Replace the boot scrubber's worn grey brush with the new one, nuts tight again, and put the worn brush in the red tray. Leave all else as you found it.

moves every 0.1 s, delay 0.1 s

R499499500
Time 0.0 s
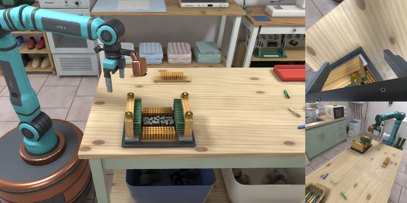C537 R460649482500600500532500595110

B501498500
B503493500
B506485500
B509477500
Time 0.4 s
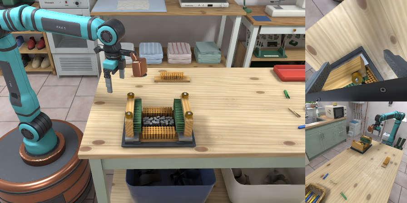C537 R460649480500600500532500595110

R499499499 B511470500
B514464500
B517458500
B519453501
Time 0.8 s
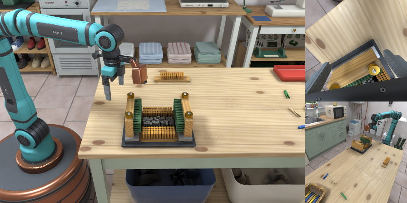C537 R461649463500600500532500595110

B520448501
B522443500
B524439500
B525437500
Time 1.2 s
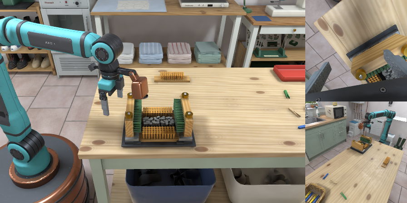C537 R462649441500600500532500595110

B525435500
B526434500
B526433501
B526434501
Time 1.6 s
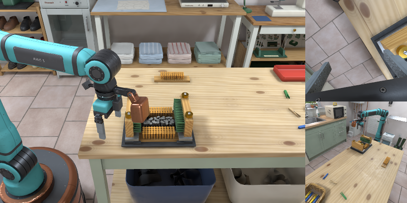C537 R463649410500600500532500595110

B525436500
B525438500
B523441500
B522445500
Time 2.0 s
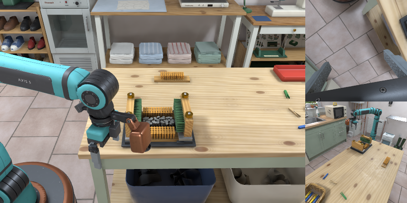C537 R465649377500600500532500595110

B520449500
B518454500
B515460500
B513467500
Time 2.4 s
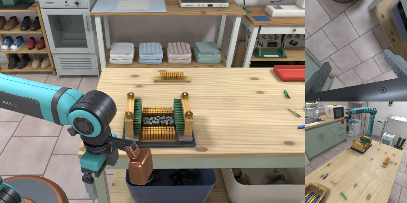C537 R465649357500600500532500595110

B510474501
B508481500
B505488500
hold
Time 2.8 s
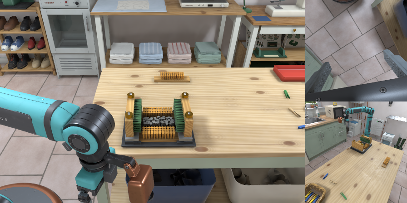C537 R466649346500600500532500595110

hold
hold
B501499501
B503497502
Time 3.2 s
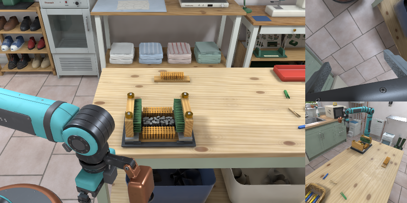C537 R466649346500600500532500595110

B505495505
B507493507
B509490510
B512488513
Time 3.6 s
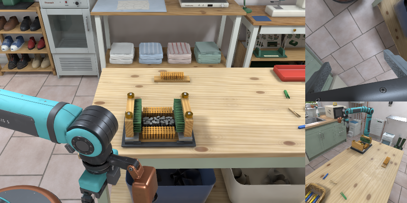C537 R469649345500600500530500595110

B515485515
B517483517
B519481520
B522479522
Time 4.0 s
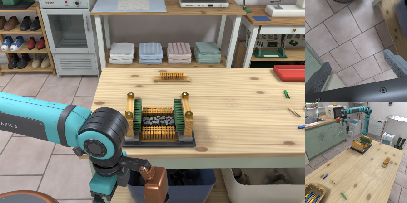C537 R476649344500600500525500597110

B524476524
B526474527
B529472529
B531470531
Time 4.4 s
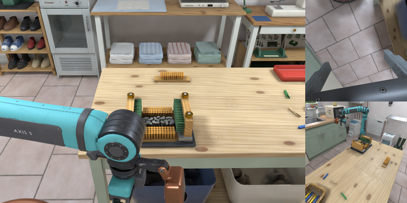C537 R486649342500600500517500599110

B533468533
B535466536
B537465538
B539463539
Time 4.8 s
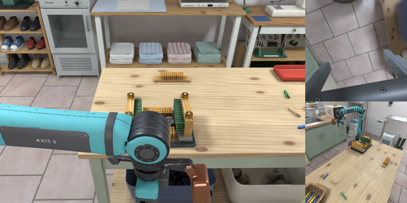C537 R500649341500600500507500600110

B541461541
B542460543
B544458544
B546457545
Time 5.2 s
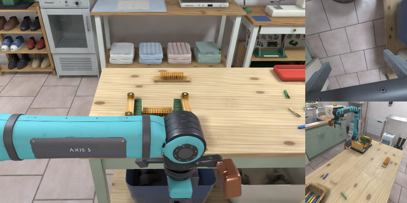C537 R518649342500600500494500600110

B547456547
B548455549
B550453550
B551452551
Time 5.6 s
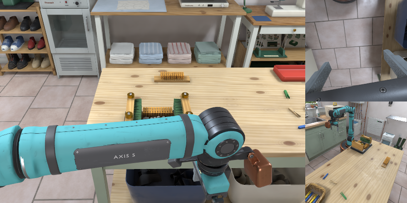C537 R534649345500600500481500598110

B552451552
B553450553
B554450554
B555449554
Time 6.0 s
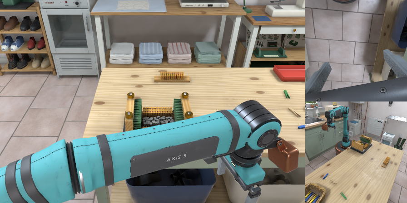C537 R555649352500600500466500594110

B555449555
B556448555
B556448556
B556448556
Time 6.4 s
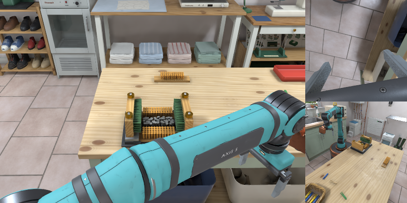C537 R577649364500600500449500586110

B556448556
B557448556
B557448556
B556448556
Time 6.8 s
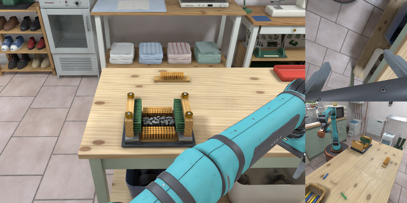C537 R593649376500600500437500577110

B555448555
B555449554
B554450554
B554450554
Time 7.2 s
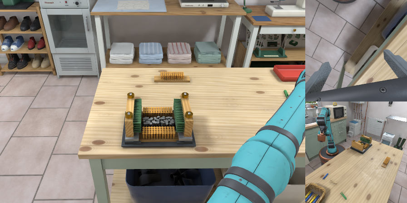C537 R608649393500600500425500566110

B553451553
B552452551
B550453550
B549453550
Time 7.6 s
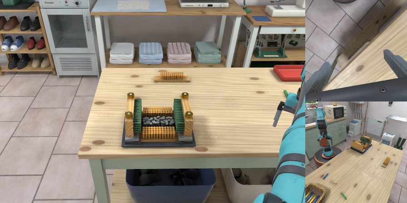C537 R621649413500600500414500551110

B548454549
B547456547
B546458545
B544459544
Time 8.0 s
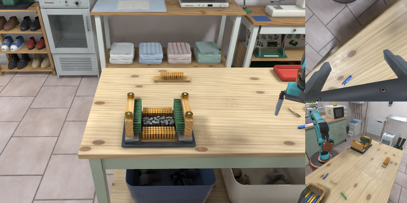C537 R628649431500600500408500539110

B542460542
B540461540
B538463539
B536465537
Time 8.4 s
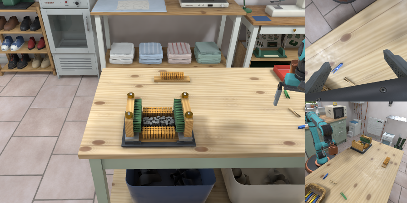C537 R633649446500600500404500527110

B534467535
B532469533
B530471531
B528473528
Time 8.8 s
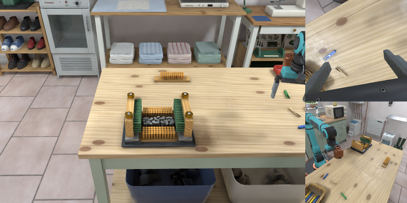C537 R635649458500600500402500518110

B526475526
B524477524
B521479521
B518481519
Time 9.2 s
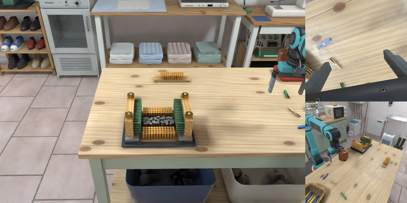C537 R636649470500600500400500510110

B516484517
B514486514
B512489512
B509491509
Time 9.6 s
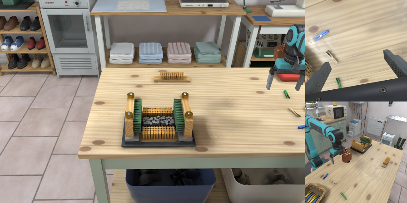C537 R636649475500600500400500506110

B506494507
B504496504
hold
hold
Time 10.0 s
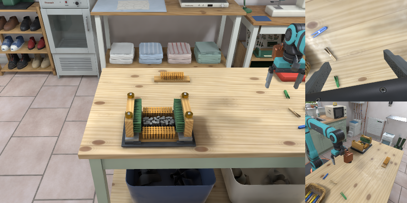C537 R636649478500600500400500504110

hold
R493490499500502500500
R483483499500506500500
R461481498500513500500
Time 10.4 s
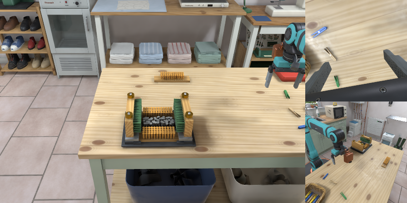C537 R634647478500600500400500506110

R442486496500520500500
R427492496500525500500
R422495495500527500460
R420497496500527501460
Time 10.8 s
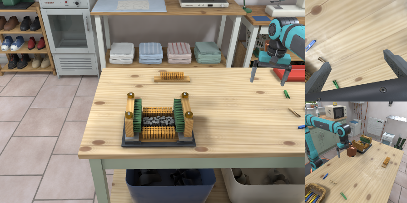C537 R615644477500600500404501528106

R420498496500527501460
R419498496500528501470
R419498495500528501500
R419498495500528501500
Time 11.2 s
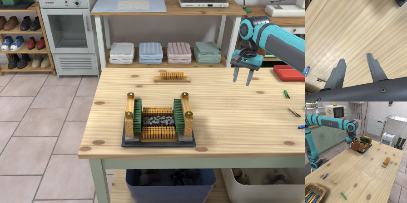C537 R588643476501600500418501558044

R420498495500527501500
R420498496500527501500
R420498496500527501500
R420498496500528501500
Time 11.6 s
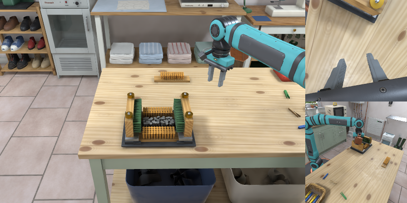C537 R557643475500600500445500583044

R420498496500528501500
R420498496500528501500
R420498496500527501500
R420498496500527501500
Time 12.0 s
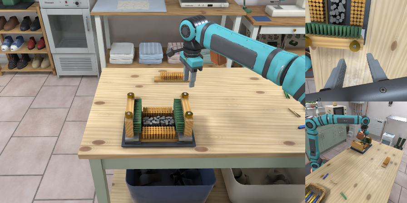C537 R529642473500600500475500597044

R421498496500527501500
R421498496500528501500
R421498496499528501500
R421498496499527501500
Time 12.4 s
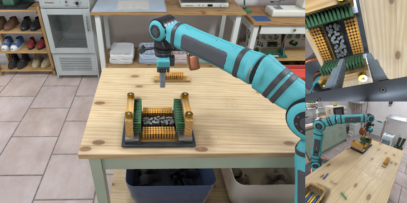C537 R505642473501600501504499600044

R424498496500526501500
R436498497500522501500
R452498497500517501500
R472498498500510501500
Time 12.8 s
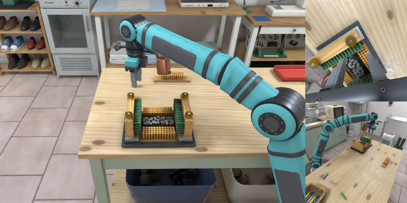C537 R478642471501600500535500594044

hold
hold
hold
hold
hold
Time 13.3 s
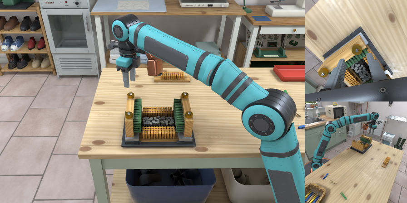C537 R475642471500600500539500592044

hold
R502497498
hold
hold
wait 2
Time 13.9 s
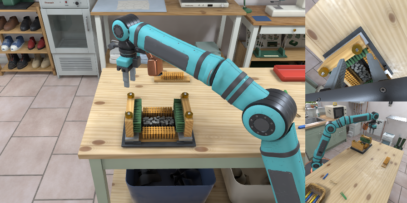C537 R475641471500600500539500592044

R501503500
R501510501
R501524501
R502536500
R502540499
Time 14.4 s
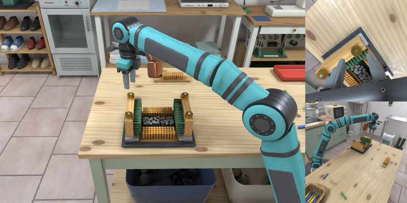C537 R475647472500600500538500592044

R502535499
R501521499
R501509499
R501501499500500500500
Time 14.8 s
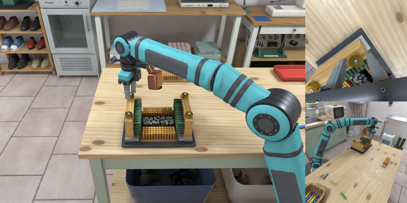C537 R475657472500600500538500592044

hold
R501498499500500500474
hold
hold
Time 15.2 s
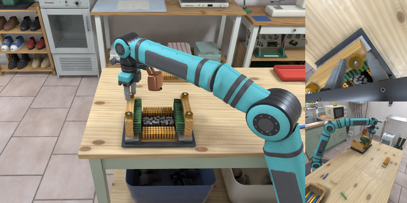C537 R475658472500600500539500592027

hold
R501498499500496500500
R501498499500478500500
R501498499500458500500
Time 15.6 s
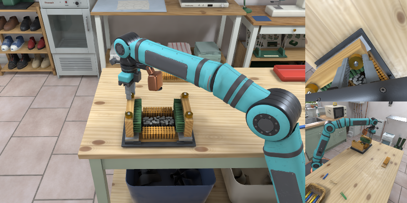C537 R475658472500600500532500595027

R501498499500443500500
R501498499500437500500
R501498499500435500500
R501498499500435500500
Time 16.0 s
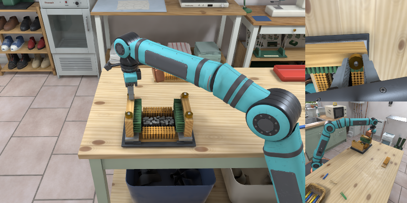C537 R475658472500600500471500596027

R501498499500435500500
R501498499500435500500
R501498499500435500500
R501498499500435500500
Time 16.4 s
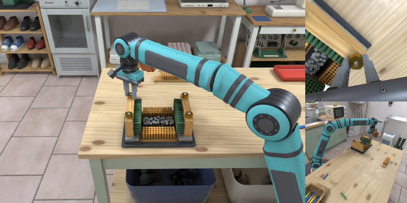C537 R475658472500600500408500539027

R501498499500435500500
R501498499500435500500
R501498499500435500500
R501498499500435500500
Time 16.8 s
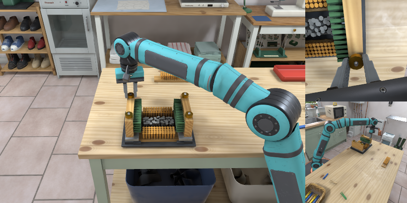C537 R475658472500600500404500473027

R501498499500435500500
R501498499500435500500
R501498499500435500500
R501498499500435500500
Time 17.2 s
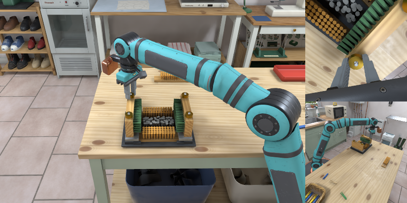C537 R475658472500600500451500413027

R501498499500435500500
R501498499500435500500
R501498499500435500500
R501498499500435500500
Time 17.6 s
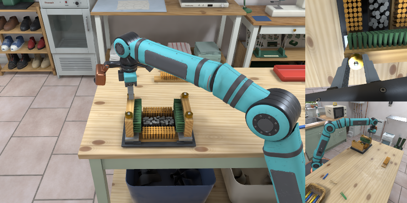C537 R475658472500600500526500403027

R501498499500435500500
R501498499500435500500
R501498499500435500500
R501498499500438500517
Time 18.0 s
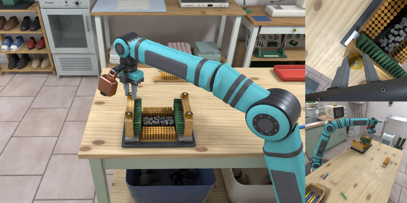C537 R475658472500600500586500449027

R501498499500456500500
R501498499500477500500
hold
hold
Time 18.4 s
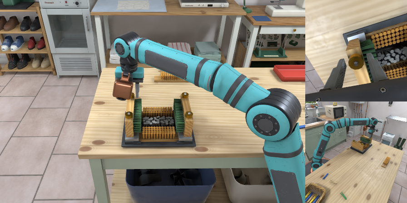C537 R475658472500600500600500495044

hold
hold
R501495498500512500500
R501490499500524500500
R501485499500539500500
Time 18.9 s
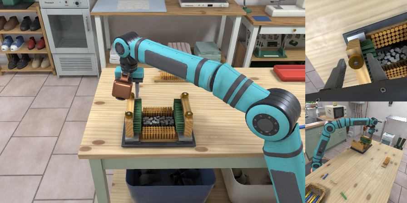C537 R475657472500600500599500484044

R501481498500549500500
R501474495500551500500
R501468491500550501500
R501471486500553501500
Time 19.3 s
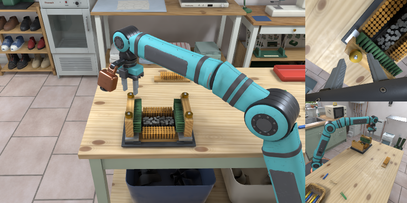C537 R475651471501600500579499438044

R501479483501559500500
R501488482500563500500
R501494482500565500500
R502497482500566500500
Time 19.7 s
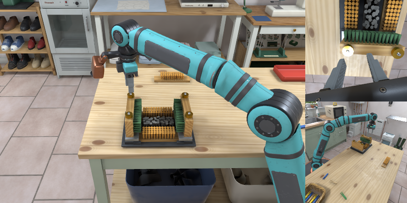C537 R475644465500600500511500401044

R502500482500566500500
R501502482501566500500
R501502481501566500500
R501503481501566500500
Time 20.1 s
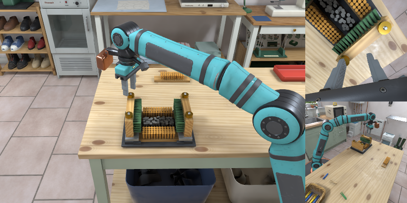C537 R475645459500600500437500422044

R501503482500566500500
R501504482500566500500
R501503482500565500500
R501503481500565500500
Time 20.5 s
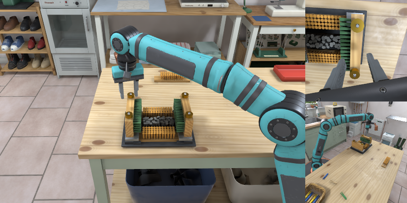C537 R476647453500600500400500490044

R502503481500566500500
R501503482500566500500
R501503482500566500500
R501503482500566500500
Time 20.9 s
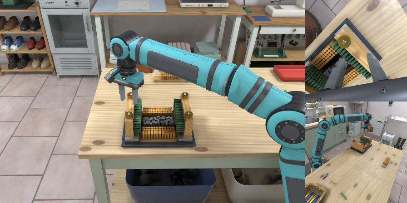C537 R476648448500600500417500556044

R501503481500566500500
R502504482500565500500
R501503483500562500500
R501502486499552500500
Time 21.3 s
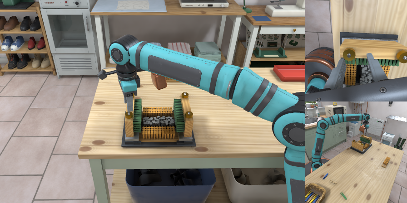C537 R476650442500600500480500598044

R501501488499540500500
R501500493499524500500
R501500496500511500500
R501499498
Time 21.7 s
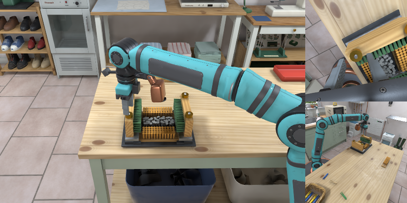C537 R476651439500600500526500597044

hold
hold
hold
R501503499
R501508499
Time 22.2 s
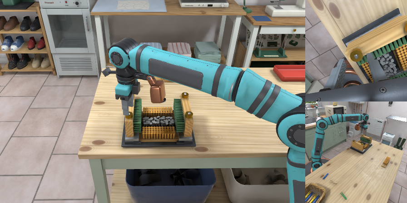C537 R476651439500600500526500597044

R502516499
R502521499
R501517499
R501509499
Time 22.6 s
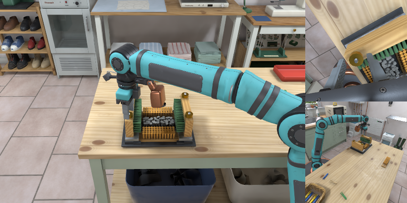C537 R476657439500600500526500597044

hold
hold
R501499499500500500474
hold
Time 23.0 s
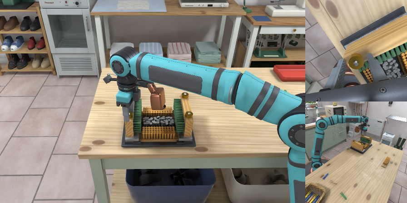C537 R476658439500600500526500597044

hold
hold
R501498499500496500500
R501498499500478500500
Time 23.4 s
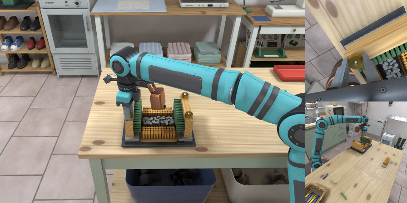C537 R476658439500600500526500597028

R501498499500458500500
R501498499500443500500
R501498499500437500500
R501498499500435500500
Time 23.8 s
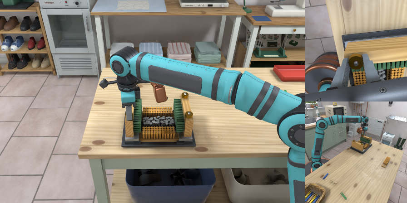C537 R476658439500600500477500597028

R501498499500435500500
R501498499500435500500
R501498499500435500500
R501498499500435500500
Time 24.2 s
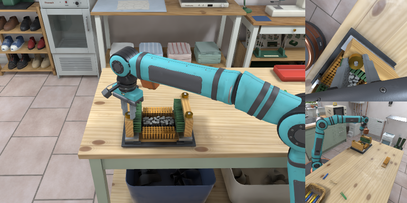C537 R476658439500600500415500553028

R501498498500435500500
R501498498500435500500
R501498498500435500500
R501498499500435500500
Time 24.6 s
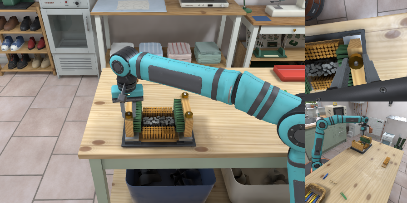C537 R476658439500600500402500479028

R501498499500435500500
R501498499500435500500
R501498499500435500500
R501498499500435500500
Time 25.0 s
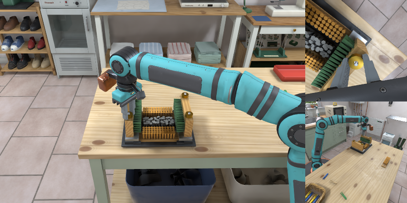C537 R476658439500600500454500411028

R501498499500435500500
R501498499500435500500
R501498499500435500500
R501498499500435500500
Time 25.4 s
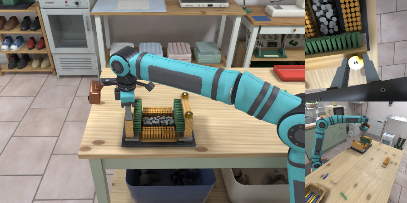C537 R476658439500600500520500402028

R501498499500435500500
R501498499500435500500
R501498499500435500500
R501498499500435500500
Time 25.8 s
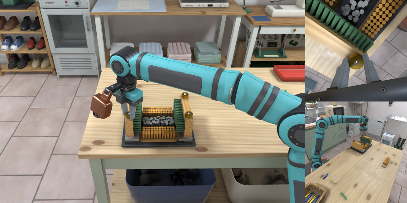C537 R476658439500600500583500444028

R501498499500438500516
R501498499500456500500
R501498499500477500500
R501499499
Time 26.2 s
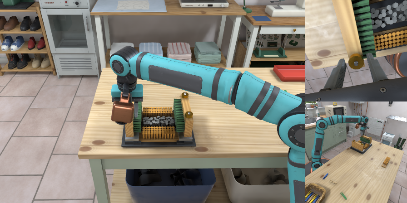C537 R476658439500600500600500506044

hold
hold
hold
R501495499500511500500
R501490499500524500500
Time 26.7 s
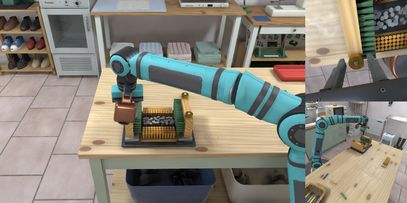C537 R476658439500600500600500508044

R501485499500539500500
R502481499500549500500
R508475499500554500500
R516472499500555500500
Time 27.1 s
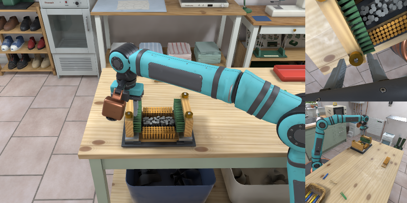C537 R476654439500600500596500471044

R524475499500559501500
R528484499501564501500
R531492499501568500500
R531497500500570500500
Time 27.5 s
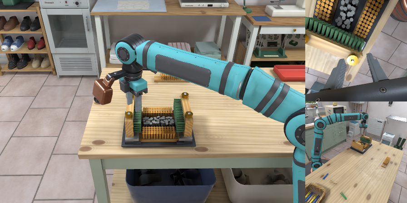C537 R482647439500600500554500416044

R531499500500571500500
R531501499500571500500
R531501499500570500500
R531502499501570500500
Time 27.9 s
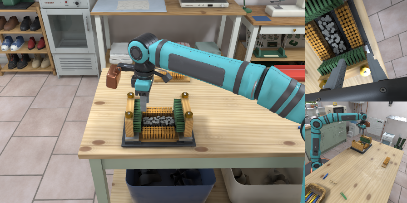C537 R494647439500600500463500407044

R531501499501571500500
R531502499500571500500
R531502499500571500500
R531502500500570500500
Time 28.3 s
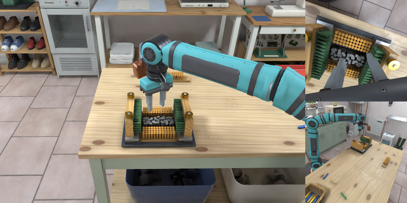C537 R503648439500600500410500456044

R531502499500570499500
R531501499500570499500
R531501500500571499500
R531501499500571499500
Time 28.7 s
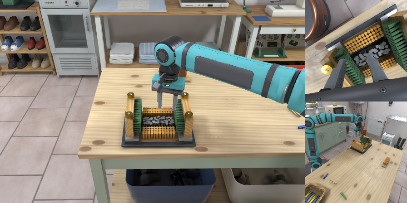C537 R514649439500600500407500538044

R531502499500571500500
R531502499500570500500
R531501500500570500500
R529502500500568499500
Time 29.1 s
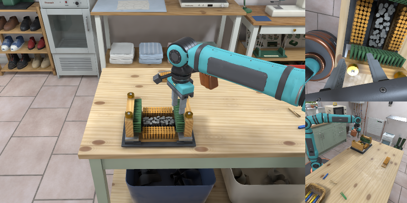C537 R525650439500600500477500597044

R525501500500558499500
R519501499500544500500
R512499499500526500500
hold
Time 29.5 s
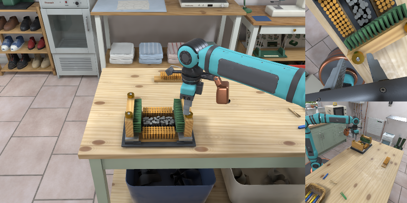C537 R533651440500600500541500591044

hold
hold
R501499499500500500500
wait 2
R501506499
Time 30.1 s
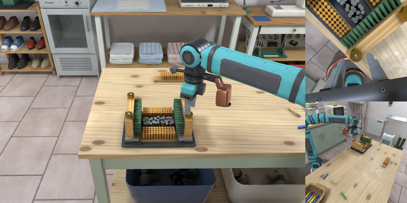C537 R534651440500600500547500588044

R501513499
R501519499
R501519499
R501513499
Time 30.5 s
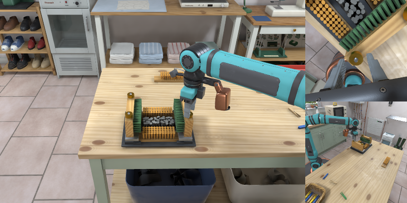C537 R534655440500600500547500588044

hold
hold
hold
R501499499500500500474
hold
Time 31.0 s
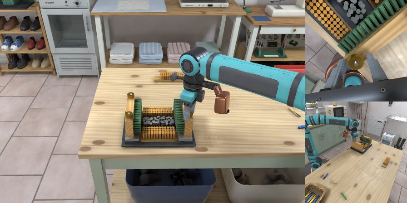C537 R534658440500600500547500589044

hold
hold
R501499499500488500500
R501499499500466500500
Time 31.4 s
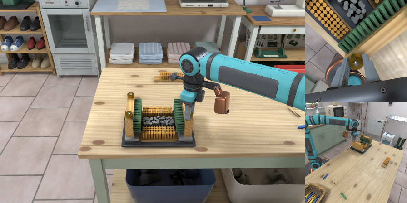C537 R534658440500600500547500589028

R501499499500446500500
R501499499500436500500
R501499499500433500500
R501499499500432500500
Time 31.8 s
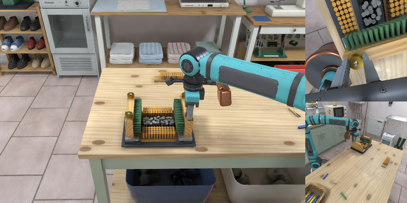C537 R534658440500600500487500599027

R501499499500432500500
R501499499500432500500
R501499499500432500500
R501499499500431500500
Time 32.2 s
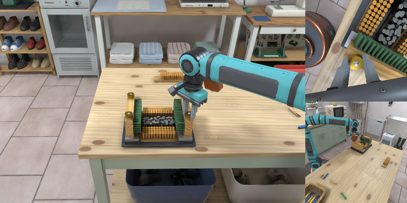C537 R534658440500600500425500566027

R501499499500431500500
R501499499500431500500
R501499499500432500500
R501499499500432500500
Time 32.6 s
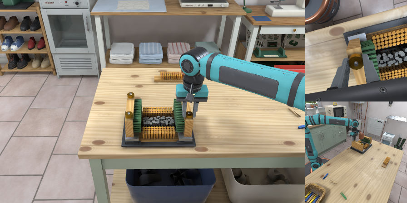C537 R534658440500600500400500490027

R501499499500432500500
R501499499500432500500
R501499499500432500500
R501499499500431500500
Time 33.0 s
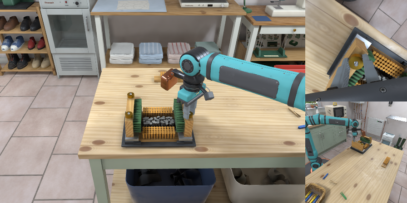C537 R534658440500600500439500421027

R501499499500431500500
R501499499500431500500
R501499499500432500500
R501499499500432500500
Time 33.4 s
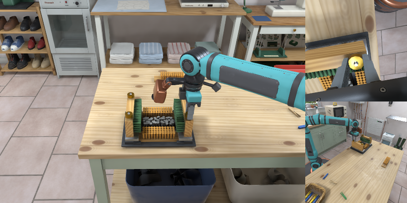C537 R534658440500600500516500401027

R501499499500432500500
R501499499500432500500
R501499499500431500500
R501499499500431500500
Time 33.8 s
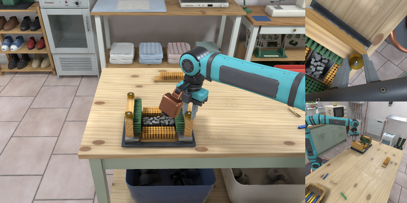C537 R534658440500600500583500444027

R501499499500431500500
R501499499500432500500
R501499499500444500500
R501499499500466500500
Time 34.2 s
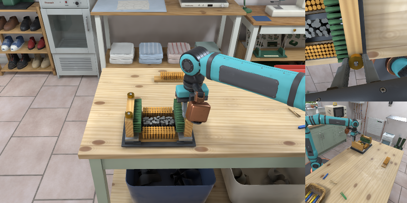C537 R534658440500600499597500523027

hold
hold
hold
hold
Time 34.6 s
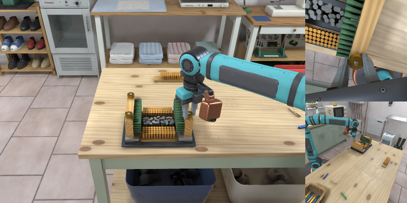C537 R534658440500600499587500550027

R501499499500522500510
R501499499500545500500
R501499499500562500500
R501498499500567500500
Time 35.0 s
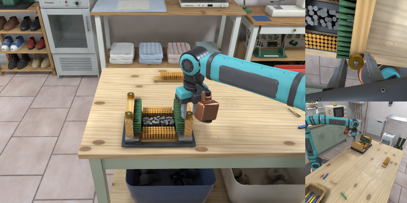C537 R534658440500600499595500531037

R501498499500568500500
R501498499500568500500
R501499499501569500500
R501499498501569500500
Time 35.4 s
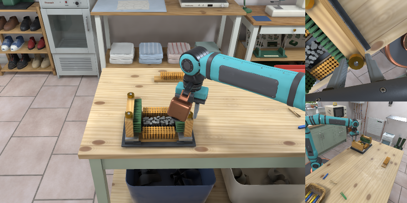C537 R534658440500600499583500444037

R501499498501568500500
R501498499500568501500
R501499499500568501500
R501499499500568501500
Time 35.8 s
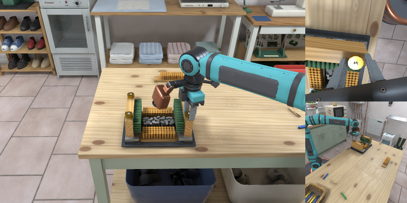C537 R534658440500600500515500401037

R501499499500568500500
R501498499501569500500
R501498499501569500500
R501498499501568500500
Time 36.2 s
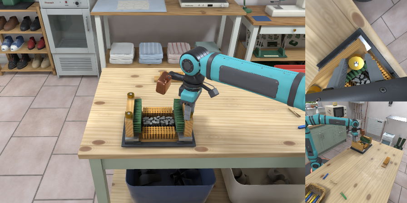C537 R534658440500600500447500415037

R501499499500568500500
R501499499500568500500
R501499499500568500500
R501499499500568500500
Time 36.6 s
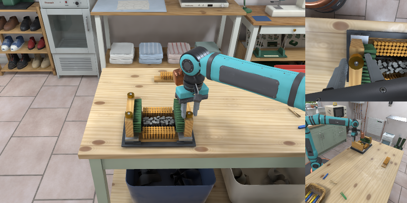C537 R534658440500600500400500491037

R501499499500568500500
R500499499500569500500
R500498499500569500500
R501498499500568500500
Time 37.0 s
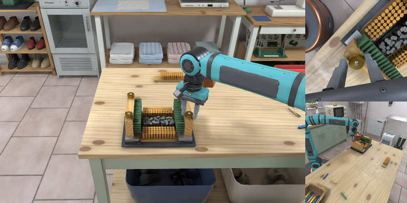C537 R534658440500600500425500567037

R501498499500568500500
R501499499500568500500
R501499499499568500500
R501499499499565500500
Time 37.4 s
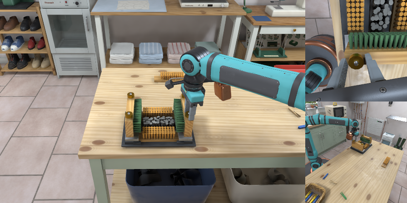C537 R534658440500600500487500599037

R501499499499546500500
R501499499500520500481
R501498499500485500500
R501498499500457500500
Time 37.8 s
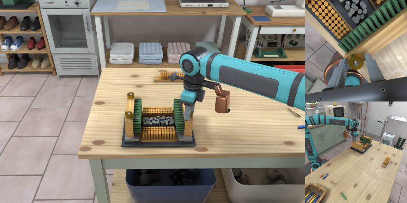C537 R534658440500600500544500590029

R501498499500440500500
R501498499500433500500
R501498499500432500500
R501498499500431500500
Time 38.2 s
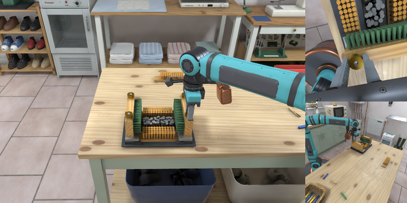C537 R534658440500600500477500597028

R501498499500432500500
R501498499500432500500
R501498499500432500500
R501498499500431500500
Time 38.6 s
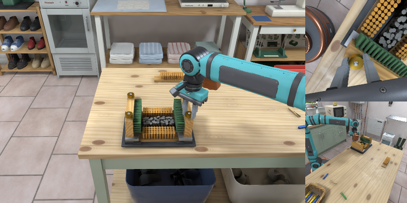C537 R534658440500600500419500558028

R501498499500431500500
R501498499500432500500
R501498499500432500500
R501498499500432500500
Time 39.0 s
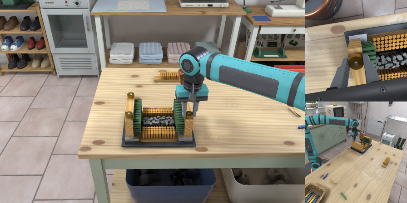C537 R534658440500600500404500471028

R501498499500431500500
R501498499500431500500
R501498499500432500500
R501498499500432500500
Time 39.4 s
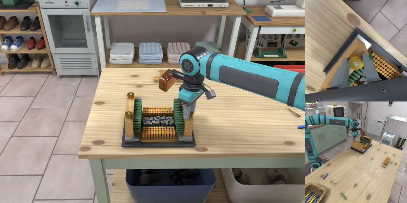C537 R534658440500600500448500415028

R501498499500432500500
R501498499500431500500
R501498499500431500500
R501498499500432500500
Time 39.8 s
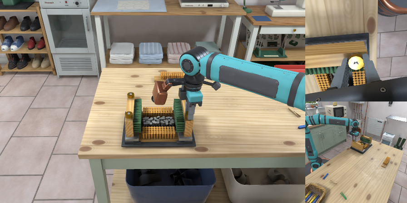C537 R534658440500600500526500403028

R501498499500432500500
R501498499500432500500
R501498499500431500500
R501498499500432500500
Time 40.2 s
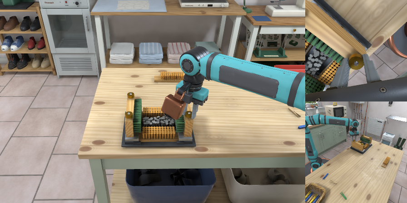C537 R534658440500600500588500453028

R501498499500432500500
R501498499500435500500
R501498499500454500500
R501498499500476500500
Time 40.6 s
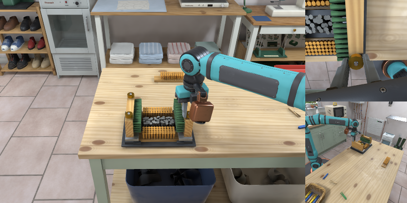C537 R534658440500600500595500531028

hold
hold
hold
hold
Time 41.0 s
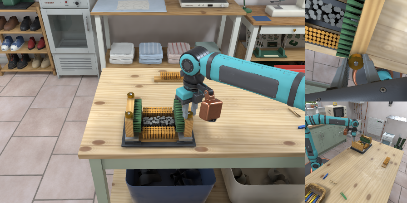C537 R534658440500600500586500550028

R501498499500523500510
R501498499500545500509
R501499499500562500500
R501499499500567500500
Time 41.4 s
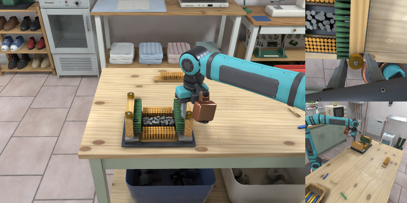C537 R534658440500600500598500521037

R501499499500568500500
R501499499500568500500
R501499499500568501500
R501499499501569501500
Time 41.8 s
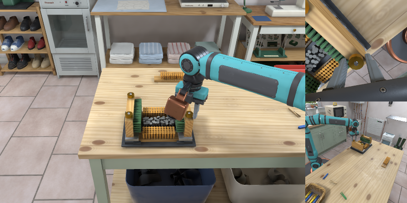C537 R534658440500600499577499436037

R501498499501569500500
R501498498500568500500
R501499499500568500500
R501499499500568501500
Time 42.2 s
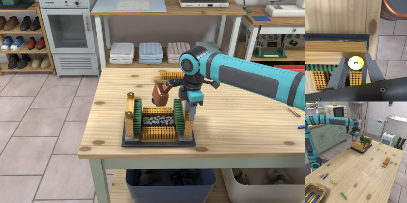C537 R534658440500600500515500401037

R501499499501568500500
R501498499501568500500
R501498499501568500500
R501498499500569500500
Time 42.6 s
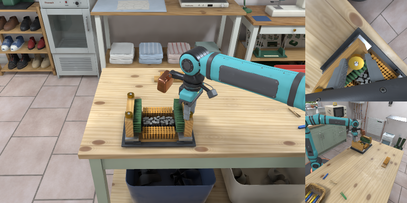C537 R534658440500600500439500421037

R501499499500569500500
R501499499500569500500
R501499499501568500500
R501498498501568500500
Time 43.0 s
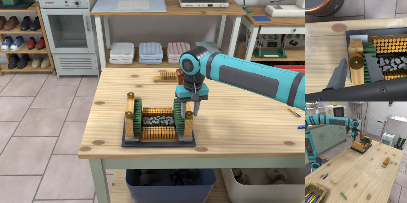C537 R534658440500600500400500491037

R501499498500568500500
R500499499500568500500
R500499499500568500500
R500499499500568500500
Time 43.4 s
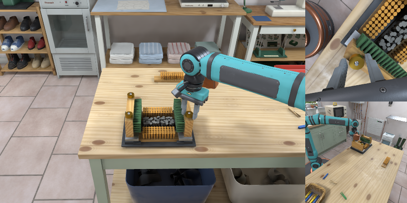C537 R534658440500600500425500567037

R501498499500568500500
R501498499500569500500
R501498499499569500500
R501499499499565500500
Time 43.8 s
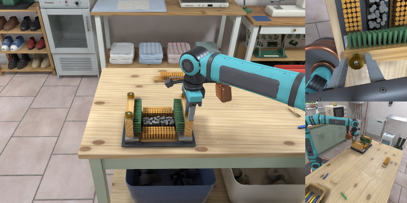C537 R534658440500600500498500600037

R501499499500545500500
R501499499500520500481
R501499499500485500500
R501499499500457500500
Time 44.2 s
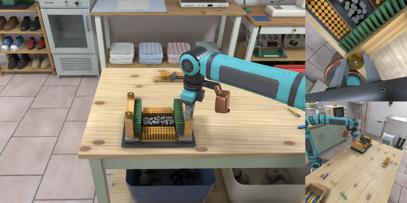C537 R534658440500600500544500590029

R501499499500439500500
R501499499500433500500
R501499499500432500500
R501499499500432500500
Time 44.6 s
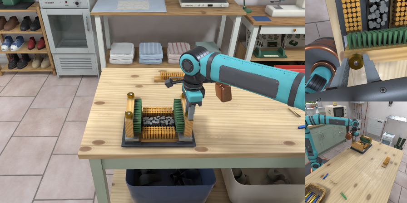C537 R534658440500600500467500594029

R501499499500432500500
R501499499500432500500
R501499499500431500500
R501499499500431500500
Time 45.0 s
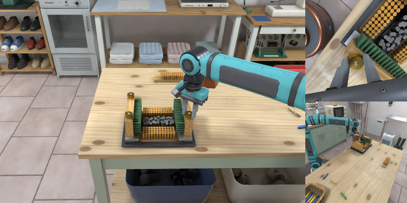C537 R534658440500600500409500540029

R501499499500431500500
R501499499500432500500
R501499499500432500500
R501499499500432500500
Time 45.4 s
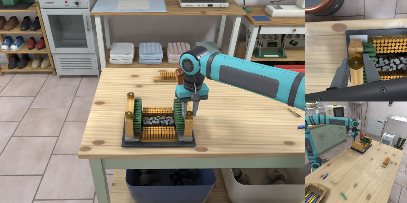C537 R534658440500600500408500461029

R501499499500432500500
R501499499501432500500
R501499499501431500500
R501499499500431500500
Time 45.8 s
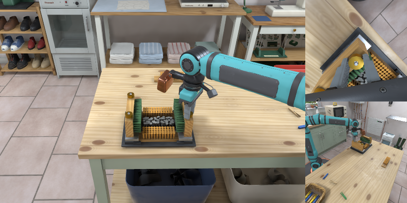C537 R534657440500600500456500410029

R501499499500431500500
R501499499500432500500
R501499499500432500500
R501499499500432500500
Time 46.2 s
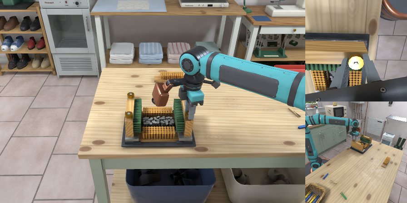C537 R534657440500600500536500407029

R501499499500432500500
R501499499500432500500
R501499499500431500500
R501499499500431500500
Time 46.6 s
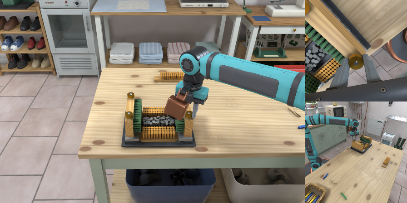C537 R534657440500600500596500472029

R501499499500431500500
R501499499500436500500
R501499499500455500500
R501499499500476500500
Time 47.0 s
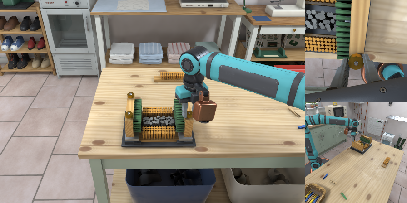C537 R534657440500600500592500539029

hold
hold
hold
hold
R501499499500523500510
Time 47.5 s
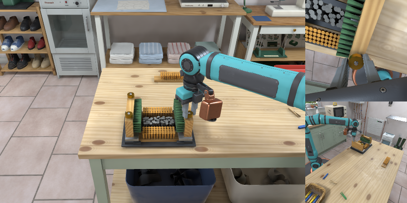C537 R534657440500600500586500551029

R501499499500546500508
R501499499500562501500
R501498499500567501500
R501498499500568501500
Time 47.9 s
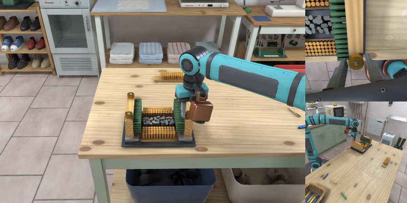C537 R534658440500600500599500511037

R501498499500568500500
R501499499500568500500
R501499499500568500500
R501499499500569500500
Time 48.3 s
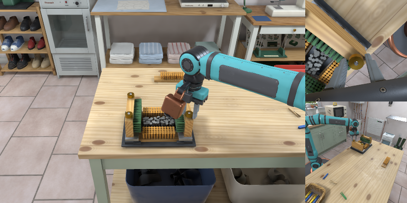C537 R534657440500600500577500436037

R501498499501569500500
R501498498501568500500
R501498498501568501500
R501499499501568501500
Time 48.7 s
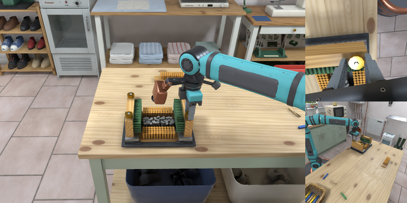C537 R534657440500600500495500400037

R501499499500568500500
R501499499500568500500
R501499499500569500500
R501499499501569500500
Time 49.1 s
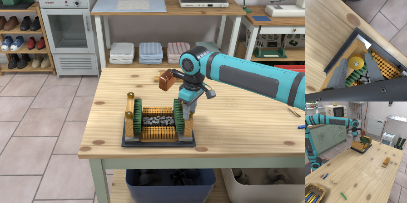C537 R534657440500600500431500428037

R501498499500568500500
R501498499500568500500
R501498499500568500500
R501499499500568500500
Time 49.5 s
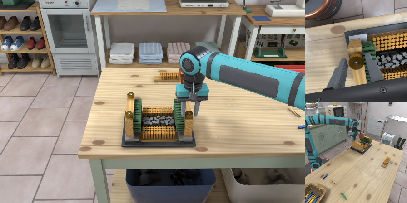C537 R534657440500600500401500511037

R500499499500568500500
R500499499500568499500
R501499499500569499500
R501499499500569500500
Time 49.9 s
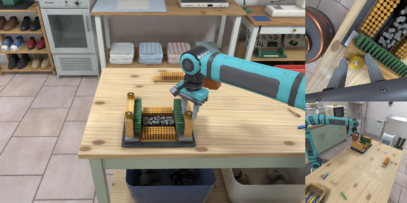C537 R534657440500600500440500580037

R501499499500568500500
R501498499500568500500
R501498499500564500500
R501499499500546500500
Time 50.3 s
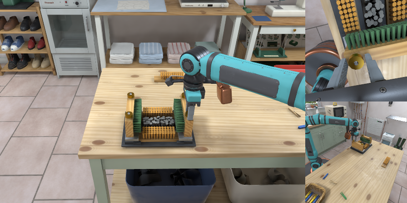C537 R534657440500600500508500600037

R501499499500520500481
R501499499500485500500
R501498499500457500500
R501498499500440500500
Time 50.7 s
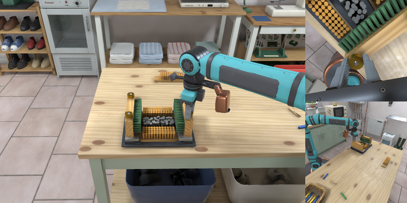C537 R534657440500600500534500594029

R501498499500434500500
R501498499500432500500
R501498499500431500500
R501498499500431500500
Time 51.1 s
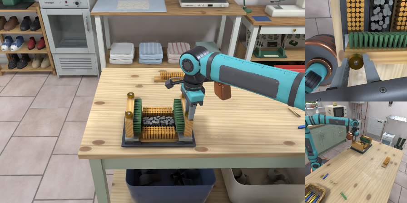C537 R534657440500600500467500594029

R501498499500432500500
R501498499500432500500
R501498498500432500500
R501498498500431500500
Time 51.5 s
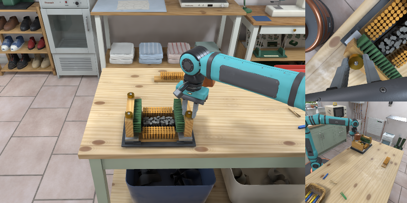C537 R534657440500600500409500541029

R501498498500431500500
R501498499500432500500
R501498499500432500500
R501498499500432500500
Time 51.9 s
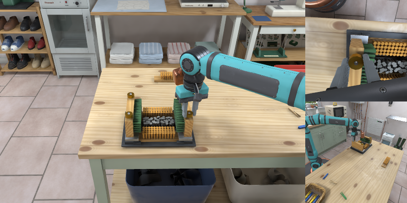C537 R534657440500600500408500461029

R501498499501431500500
R501498499501431500500
R501498499501432500500
R501498499500432500500
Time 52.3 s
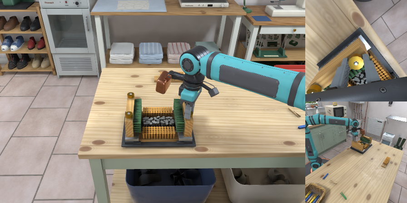C537 R534657440500600500466500406029

R501498499500432500500
R501498499500431500500
R501498499500431500500
R501498499500432500500
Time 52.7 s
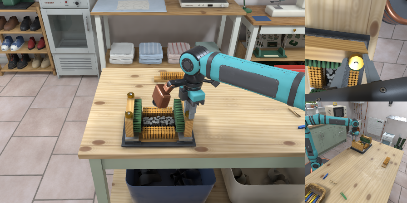C537 R534657440500600500554500416029

R501498499500432500500
R501498499500432500500
R501498499500432500500
R501498499500432500500
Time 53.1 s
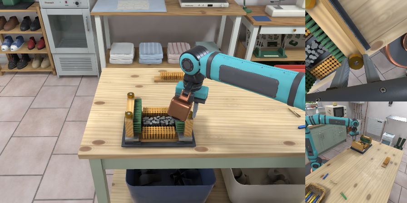C537 R534657440500600500598500482029

R501498499500435500500
R501498499500454500500
R501498499500476500500
hold
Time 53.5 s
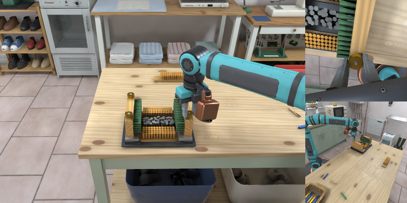C537 R534657440500600500590500544029

hold
hold
hold
R501498499500521500510
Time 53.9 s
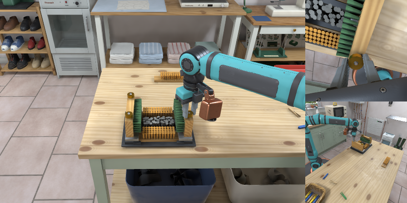C537 R534657440500600500587500550029

R501498499500543500508
R501498499500560500500
R501499499500565501500
R501499499500566501500
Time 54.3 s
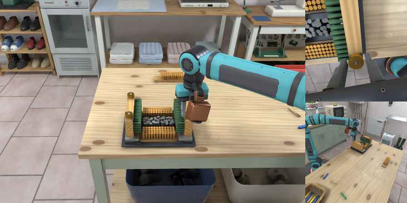C537 R534657440500600500600500494037

R501499499500566501500
R501499499500566500500
R501499499500565500500
R501499499500565500500
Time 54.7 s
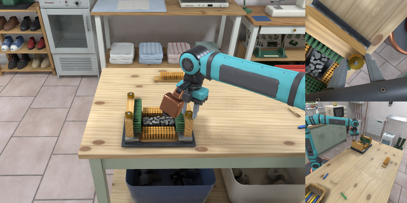C537 R534657440500600500566500425037

R501499499501566500500
R501499499501566500500
R501498498501566500500
R501498498500566501500
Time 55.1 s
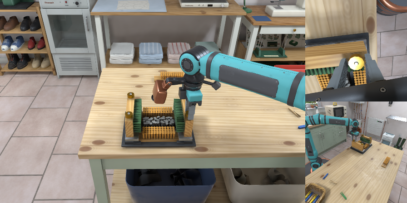C537 R534657440500600500503500400037

R501498499500566501500
R501499499500565500500
R501499499500565500500
R501499499501565500500
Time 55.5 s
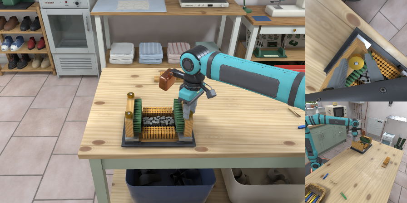C537 R534657440500600499425500434037

R501499499501566500500
R501498499500566500500
R500499499500566500500
R501498499500566500500
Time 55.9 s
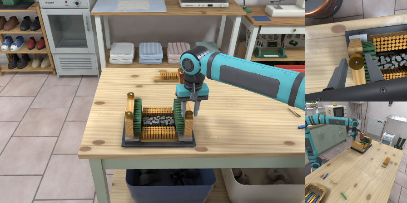C537 R534657440500600500400500507037

R501499499500562499500
R501498499500544500500
R500499499500519500482
R501499499500486500500
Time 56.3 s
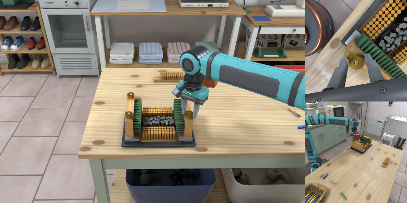C537 R534657440500600500419500559037

R501499499500459500500
R501499499500442500500
R501498499500436500500
R501498499500435500500
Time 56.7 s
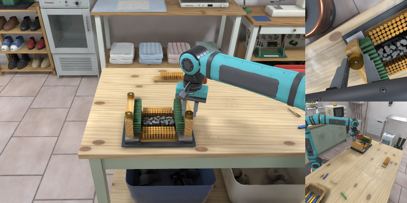C537 R534657440500600500400500506029

R501498499500434500500
R501498499500434500500
R501498499500434500500
R501498499500434500500
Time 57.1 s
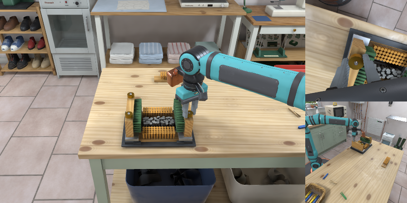C537 R534657440500600500419500442029

R501498499500434500500
R501498499500434500500
R501498499500434500500
R501498499500434500500
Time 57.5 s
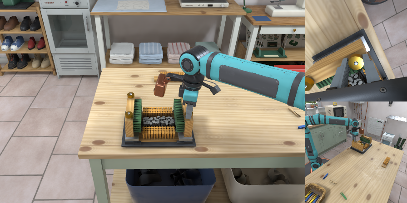C537 R534657440500600500484500401029

R501498499500435500500
R501498499500435500500
R501498499500434500500
R501498499500434500500
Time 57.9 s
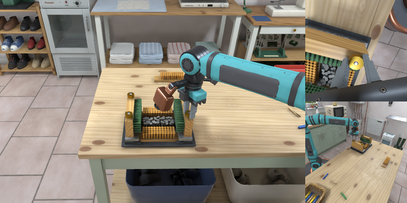C537 R534657440500600500559500419029

R501498499500434500500
R501499499500435500500
R501499499500434500500
R501498499500434499500
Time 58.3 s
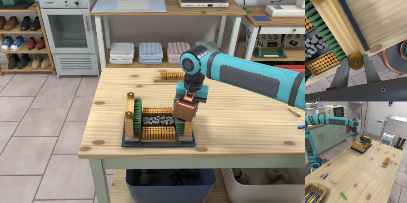C537 R534657440499600500599501484029

R501498499500438499500
R501496499500456499500
R501495499500477500500
R501495499
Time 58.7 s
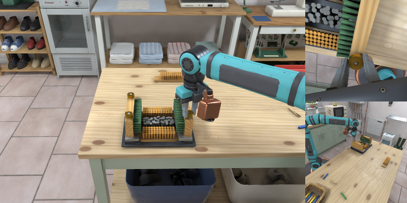C537 R534656440500600500587500549029

hold
hold
hold
R501488499
R501477500500502500500
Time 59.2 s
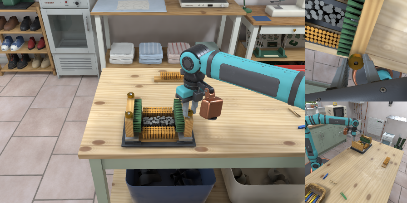C537 R534655440500600500586500551029

R500464510500512500500
R499460523500525500500
R498469540500541500500
R497482552500553500500
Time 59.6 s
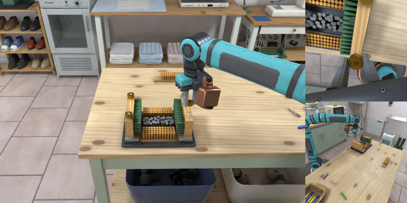C537 R533643446500600499596500528029

R497496558500560500500
R497504561501562500500
R497510561501563500500
R497515561501563500500
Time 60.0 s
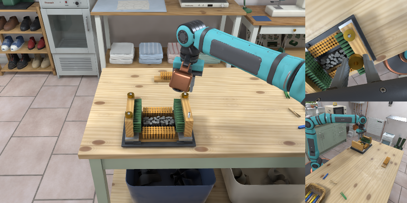C537 R532643465500600499594500465029

R497524560501562500500
R497534557501560500500
R498546550501553500500
R499555541501544500500
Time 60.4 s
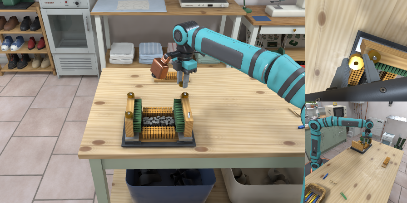C537 R531653485500600499546499411029

R500562530501532500500
R500564520501521500500
R500556510501512500500
R500542504
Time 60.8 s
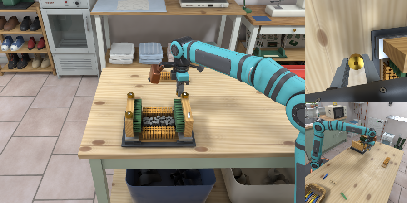C537 R530674496500600499511499401029

R501524500
hold
hold
hold
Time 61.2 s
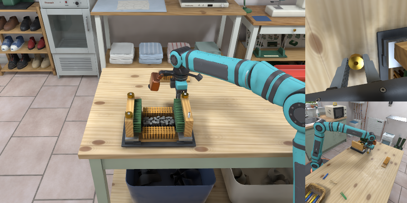C537 R530683497500600500508500400029

hold
R500508499
R500517499
R500519499
R501513499
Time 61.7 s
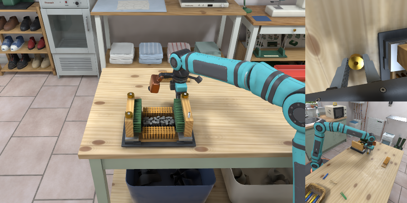C537 R530687496500600500508500400029

hold
hold
hold
R501499500500500501519
hold
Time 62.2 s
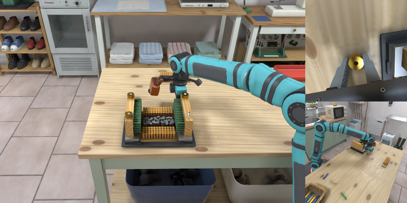C537 R530689496500600500508500400029

hold
hold
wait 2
R500488499
R501475498500502500500
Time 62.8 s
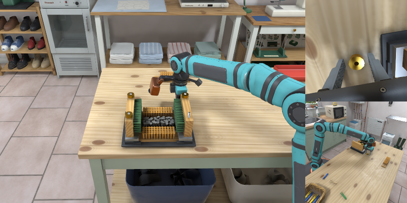C537 R530689497500600500508500400048

R501455496500512500500
R502442493500525500500
R502440490500541500500
R503447487500554500496
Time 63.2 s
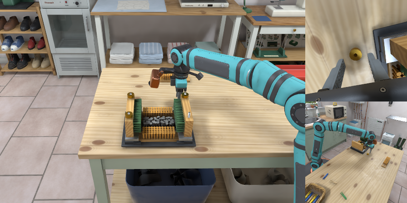C537 R530677496500600500495500400048

R503458486500562500500
R503465485500565500500
R503471485500565500500
R503476485500565500500
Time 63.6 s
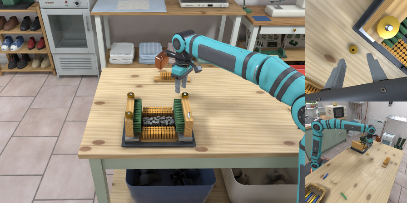C537 R531661492500600500433500425044

R502479485500565500500
R502480484500565500500
R502482484500565500500
R503483485500566499500
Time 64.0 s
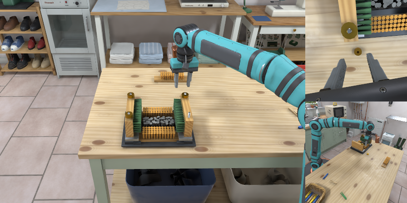C537 R531653486500600500400499503044

R503484485500566499500
R503484485500566500500
R503485485500565500500
R503487485500565500500
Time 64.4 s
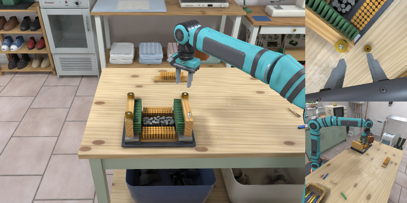C537 R532649482500600500425500566044

R503490485499565500500
R503492485500565500500
R503496485500565500500
R503502485500562500500
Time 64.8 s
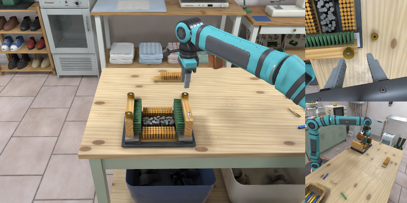C537 R533645477500600500493500600044

R503512488499549500500
R502518492499534500500
R502515496500518500500
R501507497500508500500
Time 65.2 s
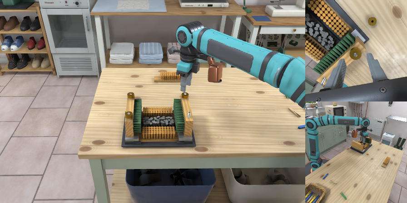C537 R533649473501600500553500585044

hold
hold
R501499499
hold
R501503499
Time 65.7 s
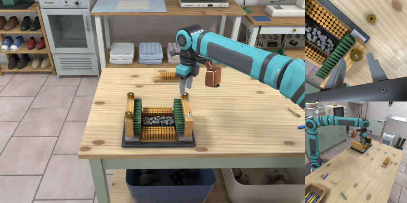C537 R533651473501600500559500581044

R501509499
R501516499
R501519499
R501516499
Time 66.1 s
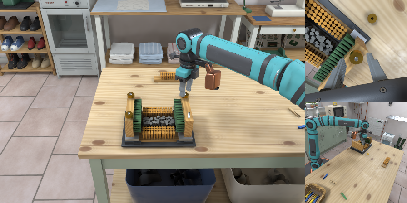C537 R533655473501600500559500581044

R501509499
hold
hold
R501499499500500501474
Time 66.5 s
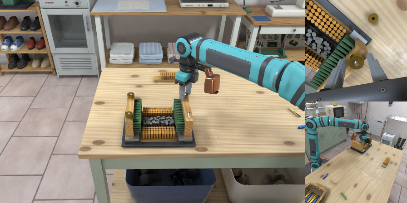C537 R533658473501600500559500581044

hold
hold
hold
R501499499500497500500
R501498499500478500500
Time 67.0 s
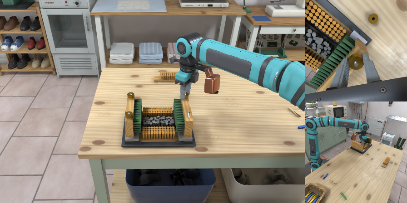C537 R533658473500600500559500581029

R501498499500456500500
R501498499500439500500
R501498499500433500500
R501498499500432500500
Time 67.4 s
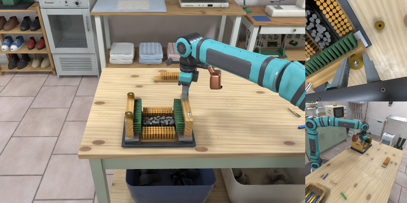C537 R533658473500600500511500599029

R501498499500432500500
R501498499500432500500
R501498499500432500500
R501498499500432500500
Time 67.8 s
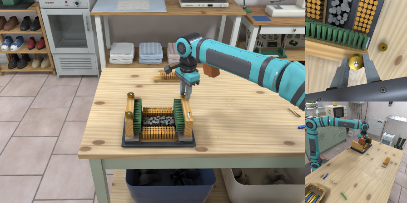C537 R533658473500600500435500576029

R501498499500431500500
R501498499500431500500
R501498499500431500500
R501498499500432500500
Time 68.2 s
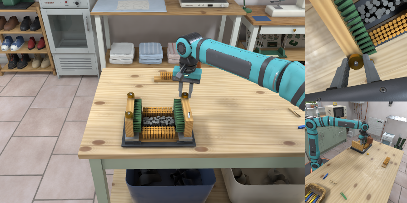C537 R533658473500600500400500505029

R501498499500432500500
R501498499500432500500
R501498499500432500500
R501498499500432500500
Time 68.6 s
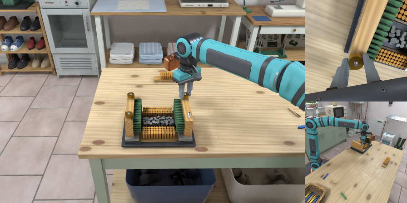C537 R533658473500600500421500438029

R501498499500431500500
R501498499500431500500
R501498499500431500500
R501498499500432500500
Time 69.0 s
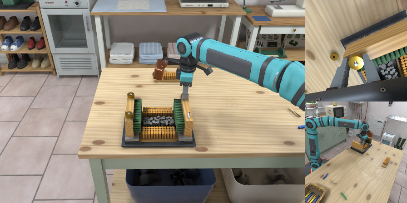C537 R533658473500600500492500400029

R501498499500432500500
R501498499500432500500
R501498499500432500500
R501498499500432500500
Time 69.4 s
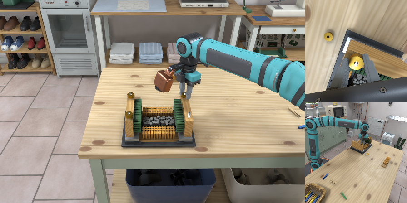C537 R533658473500600500574500433029

R501498499500432500500
R501498499500431500500
R501498499500435500500
R501498499500454500500
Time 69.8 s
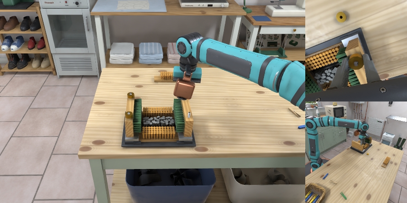C537 R533658473500600500600500498029

R501498499500476500500
hold
hold
hold
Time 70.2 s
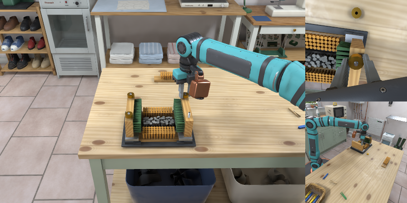C537 R533658473500600500593500537029

hold
R501498499500523500510
R501498499500545500508
R501499499500562500500
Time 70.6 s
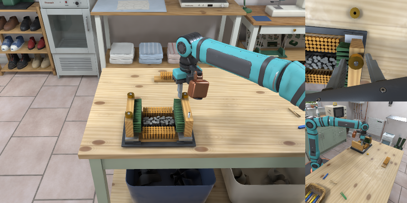C537 R533658473500600500599500516037

R501499499500567500500
R501499499500568500500
R501498499500569500500
R501498499501569500500
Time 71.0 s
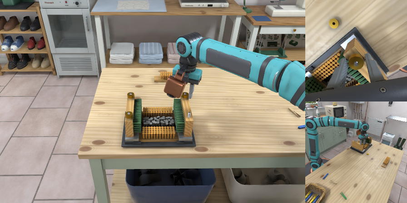C537 R533658473500600499580499440037

R501499499501568500500
R501499499501568501500
R501499499500568501500
R501498499500569501500
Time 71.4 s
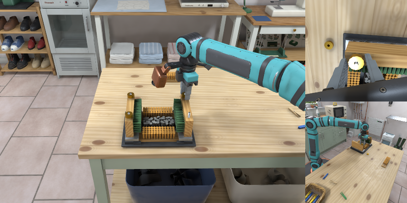C537 R533658473500600500511500401037

R501498499500568500500
R501498499501568500500
R501499498501568500500
R501499498501568500500
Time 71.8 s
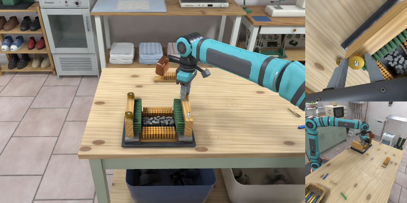C537 R533658473500600500435500424037

R501499499500568500500
R501498499500569500500
R501498499500569500500
R501498499500569500500
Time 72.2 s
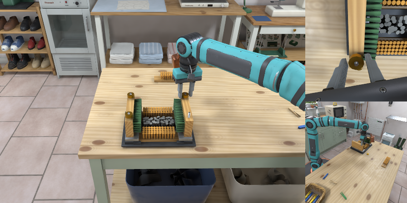C537 R533658473500600500400500496037

R501499499500568500500
R501499499500568500500
R501499499500568500500
R501498499500568500500
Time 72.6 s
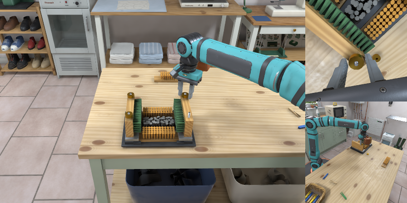C537 R534658473500600500428500570037

R501498499500568500500
R501499499500568500500
R500499499500568500500
R500499499499569500500
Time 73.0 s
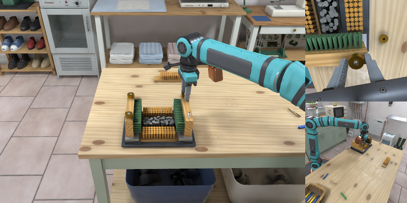C537 R534658473500600500502500600037

R501498499499565500500
R501498499499546500500
R501498499500520500481
R501499499500485500500
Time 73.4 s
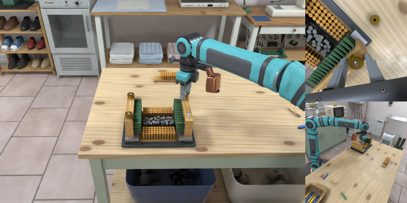C537 R533658473500600500556500583035

R501499499500457500500
R501499499500439500500
R501499499500433500500
R501499499500432500500
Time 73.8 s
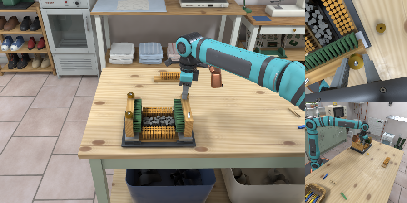C537 R533658473500600500501500600029

R501499499500432500500
R501499499500432500500
R501499499500432500500
R501499499500432500500
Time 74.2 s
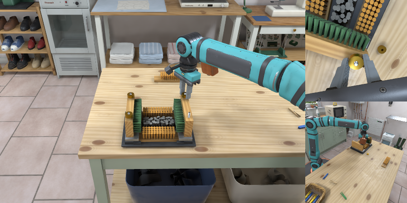C537 R533658473500600500428500569029

R501499499500431500500
R501499499500431500500
R501499499500431500500
R501499499500432500500
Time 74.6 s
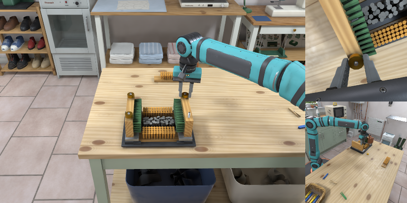C537 R533658473500600500400500505029

R501499499500432500500
R501499499500432500500
R501499499500432500500
R501499499500431500500
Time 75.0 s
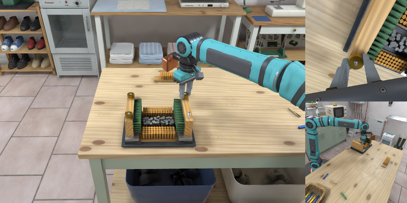C537 R533658473500600500428500431029

R501499499500431500500
R501499499500431500500
R501499499500432500500
R501499499500432500500
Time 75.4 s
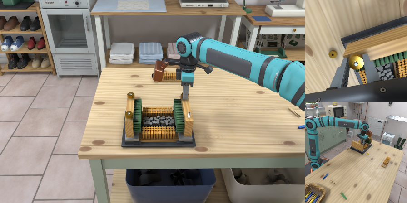C537 R533658473500600500502500400029

R501499499500432500500
R501499499500432500500
R501499499500432500500
R501499499500432500500
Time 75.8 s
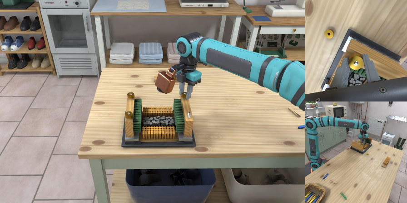C537 R533658473500600500574500433029

R501499499500431500500
R501499499500431500500
R501499499500435500500
R501499499500454500500
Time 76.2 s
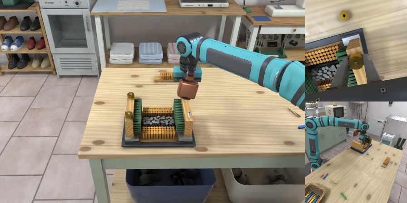C537 R533658473500600500600500508029

hold
hold
hold
hold
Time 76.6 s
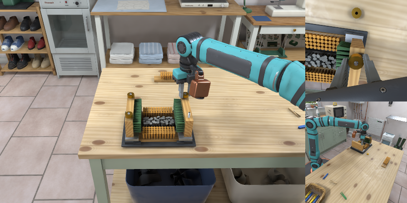C537 R533658473500600500593500537029

R501499499500522500510
R501499499500545500508
R501498499500562500500
R501498499500567500500
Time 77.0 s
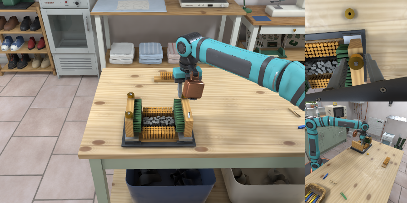C537 R533658473500600500600500497037

R501498499500568500500
R501499499500569500500
R501499499501569500500
R501498499501568501500
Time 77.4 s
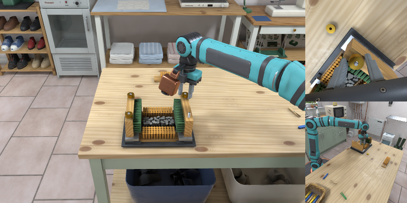C537 R533658473500600499574499432037

R501498499501568501500
R501498499500568501500
R501499499500569500500
R501499499500568500500
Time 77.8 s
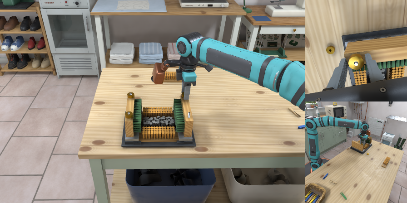C537 R533658473500600500501500400037

R501498498501568500500
R501498498501568500500
R501498499501569500500
R501499499500569500500
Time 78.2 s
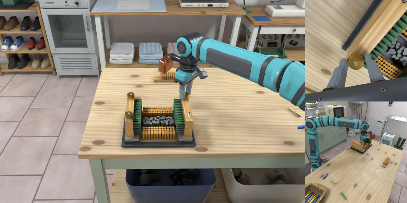C537 R533658473500600500421500439037

R501499499500568500500
R501499499500568500500
R501498499500568500500
R501498499500568500500
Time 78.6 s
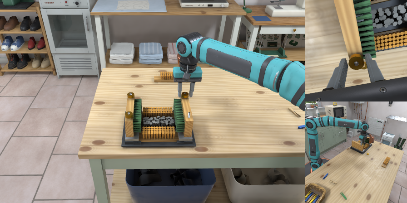C537 R533658473500600500401500516037

R501498499500568500500
R501499499500568500500
R501499499500569500500
R501499499500569499500
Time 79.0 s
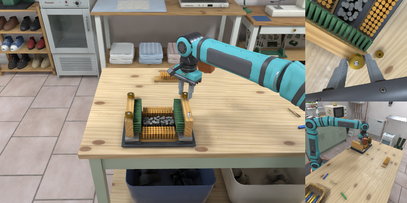C537 R534658473500600500436500577037

R501498499500568499500
R500499499500568500500
R500499499500568500500
R501498499500565500500
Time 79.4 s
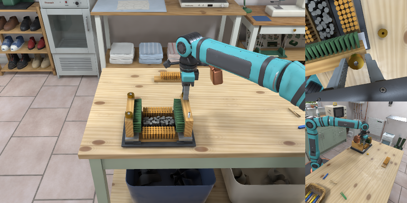C537 R533658473500600500512500599037

R501498499500546500500
R501498499500520500481
R501499499500485501500
R501499499500457500500
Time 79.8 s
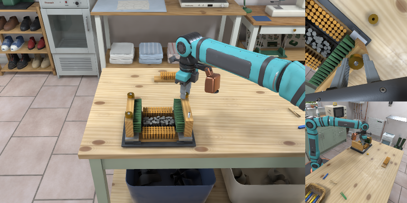C537 R533658473500600500553500585028

R501499499500440500500
R501499499500433500500
R501499499500432500500
R501499499500431500500
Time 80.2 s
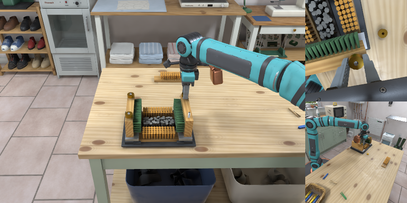C537 R533658473500600500481500598028

R501499499500432500500
R501499499500432500500
R501499499500432500500
R501499499500431500500
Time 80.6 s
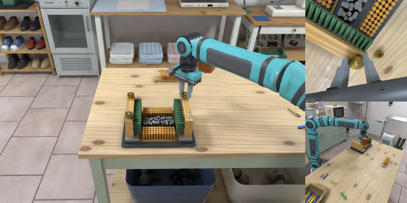C537 R533658473500600500421500562028

R501499499500431500500
R501499499500431500500
R501499499500432500500
R501499499500432500500
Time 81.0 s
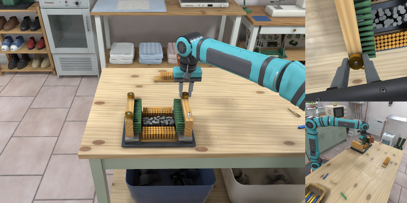C537 R533658473500600500401500484028

R501499499501432500500
R501499499501432500500
R501499499500432500500
R501499499500431500500
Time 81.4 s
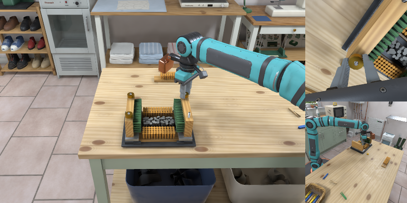C537 R533657473500600500444500417028

R501499499500431500500
R501499499500431500500
R501499499500432500500
R501499499500432500500
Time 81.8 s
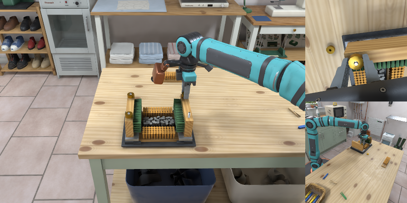C537 R533657473500600500532500405028

R501499499500432500500
R501499499500432500500
R501499499500432500500
R501499499500431500500
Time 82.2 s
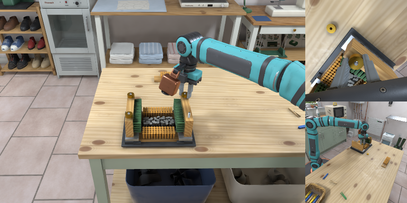C537 R533657473500600500586500449028

R501499499500431500500
R501499499500435500500
R501499499500454500500
hold
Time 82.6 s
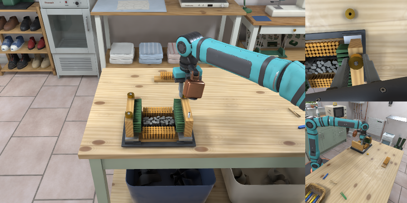C537 R533657473500600500597500526028

hold
hold
hold
R501499499500522500510
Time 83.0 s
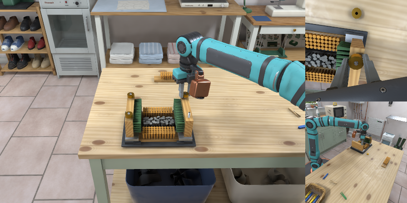C537 R533657473500600500593500537028

R501499499500545500509
R501499499500562500500
R501498499500567500500
R501498499500568501500
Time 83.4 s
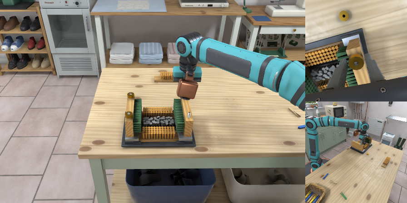C537 R533658473500600500599500487037

R501498499500569501500
R501498499500569501500
R501498499500569500500
R501499499500568500500
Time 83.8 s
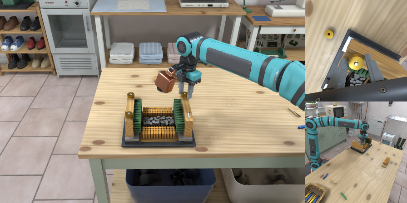C537 R533657473500600499549500413037

R501499498501568500500
R501498498501568500500
R501498498501568500500
R501498499500568500500
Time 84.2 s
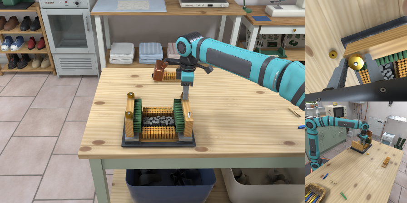C537 R533657473500600500481500402037

R501499499500568500500
R501499499500569500500
R501499499501569500500
R501498499501568500500
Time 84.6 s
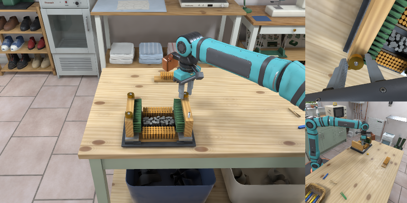C537 R533658473500600500410500456037

R501498499501568500500
R501498499500568500500
R501499499500568500500
R501499499500568500500
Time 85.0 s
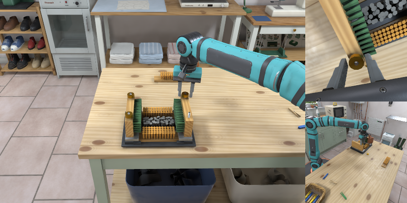C537 R534657473500600500406500535037

R501499499500568500500
R501498499500569500500
R501498499500569500500
R501498499500568500500
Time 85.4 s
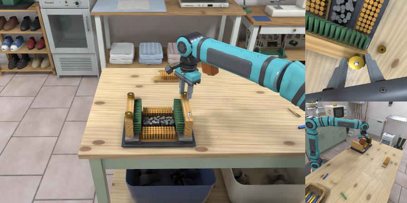C537 R534657473500600500453500588037

R500499499500568500500
R500499499499568500500
R501499499499565500500
R501498499500546500500
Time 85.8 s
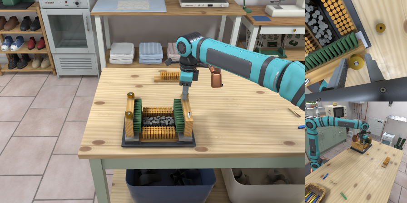C537 R533657473500600500532500595037

R501498499500520500481
R501498499500485500500
R501499499500457500500
R501499499500440500500
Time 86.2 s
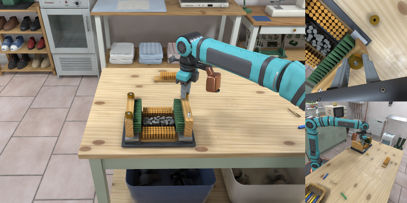C537 R533657473500600500547500588027

R501499499500433500500
R501499499500432500500
R501499499500431500500
R501499499500432500500
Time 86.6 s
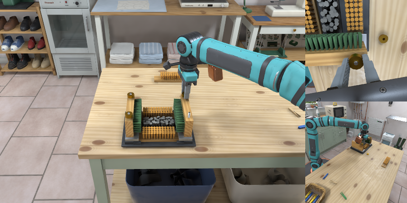C537 R533657473500600500461500592027

R501499499500432500500
R501499499500432500500
R501499499500431500500
R501499498500431500500
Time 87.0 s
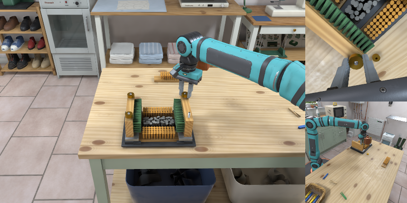C537 R533657473500600500410500544027

R501499498500431500500
R501499498500432500500
R501499498500432500500
R501499499500432500500
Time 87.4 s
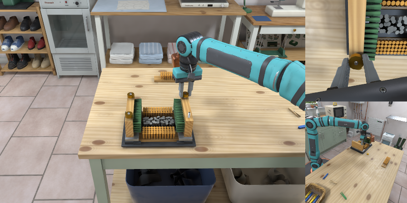C537 R533657473500600500410500455027

R501499499500432500500
R501499499500432500500
R501499499500431500500
R501499499500431500500
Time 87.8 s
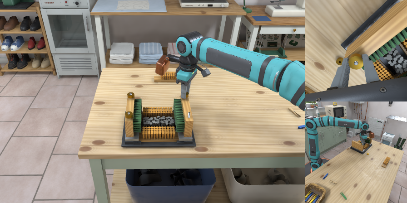C537 R533657473500600500461500408027

R501499499500431500500
R501499499500432500500
R501499499500432500500
R501499499500432500500
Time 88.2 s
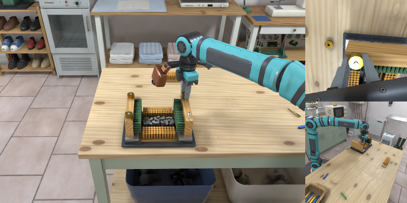C537 R533657473500600500541500409027

R501499499500432500500
R501499499500432500500
R501499499500431500500
R501499499500431500500
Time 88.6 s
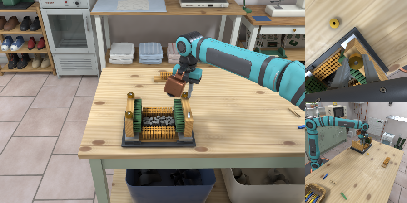C537 R533657473500600500595500467027

R501499499500435500500
R501499499500454500500
hold
hold
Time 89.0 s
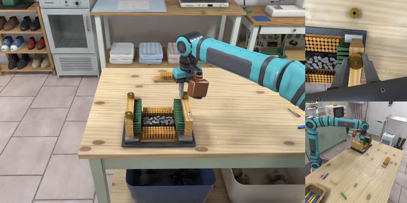C537 R533657473500600500594500534027

hold
hold
R501499499500522500510
R501499499500543500500
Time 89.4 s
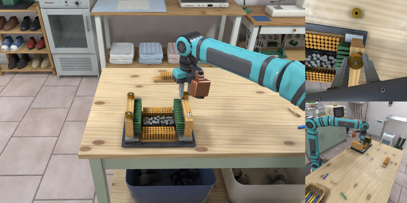C537 R533657473500600500595500532037

R501499499500560500500
R501498499500564501500
R501498499500566501500
R501498499500566501500
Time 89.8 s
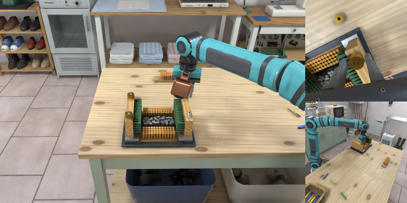C537 R533657473500600500595500470037

R501498499500566500500
R501498499500566500500
R501499499501565500500
R501499499501565500500
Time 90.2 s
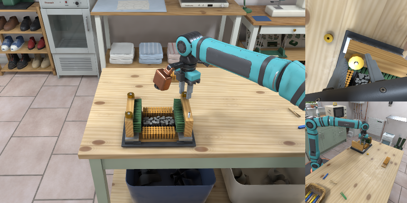C537 R533657473500600500537500407037

R501499499501566500500
R501498499500566500500
R501498499500566501500
R501498499500566500500
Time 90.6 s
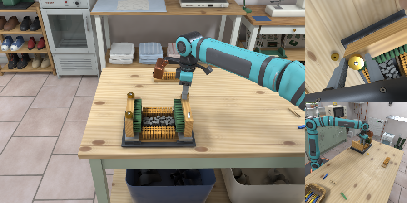C537 R533657473500600500469500405037

R501498498501566500500
R501499499501565500500
R501499499501565500500
R501499499500566500500
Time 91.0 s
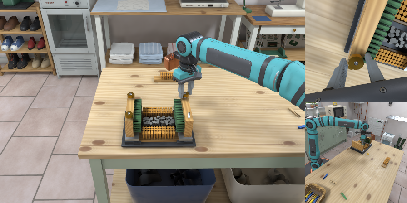C537 R533657473500600500411500454037

R501498499500566500500
R501498499500566500500
R501498499500565500500
R501499499500562500500
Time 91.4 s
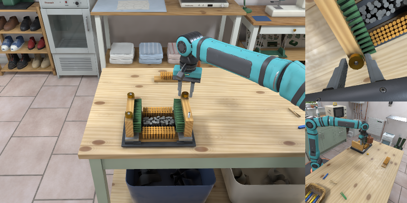C537 R534657473500600500405500531037

R501499499500544500500
R501499499500520500481
R501498499500486500500
R501498499500459499500
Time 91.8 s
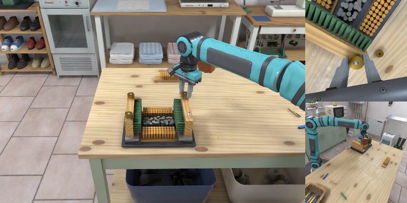C537 R533657473500600500426500567029

R501498498500441500500
R501498498500435500500
R501498498500434500500
R501498498500434500500
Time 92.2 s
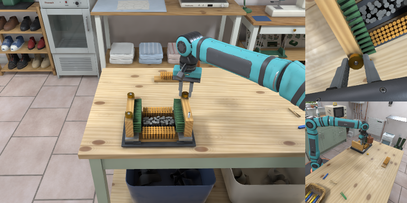C537 R533657473500600500401500511029

R501498498500434500500
R501498498500434500500
R501498498500435500500
R501498499500435500500
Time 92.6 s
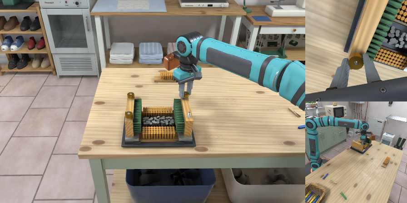C537 R533657473500600500429500430029

R501498499500434500500
R501498499500434500500
R501498499500434500500
R501498499500434500500
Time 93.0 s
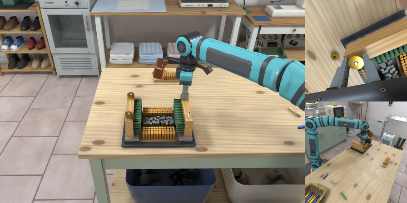C537 R533657473500600500499500400029

R501498499500434500500
R501498499500434500500
R501499499500435500500
R501499499500435500500
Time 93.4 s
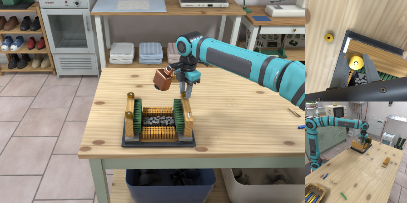C537 R533657473500600500570500429029

R501498499500434500500
R501498499500434500500
R501498499500434500500
R501498499500438500500
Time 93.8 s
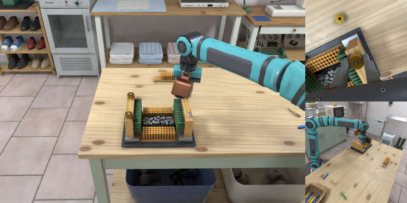C537 R533657473499600500600501500029

R501496499500456499500
R501494499
hold
hold
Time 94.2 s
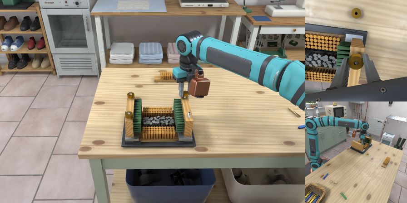C537 R533656473500600500593500537029

hold
hold
R501488499
R502478500500502501500
R504474505500516501500
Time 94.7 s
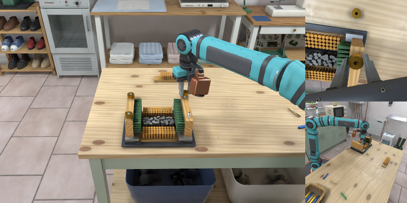C537 R533654473500600500593500537029

R506478513500532500500
R509492520500550500500
R510506526500561500500
R512518528500568500500
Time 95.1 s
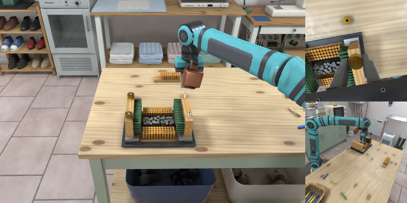C537 R535649478500600500600500497029

R513523529501570500500
R513526528501571500500
R513527528501571500500
R512530528501571500500
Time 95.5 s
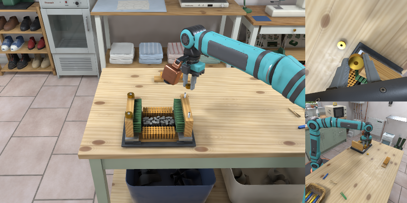C537 R540658489500600500556499417029

R512533528501570500500
R512539528501570500500
R512545527501566500500
R509545521501551500500
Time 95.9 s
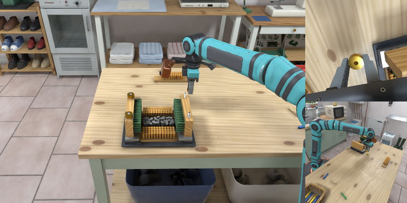C537 R544672499500600499477500403029

R506540513501533500500
R503525505501517500500
R502511501
hold
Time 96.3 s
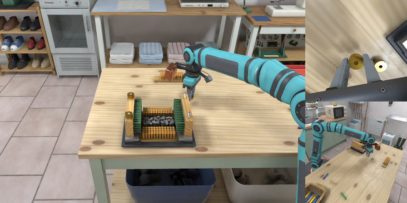C537 R545683503500600500449500414029

hold
hold
R501508499
R501517499
R501519499
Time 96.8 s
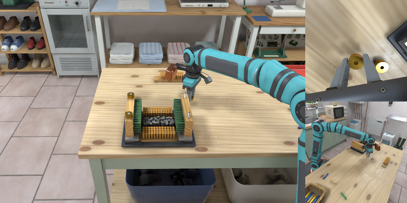C537 R545684503500600500449500414029

R501513499
R501505499
hold
hold
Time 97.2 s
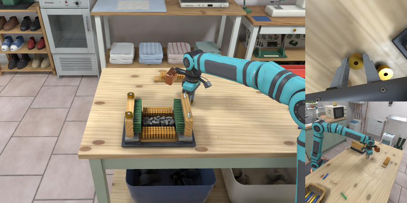C537 R545689503501600500449500414029

R501499499500500501519
hold
hold
hold
hold
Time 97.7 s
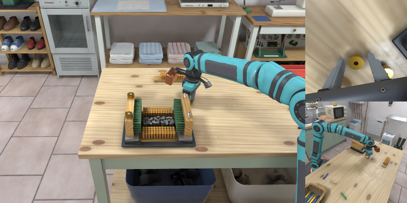C537 R545689503500600500449500414048

hold
R500488499
R500475499
R500455497500501500500
R499440494500503500532
R497430487500508500500
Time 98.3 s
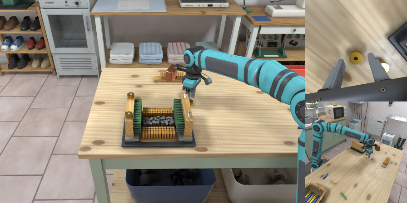C537 R545683503500600500449500414048

R494429477500514500500
R489438462500523500500
R485451449500531500500
R481469437500538500500
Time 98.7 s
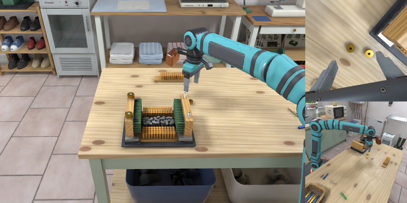C537 R543660496500600500437500423080

R479485431500542500500
R478497428500544500500
R479502430500543500500
R483503441500537500500
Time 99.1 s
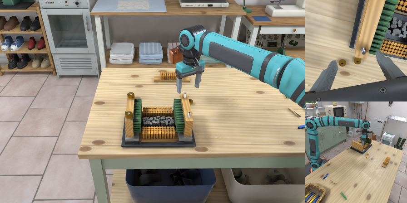C537 R536652474500600500408500461080

R487502455500528500500
R493501474499517500500
R497500487
hold
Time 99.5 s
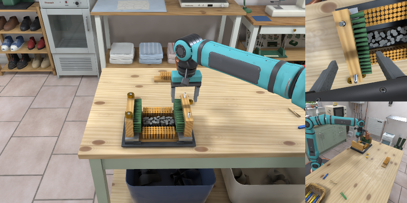C537 R530654457501600500400501498080

hold
hold
R501505499
R501513500
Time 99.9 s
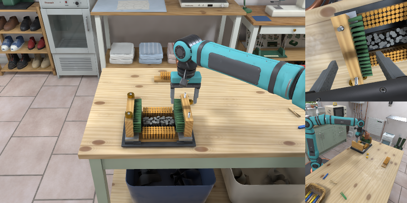C537 R530654456500600500400500499080

R501523500
R501529499
R501529499
R501524499
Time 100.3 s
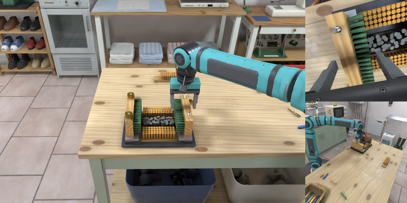C537 R530662456501600500400501498080

R501514499
R501506499
hold
R501499499501500501460
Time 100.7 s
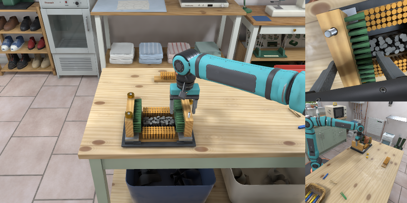C537 R530667456501600500400501498080

hold
hold
R500498499500500500500
hold
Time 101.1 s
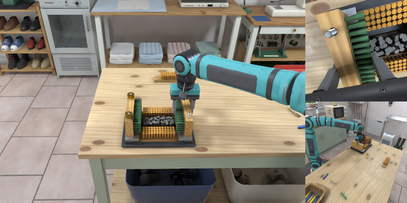C537 R530668456500600500400500498060

hold
hold
R501488499
R501478499
R501465499
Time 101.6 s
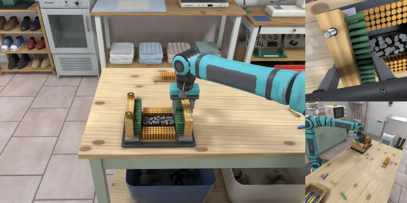C537 R530667456500600500400500498060

R501456499
R501451499
R501451499
R501451499
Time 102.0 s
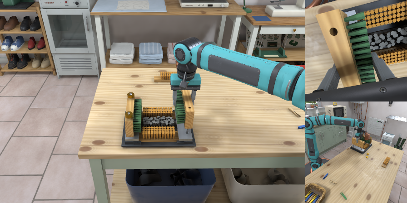C537 R530654456500600500400500498060

R504453500
R516462505
R532476512
R549495519
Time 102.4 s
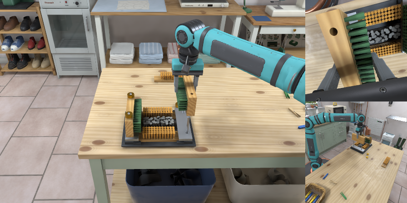C537 R531639457500600500400500498060

R558513523
R557532522
R550546519
R538558514
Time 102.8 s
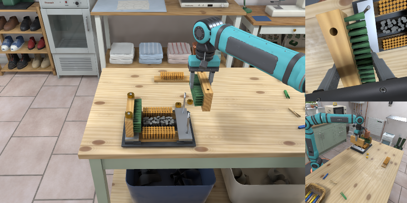C537 R551644465499600500400499498060

R527564509
R516559504
R508548501
R504529499
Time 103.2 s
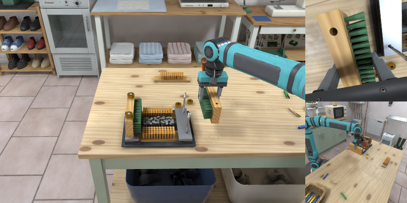C537 R559665468500600500400500498060

hold
hold
R501498499
hold
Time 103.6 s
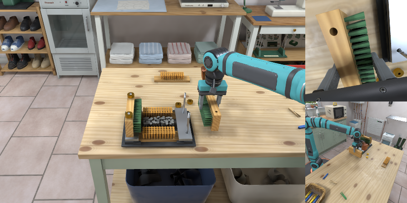C537 R560671469500600500400500498060

hold
R501507499
R501516499
R501518499
R501512499
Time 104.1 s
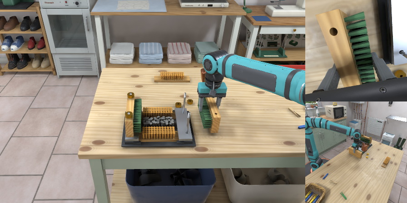C537 R560675469500600500400500498060

hold
R501500499
hold
hold
R501499499500500500520
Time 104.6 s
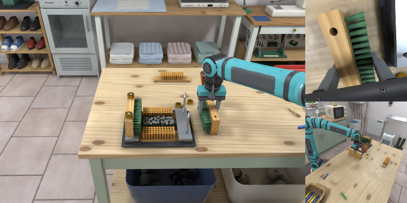C537 R560677469500600500400500498060

hold
hold
hold
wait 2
R500492499
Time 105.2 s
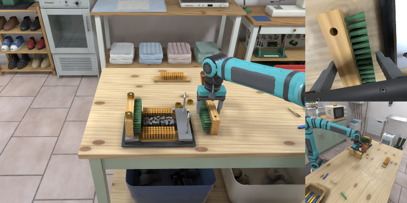C537 R560677468500600500400500498080

R500484499
R501473499
R498465498
R484462493
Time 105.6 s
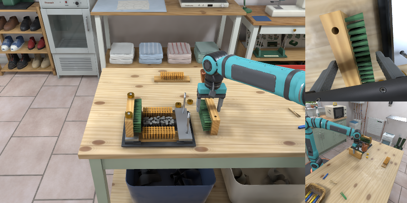C537 R560673468500600500400500498080

R467467486500500500478
R447484479
R436500475
R440510476
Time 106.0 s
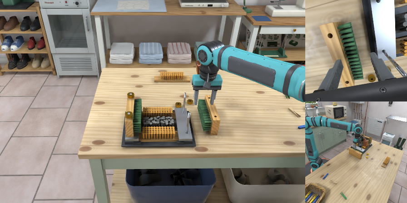C537 R550662465500600500400500499058

R452511480
R472507487
R487503494
hold
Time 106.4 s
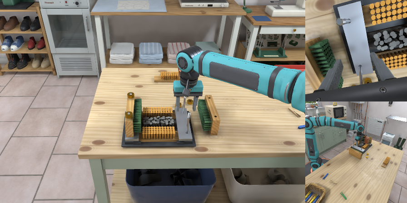C537 R532666458501600500400501498058

hold
hold
R502508499
R504517499
R504519499
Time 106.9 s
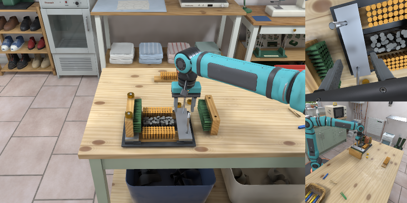C537 R531667458500600500400500499058

R502513499
R501506499
R501502499
hold
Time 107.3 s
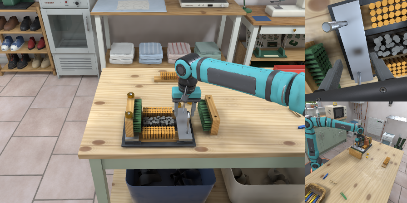C537 R532673458500600500400500498058

hold
hold
R501500499
R501502499
R501504499
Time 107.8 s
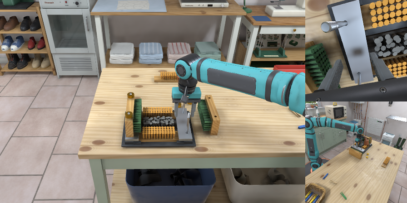C537 R532673458500600500400500499058

R501505499
R501506499
R501506499
R500506499
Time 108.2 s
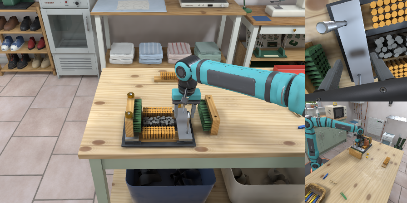C537 R532675458500600500400500499058

R500506499
R499506499
R500505499
R499505499
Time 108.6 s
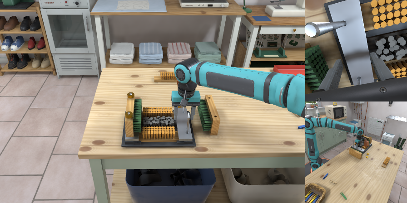C537 R532678458500600500400500499058

R500505499
R500506499
R500505499
R500505499
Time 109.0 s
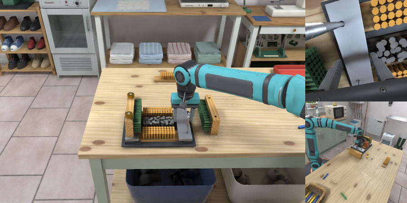C537 R532680458500600500400500499058

R501504499
R501505499
R501505499
R501504499
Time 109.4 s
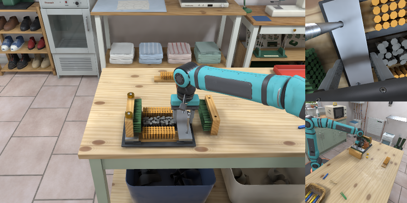C537 R531682458500600500400500499058

hold
hold
hold
R500498499500500500477
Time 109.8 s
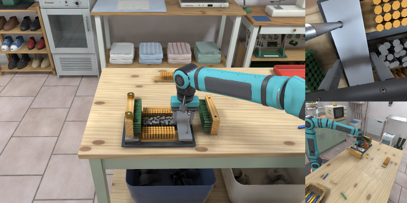C537 R531683458500600500400500499058

hold
hold
hold
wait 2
R501487499
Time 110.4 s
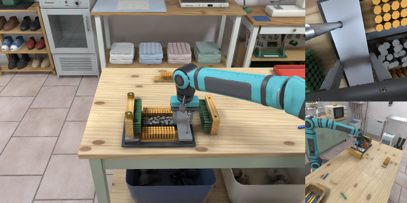C537 R531683458500600500400500498054

R501475499
R501460499
R502452499
R501447499
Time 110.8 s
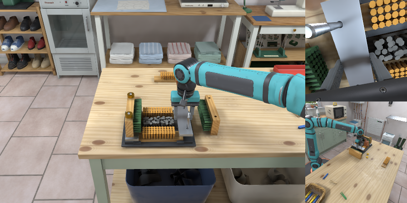C537 R531673458500600500400500499054

R501447499
R501447499
R503449499
R516457500
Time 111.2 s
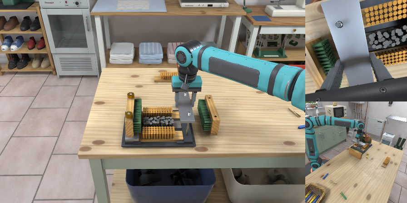C537 R531657458500600500400500499054

R532469501
R550485502
R561499503
R566509503
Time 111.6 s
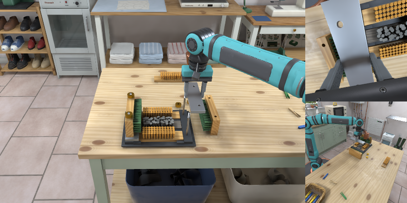C537 R543648459500600500400500499054

R568513504
R566518503
R564524503
R559533503
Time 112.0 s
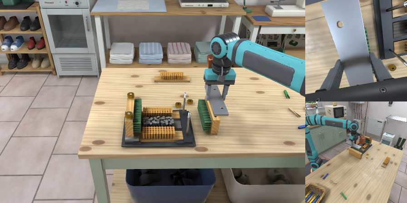C537 R565654460500600500400500498054

R552542503
R541552502
R530557500
R518552500
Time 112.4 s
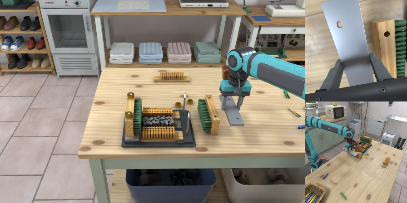C537 R582669461500600500400500499054

R510542499
R504524499
hold
R500501499
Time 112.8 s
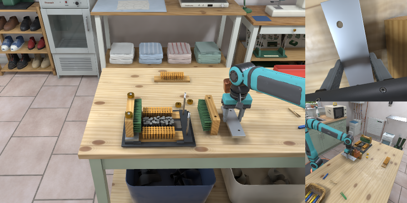C537 R585683462500600500400500499054

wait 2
R501498499
R501499499
R501508499
R500516499
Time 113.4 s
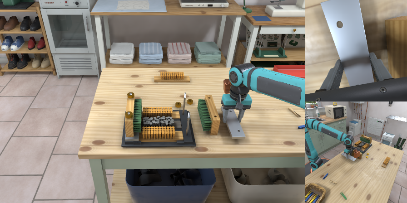C537 R585684462500600500400500499054

R500517499
R500512499
R501505499
hold
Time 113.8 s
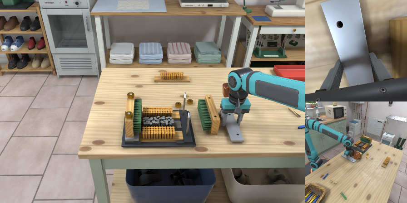C537 R585689462500600500400500499054

hold
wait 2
R500499499500500500516
hold
hold
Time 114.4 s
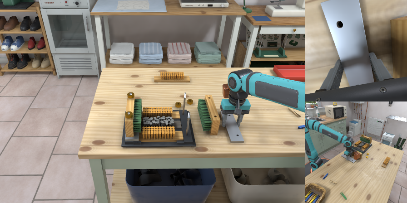C537 R585690462500600500400500499066

hold
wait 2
R501489499
R500476499
R497454499501498501500
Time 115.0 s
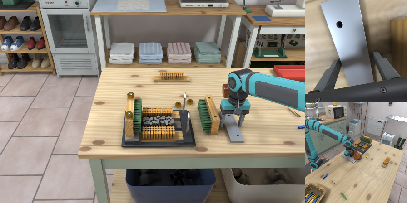C537 R585689462500600500400500499070

R492437498501494501500
R480427498503485501500
R466428497504476500485
R448440496506465501500
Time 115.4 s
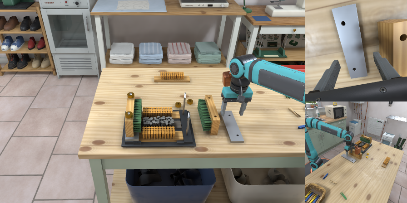C537 R583671461499600502400499492070

R433454495507455503500
R422473494508447505500
R416487493508443506500
R413498492507442508500
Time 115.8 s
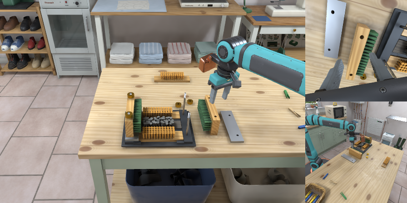C537 R559653460493599509421500439055

R412507491505442509500
R416520491503445510500
R425532491502450510500
R447539492501464508500
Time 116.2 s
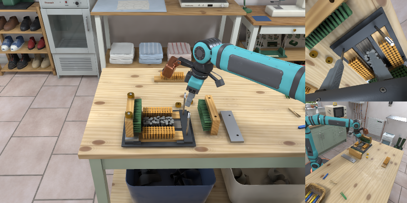C537 R533655458481598506468500405055

R469538495501479505500
R487526497500491503500
R496514498
hold
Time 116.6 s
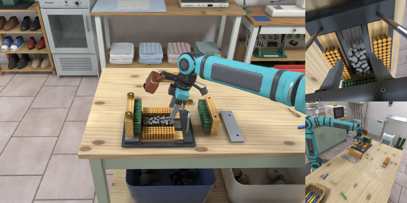C537 R518667456473596500501500400055

hold
hold
hold
R501508499
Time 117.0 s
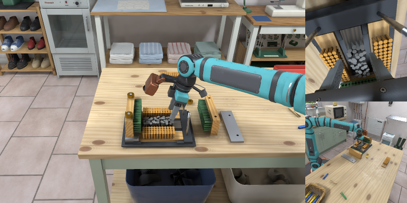C537 R518669456473596499501500400055

R501518499
R501530499
R501535499
R501535499
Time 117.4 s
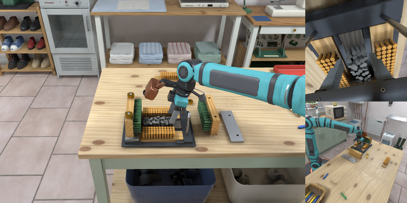C537 R518676456472596499501500400055

R501530499
R501519499
hold
hold
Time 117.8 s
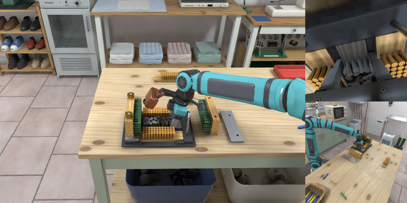C537 R518685456473596499501500400055

R501499499500500500475
hold
hold
hold
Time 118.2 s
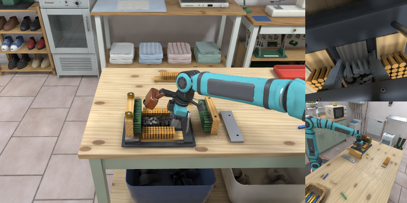C537 R518686456473596499501500400049

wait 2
R501497499
R501496499500500499500
R501494500500500497500
R500494499501500497500
R500493499500500496500
R500493499500500496500
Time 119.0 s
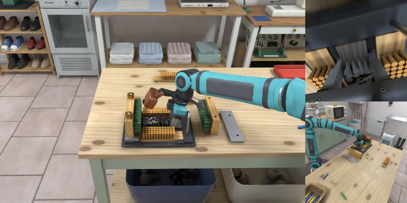C537 R518685456475597499502500400049

R500493499500500496500
R500494499500500497500
R501495499500500498500
R504496499
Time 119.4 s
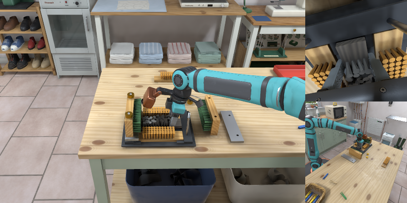C537 R518683456480598499501500400049

R506497499500500499500
R508497499
R509498499
R509498499
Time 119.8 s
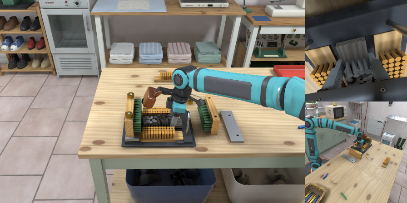C537 R519682456481598499501500400049

R509498499
R508498499
R508498499
R508498499
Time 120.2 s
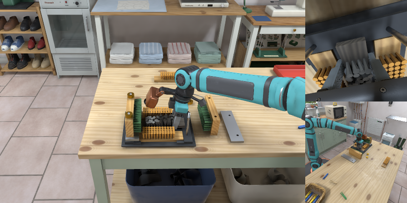C537 R522682456481598499501500400049

hold
R504498500
hold
hold
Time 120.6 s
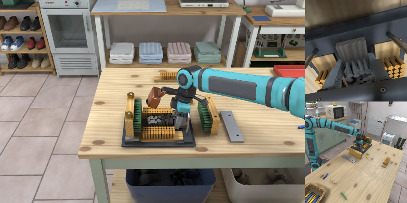C537 R524682456481598499502500400049

hold
R505495499
R509490499
R512483499
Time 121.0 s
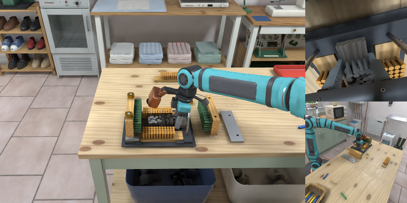C537 R524682456482598499502499400049

R512476499
R509465499500500504500
R506454499500500506500
R504445499500500508500
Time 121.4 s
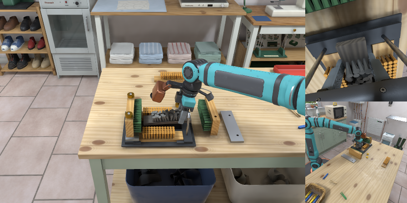C537 R528671456478598499502500400049

R505441501500502507500
R514441509501507505500
R526445517501513502500
R540459528500520501500
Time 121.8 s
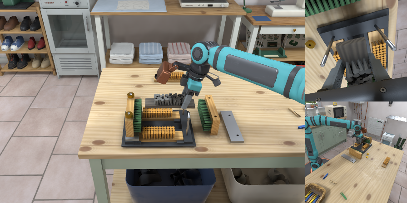C537 R531654458473596501497500400049

R549473535500525500500
R555488539500529500500
R558498540501530500500
R560505541501530500500
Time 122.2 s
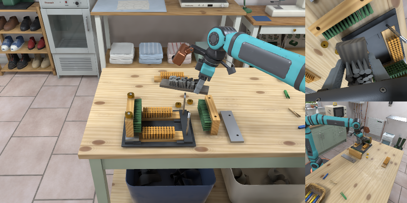C537 R547646470474596508468499405049

R560508541501530500500
R560510541501530499500
R559511541501530499500
R559511540501530499500
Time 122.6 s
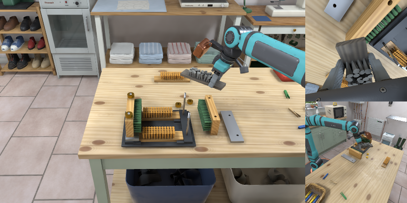C537 R569649486479596518433499426049

R560512541501530499500
R560512540500530500500
R560512541501530500500
R560511540501530499500
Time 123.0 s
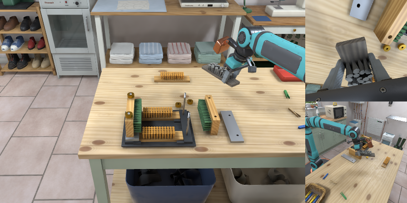C537 R587653499485596523413499450049

R560511540501530499500
R560512540500531499500
R560512540501531499500
R560512540501530499500
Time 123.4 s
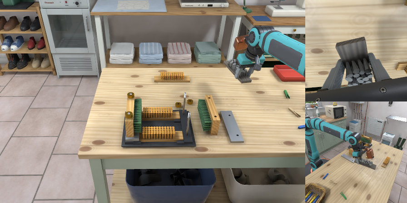C537 R610657514496596527401499489049

R560511539501530499500
R560511539500530499500
R560512539500530499500
R560512539501530499500
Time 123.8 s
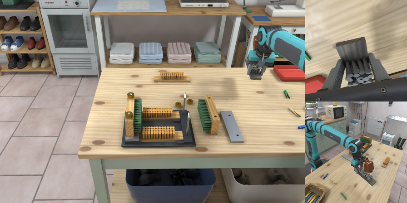C537 R630662528506596526403499525049

R560512539501530499500
R559511539501530499500
R559511539500530499500
R559512539500530499500
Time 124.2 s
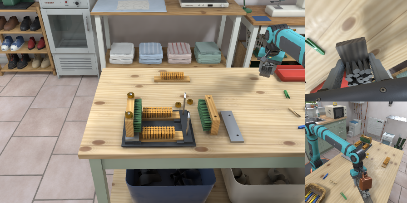C537 R651666541515596522418499557049

R559512538500530499500
R559512538501530499500
R558511538500530499500
R558511538500530499500
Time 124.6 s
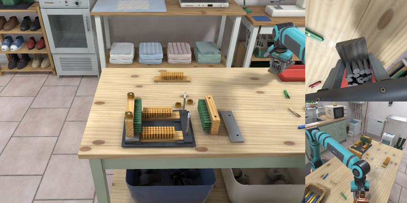C537 R671670555522596515444500583049

R558512538500530499500
R557512537500530499500
R556511536500529499500
R547509531500525499500
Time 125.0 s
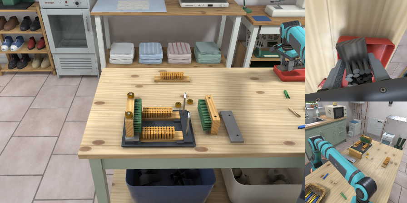C537 R691674568526596506476500597049

R537507524500519499500
R521503513501511499500
hold
R502498500500502499500
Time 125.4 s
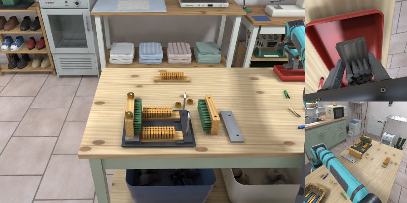C537 R700677574527596502493500600049

hold
hold
hold
R497506494500502499500
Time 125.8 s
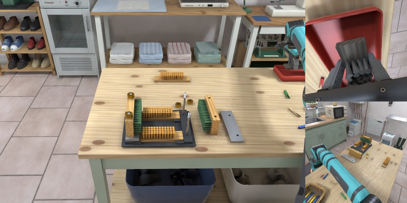C537 R701677574527596501494500600049

R495516489501503499500
R495524489
R497527493500502500500
R499522498500501500500
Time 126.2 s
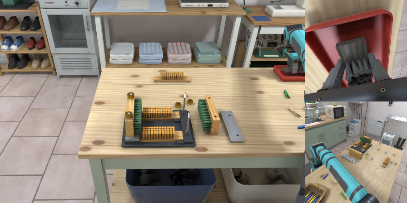C537 R700684571528596501497500600049

R499514499
R499505499
hold
hold
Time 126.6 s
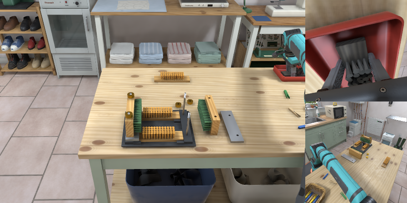C537 R700688571527596501498500600049

hold
hold
R500499499500500500515
hold
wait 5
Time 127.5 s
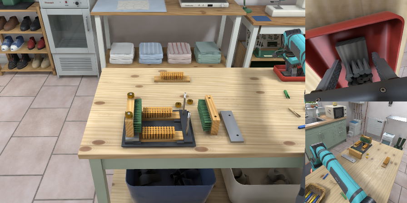C537 R700688571527596501498500600064

hold
R497498499
hold
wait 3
R499490499
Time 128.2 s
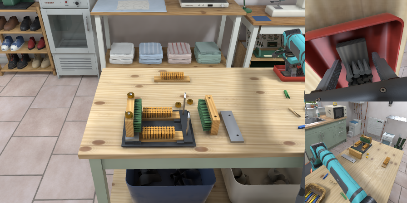C537 R699688571527596501498500600064

R499481499
R499468499
R496461499500498499500
R481463498500490499500
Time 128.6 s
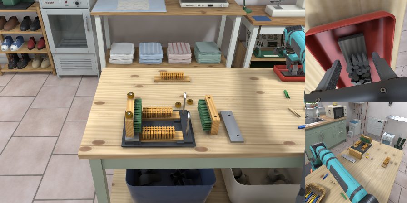C537 R699681571527596501498500600064

R462470497500479500500
R441481496500467500500
R427490496500459500500
R419496495500455500500
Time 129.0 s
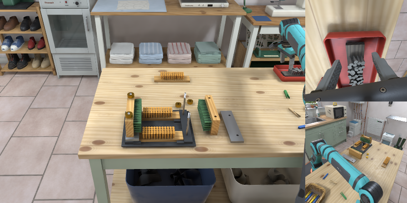C537 R686672571527596508471500596064

R416499495500454500506
R415499494501453500500
R415499494501453501500
R415498494500453501500
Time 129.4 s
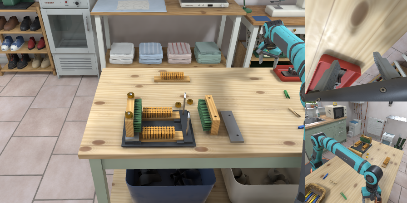C537 R657672569519596520425501566070

R415499494500453501500
R415499493500453501500
R415499492500453501500
R415498492500453501500
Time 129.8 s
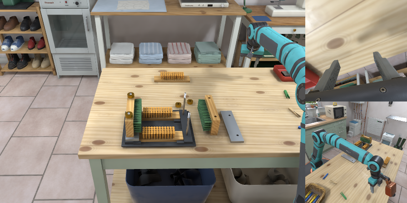C537 R628672568505596527401501516070

R415498492500453502500
R415499492500453502500
R415499491500454502500
R415499490500454501500
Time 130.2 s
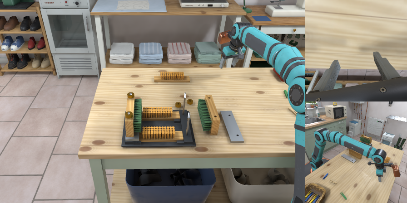C537 R599672565490596525408501461070

R416498490500453501500
R416499490500453501500
R417499490499453501500
R417499489499453501500
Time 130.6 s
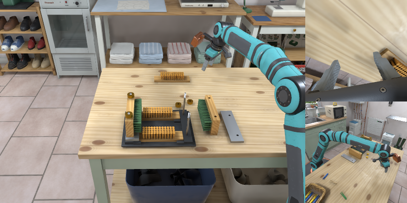C537 R570672562478596516442501418070

R421499489499455501500
R433499491499462501500
R450498493499471501500
R471498496499483501500
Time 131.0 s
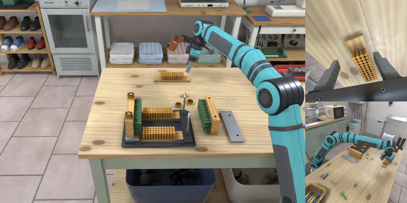C537 R544672559474596503489500401070

R487498497500492501500
hold
hold
hold
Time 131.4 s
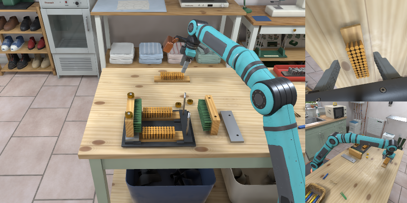C537 R539672558473596500500500400070

hold
hold
hold
R503498499
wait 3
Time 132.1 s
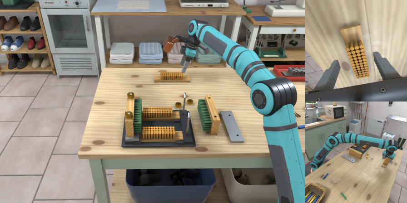C537 R540672558473596500500500400070

hold
R501506499
R501514499
R501526499
R501535499
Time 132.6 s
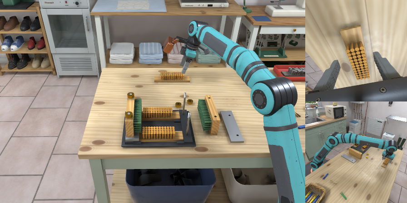C537 R540674558473596500500500400070

R501537499
R501533499
R501520499
R501509499
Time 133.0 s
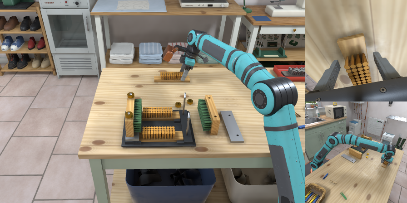C537 R540687558473596500500500400070

hold
R501499499500500500460
hold
hold
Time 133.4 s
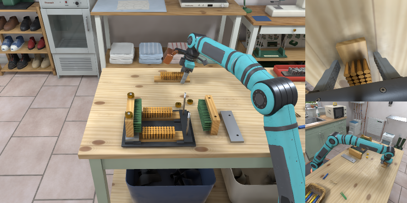C537 R540689558473596500500500400070

hold
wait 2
R501494499
R501488497
R499475485
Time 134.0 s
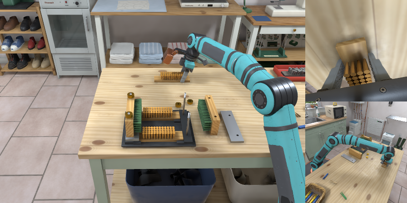C537 R540689558473596500500500400049

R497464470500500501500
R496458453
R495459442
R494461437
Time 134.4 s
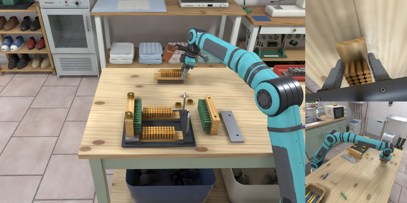C537 R539679550473596500500500400049

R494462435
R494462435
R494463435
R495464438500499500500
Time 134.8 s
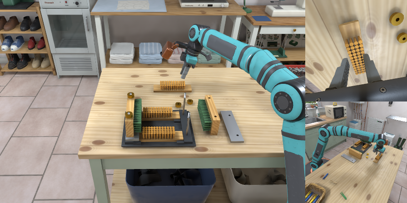C537 R536665526472596500500500400030

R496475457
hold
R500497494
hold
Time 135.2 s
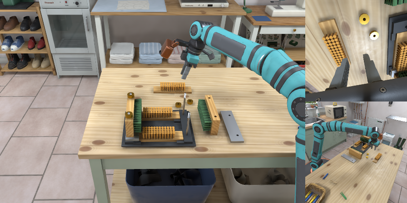C537 R535657512473596500501500400030

hold
R503505507
R505513517500501500540
R508525532
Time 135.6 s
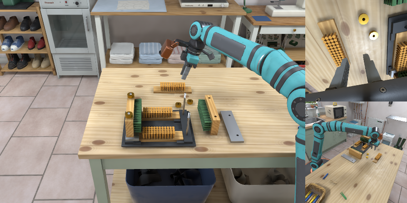C537 R535658513472596500501500400034

R510532541500502500500
R510531540
R508525532
R505513518
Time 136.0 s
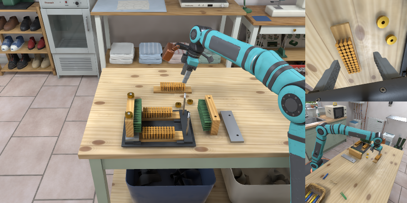C537 R537668525473596500499500400070

hold
hold
R501499500
hold
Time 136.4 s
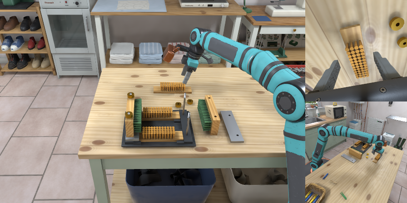C537 R539671530473596500499500400070

hold
hold
R501505498
R501513498500501500500
R501526499
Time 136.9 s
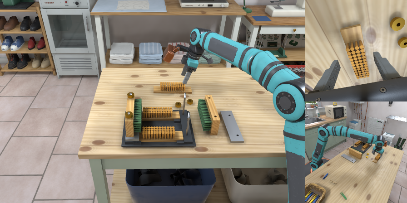C537 R539673530473596500499500400070

R501535499
R501537499
R501533499
R501521499
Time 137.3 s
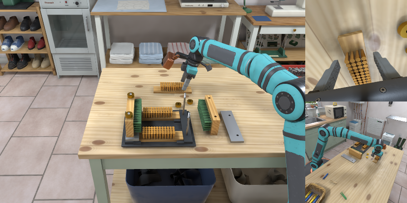C537 R539683530473596500498500400070

hold
hold
R501498499500500501460
hold
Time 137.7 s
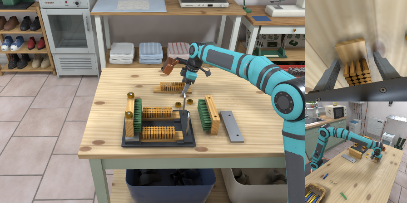C537 R539689530473596501498500400070

hold
hold
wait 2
R500494499
R500486498
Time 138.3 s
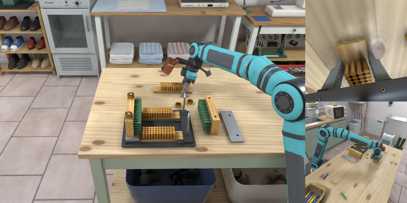C537 R539688530472596500498500400049

R500469494
R500452487
R498441475
R496438463500499500500
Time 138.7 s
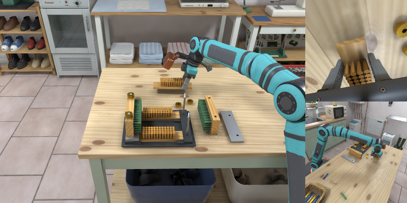C537 R538676526472596500498500400049

R494443452
R493450444
R493457438
R493462434500499501500
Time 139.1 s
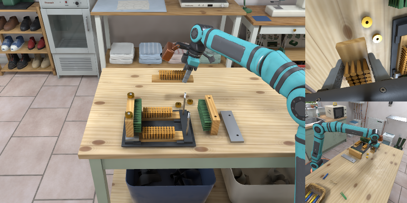C537 R536660511473596500499500400049

R492466432
R492470430
R491475429500499500500
R492482428
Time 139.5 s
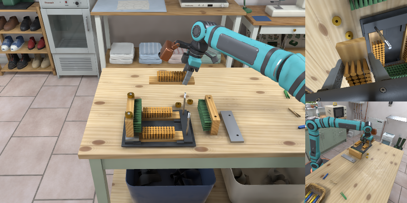C537 R533649488472596500500500400049

R492496429
R492512432499499501500
R493533444
R495549458499499501500
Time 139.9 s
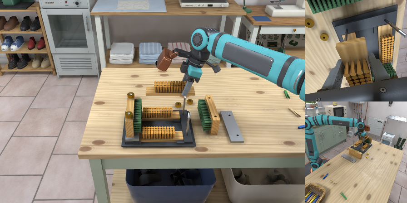C537 R530649465473596500501500400049

R498552475
R500545487
R501527494
hold
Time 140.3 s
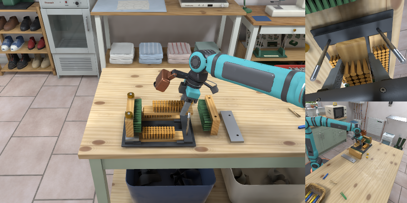C537 R529667456472596499501500400049

R501502498
hold
hold
hold
R501502499500500499500
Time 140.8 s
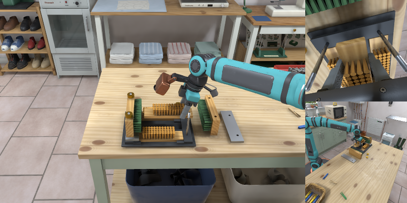C537 R529668456472596499501500400049

R500507500501500496500
R499514500501500494500
R498519499500500492500
R498524499500500494500
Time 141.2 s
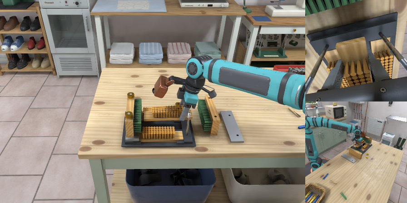C537 R528672456477597500501500400049

R498527499
R498523499500500499500
R498515499500500499500
hold
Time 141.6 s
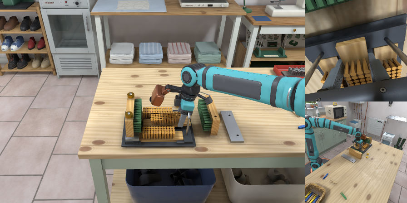C537 R527681456482598500501500400049

R500501499
hold
R501499499500500499500
hold
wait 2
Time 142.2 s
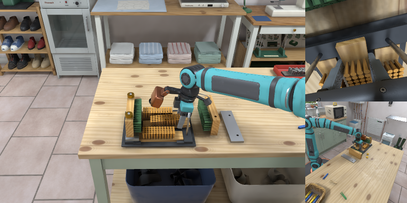C537 R527682456483598500501500400049

R500499499
R498499499
R496499498500500498500
R494499499
R494500499500500498500
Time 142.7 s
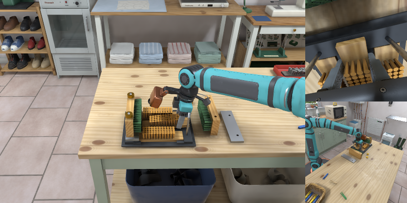C537 R526682456483599500501500400049

R494500499
R494500499500500498500
R494500499
R494500499
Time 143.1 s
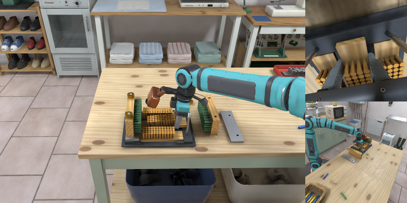C537 R523682456484599500501500400049

R494500499
R493499498
R493499498
R493499498
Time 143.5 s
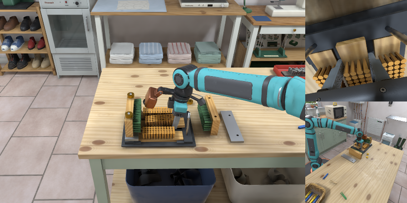C537 R521682456484599500501500400049

R493499499
R493500499
R495501499500500501500
R498502499500500503500
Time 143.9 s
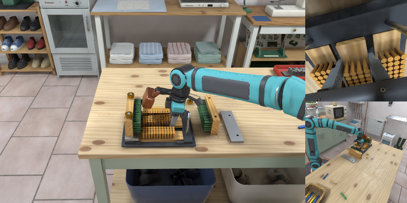C537 R518682456484599500501500400049

R500503500500500504500
R501503500500500505500
R501503500500500505500
R502502499500501506500
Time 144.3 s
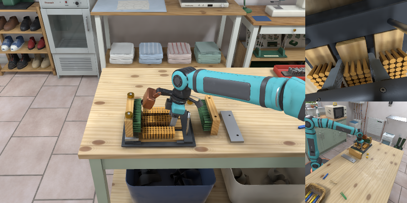C537 R518684456480598499502500400049

R502502499500501506500
R502502499500501506500
hold
hold
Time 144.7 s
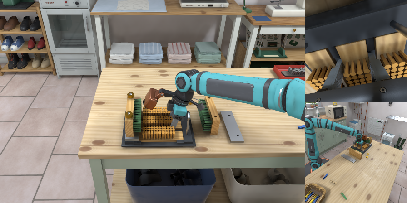C537 R518686456474596500501500400049

hold
R500499499500500501510
R500499499500500501505
hold
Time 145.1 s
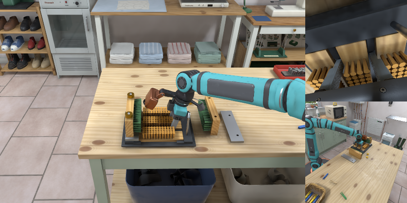C537 R518686456473596500501500400059

hold
hold
hold
R501490499
R501481499
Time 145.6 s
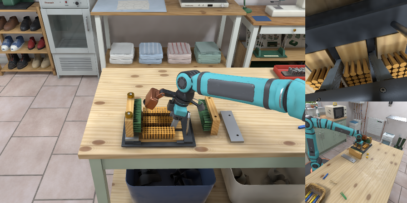C537 R518686456473596499501500400054

R501468499
R502458499
R506446500500503500500
R514438501500509499500
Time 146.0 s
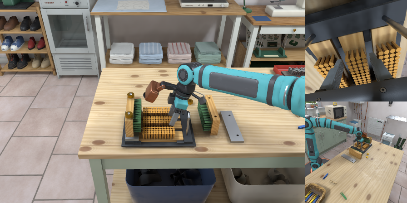C537 R518675456473596500501500400054

R532440503500521497500
R550450504499532494516
R565470506498542493500
R574487506497548492500
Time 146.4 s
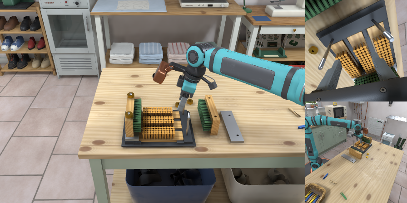C537 R530656457477597505475499403070

R578503506496551492500
R579512505495552492500
R578517505493552493500
R577520505492552494500
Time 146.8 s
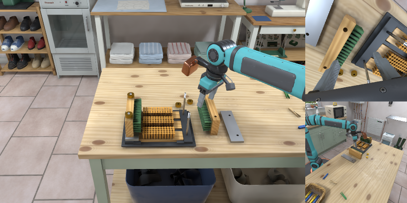C537 R556657460491599509424499435070

R574525503492549495500
R568529502493545496500
R550532501494533497500
R531531501496521498500
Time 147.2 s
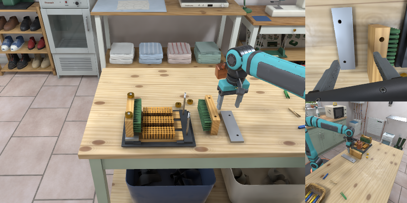C537 R580665461499600503401499486070

R514522500
R506512499
hold
hold
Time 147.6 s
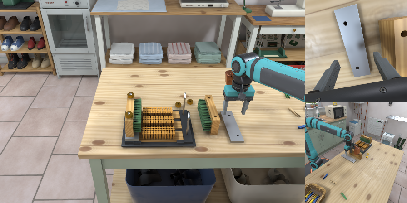C537 R585672461500600500400500499070

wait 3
R500499499
hold
R499500499
hold
R500499499
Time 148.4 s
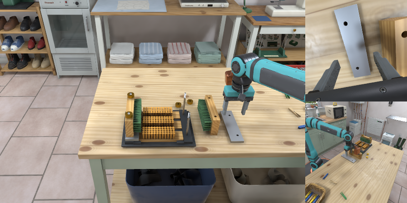C537 R585673461500600500400500498070

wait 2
R501506499
R501515500
R501527500
R501535500
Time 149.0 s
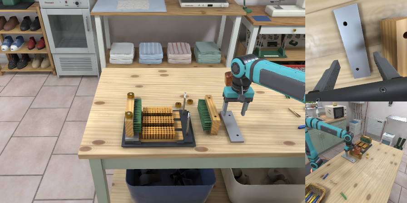C537 R585675461500600500400500498070

R501537499
R501533499
R501521498
hold
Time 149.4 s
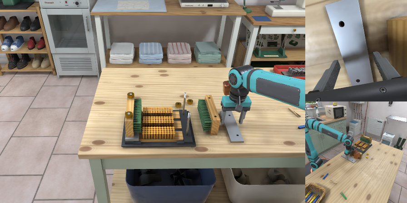C537 R585688462500600500400500498070

hold
R500499499500500500465
hold
hold
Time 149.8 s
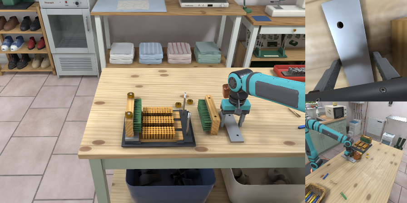C537 R585690461500600500400500498053

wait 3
R500494500
R500487499
R499469499
R497452498
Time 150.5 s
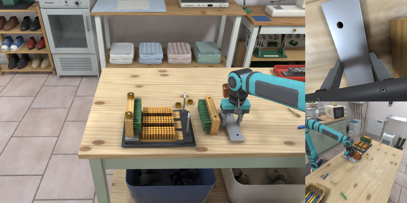C537 R585688462500600500400500498054

R491437498
R483432498
R472434498
R461441497
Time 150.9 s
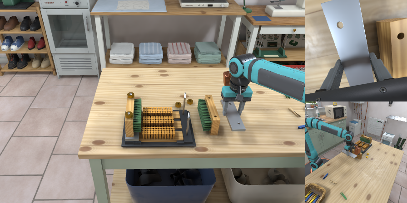C537 R581667461500600500400500498054

R449452495
R441463494
R434474494
R431482494
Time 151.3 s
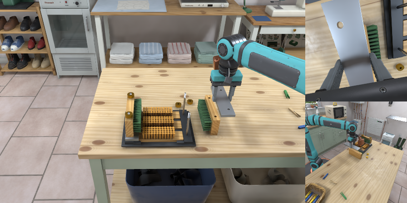C537 R564652460501600500400501498054

R429487494
R431491494
R442498494
R458505496
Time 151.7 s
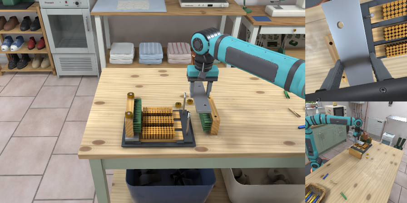C537 R543648459501600500400501498054

R477506497
R490503498
hold
R500499499
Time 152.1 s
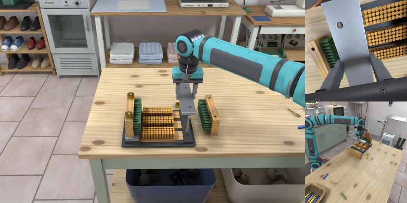C537 R531650458500600500400500498054

hold
hold
R501499499
R501501499
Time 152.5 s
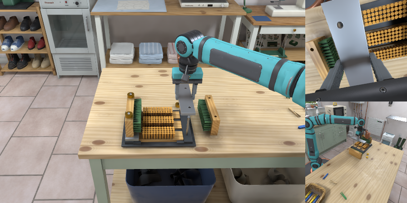C537 R531650458500600500400500498054

R501503499
R501504499
R501504499
R501504499
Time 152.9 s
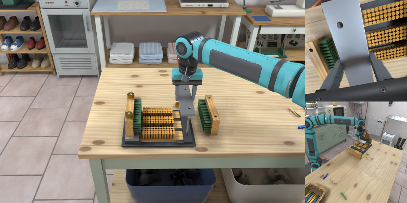C537 R531652458500600500400500498054

R501505499
R501505499
R501505499
R501504499
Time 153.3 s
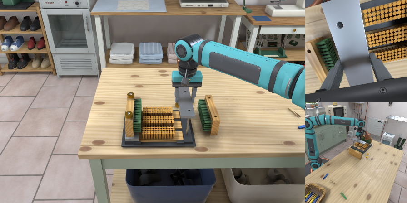C537 R531654458500600500400500498054

R501504499
R501504499
R501504499
R501504499
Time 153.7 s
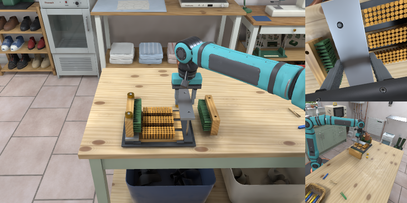C537 R531657458500600500400500498054

R501504499
R501504498
R501504498
R501504499
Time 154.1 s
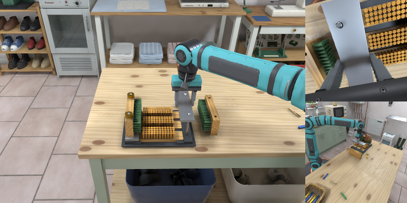C537 R531659458500600500400500498054

R501503499
hold
hold
hold
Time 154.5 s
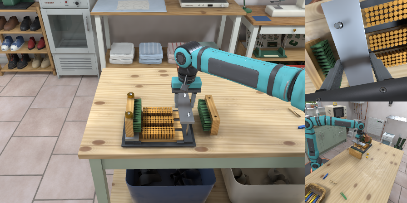C537 R531661458500600500400500498054

hold
hold
hold
R502497499
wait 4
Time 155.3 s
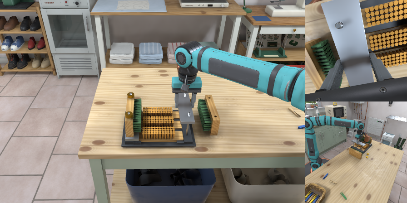C537 R531661458500600500400500498054

R501509499
R501521499
R501535499
R501541499
R501542498
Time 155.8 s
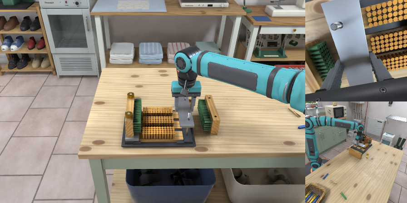C537 R531669458500600500400500498054

R501539498
R501527499
R501516499
hold
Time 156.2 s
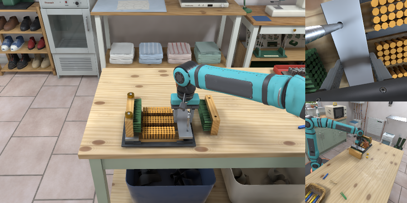C537 R531682458500600500400500498054

hold
hold
hold
R500499499501500500510
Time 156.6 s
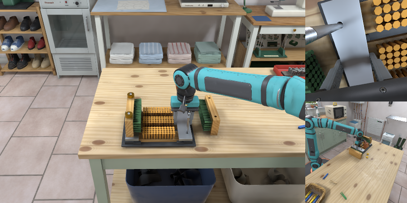C537 R531683457500600500400500498054

R500499499501500500504
hold
hold
hold
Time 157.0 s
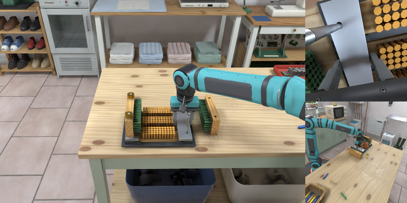C537 R531683457500600501400500498058

hold
R501481499
R504463500
R516446505
R533444511500500500522
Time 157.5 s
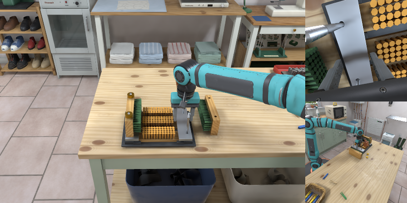C537 R533674458500600501400500498058

R553458519
R566476523
R564491522
R552497518500501500500
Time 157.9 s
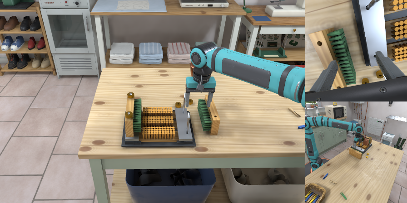C537 R549663464500600500400500498080

R532499511
hold
R505499500
R502499499
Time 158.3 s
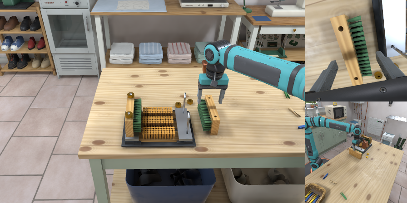C537 R560663468500600500400500499080

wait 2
R501506499
R501514500500499500500
R501524500
R501529499
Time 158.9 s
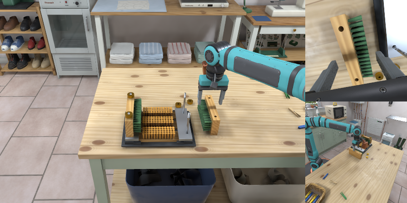C537 R560665468500600500400500499080

R501529499
R501524499
R501515499
hold
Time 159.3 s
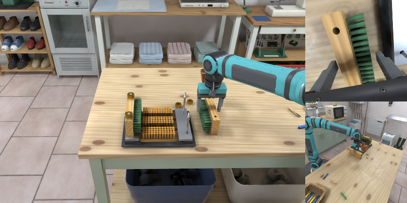C537 R560676468500600500400500498080

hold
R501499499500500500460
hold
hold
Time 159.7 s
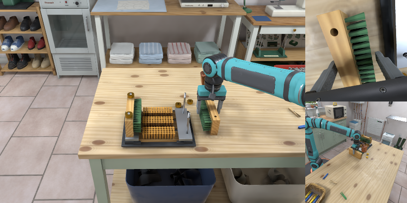C537 R560677468500600500400500498067

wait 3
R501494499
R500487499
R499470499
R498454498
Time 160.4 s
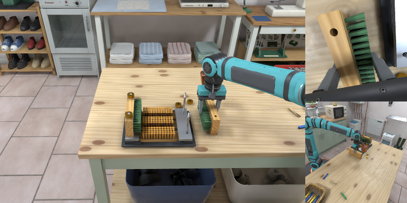C537 R560675468500600500400500498060

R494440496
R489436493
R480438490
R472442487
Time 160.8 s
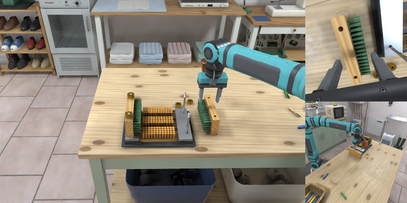C537 R558658468500600500400500499060

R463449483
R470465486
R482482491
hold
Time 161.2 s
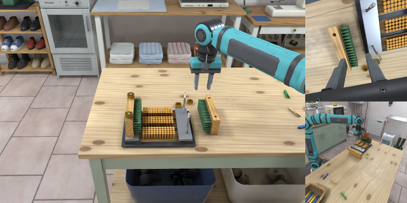C537 R547641463501600500400501498040

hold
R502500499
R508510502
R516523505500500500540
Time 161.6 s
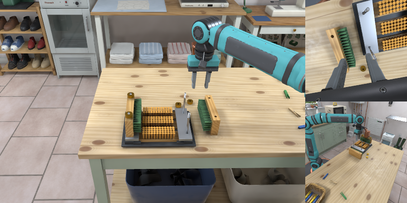C537 R546640463500600500400500498040

R527541510
R534553513
R533552512
R527542509
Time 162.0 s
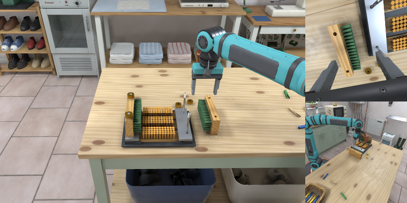C537 R553652466500600500400500498080

R517524505501500501500
hold
hold
hold
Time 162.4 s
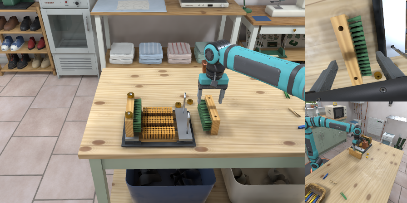C537 R560663468500600500400500498080

R501499499
hold
R501503499
R501509499
R501518500
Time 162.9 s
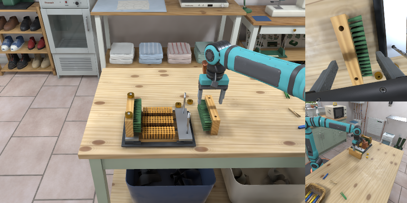C537 R560664468500600500400500498080

R501526499
R501529499
R501527499
R501520499
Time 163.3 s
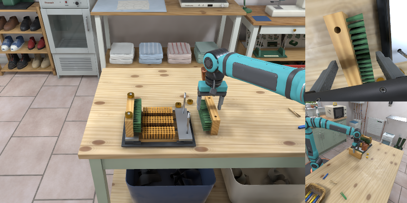C537 R560674468500600500400500498080

hold
hold
R501500499
R501499499500500500460
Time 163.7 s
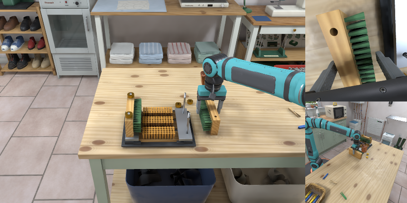C537 R560677468500600500400500498080

hold
hold
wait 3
R501494499
R501487499
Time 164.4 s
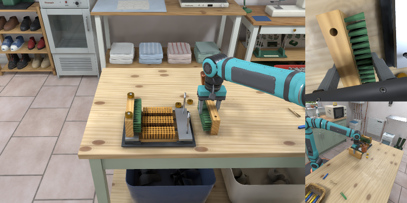C537 R560677468500600500400500498060

R500471499
R498455498
R493441496
R488435493
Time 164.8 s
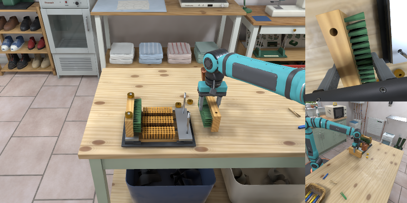C537 R559667468500600500400500498060

R480435490
R472439487
R463446484
R456454481
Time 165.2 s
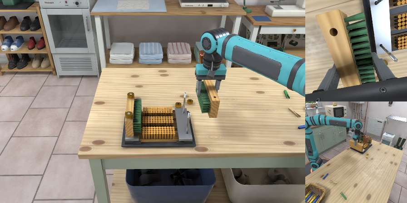C537 R552646465500600500400500499060

R451463478
R450473478
R460490482
R473504487
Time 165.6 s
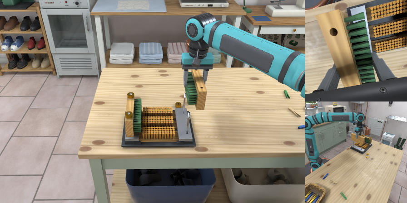C537 R537635459500600500400500498060

R487510493
hold
R500500498
hold
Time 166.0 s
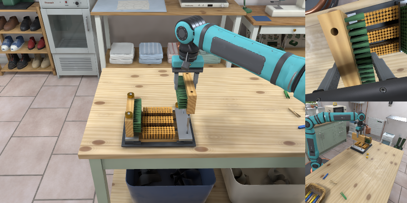C537 R530637456500600500400500498060

hold
R501499499
R501501499
R501503499
R502503499
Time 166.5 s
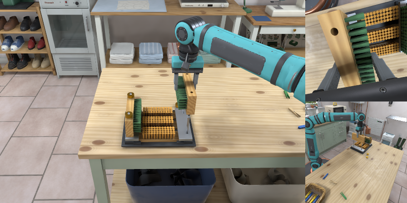C537 R530638456500600500400500498060

R502504499
R501504499
R501504499
R501504499
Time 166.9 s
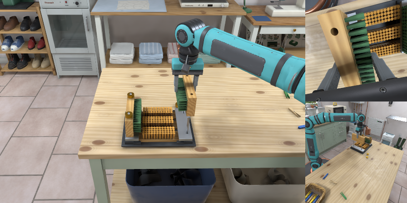C537 R530640456500600500400500498060

R501504499
R501504499
R501504499
R501504499
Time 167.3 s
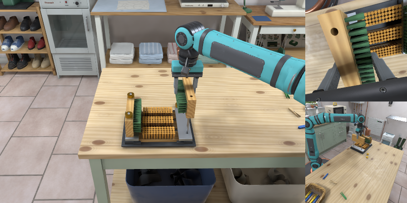C537 R530642456500600500400500498060

R501504499
R501505499
R501505499
R501504499
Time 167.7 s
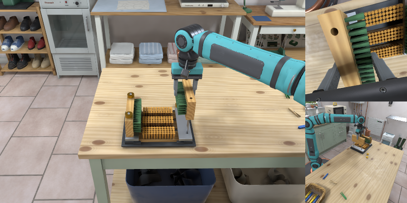C537 R530645456500600500400500498060

R501504499
R501504499
R501503499
hold
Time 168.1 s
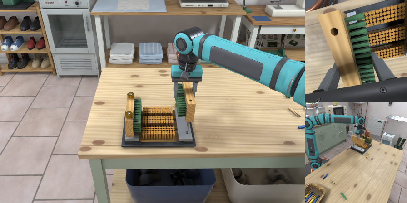C537 R530647456500600500400500498060

hold
hold
R501507498
R501518499
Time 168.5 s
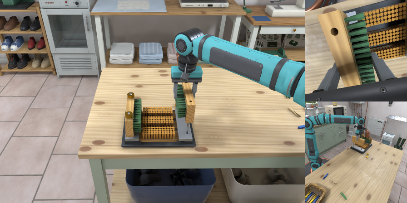C537 R530648456500600500400500498060

R501529499
R501534499
R501536498
R501533498
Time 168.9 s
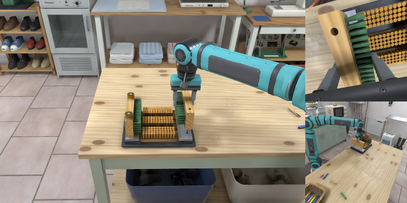C537 R530660456500600500400500498060

R501524499
R501514499
hold
R501502499
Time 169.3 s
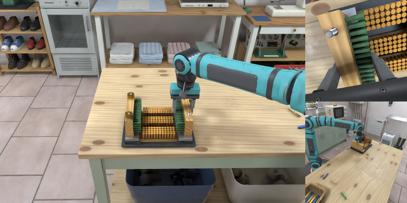C537 R530667456500600500400500498060

hold
hold
R501498499
hold
hold
hold
R501497499
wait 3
R501498499500500500520
hold
hold
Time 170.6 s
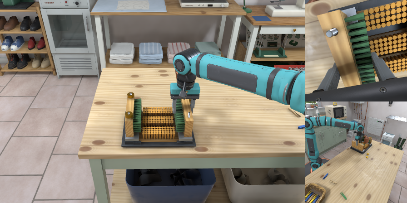C537 R530666456500600500400500498076

hold
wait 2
R501482499
R502464501500498500500
R506450512500488500500
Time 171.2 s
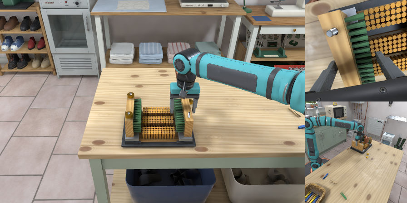C537 R530664456500600500400500498080

R510450527500476500468
R515463545500462500500
R520479557500453500500
R523494564500446500500
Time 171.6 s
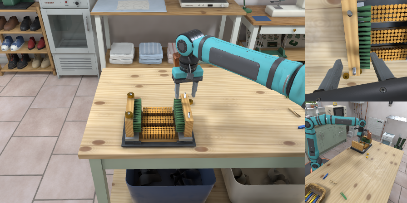C537 R533649466500600500405500468048

R524504567500443500500
R523516566501444500500
R521530562501447500500
R518545550501456500500
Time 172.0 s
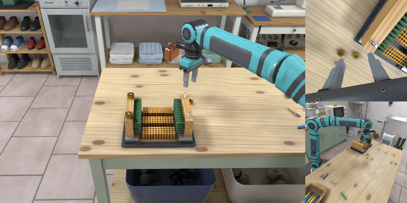C537 R540650487500600499438499421048

R514557537500467500500
R509556523500480500500
R505548511500489500500
R503530504
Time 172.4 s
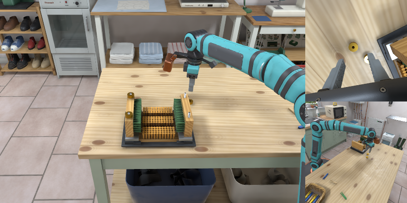C537 R545668502500600499478499403048

R502514500
R501504499501500500500
hold
R501498499
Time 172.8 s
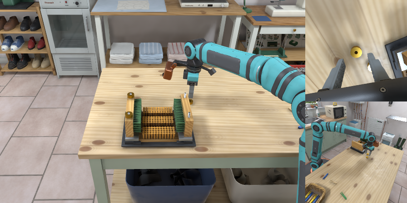C537 R545676503500600500482500402048

hold
hold
R501505499
R500513499
R500523499
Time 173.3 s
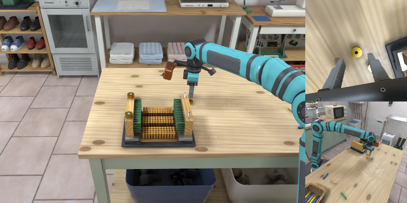C537 R545676503500600500481500402048

R500528499
R501527499
R501522499
R501513499
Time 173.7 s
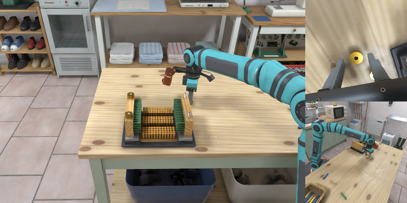C537 R545686503500600500481500402048

hold
hold
R501499499500500500470
hold
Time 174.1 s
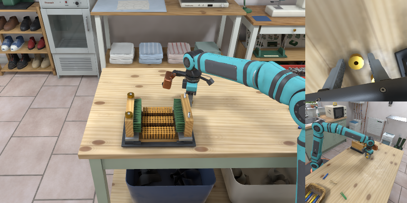C537 R545689503500600500481500402046

hold
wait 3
R501494499
R501487499500499500500
R499471496500493500500
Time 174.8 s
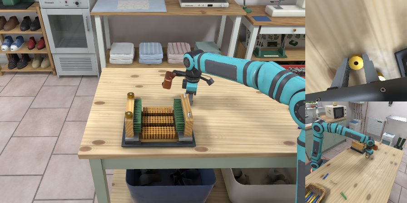C537 R545688503500600500481500402027

R498455491500485500500
R495443483500469500500
R492440476500454500500
R489445471500443500500
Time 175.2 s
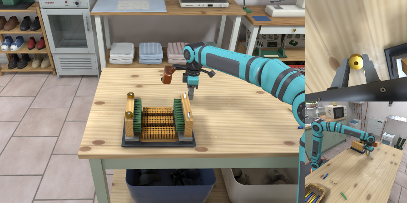C537 R544677500500600500498500400027

R489453469500439500500
R489460468499437500500
R489464468499436500500
R489466468499436500500
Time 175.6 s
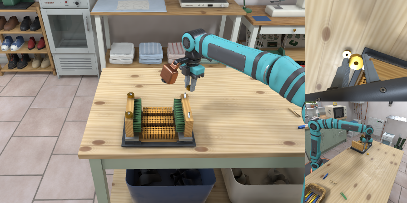C537 R540660490500600501563500422027

R489467468499437500500
R489469469500438500500
R489472471500441500500
R491482475500451500500
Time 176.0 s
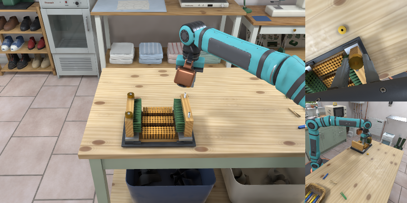C537 R536648479500600500600500496027

R494493482500464500500
R497500489500479500500
hold
hold
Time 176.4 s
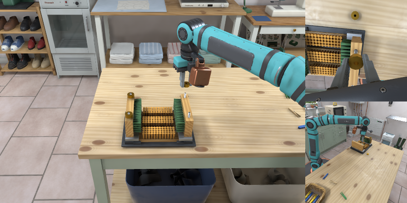C537 R533645473500600500593500536027

hold
hold
R501504499500500500500
R501511499
R501516499
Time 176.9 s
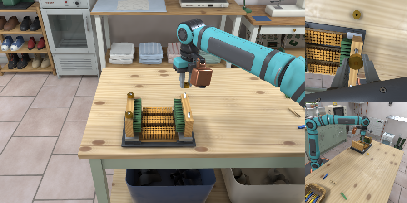C537 R533646473500600500593500537027

R501517499
R501514499
R501511499
hold
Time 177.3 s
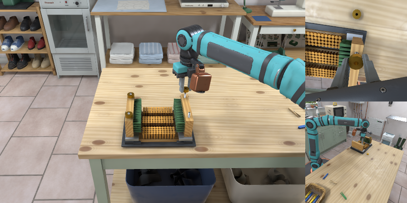C537 R533651473500600500593500537027

R501502499
hold
hold
hold
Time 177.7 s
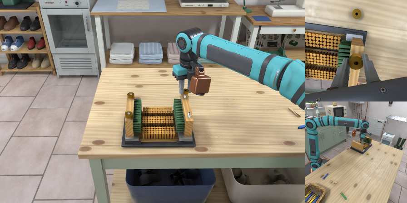C537 R533654473500600500593500537027

R501505499
R501511499500504500500
R501511499500523500500
R501506499500544500500
R501501499500560500500
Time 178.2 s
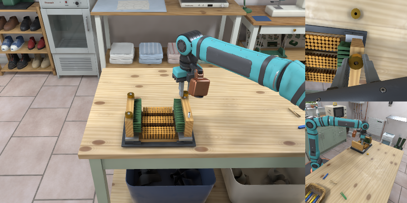C537 R533657473500600500595500530027

R501499499500566500500
R501499499500568500500
R501499499500568500500
R501499499500568500500
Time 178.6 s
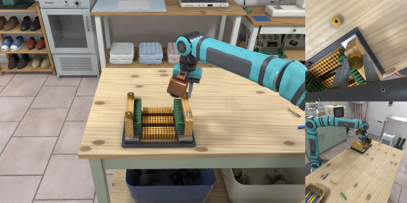C537 R533657473500600500591500458027

R501499499500568500500
R501499499500568500500
R501499499500569500500
R501499499500569500500
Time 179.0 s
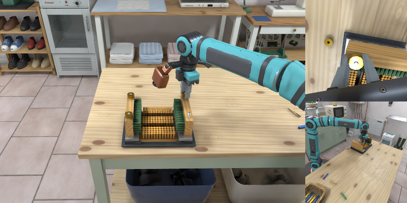C537 R533657473500600500531500405027

R501499499500569500500
R501499499500568500500
R501499499500568500500
R501499499500568500500
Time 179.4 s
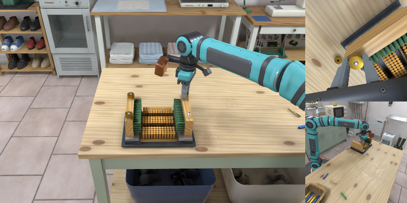C537 R533657473500600500452500412027

R501499499500568500500
R501499499500568500500
R501499499500569500500
R501499499500569500500
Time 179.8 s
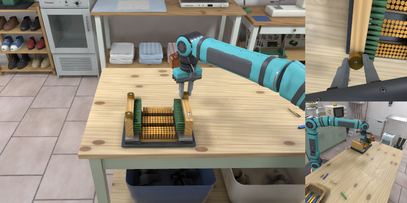C537 R533657473500600500403500475027

R501499499500569500500
R501499499500568500500
R501499499500568500500
R501499499500568500500
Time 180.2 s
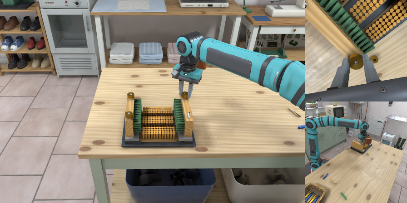C537 R533657473500600500422500562027

R501499499500568500500
R501499499500568500500
R501499499500569500500
R501499499500569500500
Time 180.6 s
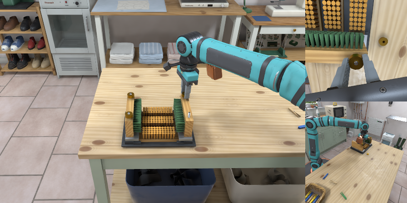C537 R533657473500600500481500598027

R501499499500565500500
R501499499500545500500
R501499499500524500500
hold
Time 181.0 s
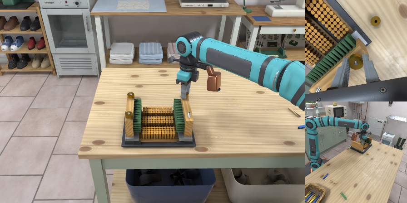C537 R533657473500600500553500585027

hold
hold
hold
R501499499500477500510
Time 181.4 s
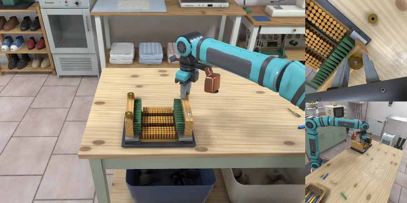C537 R533657473500600500559500581027

R501499499500454500500
R501499499500438500500
R501498499500433500500
R501498499500432500500
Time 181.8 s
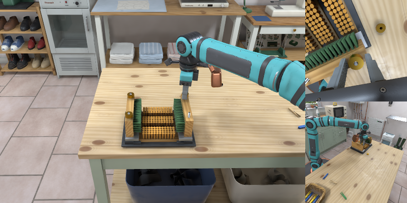C537 R533657473500600500511500599037

R501498499500432500500
R501499499500432500500
R501499499501432500500
R501499499501431501500
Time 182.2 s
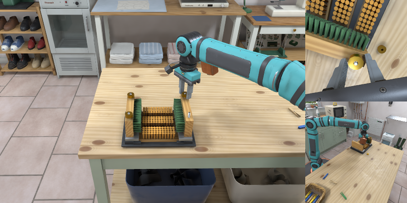C537 R533657473501600499435501576037

R501498499500431501500
R501498499500431500500
R501498499500432500500
R501498499500432500500
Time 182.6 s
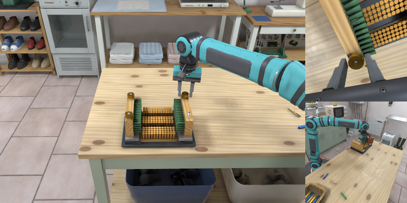C537 R533657473500600500400500504037

R501498499500432501500
R501499499500432501500
R501499499500432501500
R501499499500432500500
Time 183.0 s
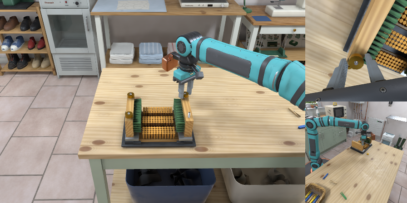C537 R533657473500600500428500430037

R501498499500432500500
R501498499500431500500
R501498499500431501500
R501499499500432501500
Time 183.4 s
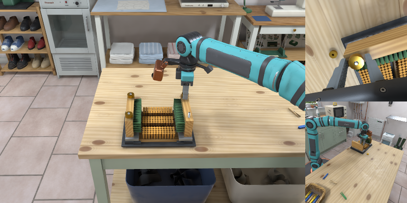C537 R533657473500600500502500400037

R501499499500432500500
R501499499500432500500
R501499499500432500500
R501498499500432500500
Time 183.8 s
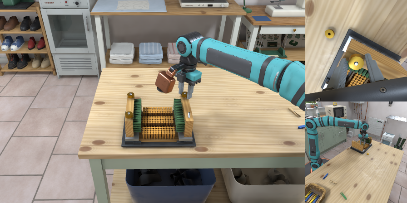C537 R533657473500600500574500433037

R501498499500432499500
R501498499500431499500
R501499499500435499500
R501499499500454500500
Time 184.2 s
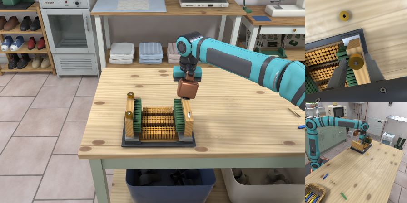C537 R533657473500600500600500508037

R501498499500480500481
R501498499500515500500
R501498499500543500500
R500499499500560500500
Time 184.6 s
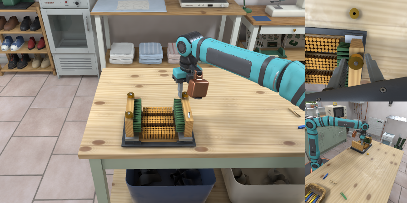C537 R533657473500600500599500516037

R500499499500566500500
R501499499500568501500
R501498499500569501500
R501498499500569501500
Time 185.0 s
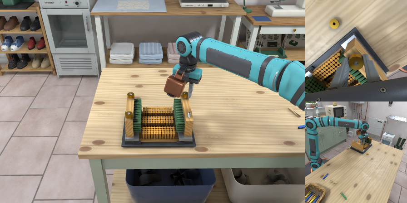C537 R533657473500600500580500440029

R501498499500568500500
R500498499501568500500
R500498499501568500500
R500498499501568500500
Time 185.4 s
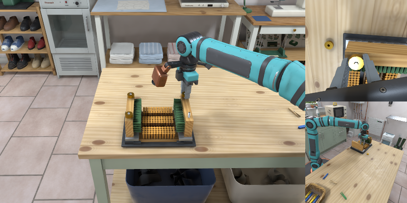C537 R533657473500600500521499402029

R500498499501568500500
R500498499501569500500
R500498499501569500500
R501498499501569500500
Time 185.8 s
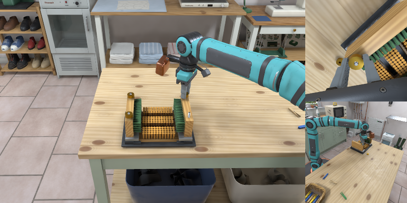C537 R533657473500600499443500418029

R501498499501568500500
R501498500501568500500
R501498500500568500500
R501498500500568500500
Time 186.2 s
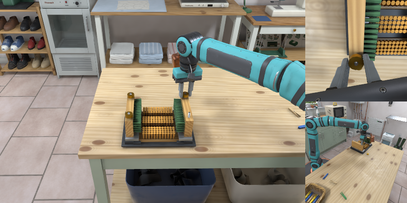C537 R533657473500600500401500485029

R501498499500568499500
R501498499500569499500
R501498499500569499500
R501499499500569499500
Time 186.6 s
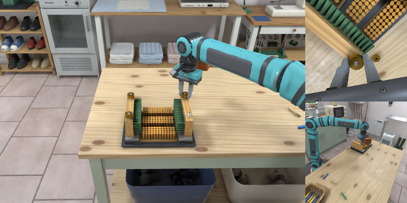C537 R533657473500600500422500562029

R501499499500568500500
R501498499500568500500
R501498499500568500500
R501498499499568500500
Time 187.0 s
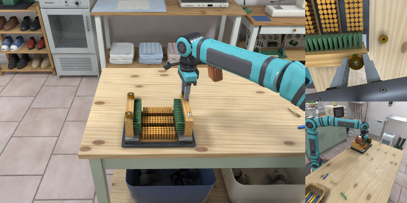C537 R533658473500600500492500600029

R501498499499565500500
R501498499500546500500
R501498499500524500500
hold
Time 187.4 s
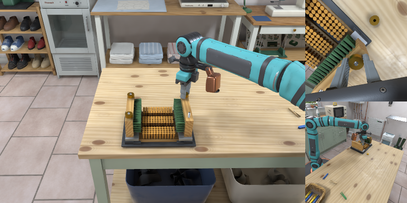C537 R533658473500600500556500583029

hold
hold
hold
R501498499500478500510
R501498499500455500508
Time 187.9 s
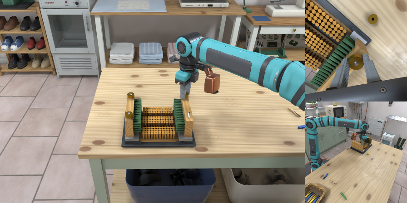C537 R533658473500600500558500582031

R501499499500438500500
R501499499500433500500
R501499499500432500500
R501498499500431500500
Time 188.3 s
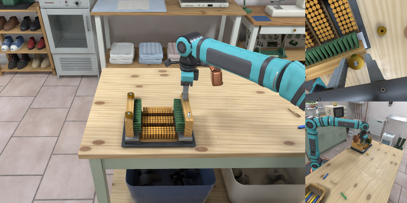C537 R533658473500600500491500600037

R501498499500431500500
R501498499501431500500
R501499499501432500500
R501499498501432500500
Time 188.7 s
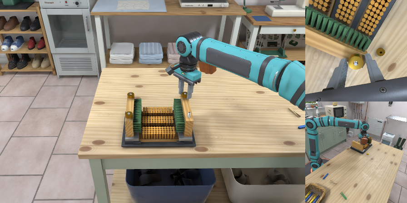C537 R533657473500600500428500569037

R501499499500432500500
R501498499500432500500
R501498499500432500500
R501498499500432501500
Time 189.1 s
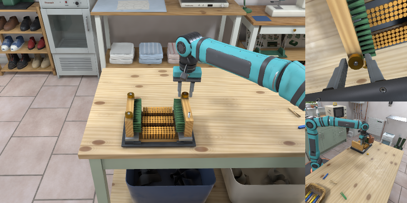C537 R533658473501600500400501495037

R501499499500432501500
R501499499500431501500
R501499499500431500500
R501498499500432500500
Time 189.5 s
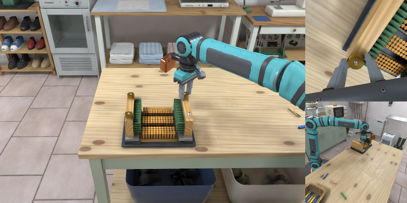C537 R533658473500600500444500417037

R501498499500432500500
R501498499500432500500
R501499499500432500500
R501499499500432500500
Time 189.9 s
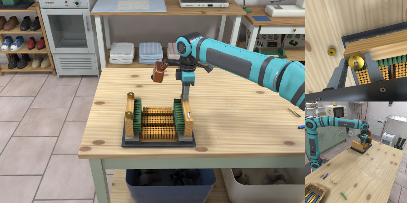C537 R533657473500600500512500401037

R501499499500432500500
R501498499499431500500
R501498499499431500500
R501499499500432500500
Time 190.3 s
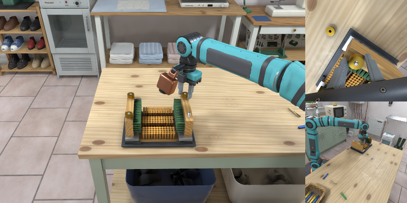C537 R533657473500600500586500449037

R501499499500432500500
R501498499500436500500
R501498499500454499500
R501499499500480500481
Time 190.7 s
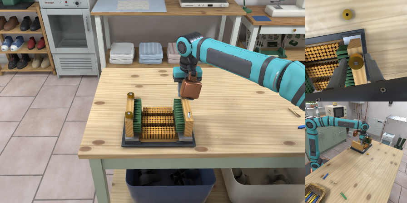C537 R533657473500600500597500525037

R501499499500515500500
R501499499500543500500
R501499499500560500500
R501499499500567500500
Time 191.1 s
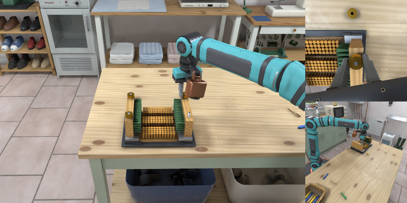C537 R533658473500600500600500507028

R501499499500568500500
R501499499500568500500
R501499499500568500500
R501499499500569500500
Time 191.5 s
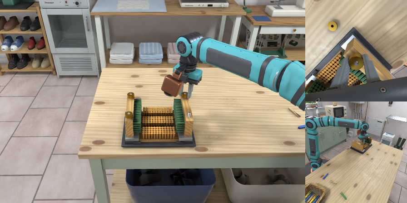C537 R533658473500600500580500440028

R501499499500569500500
R501499499500568500500
R501499499500568500500
R501499499500568500500
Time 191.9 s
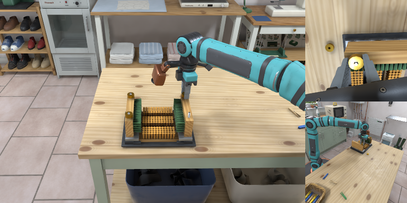C537 R533658473500600500501500400028

R501499499500569500500
R501498499500569500500
R501498499500568500500
R501499499500568500500
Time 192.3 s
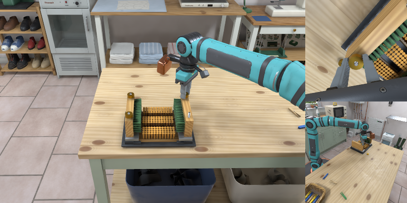C537 R533658473500600500435500424028

R501499499501568500500
R501499499501569500500
R501499499500569500500
R501499499500568500500
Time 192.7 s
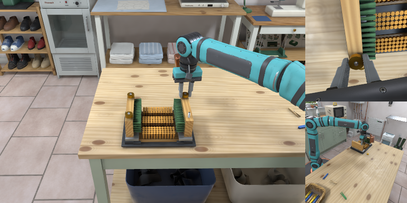C537 R533658473500600500400500506028

R501499499500568500500
R501499499500568500500
R501499499500568500500
R501498499500568500500
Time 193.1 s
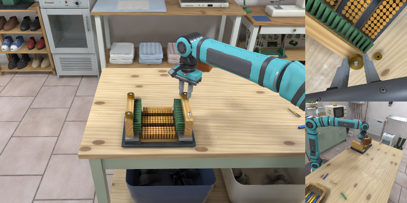C537 R533658473500600500436500577028

R501498499500569500500
R501498499500569500500
R501499499500569500500
R501499499500564500500
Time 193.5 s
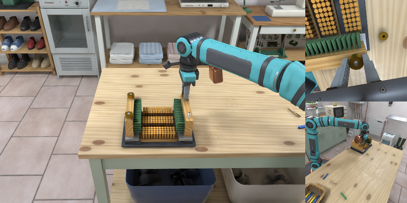C537 R533658473500600500502500600028

R501498499500545500500
R501498499500524500500
hold
hold
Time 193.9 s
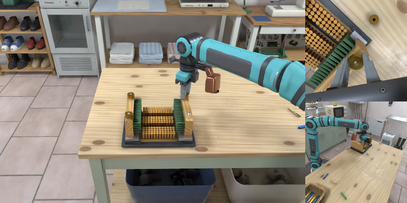C537 R533658473500600500557500582028

hold
hold
R501498499500477500510
R501498499500454500509
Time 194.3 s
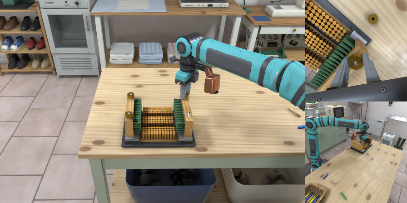C537 R533658473500600500558500582028

R501499499500438500500
R501499499500433500500
R501499499500432500500
R501498499500432500500
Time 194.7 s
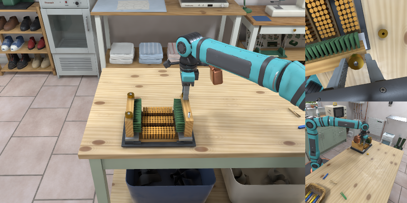C537 R533658473500600500481500598037

R501498499501432500500
R501498499501432500500
R501499499501431500500
R501499499500431500500
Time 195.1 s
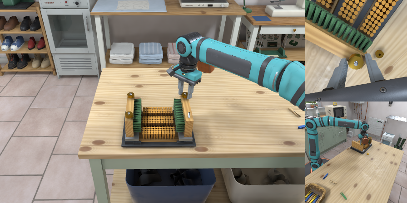C537 R533658473500600500421500562037

R501499499500432500500
R501498499500432500500
R501498499500432501500
R501498499500432501500
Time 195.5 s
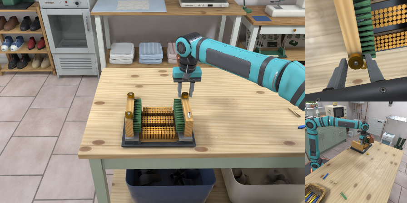C537 R533658473501600500401501485037

R501499499500432501500
R501499499500432500500
R501499499500431500500
R501498499500431500500
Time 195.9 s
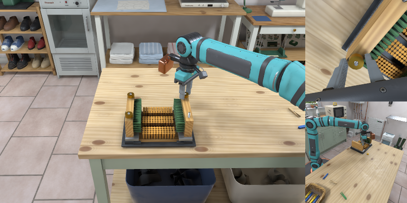C537 R533658473500600500444500417037

R501498499500431500500
R501498499500432500500
R501499499500432500500
R501499499499432500500
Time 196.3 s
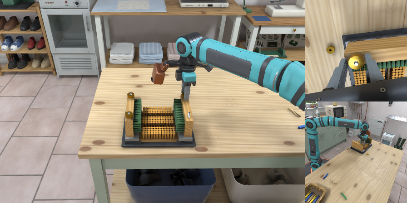C537 R533658473500600500532500405037

R501499499499432500500
R501498499499432500500
R501498499500432500500
R501498499500432500500
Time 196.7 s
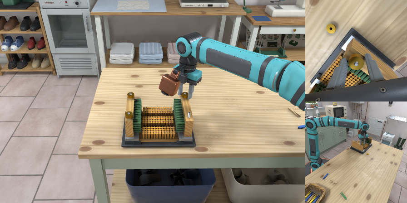C537 R533658473500600500591500458037

R501499499500432500500
R501499499500435500500
R501499499500454500500
R501498499500480500481
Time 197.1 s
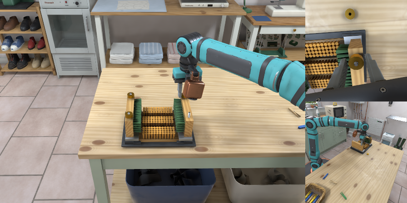C537 R533658473500600500597500525037

R501498499500515500500
R501499499500543500500
R501499499500560500500
R501499499500567500500
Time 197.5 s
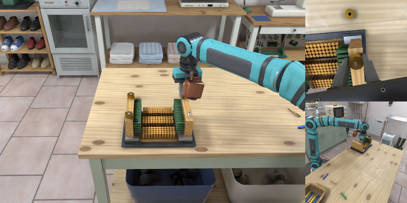C537 R533658473500600500600500507027

R501499499500568500500
R501499499500568500500
R501499499500568500500
R501499499500569500500
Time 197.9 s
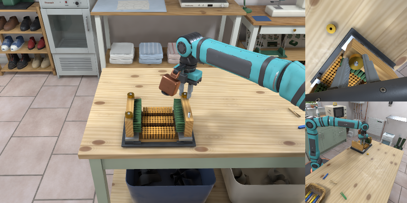C537 R533658473500600500574500433027

R501499499500569500500
R501499499500568500500
R501499499500568500500
R501499499500568500500
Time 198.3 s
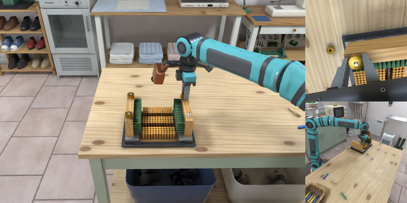C537 R533658473500600500491500400027

R501499499500569500500
R501499499500569500500
R501499499500568500500
R501499499500568500500
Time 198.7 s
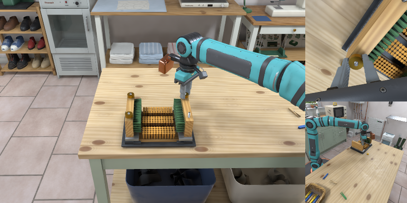C537 R533658473500600500421500439027

R501499499500568500500
R501499499500569500500
R501499499500569500500
R501499499500568500500
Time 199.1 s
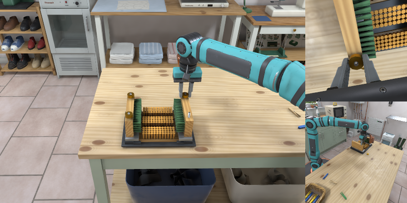C537 R533658473500600500400500506027

R501499499500568500500
R501499499500568500500
R501499499500569500500
R501499499500568500500
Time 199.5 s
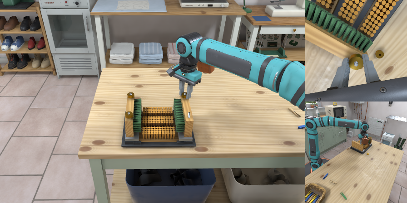C537 R533658473500600500444500583027

R501499499500568500500
R501499499500568500500
R501499499500569500500
R501499499500565500500
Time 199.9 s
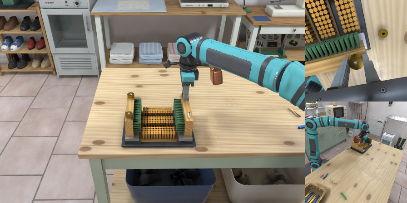C537 R533658473500600500512500599027

R501499499500546500500
R501499499500524500500
hold
hold
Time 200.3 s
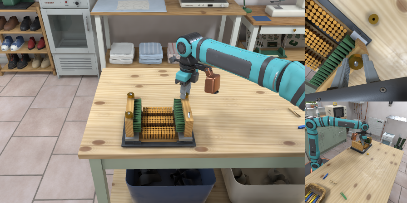C537 R533658473500600500558500581027

hold
hold
R501499499500477500510
R501499499500454500500
R501499499500437500500
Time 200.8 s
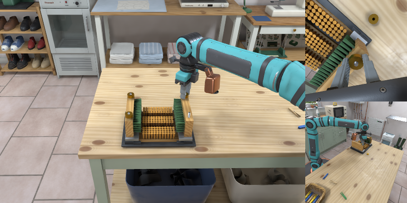C537 R533658473500600500554500584027

R501499499500433500500
R501499499500432500500
R501499499500431500500
R501498499501431500500
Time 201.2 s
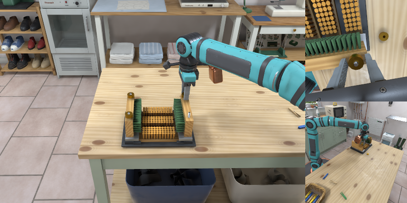C537 R533658473500600499471501596037

R501498499501431500500
R501498499501431500500
R501498499500431500500
R501498499500431500500
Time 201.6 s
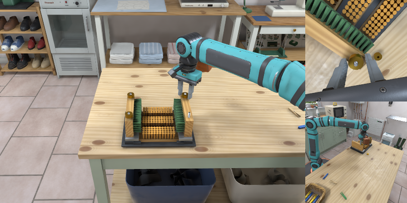C537 R533658473501600500410500543037

R501498499500431501500
R501499499500432501500
R501499499500432501500
R501499499500431500500
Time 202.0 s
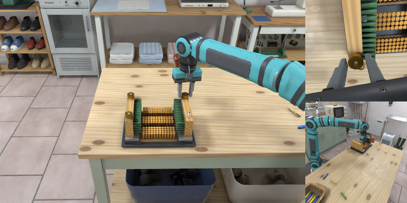C537 R533658473500600500404500473037

R501498499500431500500
R501498499500431500500
R501498499500431500500
R501499499500431500500
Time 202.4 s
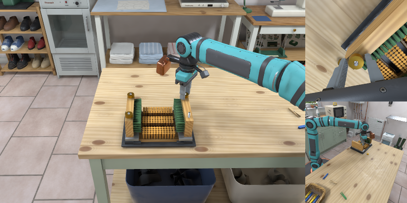C537 R533658473500600500464500407037

R501499499500432500500
R501499499500432500500
R501498499499431500500
R501498499499431500500
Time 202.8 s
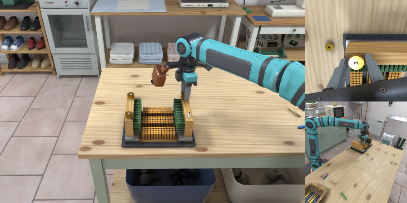C537 R533658473500600501534500406037

R501498499499435500500
R501499499500454500500
R501499499500480500481
R501499499500514500500
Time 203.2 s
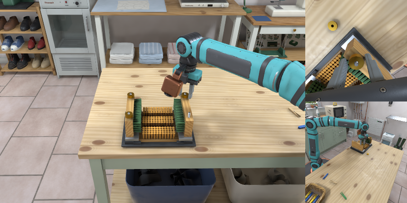C537 R533658473500600500591500458037

R501499499500542500500
R501499499500559500500
R501498499500565500500
R501498499500566500500
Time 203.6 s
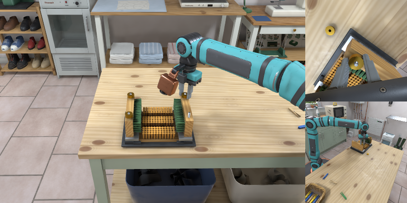C537 R533658473500600500569500428029

R501498499500566500500
R501499499500566500500
R501499499500566500500
R501499499500566500500
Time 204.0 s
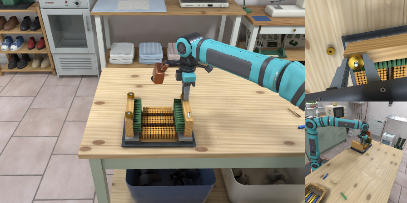C537 R533658473500600500498500400029

R501499499500566500500
R501499499500566500500
R501498499500566500500
R501498499500567500500
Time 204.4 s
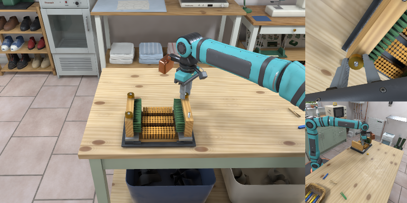C537 R533658473500600500421500439029

R501498499500565500500
R501498499500557500500
R501498499500547500500
R501498499500541500500
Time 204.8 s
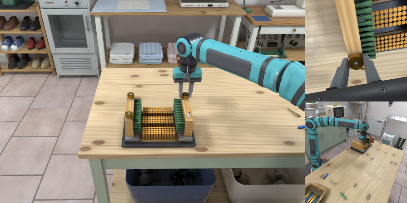C537 R533658473500600500400500508029

R501498499500538500500
R501498499500537500500
R501498499500537500500
R501498499500537500500
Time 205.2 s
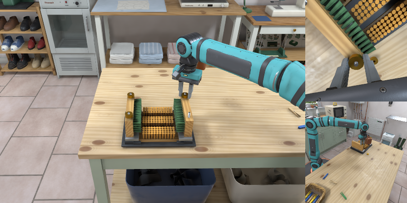C537 R533658473500600500411500547029

R501498499500537500500
R501498499500537500500
R501498499500537500500
R501498499500537500500
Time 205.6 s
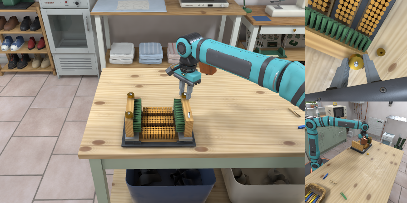C537 R533658473500600500440500580029

R501498499500536500500
R501498499500530500500
R501499499500494500500
hold
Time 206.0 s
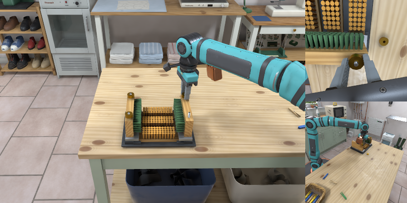C537 R533658473500600500477500597029

hold
hold
hold
R501499499500510500500
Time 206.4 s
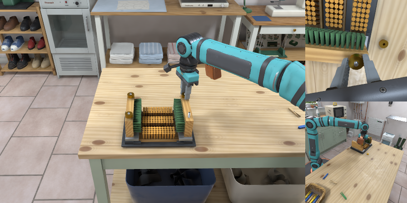C537 R533658473500600500464500593029

R501499499500519500500
R501499499500519500500
hold
hold
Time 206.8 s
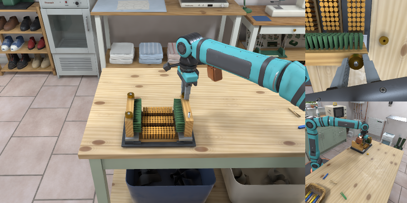C537 R533658473500600500479500598028

hold
hold
R501499499500520500500
R501499499500537500500
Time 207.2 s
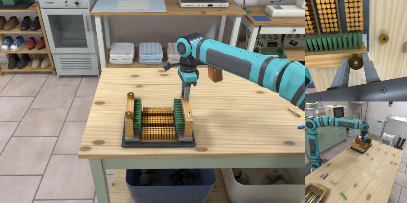C537 R533658473500600500483500598027

R501498499500536500500
hold
hold
hold
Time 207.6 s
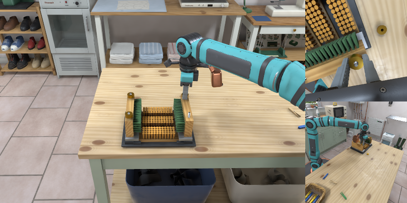C537 R533658473500600500516500599027

hold
R501498499500503500517
hold
hold
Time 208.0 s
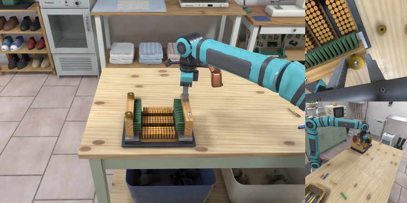C537 R533658473500600500517500598044

hold
hold
R501499499
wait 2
R501488499
R501478499500497500500
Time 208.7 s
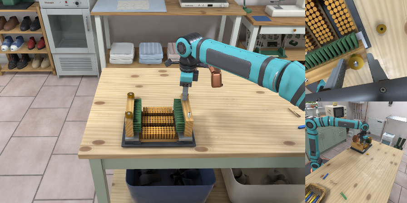C537 R533658473500600500518500598044

R500469503501482501500
R500469507500465500500
R499478512500449500500
R499489514500440500504
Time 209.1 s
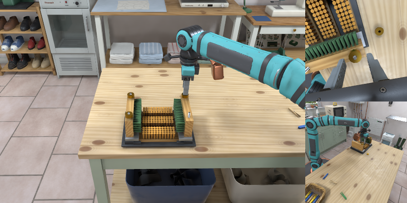C537 R533650474500600500501500600044

R498500515500435500500
R499505515500433500500
R499509515500432500500
R499511515501432501500
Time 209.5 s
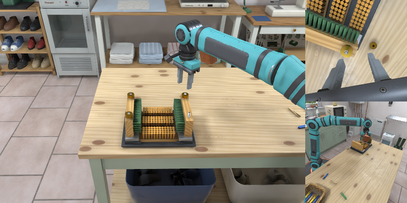C537 R532649480500600499426501567048

R498513515501432501500
R499514515501432501500
R499514515500433500500
R499515516500433500500
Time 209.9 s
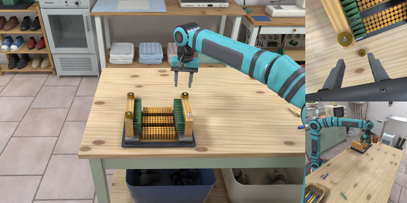C537 R532654485500600500400500492048

R498517516500433500500
R499519516500432501500
R499522515500432501500
R499527515500433501500
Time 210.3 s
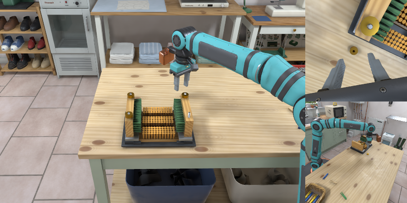C537 R531660491500600500437500422048

R499532514500439500500
R499534510500453500500
R500530506500469500500
R501519503500484501500
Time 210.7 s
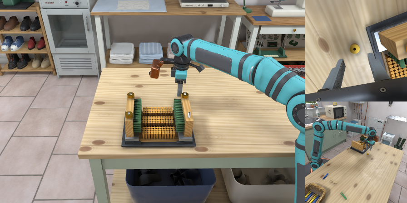C537 R530670496500600500494500400048

hold
hold
hold
hold
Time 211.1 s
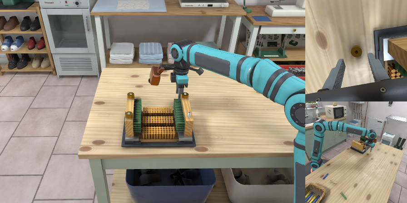C537 R530675497500600499509500400048

R500506498
R500514498501500500500
R500524498
R501529499
R501528499
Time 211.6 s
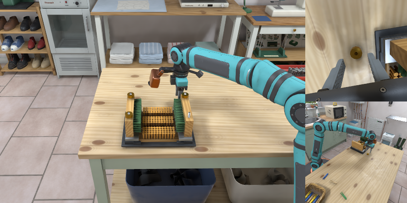C537 R530680496500600500508500400048

R501524499
R501514499500500500500
hold
hold
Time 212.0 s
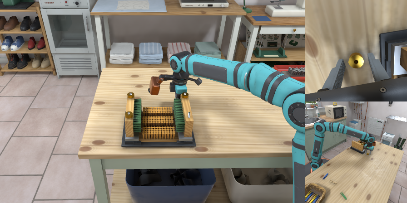C537 R530689496500600500508500400048

R501498499500500500470
hold
hold
hold
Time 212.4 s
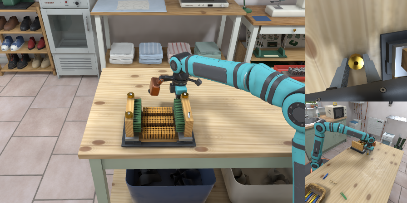C537 R530689496500600500508500400029

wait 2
R501494499
R501487499
R501471498500499500500
R501454496500498500500
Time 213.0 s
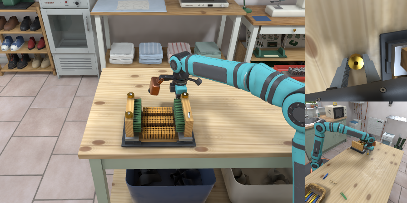C537 R530688496500600500508500400029

R501438492500493500500
R502430487500488500500
R502428479500479500500
R503431469500470500500
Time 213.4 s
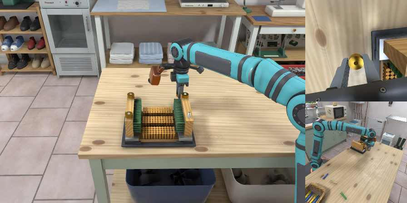C537 R530670494500600500516500401029

R503441457500458500500
R504453447500447500500
R505469440500440500500
R505482437500437500500
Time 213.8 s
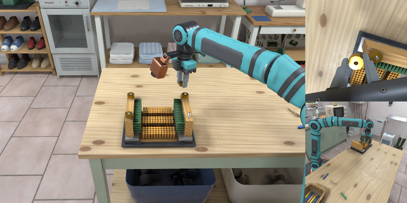C537 R531649482500600501557500418029

R505492436499436500500
R505497436499436499500
R506500436499437499500
R505500439500439500500
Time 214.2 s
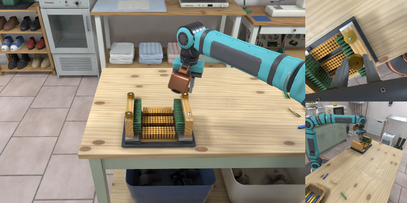C537 R532645460500600501598500480029

R504500449500449500500
R503500461499461500500
R502500477499477500500
hold
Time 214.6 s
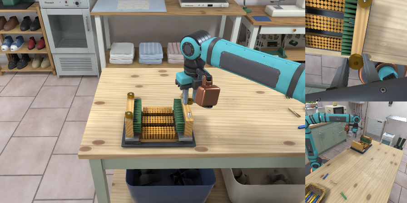C537 R534645442500600501591500542029

R501498496500497500500
hold
hold
hold
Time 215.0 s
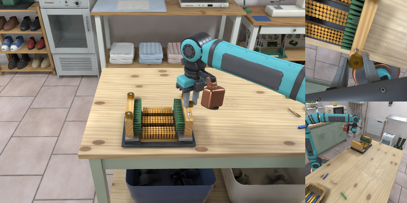C537 R534645440500600500586500551029

R502504499
R502509499
R502516499
R501519499
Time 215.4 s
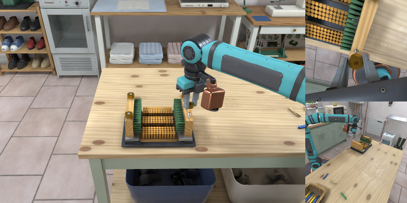C537 R534647440500600500586500551029

R501517499
R501512499
R501507499
hold
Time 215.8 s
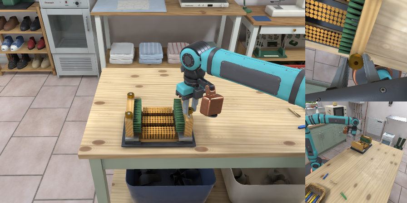C537 R534654440500600500586500551029

hold
hold
R501505499
R501511499500504500500
R501511499500523500500
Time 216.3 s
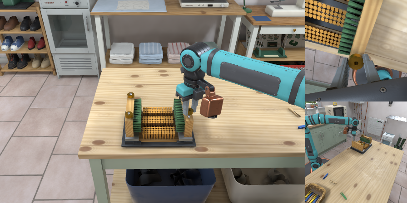C537 R534655440500600500586500550029

R501506499500544500500
R501501499500560500500
R501500499500566500500
R501500499500568500500
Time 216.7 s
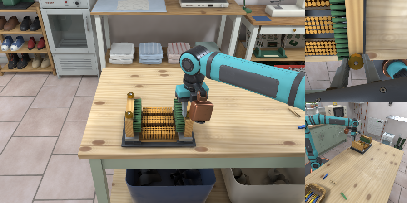C537 R534657440500600500600500502029

R501500499500569500500
R501500499500569500500
R501500499500569500500
R501500499500569500500
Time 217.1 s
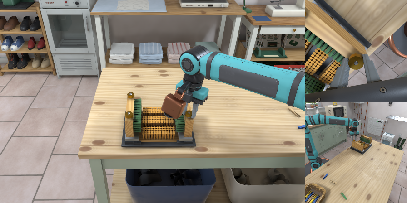C537 R534657440500600500577500436029

R501500499500569500500
R501500499500569500500
R501500499500568500500
R501500499500568500500
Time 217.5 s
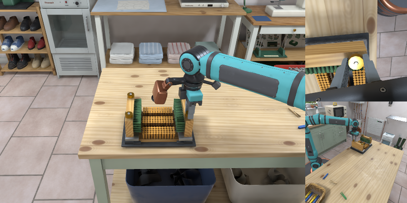C537 R534657440500600500495500400029

R501500499500569500500
R501500499500569500500
R501500499500569500500
R501500499500569500500
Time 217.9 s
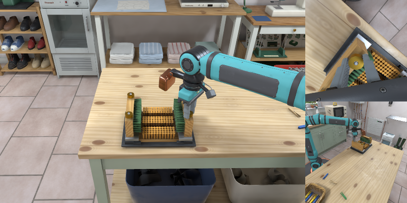C537 R534657440500600500431500428029

R501500499500569500500
R501500499500569500500
R501500499500569500500
R501500499500569500500
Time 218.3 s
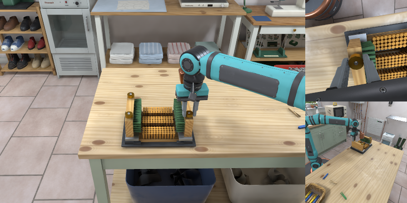C537 R534657440500600500400500501029

R501500499500568500500
R501500499500568500500
R501500499500569500500
R501500499500569500500
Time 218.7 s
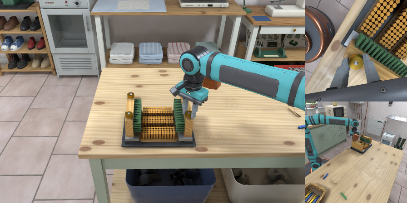C537 R534657440500600500440500580029

R501500499500569500500
R501500499500569500500
R501500499500565500500
R501500499500546500500
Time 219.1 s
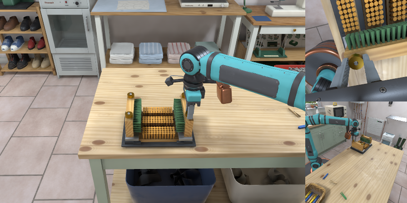C537 R534657440500600500507500600029

R501500499500524500500
hold
hold
hold
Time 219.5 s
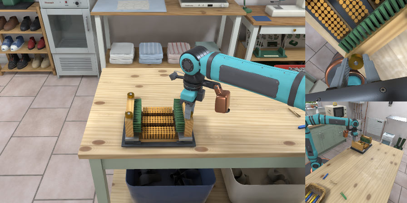C537 R534657440500600500546500589029

hold
R501498499
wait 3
R501499499500478500510
R501500499500455500508
R501500499500438500500
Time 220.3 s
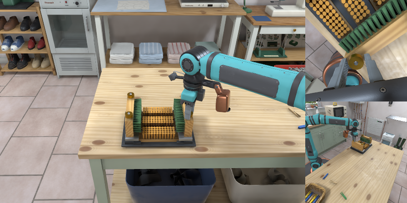C537 R534657440500600500526500597037

R501499499500433500500
R501498499500432500500
R501498499500431500500
R501499499500431500500
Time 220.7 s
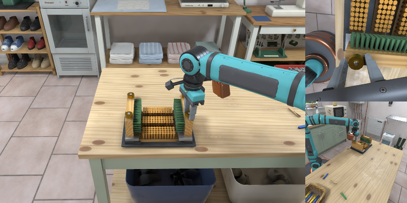C537 R534657440500600499458501591037

R501499498500431501500
R501499498500432501500
R501498499501432501500
R501498499501432501500
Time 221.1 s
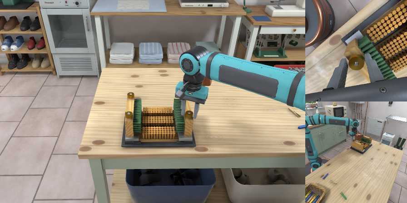C537 R534658440500600499405501531037

R501499499501432500500
R501499499500432500500
R501499499500432500500
R501499499500432500500
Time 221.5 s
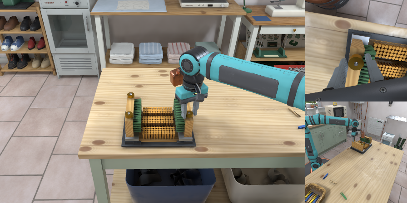C537 R534658440501600500412500452037

R501498499500431500500
R501498499500431500500
R501498499500432500500
R501499499500432500500
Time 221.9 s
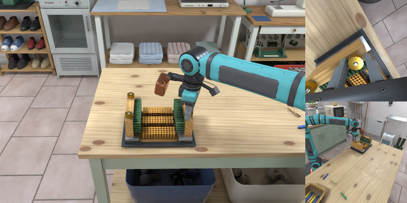C537 R534657440501600500476501403037

R501499499499432500500
R501499500499432500500
R501499500499432500500
R501499499500432500500
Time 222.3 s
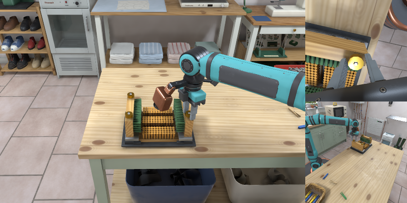C537 R534658440500600500562500422037

R501499499500431500500
R501498499500431500500
R501498499500432500500
R501498499500432500500
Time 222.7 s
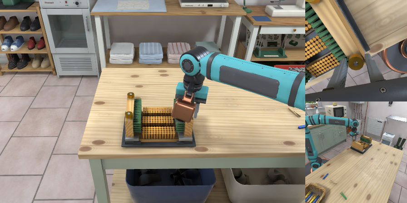C537 R534658440500600500598500482037

R500499499500436500500
R500499499500454500500
R500498499500480500481
R501498499500515500500
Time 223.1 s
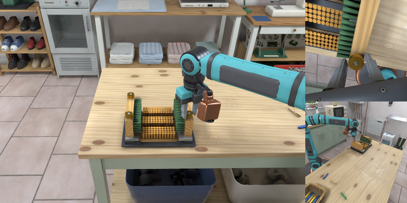C537 R534658440499600500588501547037

R501498499500543500500
R501498499500560500500
R501498499500567500500
R501498499500568500500
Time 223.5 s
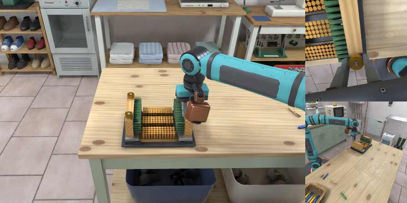C537 R534657440500600500600500491029

R501498499500568500500
R501498499500568500500
R501498499500569500500
R501498499500569500500
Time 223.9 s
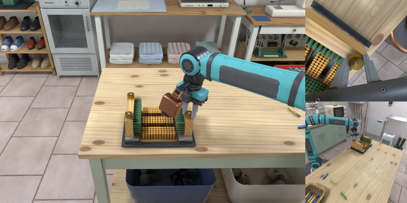C537 R534658440500600501570500428029

R501498499500568500500
R501498499500568500500
R501498499500568500500
R500498499500569501500
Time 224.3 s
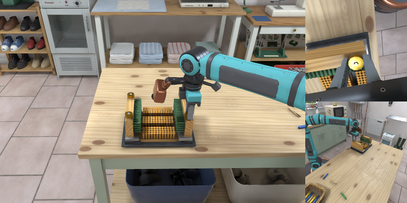C537 R534658440501600500485500401029

R500498499500569501500
R500498499500568501500
R500498499500568501500
R501498499500568501500
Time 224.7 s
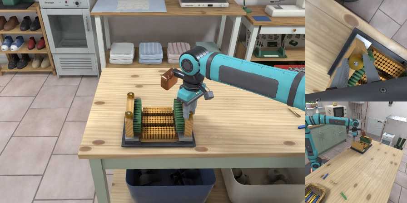C537 R534658440501600500418500443029

R501498499500569501500
R501498499500569500500
R501498499500568500500
R501498499500568500500
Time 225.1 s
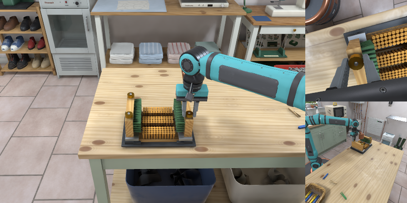C537 R534658440500600499401500512029

R501498499500568500500
R501498499500569500500
R501498499500568500500
R501498499500568500500
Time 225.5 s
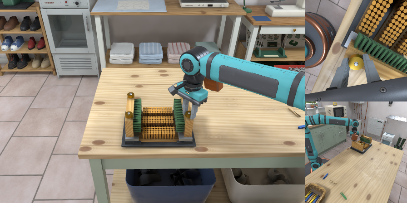C537 R534658440500600499449500586029

R501498499500568500500
R501498499500569500500
R501498499500565500500
R501498499500546500500
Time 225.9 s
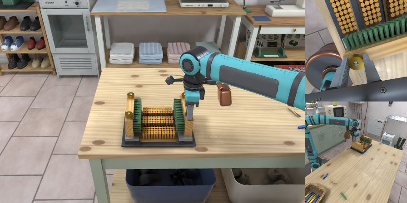C537 R534658440500600500518500598029

hold
R501498499500508500500
hold
hold
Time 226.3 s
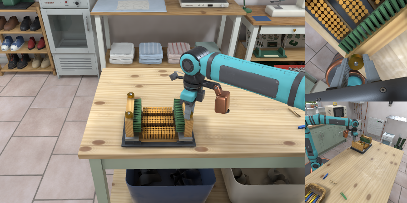C537 R534658440500600500546500589029

hold
R501498499500477500510
R501498499500454500508
R501499499500438500500
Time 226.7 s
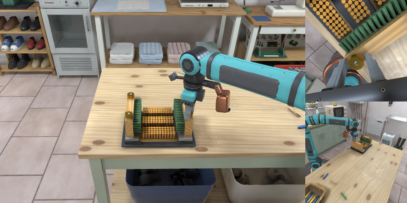C537 R534658440500600500534501594037

R501499499501433500500
R501499499501432500500
R501498498501432500500
R501499499500432500500
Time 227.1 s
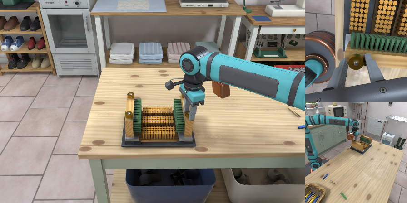C537 R534658440500600500457500590037

R501499499500432500500
R501499499500431500500
R501498499501431500500
R501498499501432501500
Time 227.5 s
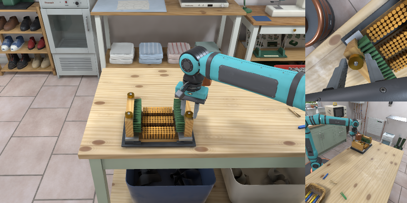C537 R534658440501600499405501531037

R501498499500432501500
R501499499500432500500
R501499499500432500500
R501499499500432500500
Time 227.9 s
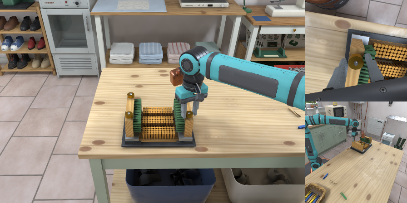C537 R534658440501600500412500452037

R501499499500431500500
R501499499500431500500
R501499499500432501500
R501498499500432501500
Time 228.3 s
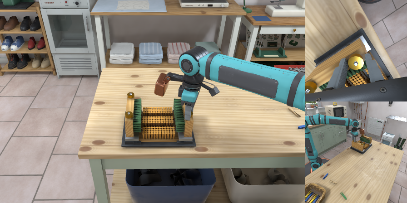C537 R534658440501600500486500401037

R501498499500432500500
R501498499500432500500
R501499499500432500500
R501499499500432500500
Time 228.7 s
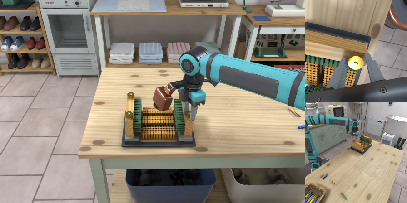C537 R534658440500600501554501416037

R501499499500431500500
R501499499500431499500
R501499499500432499500
R501499499500432499500
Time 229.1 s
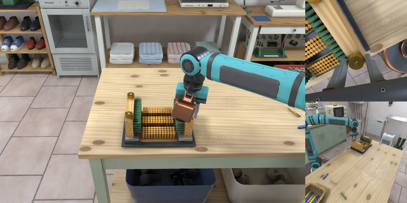C537 R534658440500600501600500492037

R500498499500436500500
R501498499500454500500
R501498499500480500481
R501499499500515500500
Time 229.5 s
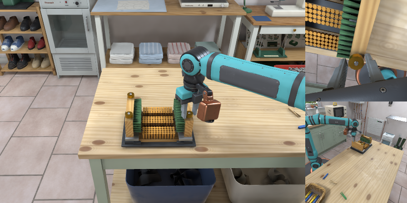C537 R534658440499600500588500547037

R501499499500543500500
R501499499500560500500
R501499499500567500500
R501499499500568500500
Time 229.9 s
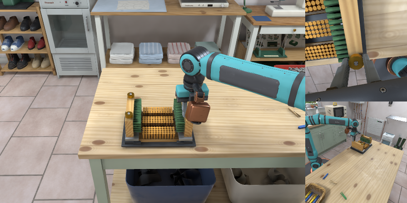C537 R534658440500600500600500502028

R501499499500568500500
R501499499500568500500
R501499499500568500500
R501499499500569500500
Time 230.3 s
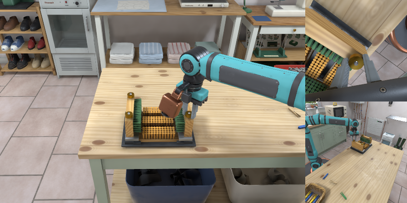C537 R534658440500600500570500428028

R501499499500569500500
R501499499500569500500
R501499499500568500500
R501499499500568500500
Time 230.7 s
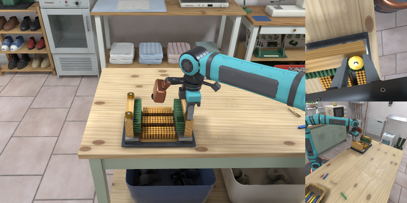C537 R534658440501600500485500401028

R501499499500568500500
R501499499500568500500
R501499499500568500500
R501499499500569500500
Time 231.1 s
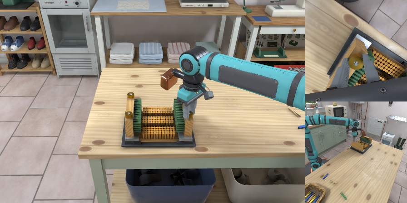C537 R534658440501600499418500443028

R501499499501569500500
R501499499501569500500
R501499499501568500500
R501499499500568500500
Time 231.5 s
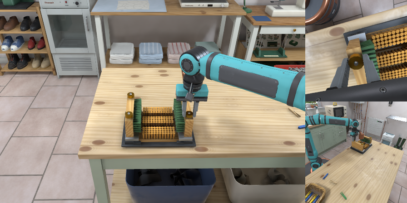C537 R534658440500600500402500522028

R501499499500568500500
R501499499500568500500
R501499499500568500500
R500499499500569500500
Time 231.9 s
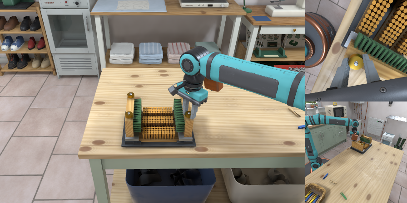C537 R534658440500600500440500580028

R500499499500569500500
R500499499500568500500
R500499499500564500500
R501499499500546500500
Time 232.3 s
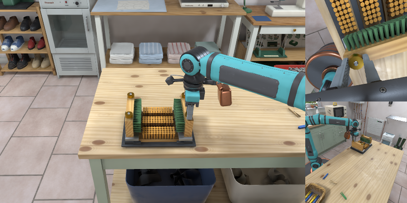C537 R534658440500600500518500598028

hold
hold
hold
hold
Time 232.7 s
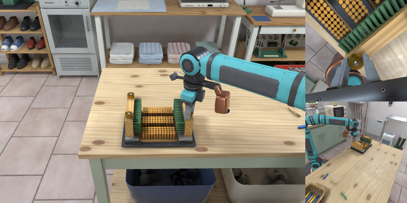C537 R534658440500600500546500589028

hold
R500499499500478500510
R500499499500455500509
R501499499500438500500
R501498499501433500500
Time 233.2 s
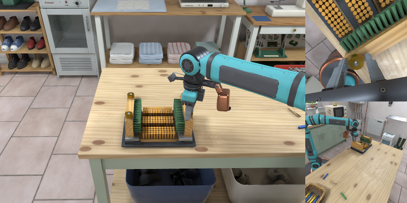C537 R534658440500600499526501597038

R501498499501432500500
R501499499501431500500
R501499499500431500500
R501499499500432500500
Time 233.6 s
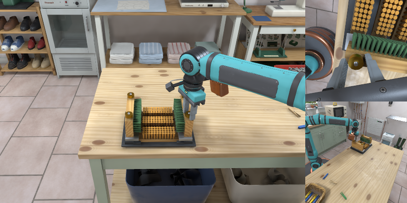C537 R534658440500600500448500586037

R501498499500432500500
R501498498500432500500
R501499498500432501500
R501499499500432501500
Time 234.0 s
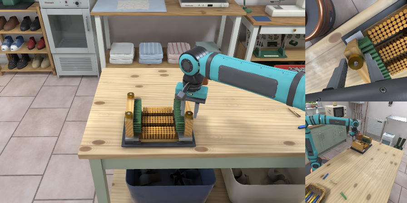C537 R534658440501600499402501521037

R502499499500431501500
R501498499500431500500
R501498499500432500500
R501499499500432500500
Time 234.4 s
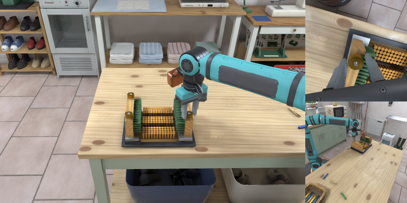C537 R534658440501600500424500435037

R501499499500432501500
R501499499500432501500
R501498499500432501500
R501499500500432500500
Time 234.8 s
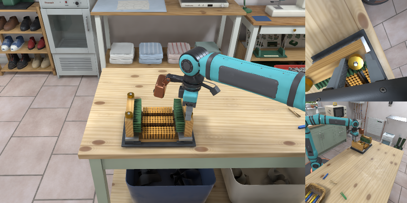C537 R534658440500600500485500401037

R501499499500431500500
R501499499500431500500
R501498499500432500500
R501498499500432500500
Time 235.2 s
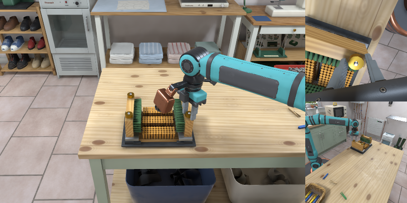C537 R534658440500600500570500429037

R501499499500432500500
R501499499500432500500
R501499499500432499500
R500499499500435499500
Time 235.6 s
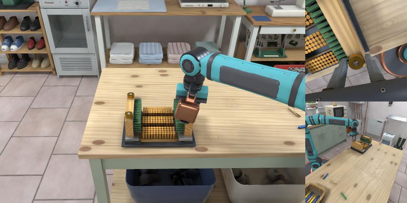C537 R534658440499600500600501492037

R500499499500454500500
R501498499500480500481
R501498499500515500500
R501498499500543500500
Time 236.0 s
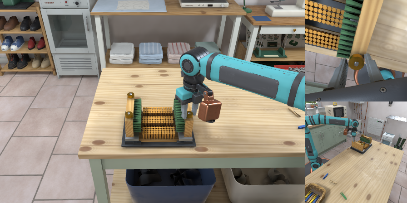C537 R534658440500600500588500548027

R501498499500560500500
R501498499500567500500
R501498499500568500500
R501498499500568500500
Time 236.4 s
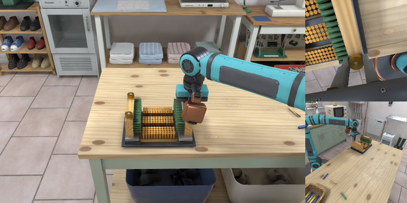C537 R534658440500600500598500481027

R501498499500568500500
R501498499500568500500
R501498499500569500500
R501498499500569500500
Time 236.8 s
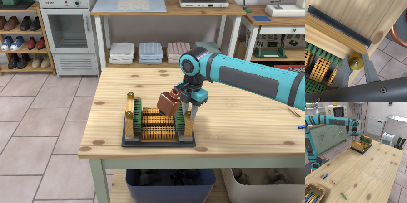C537 R534658440500600500554500416027

R501498499500569500500
R501498499500568500500
R501498499500568500500
R501498499500568500500
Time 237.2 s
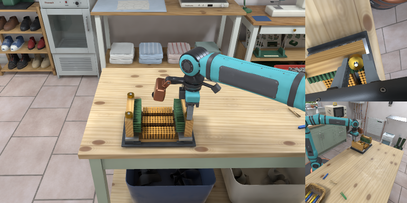C537 R534658440500600500475500403027

R501498499500568500500
R501498499500568500500
R501498499500569500500
R501498499500569500500
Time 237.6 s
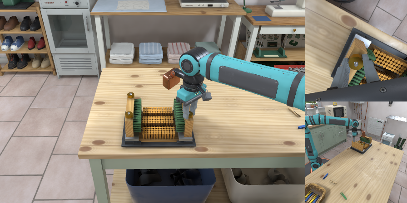C537 R534658440500600500412500452027

R501498499500569500500
R501498499500568500500
R501498499500568500500
R501498499500568500500
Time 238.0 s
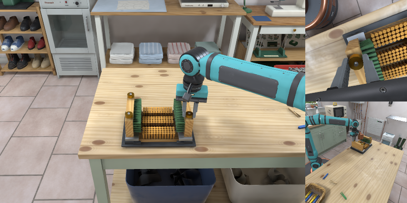C537 R534658440500600500405500531027

R501498499500568500500
R501498499500568500500
R501498499500569500500
R501498499500569500500
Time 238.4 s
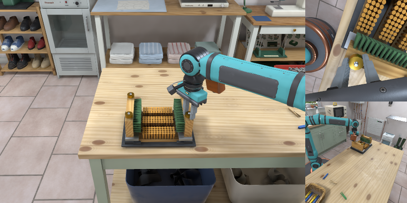C537 R534658440500600499458500591027

R501498499500569500500
R501498499500564500500
R501498499500545500500
R501498499500524500500
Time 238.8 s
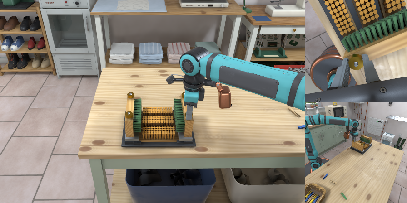C537 R534658440500600500527500596027

hold
hold
hold
hold
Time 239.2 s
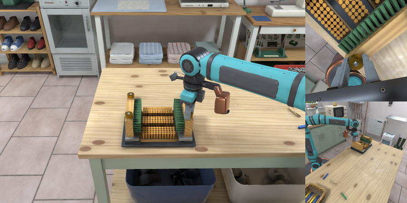C537 R534658440500600500547500589027

R501498499500477500510
R501498499500454500500
R501498499500437500500
R501499499500433500500
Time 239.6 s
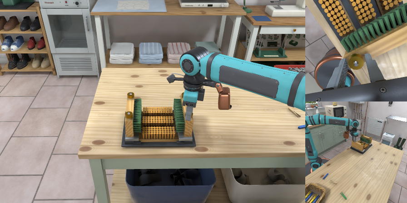C537 R534658440500600499506501600037

R501499499501431500500
R501499499501431500500
R501499498501431500500
R501499498500431500500
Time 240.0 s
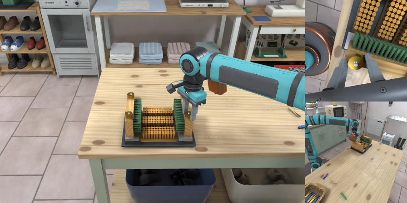C537 R534658440500600500439500579037

R501499499500431500500
R501498499500431500500
R501498499500432501500
R501498499500432501500
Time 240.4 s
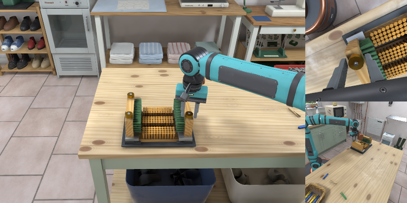C537 R534658440501600499400501509037

R501499499500431501500
R501499499500431500500
R501499499500431500500
R501499499500431500500
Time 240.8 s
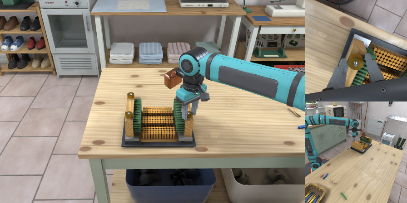C537 R534658440501600500433500426037

R501499499500431501500
R501498499500431501500
R501498499500432501500
R501498499500432500500
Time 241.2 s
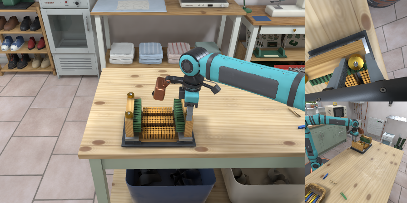C537 R534658440500600500499500400037

R501499499500431500500
R501499499500431500500
R501499500500431500500
R501499500500435500500
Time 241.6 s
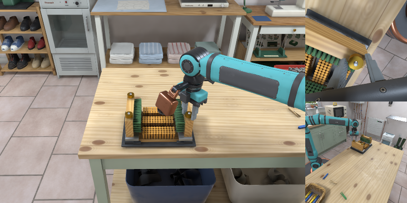C537 R534658440500600500572500431037

R501499499500454500500
R501499499500480500481
R501499499500514500500
R500499499500541500500
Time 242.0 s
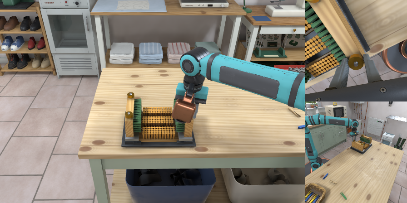C537 R534658440500600500596501472029

R501499499500559500500
R501499499500565500500
R501499499500566500500
R501499499500566500500
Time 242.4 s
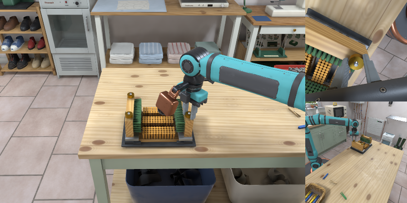C537 R534658440500600500558500419028

R501499499500566500500
R501499499500567500500
R501499499500567500500
R501499499500567500500
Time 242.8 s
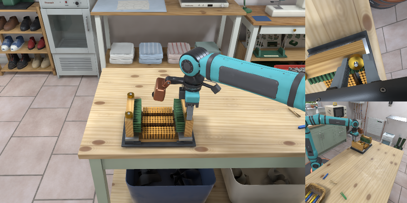C537 R534658440500600500483500402028

R501499499500566500500
R501499499500566500500
R501499499500566500500
R501499499500565500500
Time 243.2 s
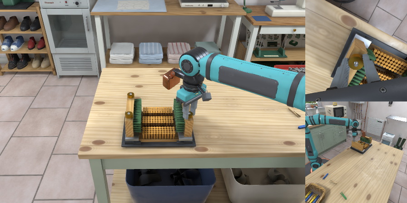C537 R534658440501600500418500443028

R501499499500557500500
R501498499500547500500
R501498499500541500500
R501498499500538500500
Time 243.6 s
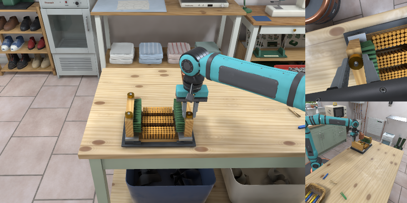C537 R534658440500600499400500505027

R501498499500538500500
R501499499500498500500
hold
hold
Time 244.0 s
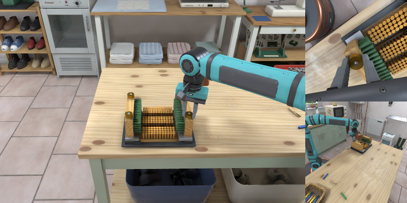C537 R534658440500600499404500529027

hold
hold
R501499499500498500517
hold
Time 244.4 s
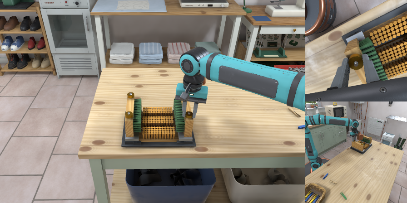C537 R534658440500600499402500521042

hold
hold
hold
hold
R501494499500488500500
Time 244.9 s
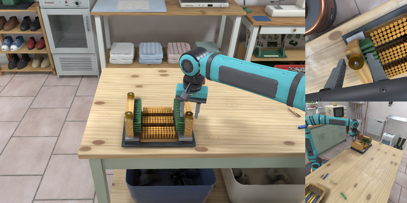C537 R534658440500600499402500520044

R501490499500475500500
R501485499500459500500
R500481499500450500500
R493473499500449501500
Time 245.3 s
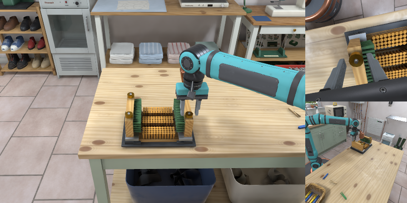C537 R534654440501600499402501480044

R485466498500452501500
R475470498500449501500
R469479498500443500500
R465490499500438500500
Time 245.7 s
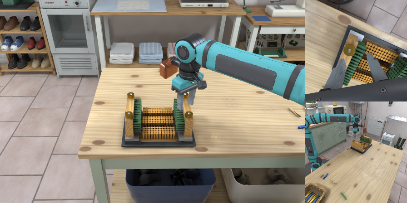C537 R528645440500600500426500433044

R464497499500436500500
R464500499500435501500
R464503498500434501500
R464503498500434501500
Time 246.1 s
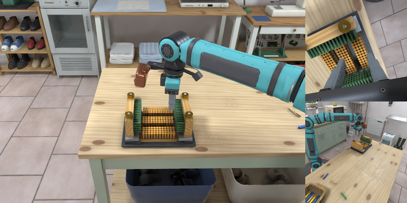C537 R515645440501600500493500400044

R464505498500435500500
R464504498500435500500
R464505498499435500500
R464504498499434500500
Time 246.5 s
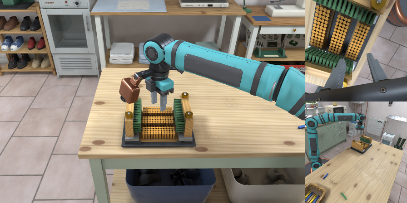C537 R502647439500600501566500425044

R464505499499434500500
R463505499500435500500
R464505498500435500500
R464504498500436500500
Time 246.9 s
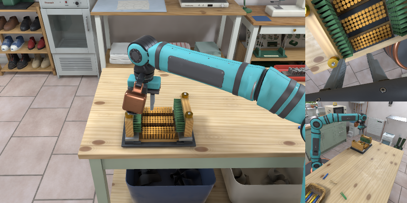C537 R490649439500600500600500493044

R466504498500438500500
R471503499500448500500
R479502499500460500500
R488500498500476500500
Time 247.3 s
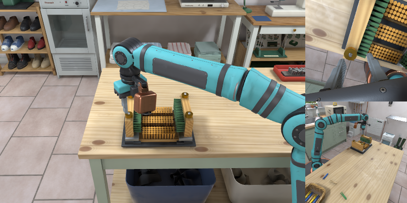C537 R478651439500600500581500559044

R495499498
hold
hold
hold
R501506499
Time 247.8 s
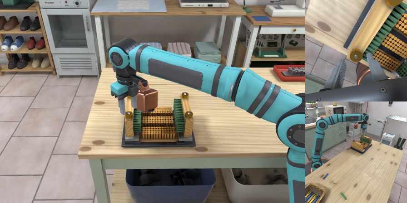C537 R476651439500600500571500570044

R501513499
R501518499
R501518499
R501512499
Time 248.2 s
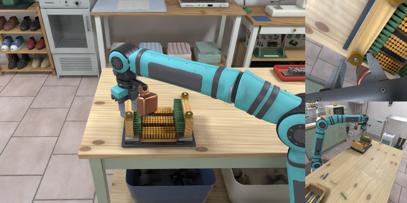C537 R476655439500600500571500570044

hold
hold
R501499499
R501499499500500500474
hold
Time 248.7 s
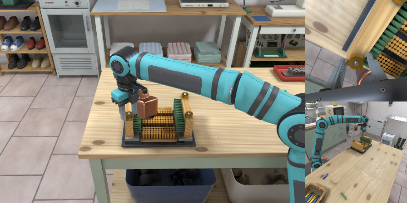C537 R476658439500600500571500570044

hold
hold
R501498499500512500500
R501499499500534500500
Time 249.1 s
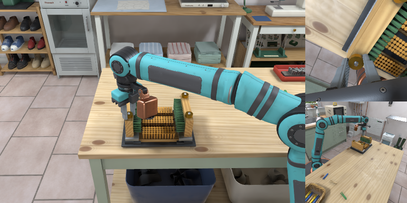C537 R476658439500600500571500570029

R501499499500553500500
R501499499500563500500
R501499499500566500500
R501499499500568500500
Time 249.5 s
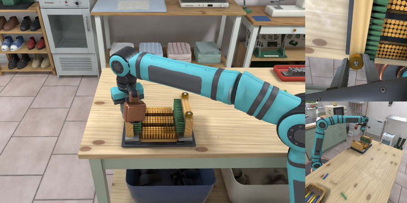C537 R476658439501600500599500516029

R501499499500568500500
R501499499500568500500
R501499499500567500500
R501499499500567500500
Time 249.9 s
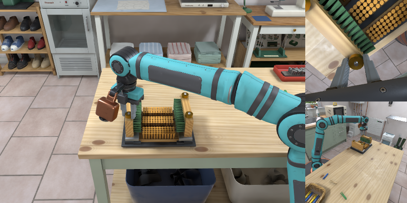C537 R476658439500600499586499448029

R501499499500568500500
R501499499500568500500
R501499499500568500500
R501499499500567500500
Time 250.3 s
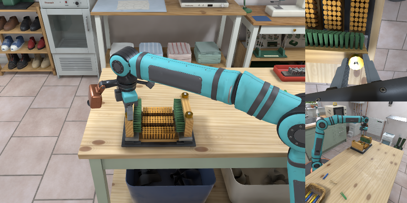C537 R476658439500600499521499402029

R501499499500567500500
R501499499500568500500
R501499499500568500500
R501499499500568500500
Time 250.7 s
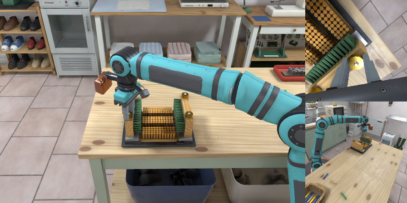C537 R476658439500600500444500417029

R501499499500567500500
R501499499500567500500
R501499499500568500500
R501499499500568500500
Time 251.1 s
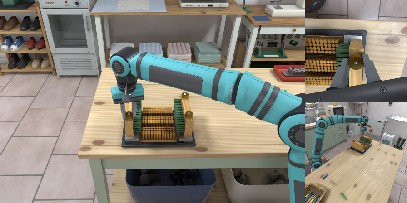C537 R476658439500600500402500483029

R501499499500568500500
R501499499500567500500
R501499499500562500500
R501499499500552500500
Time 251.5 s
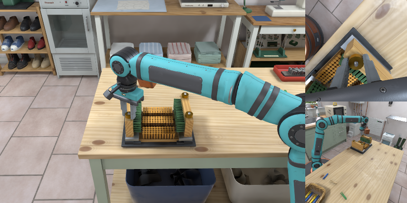C537 R476658439500600500420500559029

R501499499500544500500
R501499499500539500500
R501498499500534500500
R501498499500525500500
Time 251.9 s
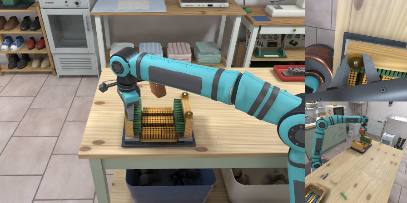C537 R476658439500600500470500596028

R501498499500518500500
R501498499500514500500
R501498499500498500500
hold
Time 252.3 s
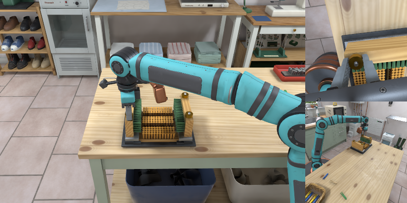C537 R476658439500600500489500599027

hold
hold
hold
R501498499500504500500
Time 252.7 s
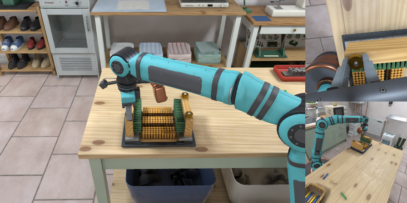C537 R476658439500600500485500599027

R501498499500509500500
R501498499500510500500
hold
hold
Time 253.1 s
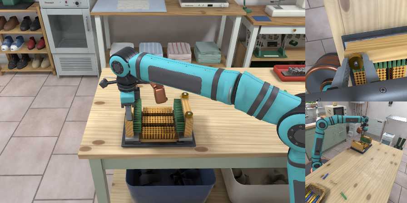C537 R476658439501600500492500600027

hold
hold
R501498499500502500517
hold
hold
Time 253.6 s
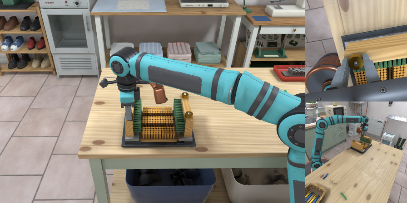C537 R476658439501600500493500600044

R501499499
hold
hold
R501494499501488500500
R501490499500474500500
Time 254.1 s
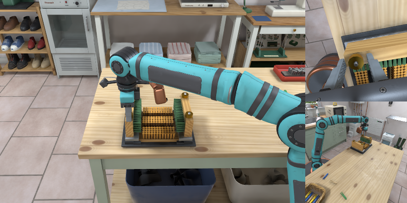C537 R476658439501600500494500600044

R501484499500458500500
R501480500500448500500
R501475503500445501500
R501472507500445501500
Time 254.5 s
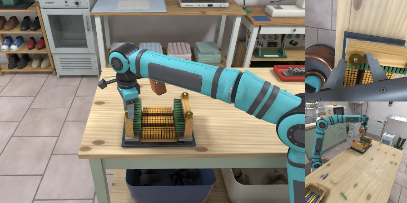C537 R476654439501600500454500589044

R501476511500443501500
R500484513500438500500
R500492514501435500500
R501496515501434500500
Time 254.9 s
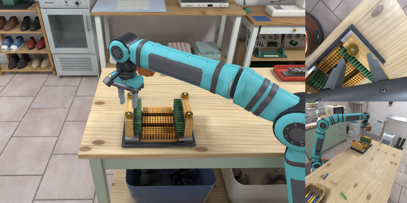C537 R476647442500600500408500540044

R501499515500433501500
R501501516500433500500
R501501516500433500500
R501501515500433500500
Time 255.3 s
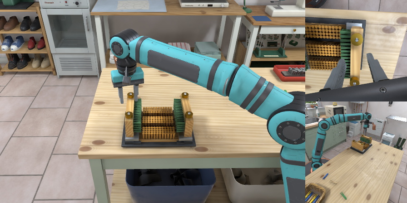C537 R476646448500600500408500462044

R501501515500433501500
R501502515500433501500
R501502515500434500500
R501501515500434500500
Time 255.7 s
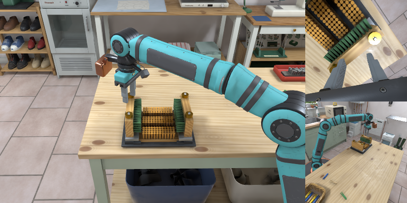C537 R476647454500600500463500407044

R500501515500433500500
R501501515500433500500
R501502515500433500500
R501502516500433500500
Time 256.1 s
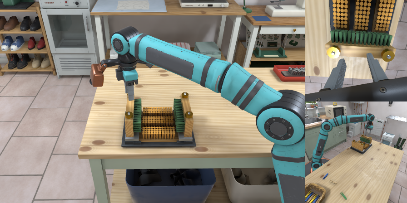C537 R475648459500600500541500409044

R501502516500433500500
R501501515500433500500
R501501515500434500500
R501501515500434500500
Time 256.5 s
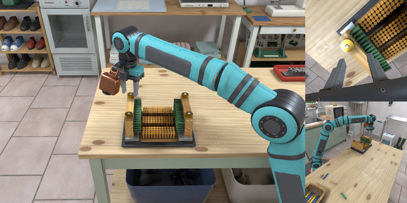C537 R476650465500600500594500466044

R500502515500436500500
R500501513501445500500
R500500509501458500500
R501499505501475500500
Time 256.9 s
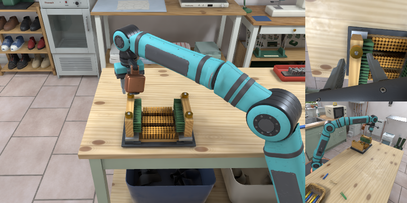C537 R475651471500600500589500545044

R501499501500488500500
hold
R501498499
hold
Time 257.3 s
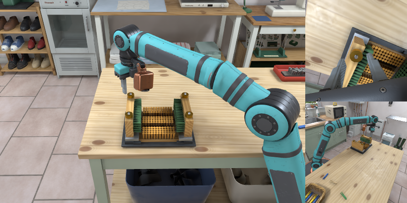C537 R475651472500600500581500559044

hold
R501505499
R501512499
R501518499
R501518499
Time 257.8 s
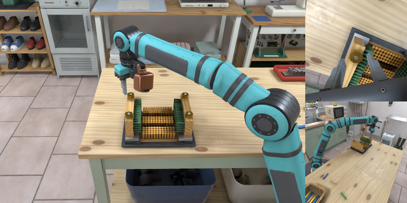C537 R475653472500600500581500559044

R501512499
hold
hold
hold
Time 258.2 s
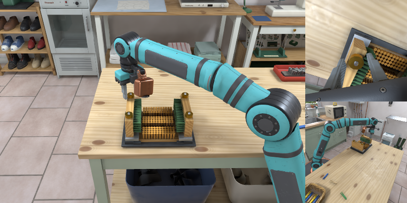C537 R475658472500600500581500559044

R501498499500500500474
hold
hold
hold
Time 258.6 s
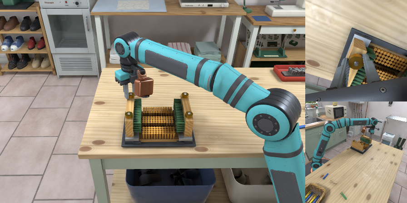C537 R475658472500600500581500559028

R501499499500512500500
R501499499500533500500
R501499499500553500500
R501499499500563500500
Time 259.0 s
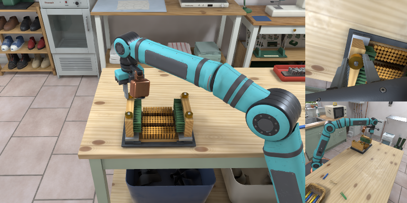C537 R475658472500600500595500531028

R501499499500567500500
R501499499500567500500
R501499499500568500500
R501499499500568500500
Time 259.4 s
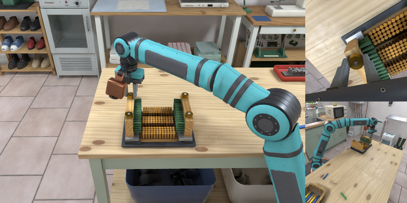C537 R475658472500600500593500463028

R501499499500568500500
R501499499500567500500
R501499499500567500500
R501499499500568500500
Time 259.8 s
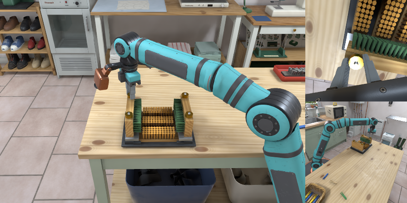C537 R475658472500600500527500404028

R501499499500568500500
R501499499500568500500
R501499499500567500500
R501499499500567500500
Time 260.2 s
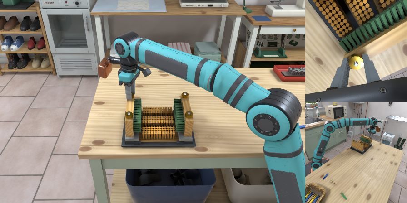C537 R475658472500600500449500414028

R501499499500567500500
R501499499500568500500
R501499499500568500500
R501499499500568500500
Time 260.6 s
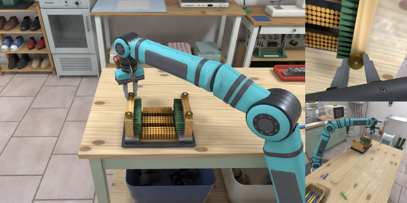C537 R475658472500600500403500477028

R501499499500568500500
R501499499500568500500
R501499499500567500500
R501499499500567500500
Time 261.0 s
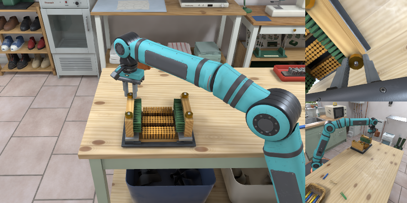C537 R475658472500600500416500555028

R501499499500562501500
R501499499500553501500
R501499499500544500500
R501499499500539500500
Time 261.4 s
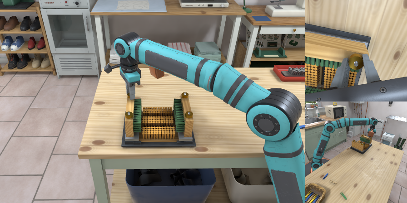C537 R475658472499600500463500593028

R501499499500537500500
R501499499500537500500
R501499499500533500500
R501498499500489500500
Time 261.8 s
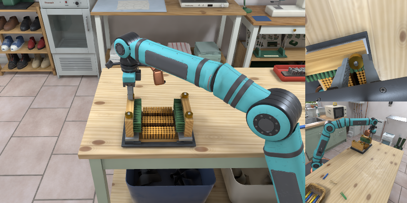C537 R475658472500600500505500600027

hold
hold
hold
hold
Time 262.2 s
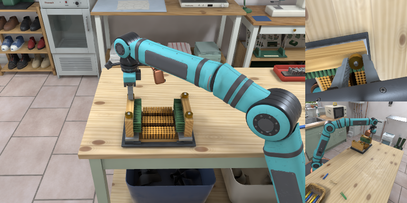C537 R475658472500600500492500600027

R501498499500499500517
hold
hold
hold
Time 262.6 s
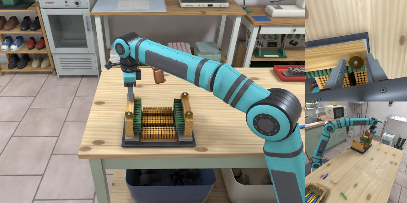C537 R475658472500600500491500600044

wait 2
R501488499
R502475498500499500500
R506457495500496500500
R511444491500491500526
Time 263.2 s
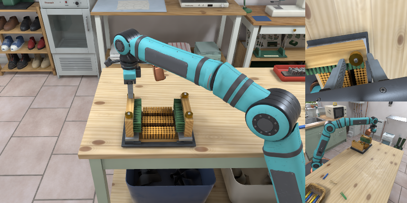C537 R476653472500600500490500600044

R518436485500485500500
R524437480500480500500
R524448480500481500500
R519462484500484500500
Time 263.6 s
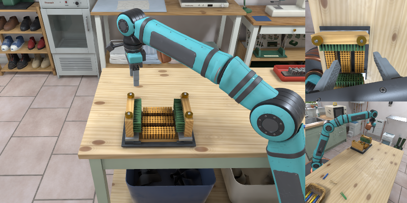C537 R483631466500600500470500595070

R511478491500490500500
R506489495
hold
hold
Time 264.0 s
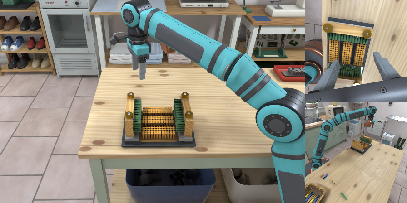C537 R485626464500600500461500592070

hold
hold
hold
hold
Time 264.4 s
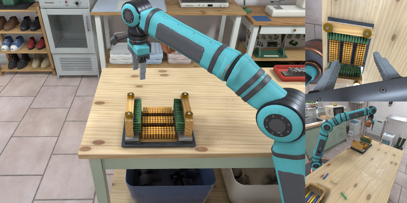C537 R485626464500600500462500592070

hold
hold
hold
hold
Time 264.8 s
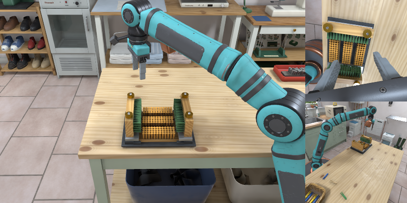C537 R485626464500600500462500592070

done
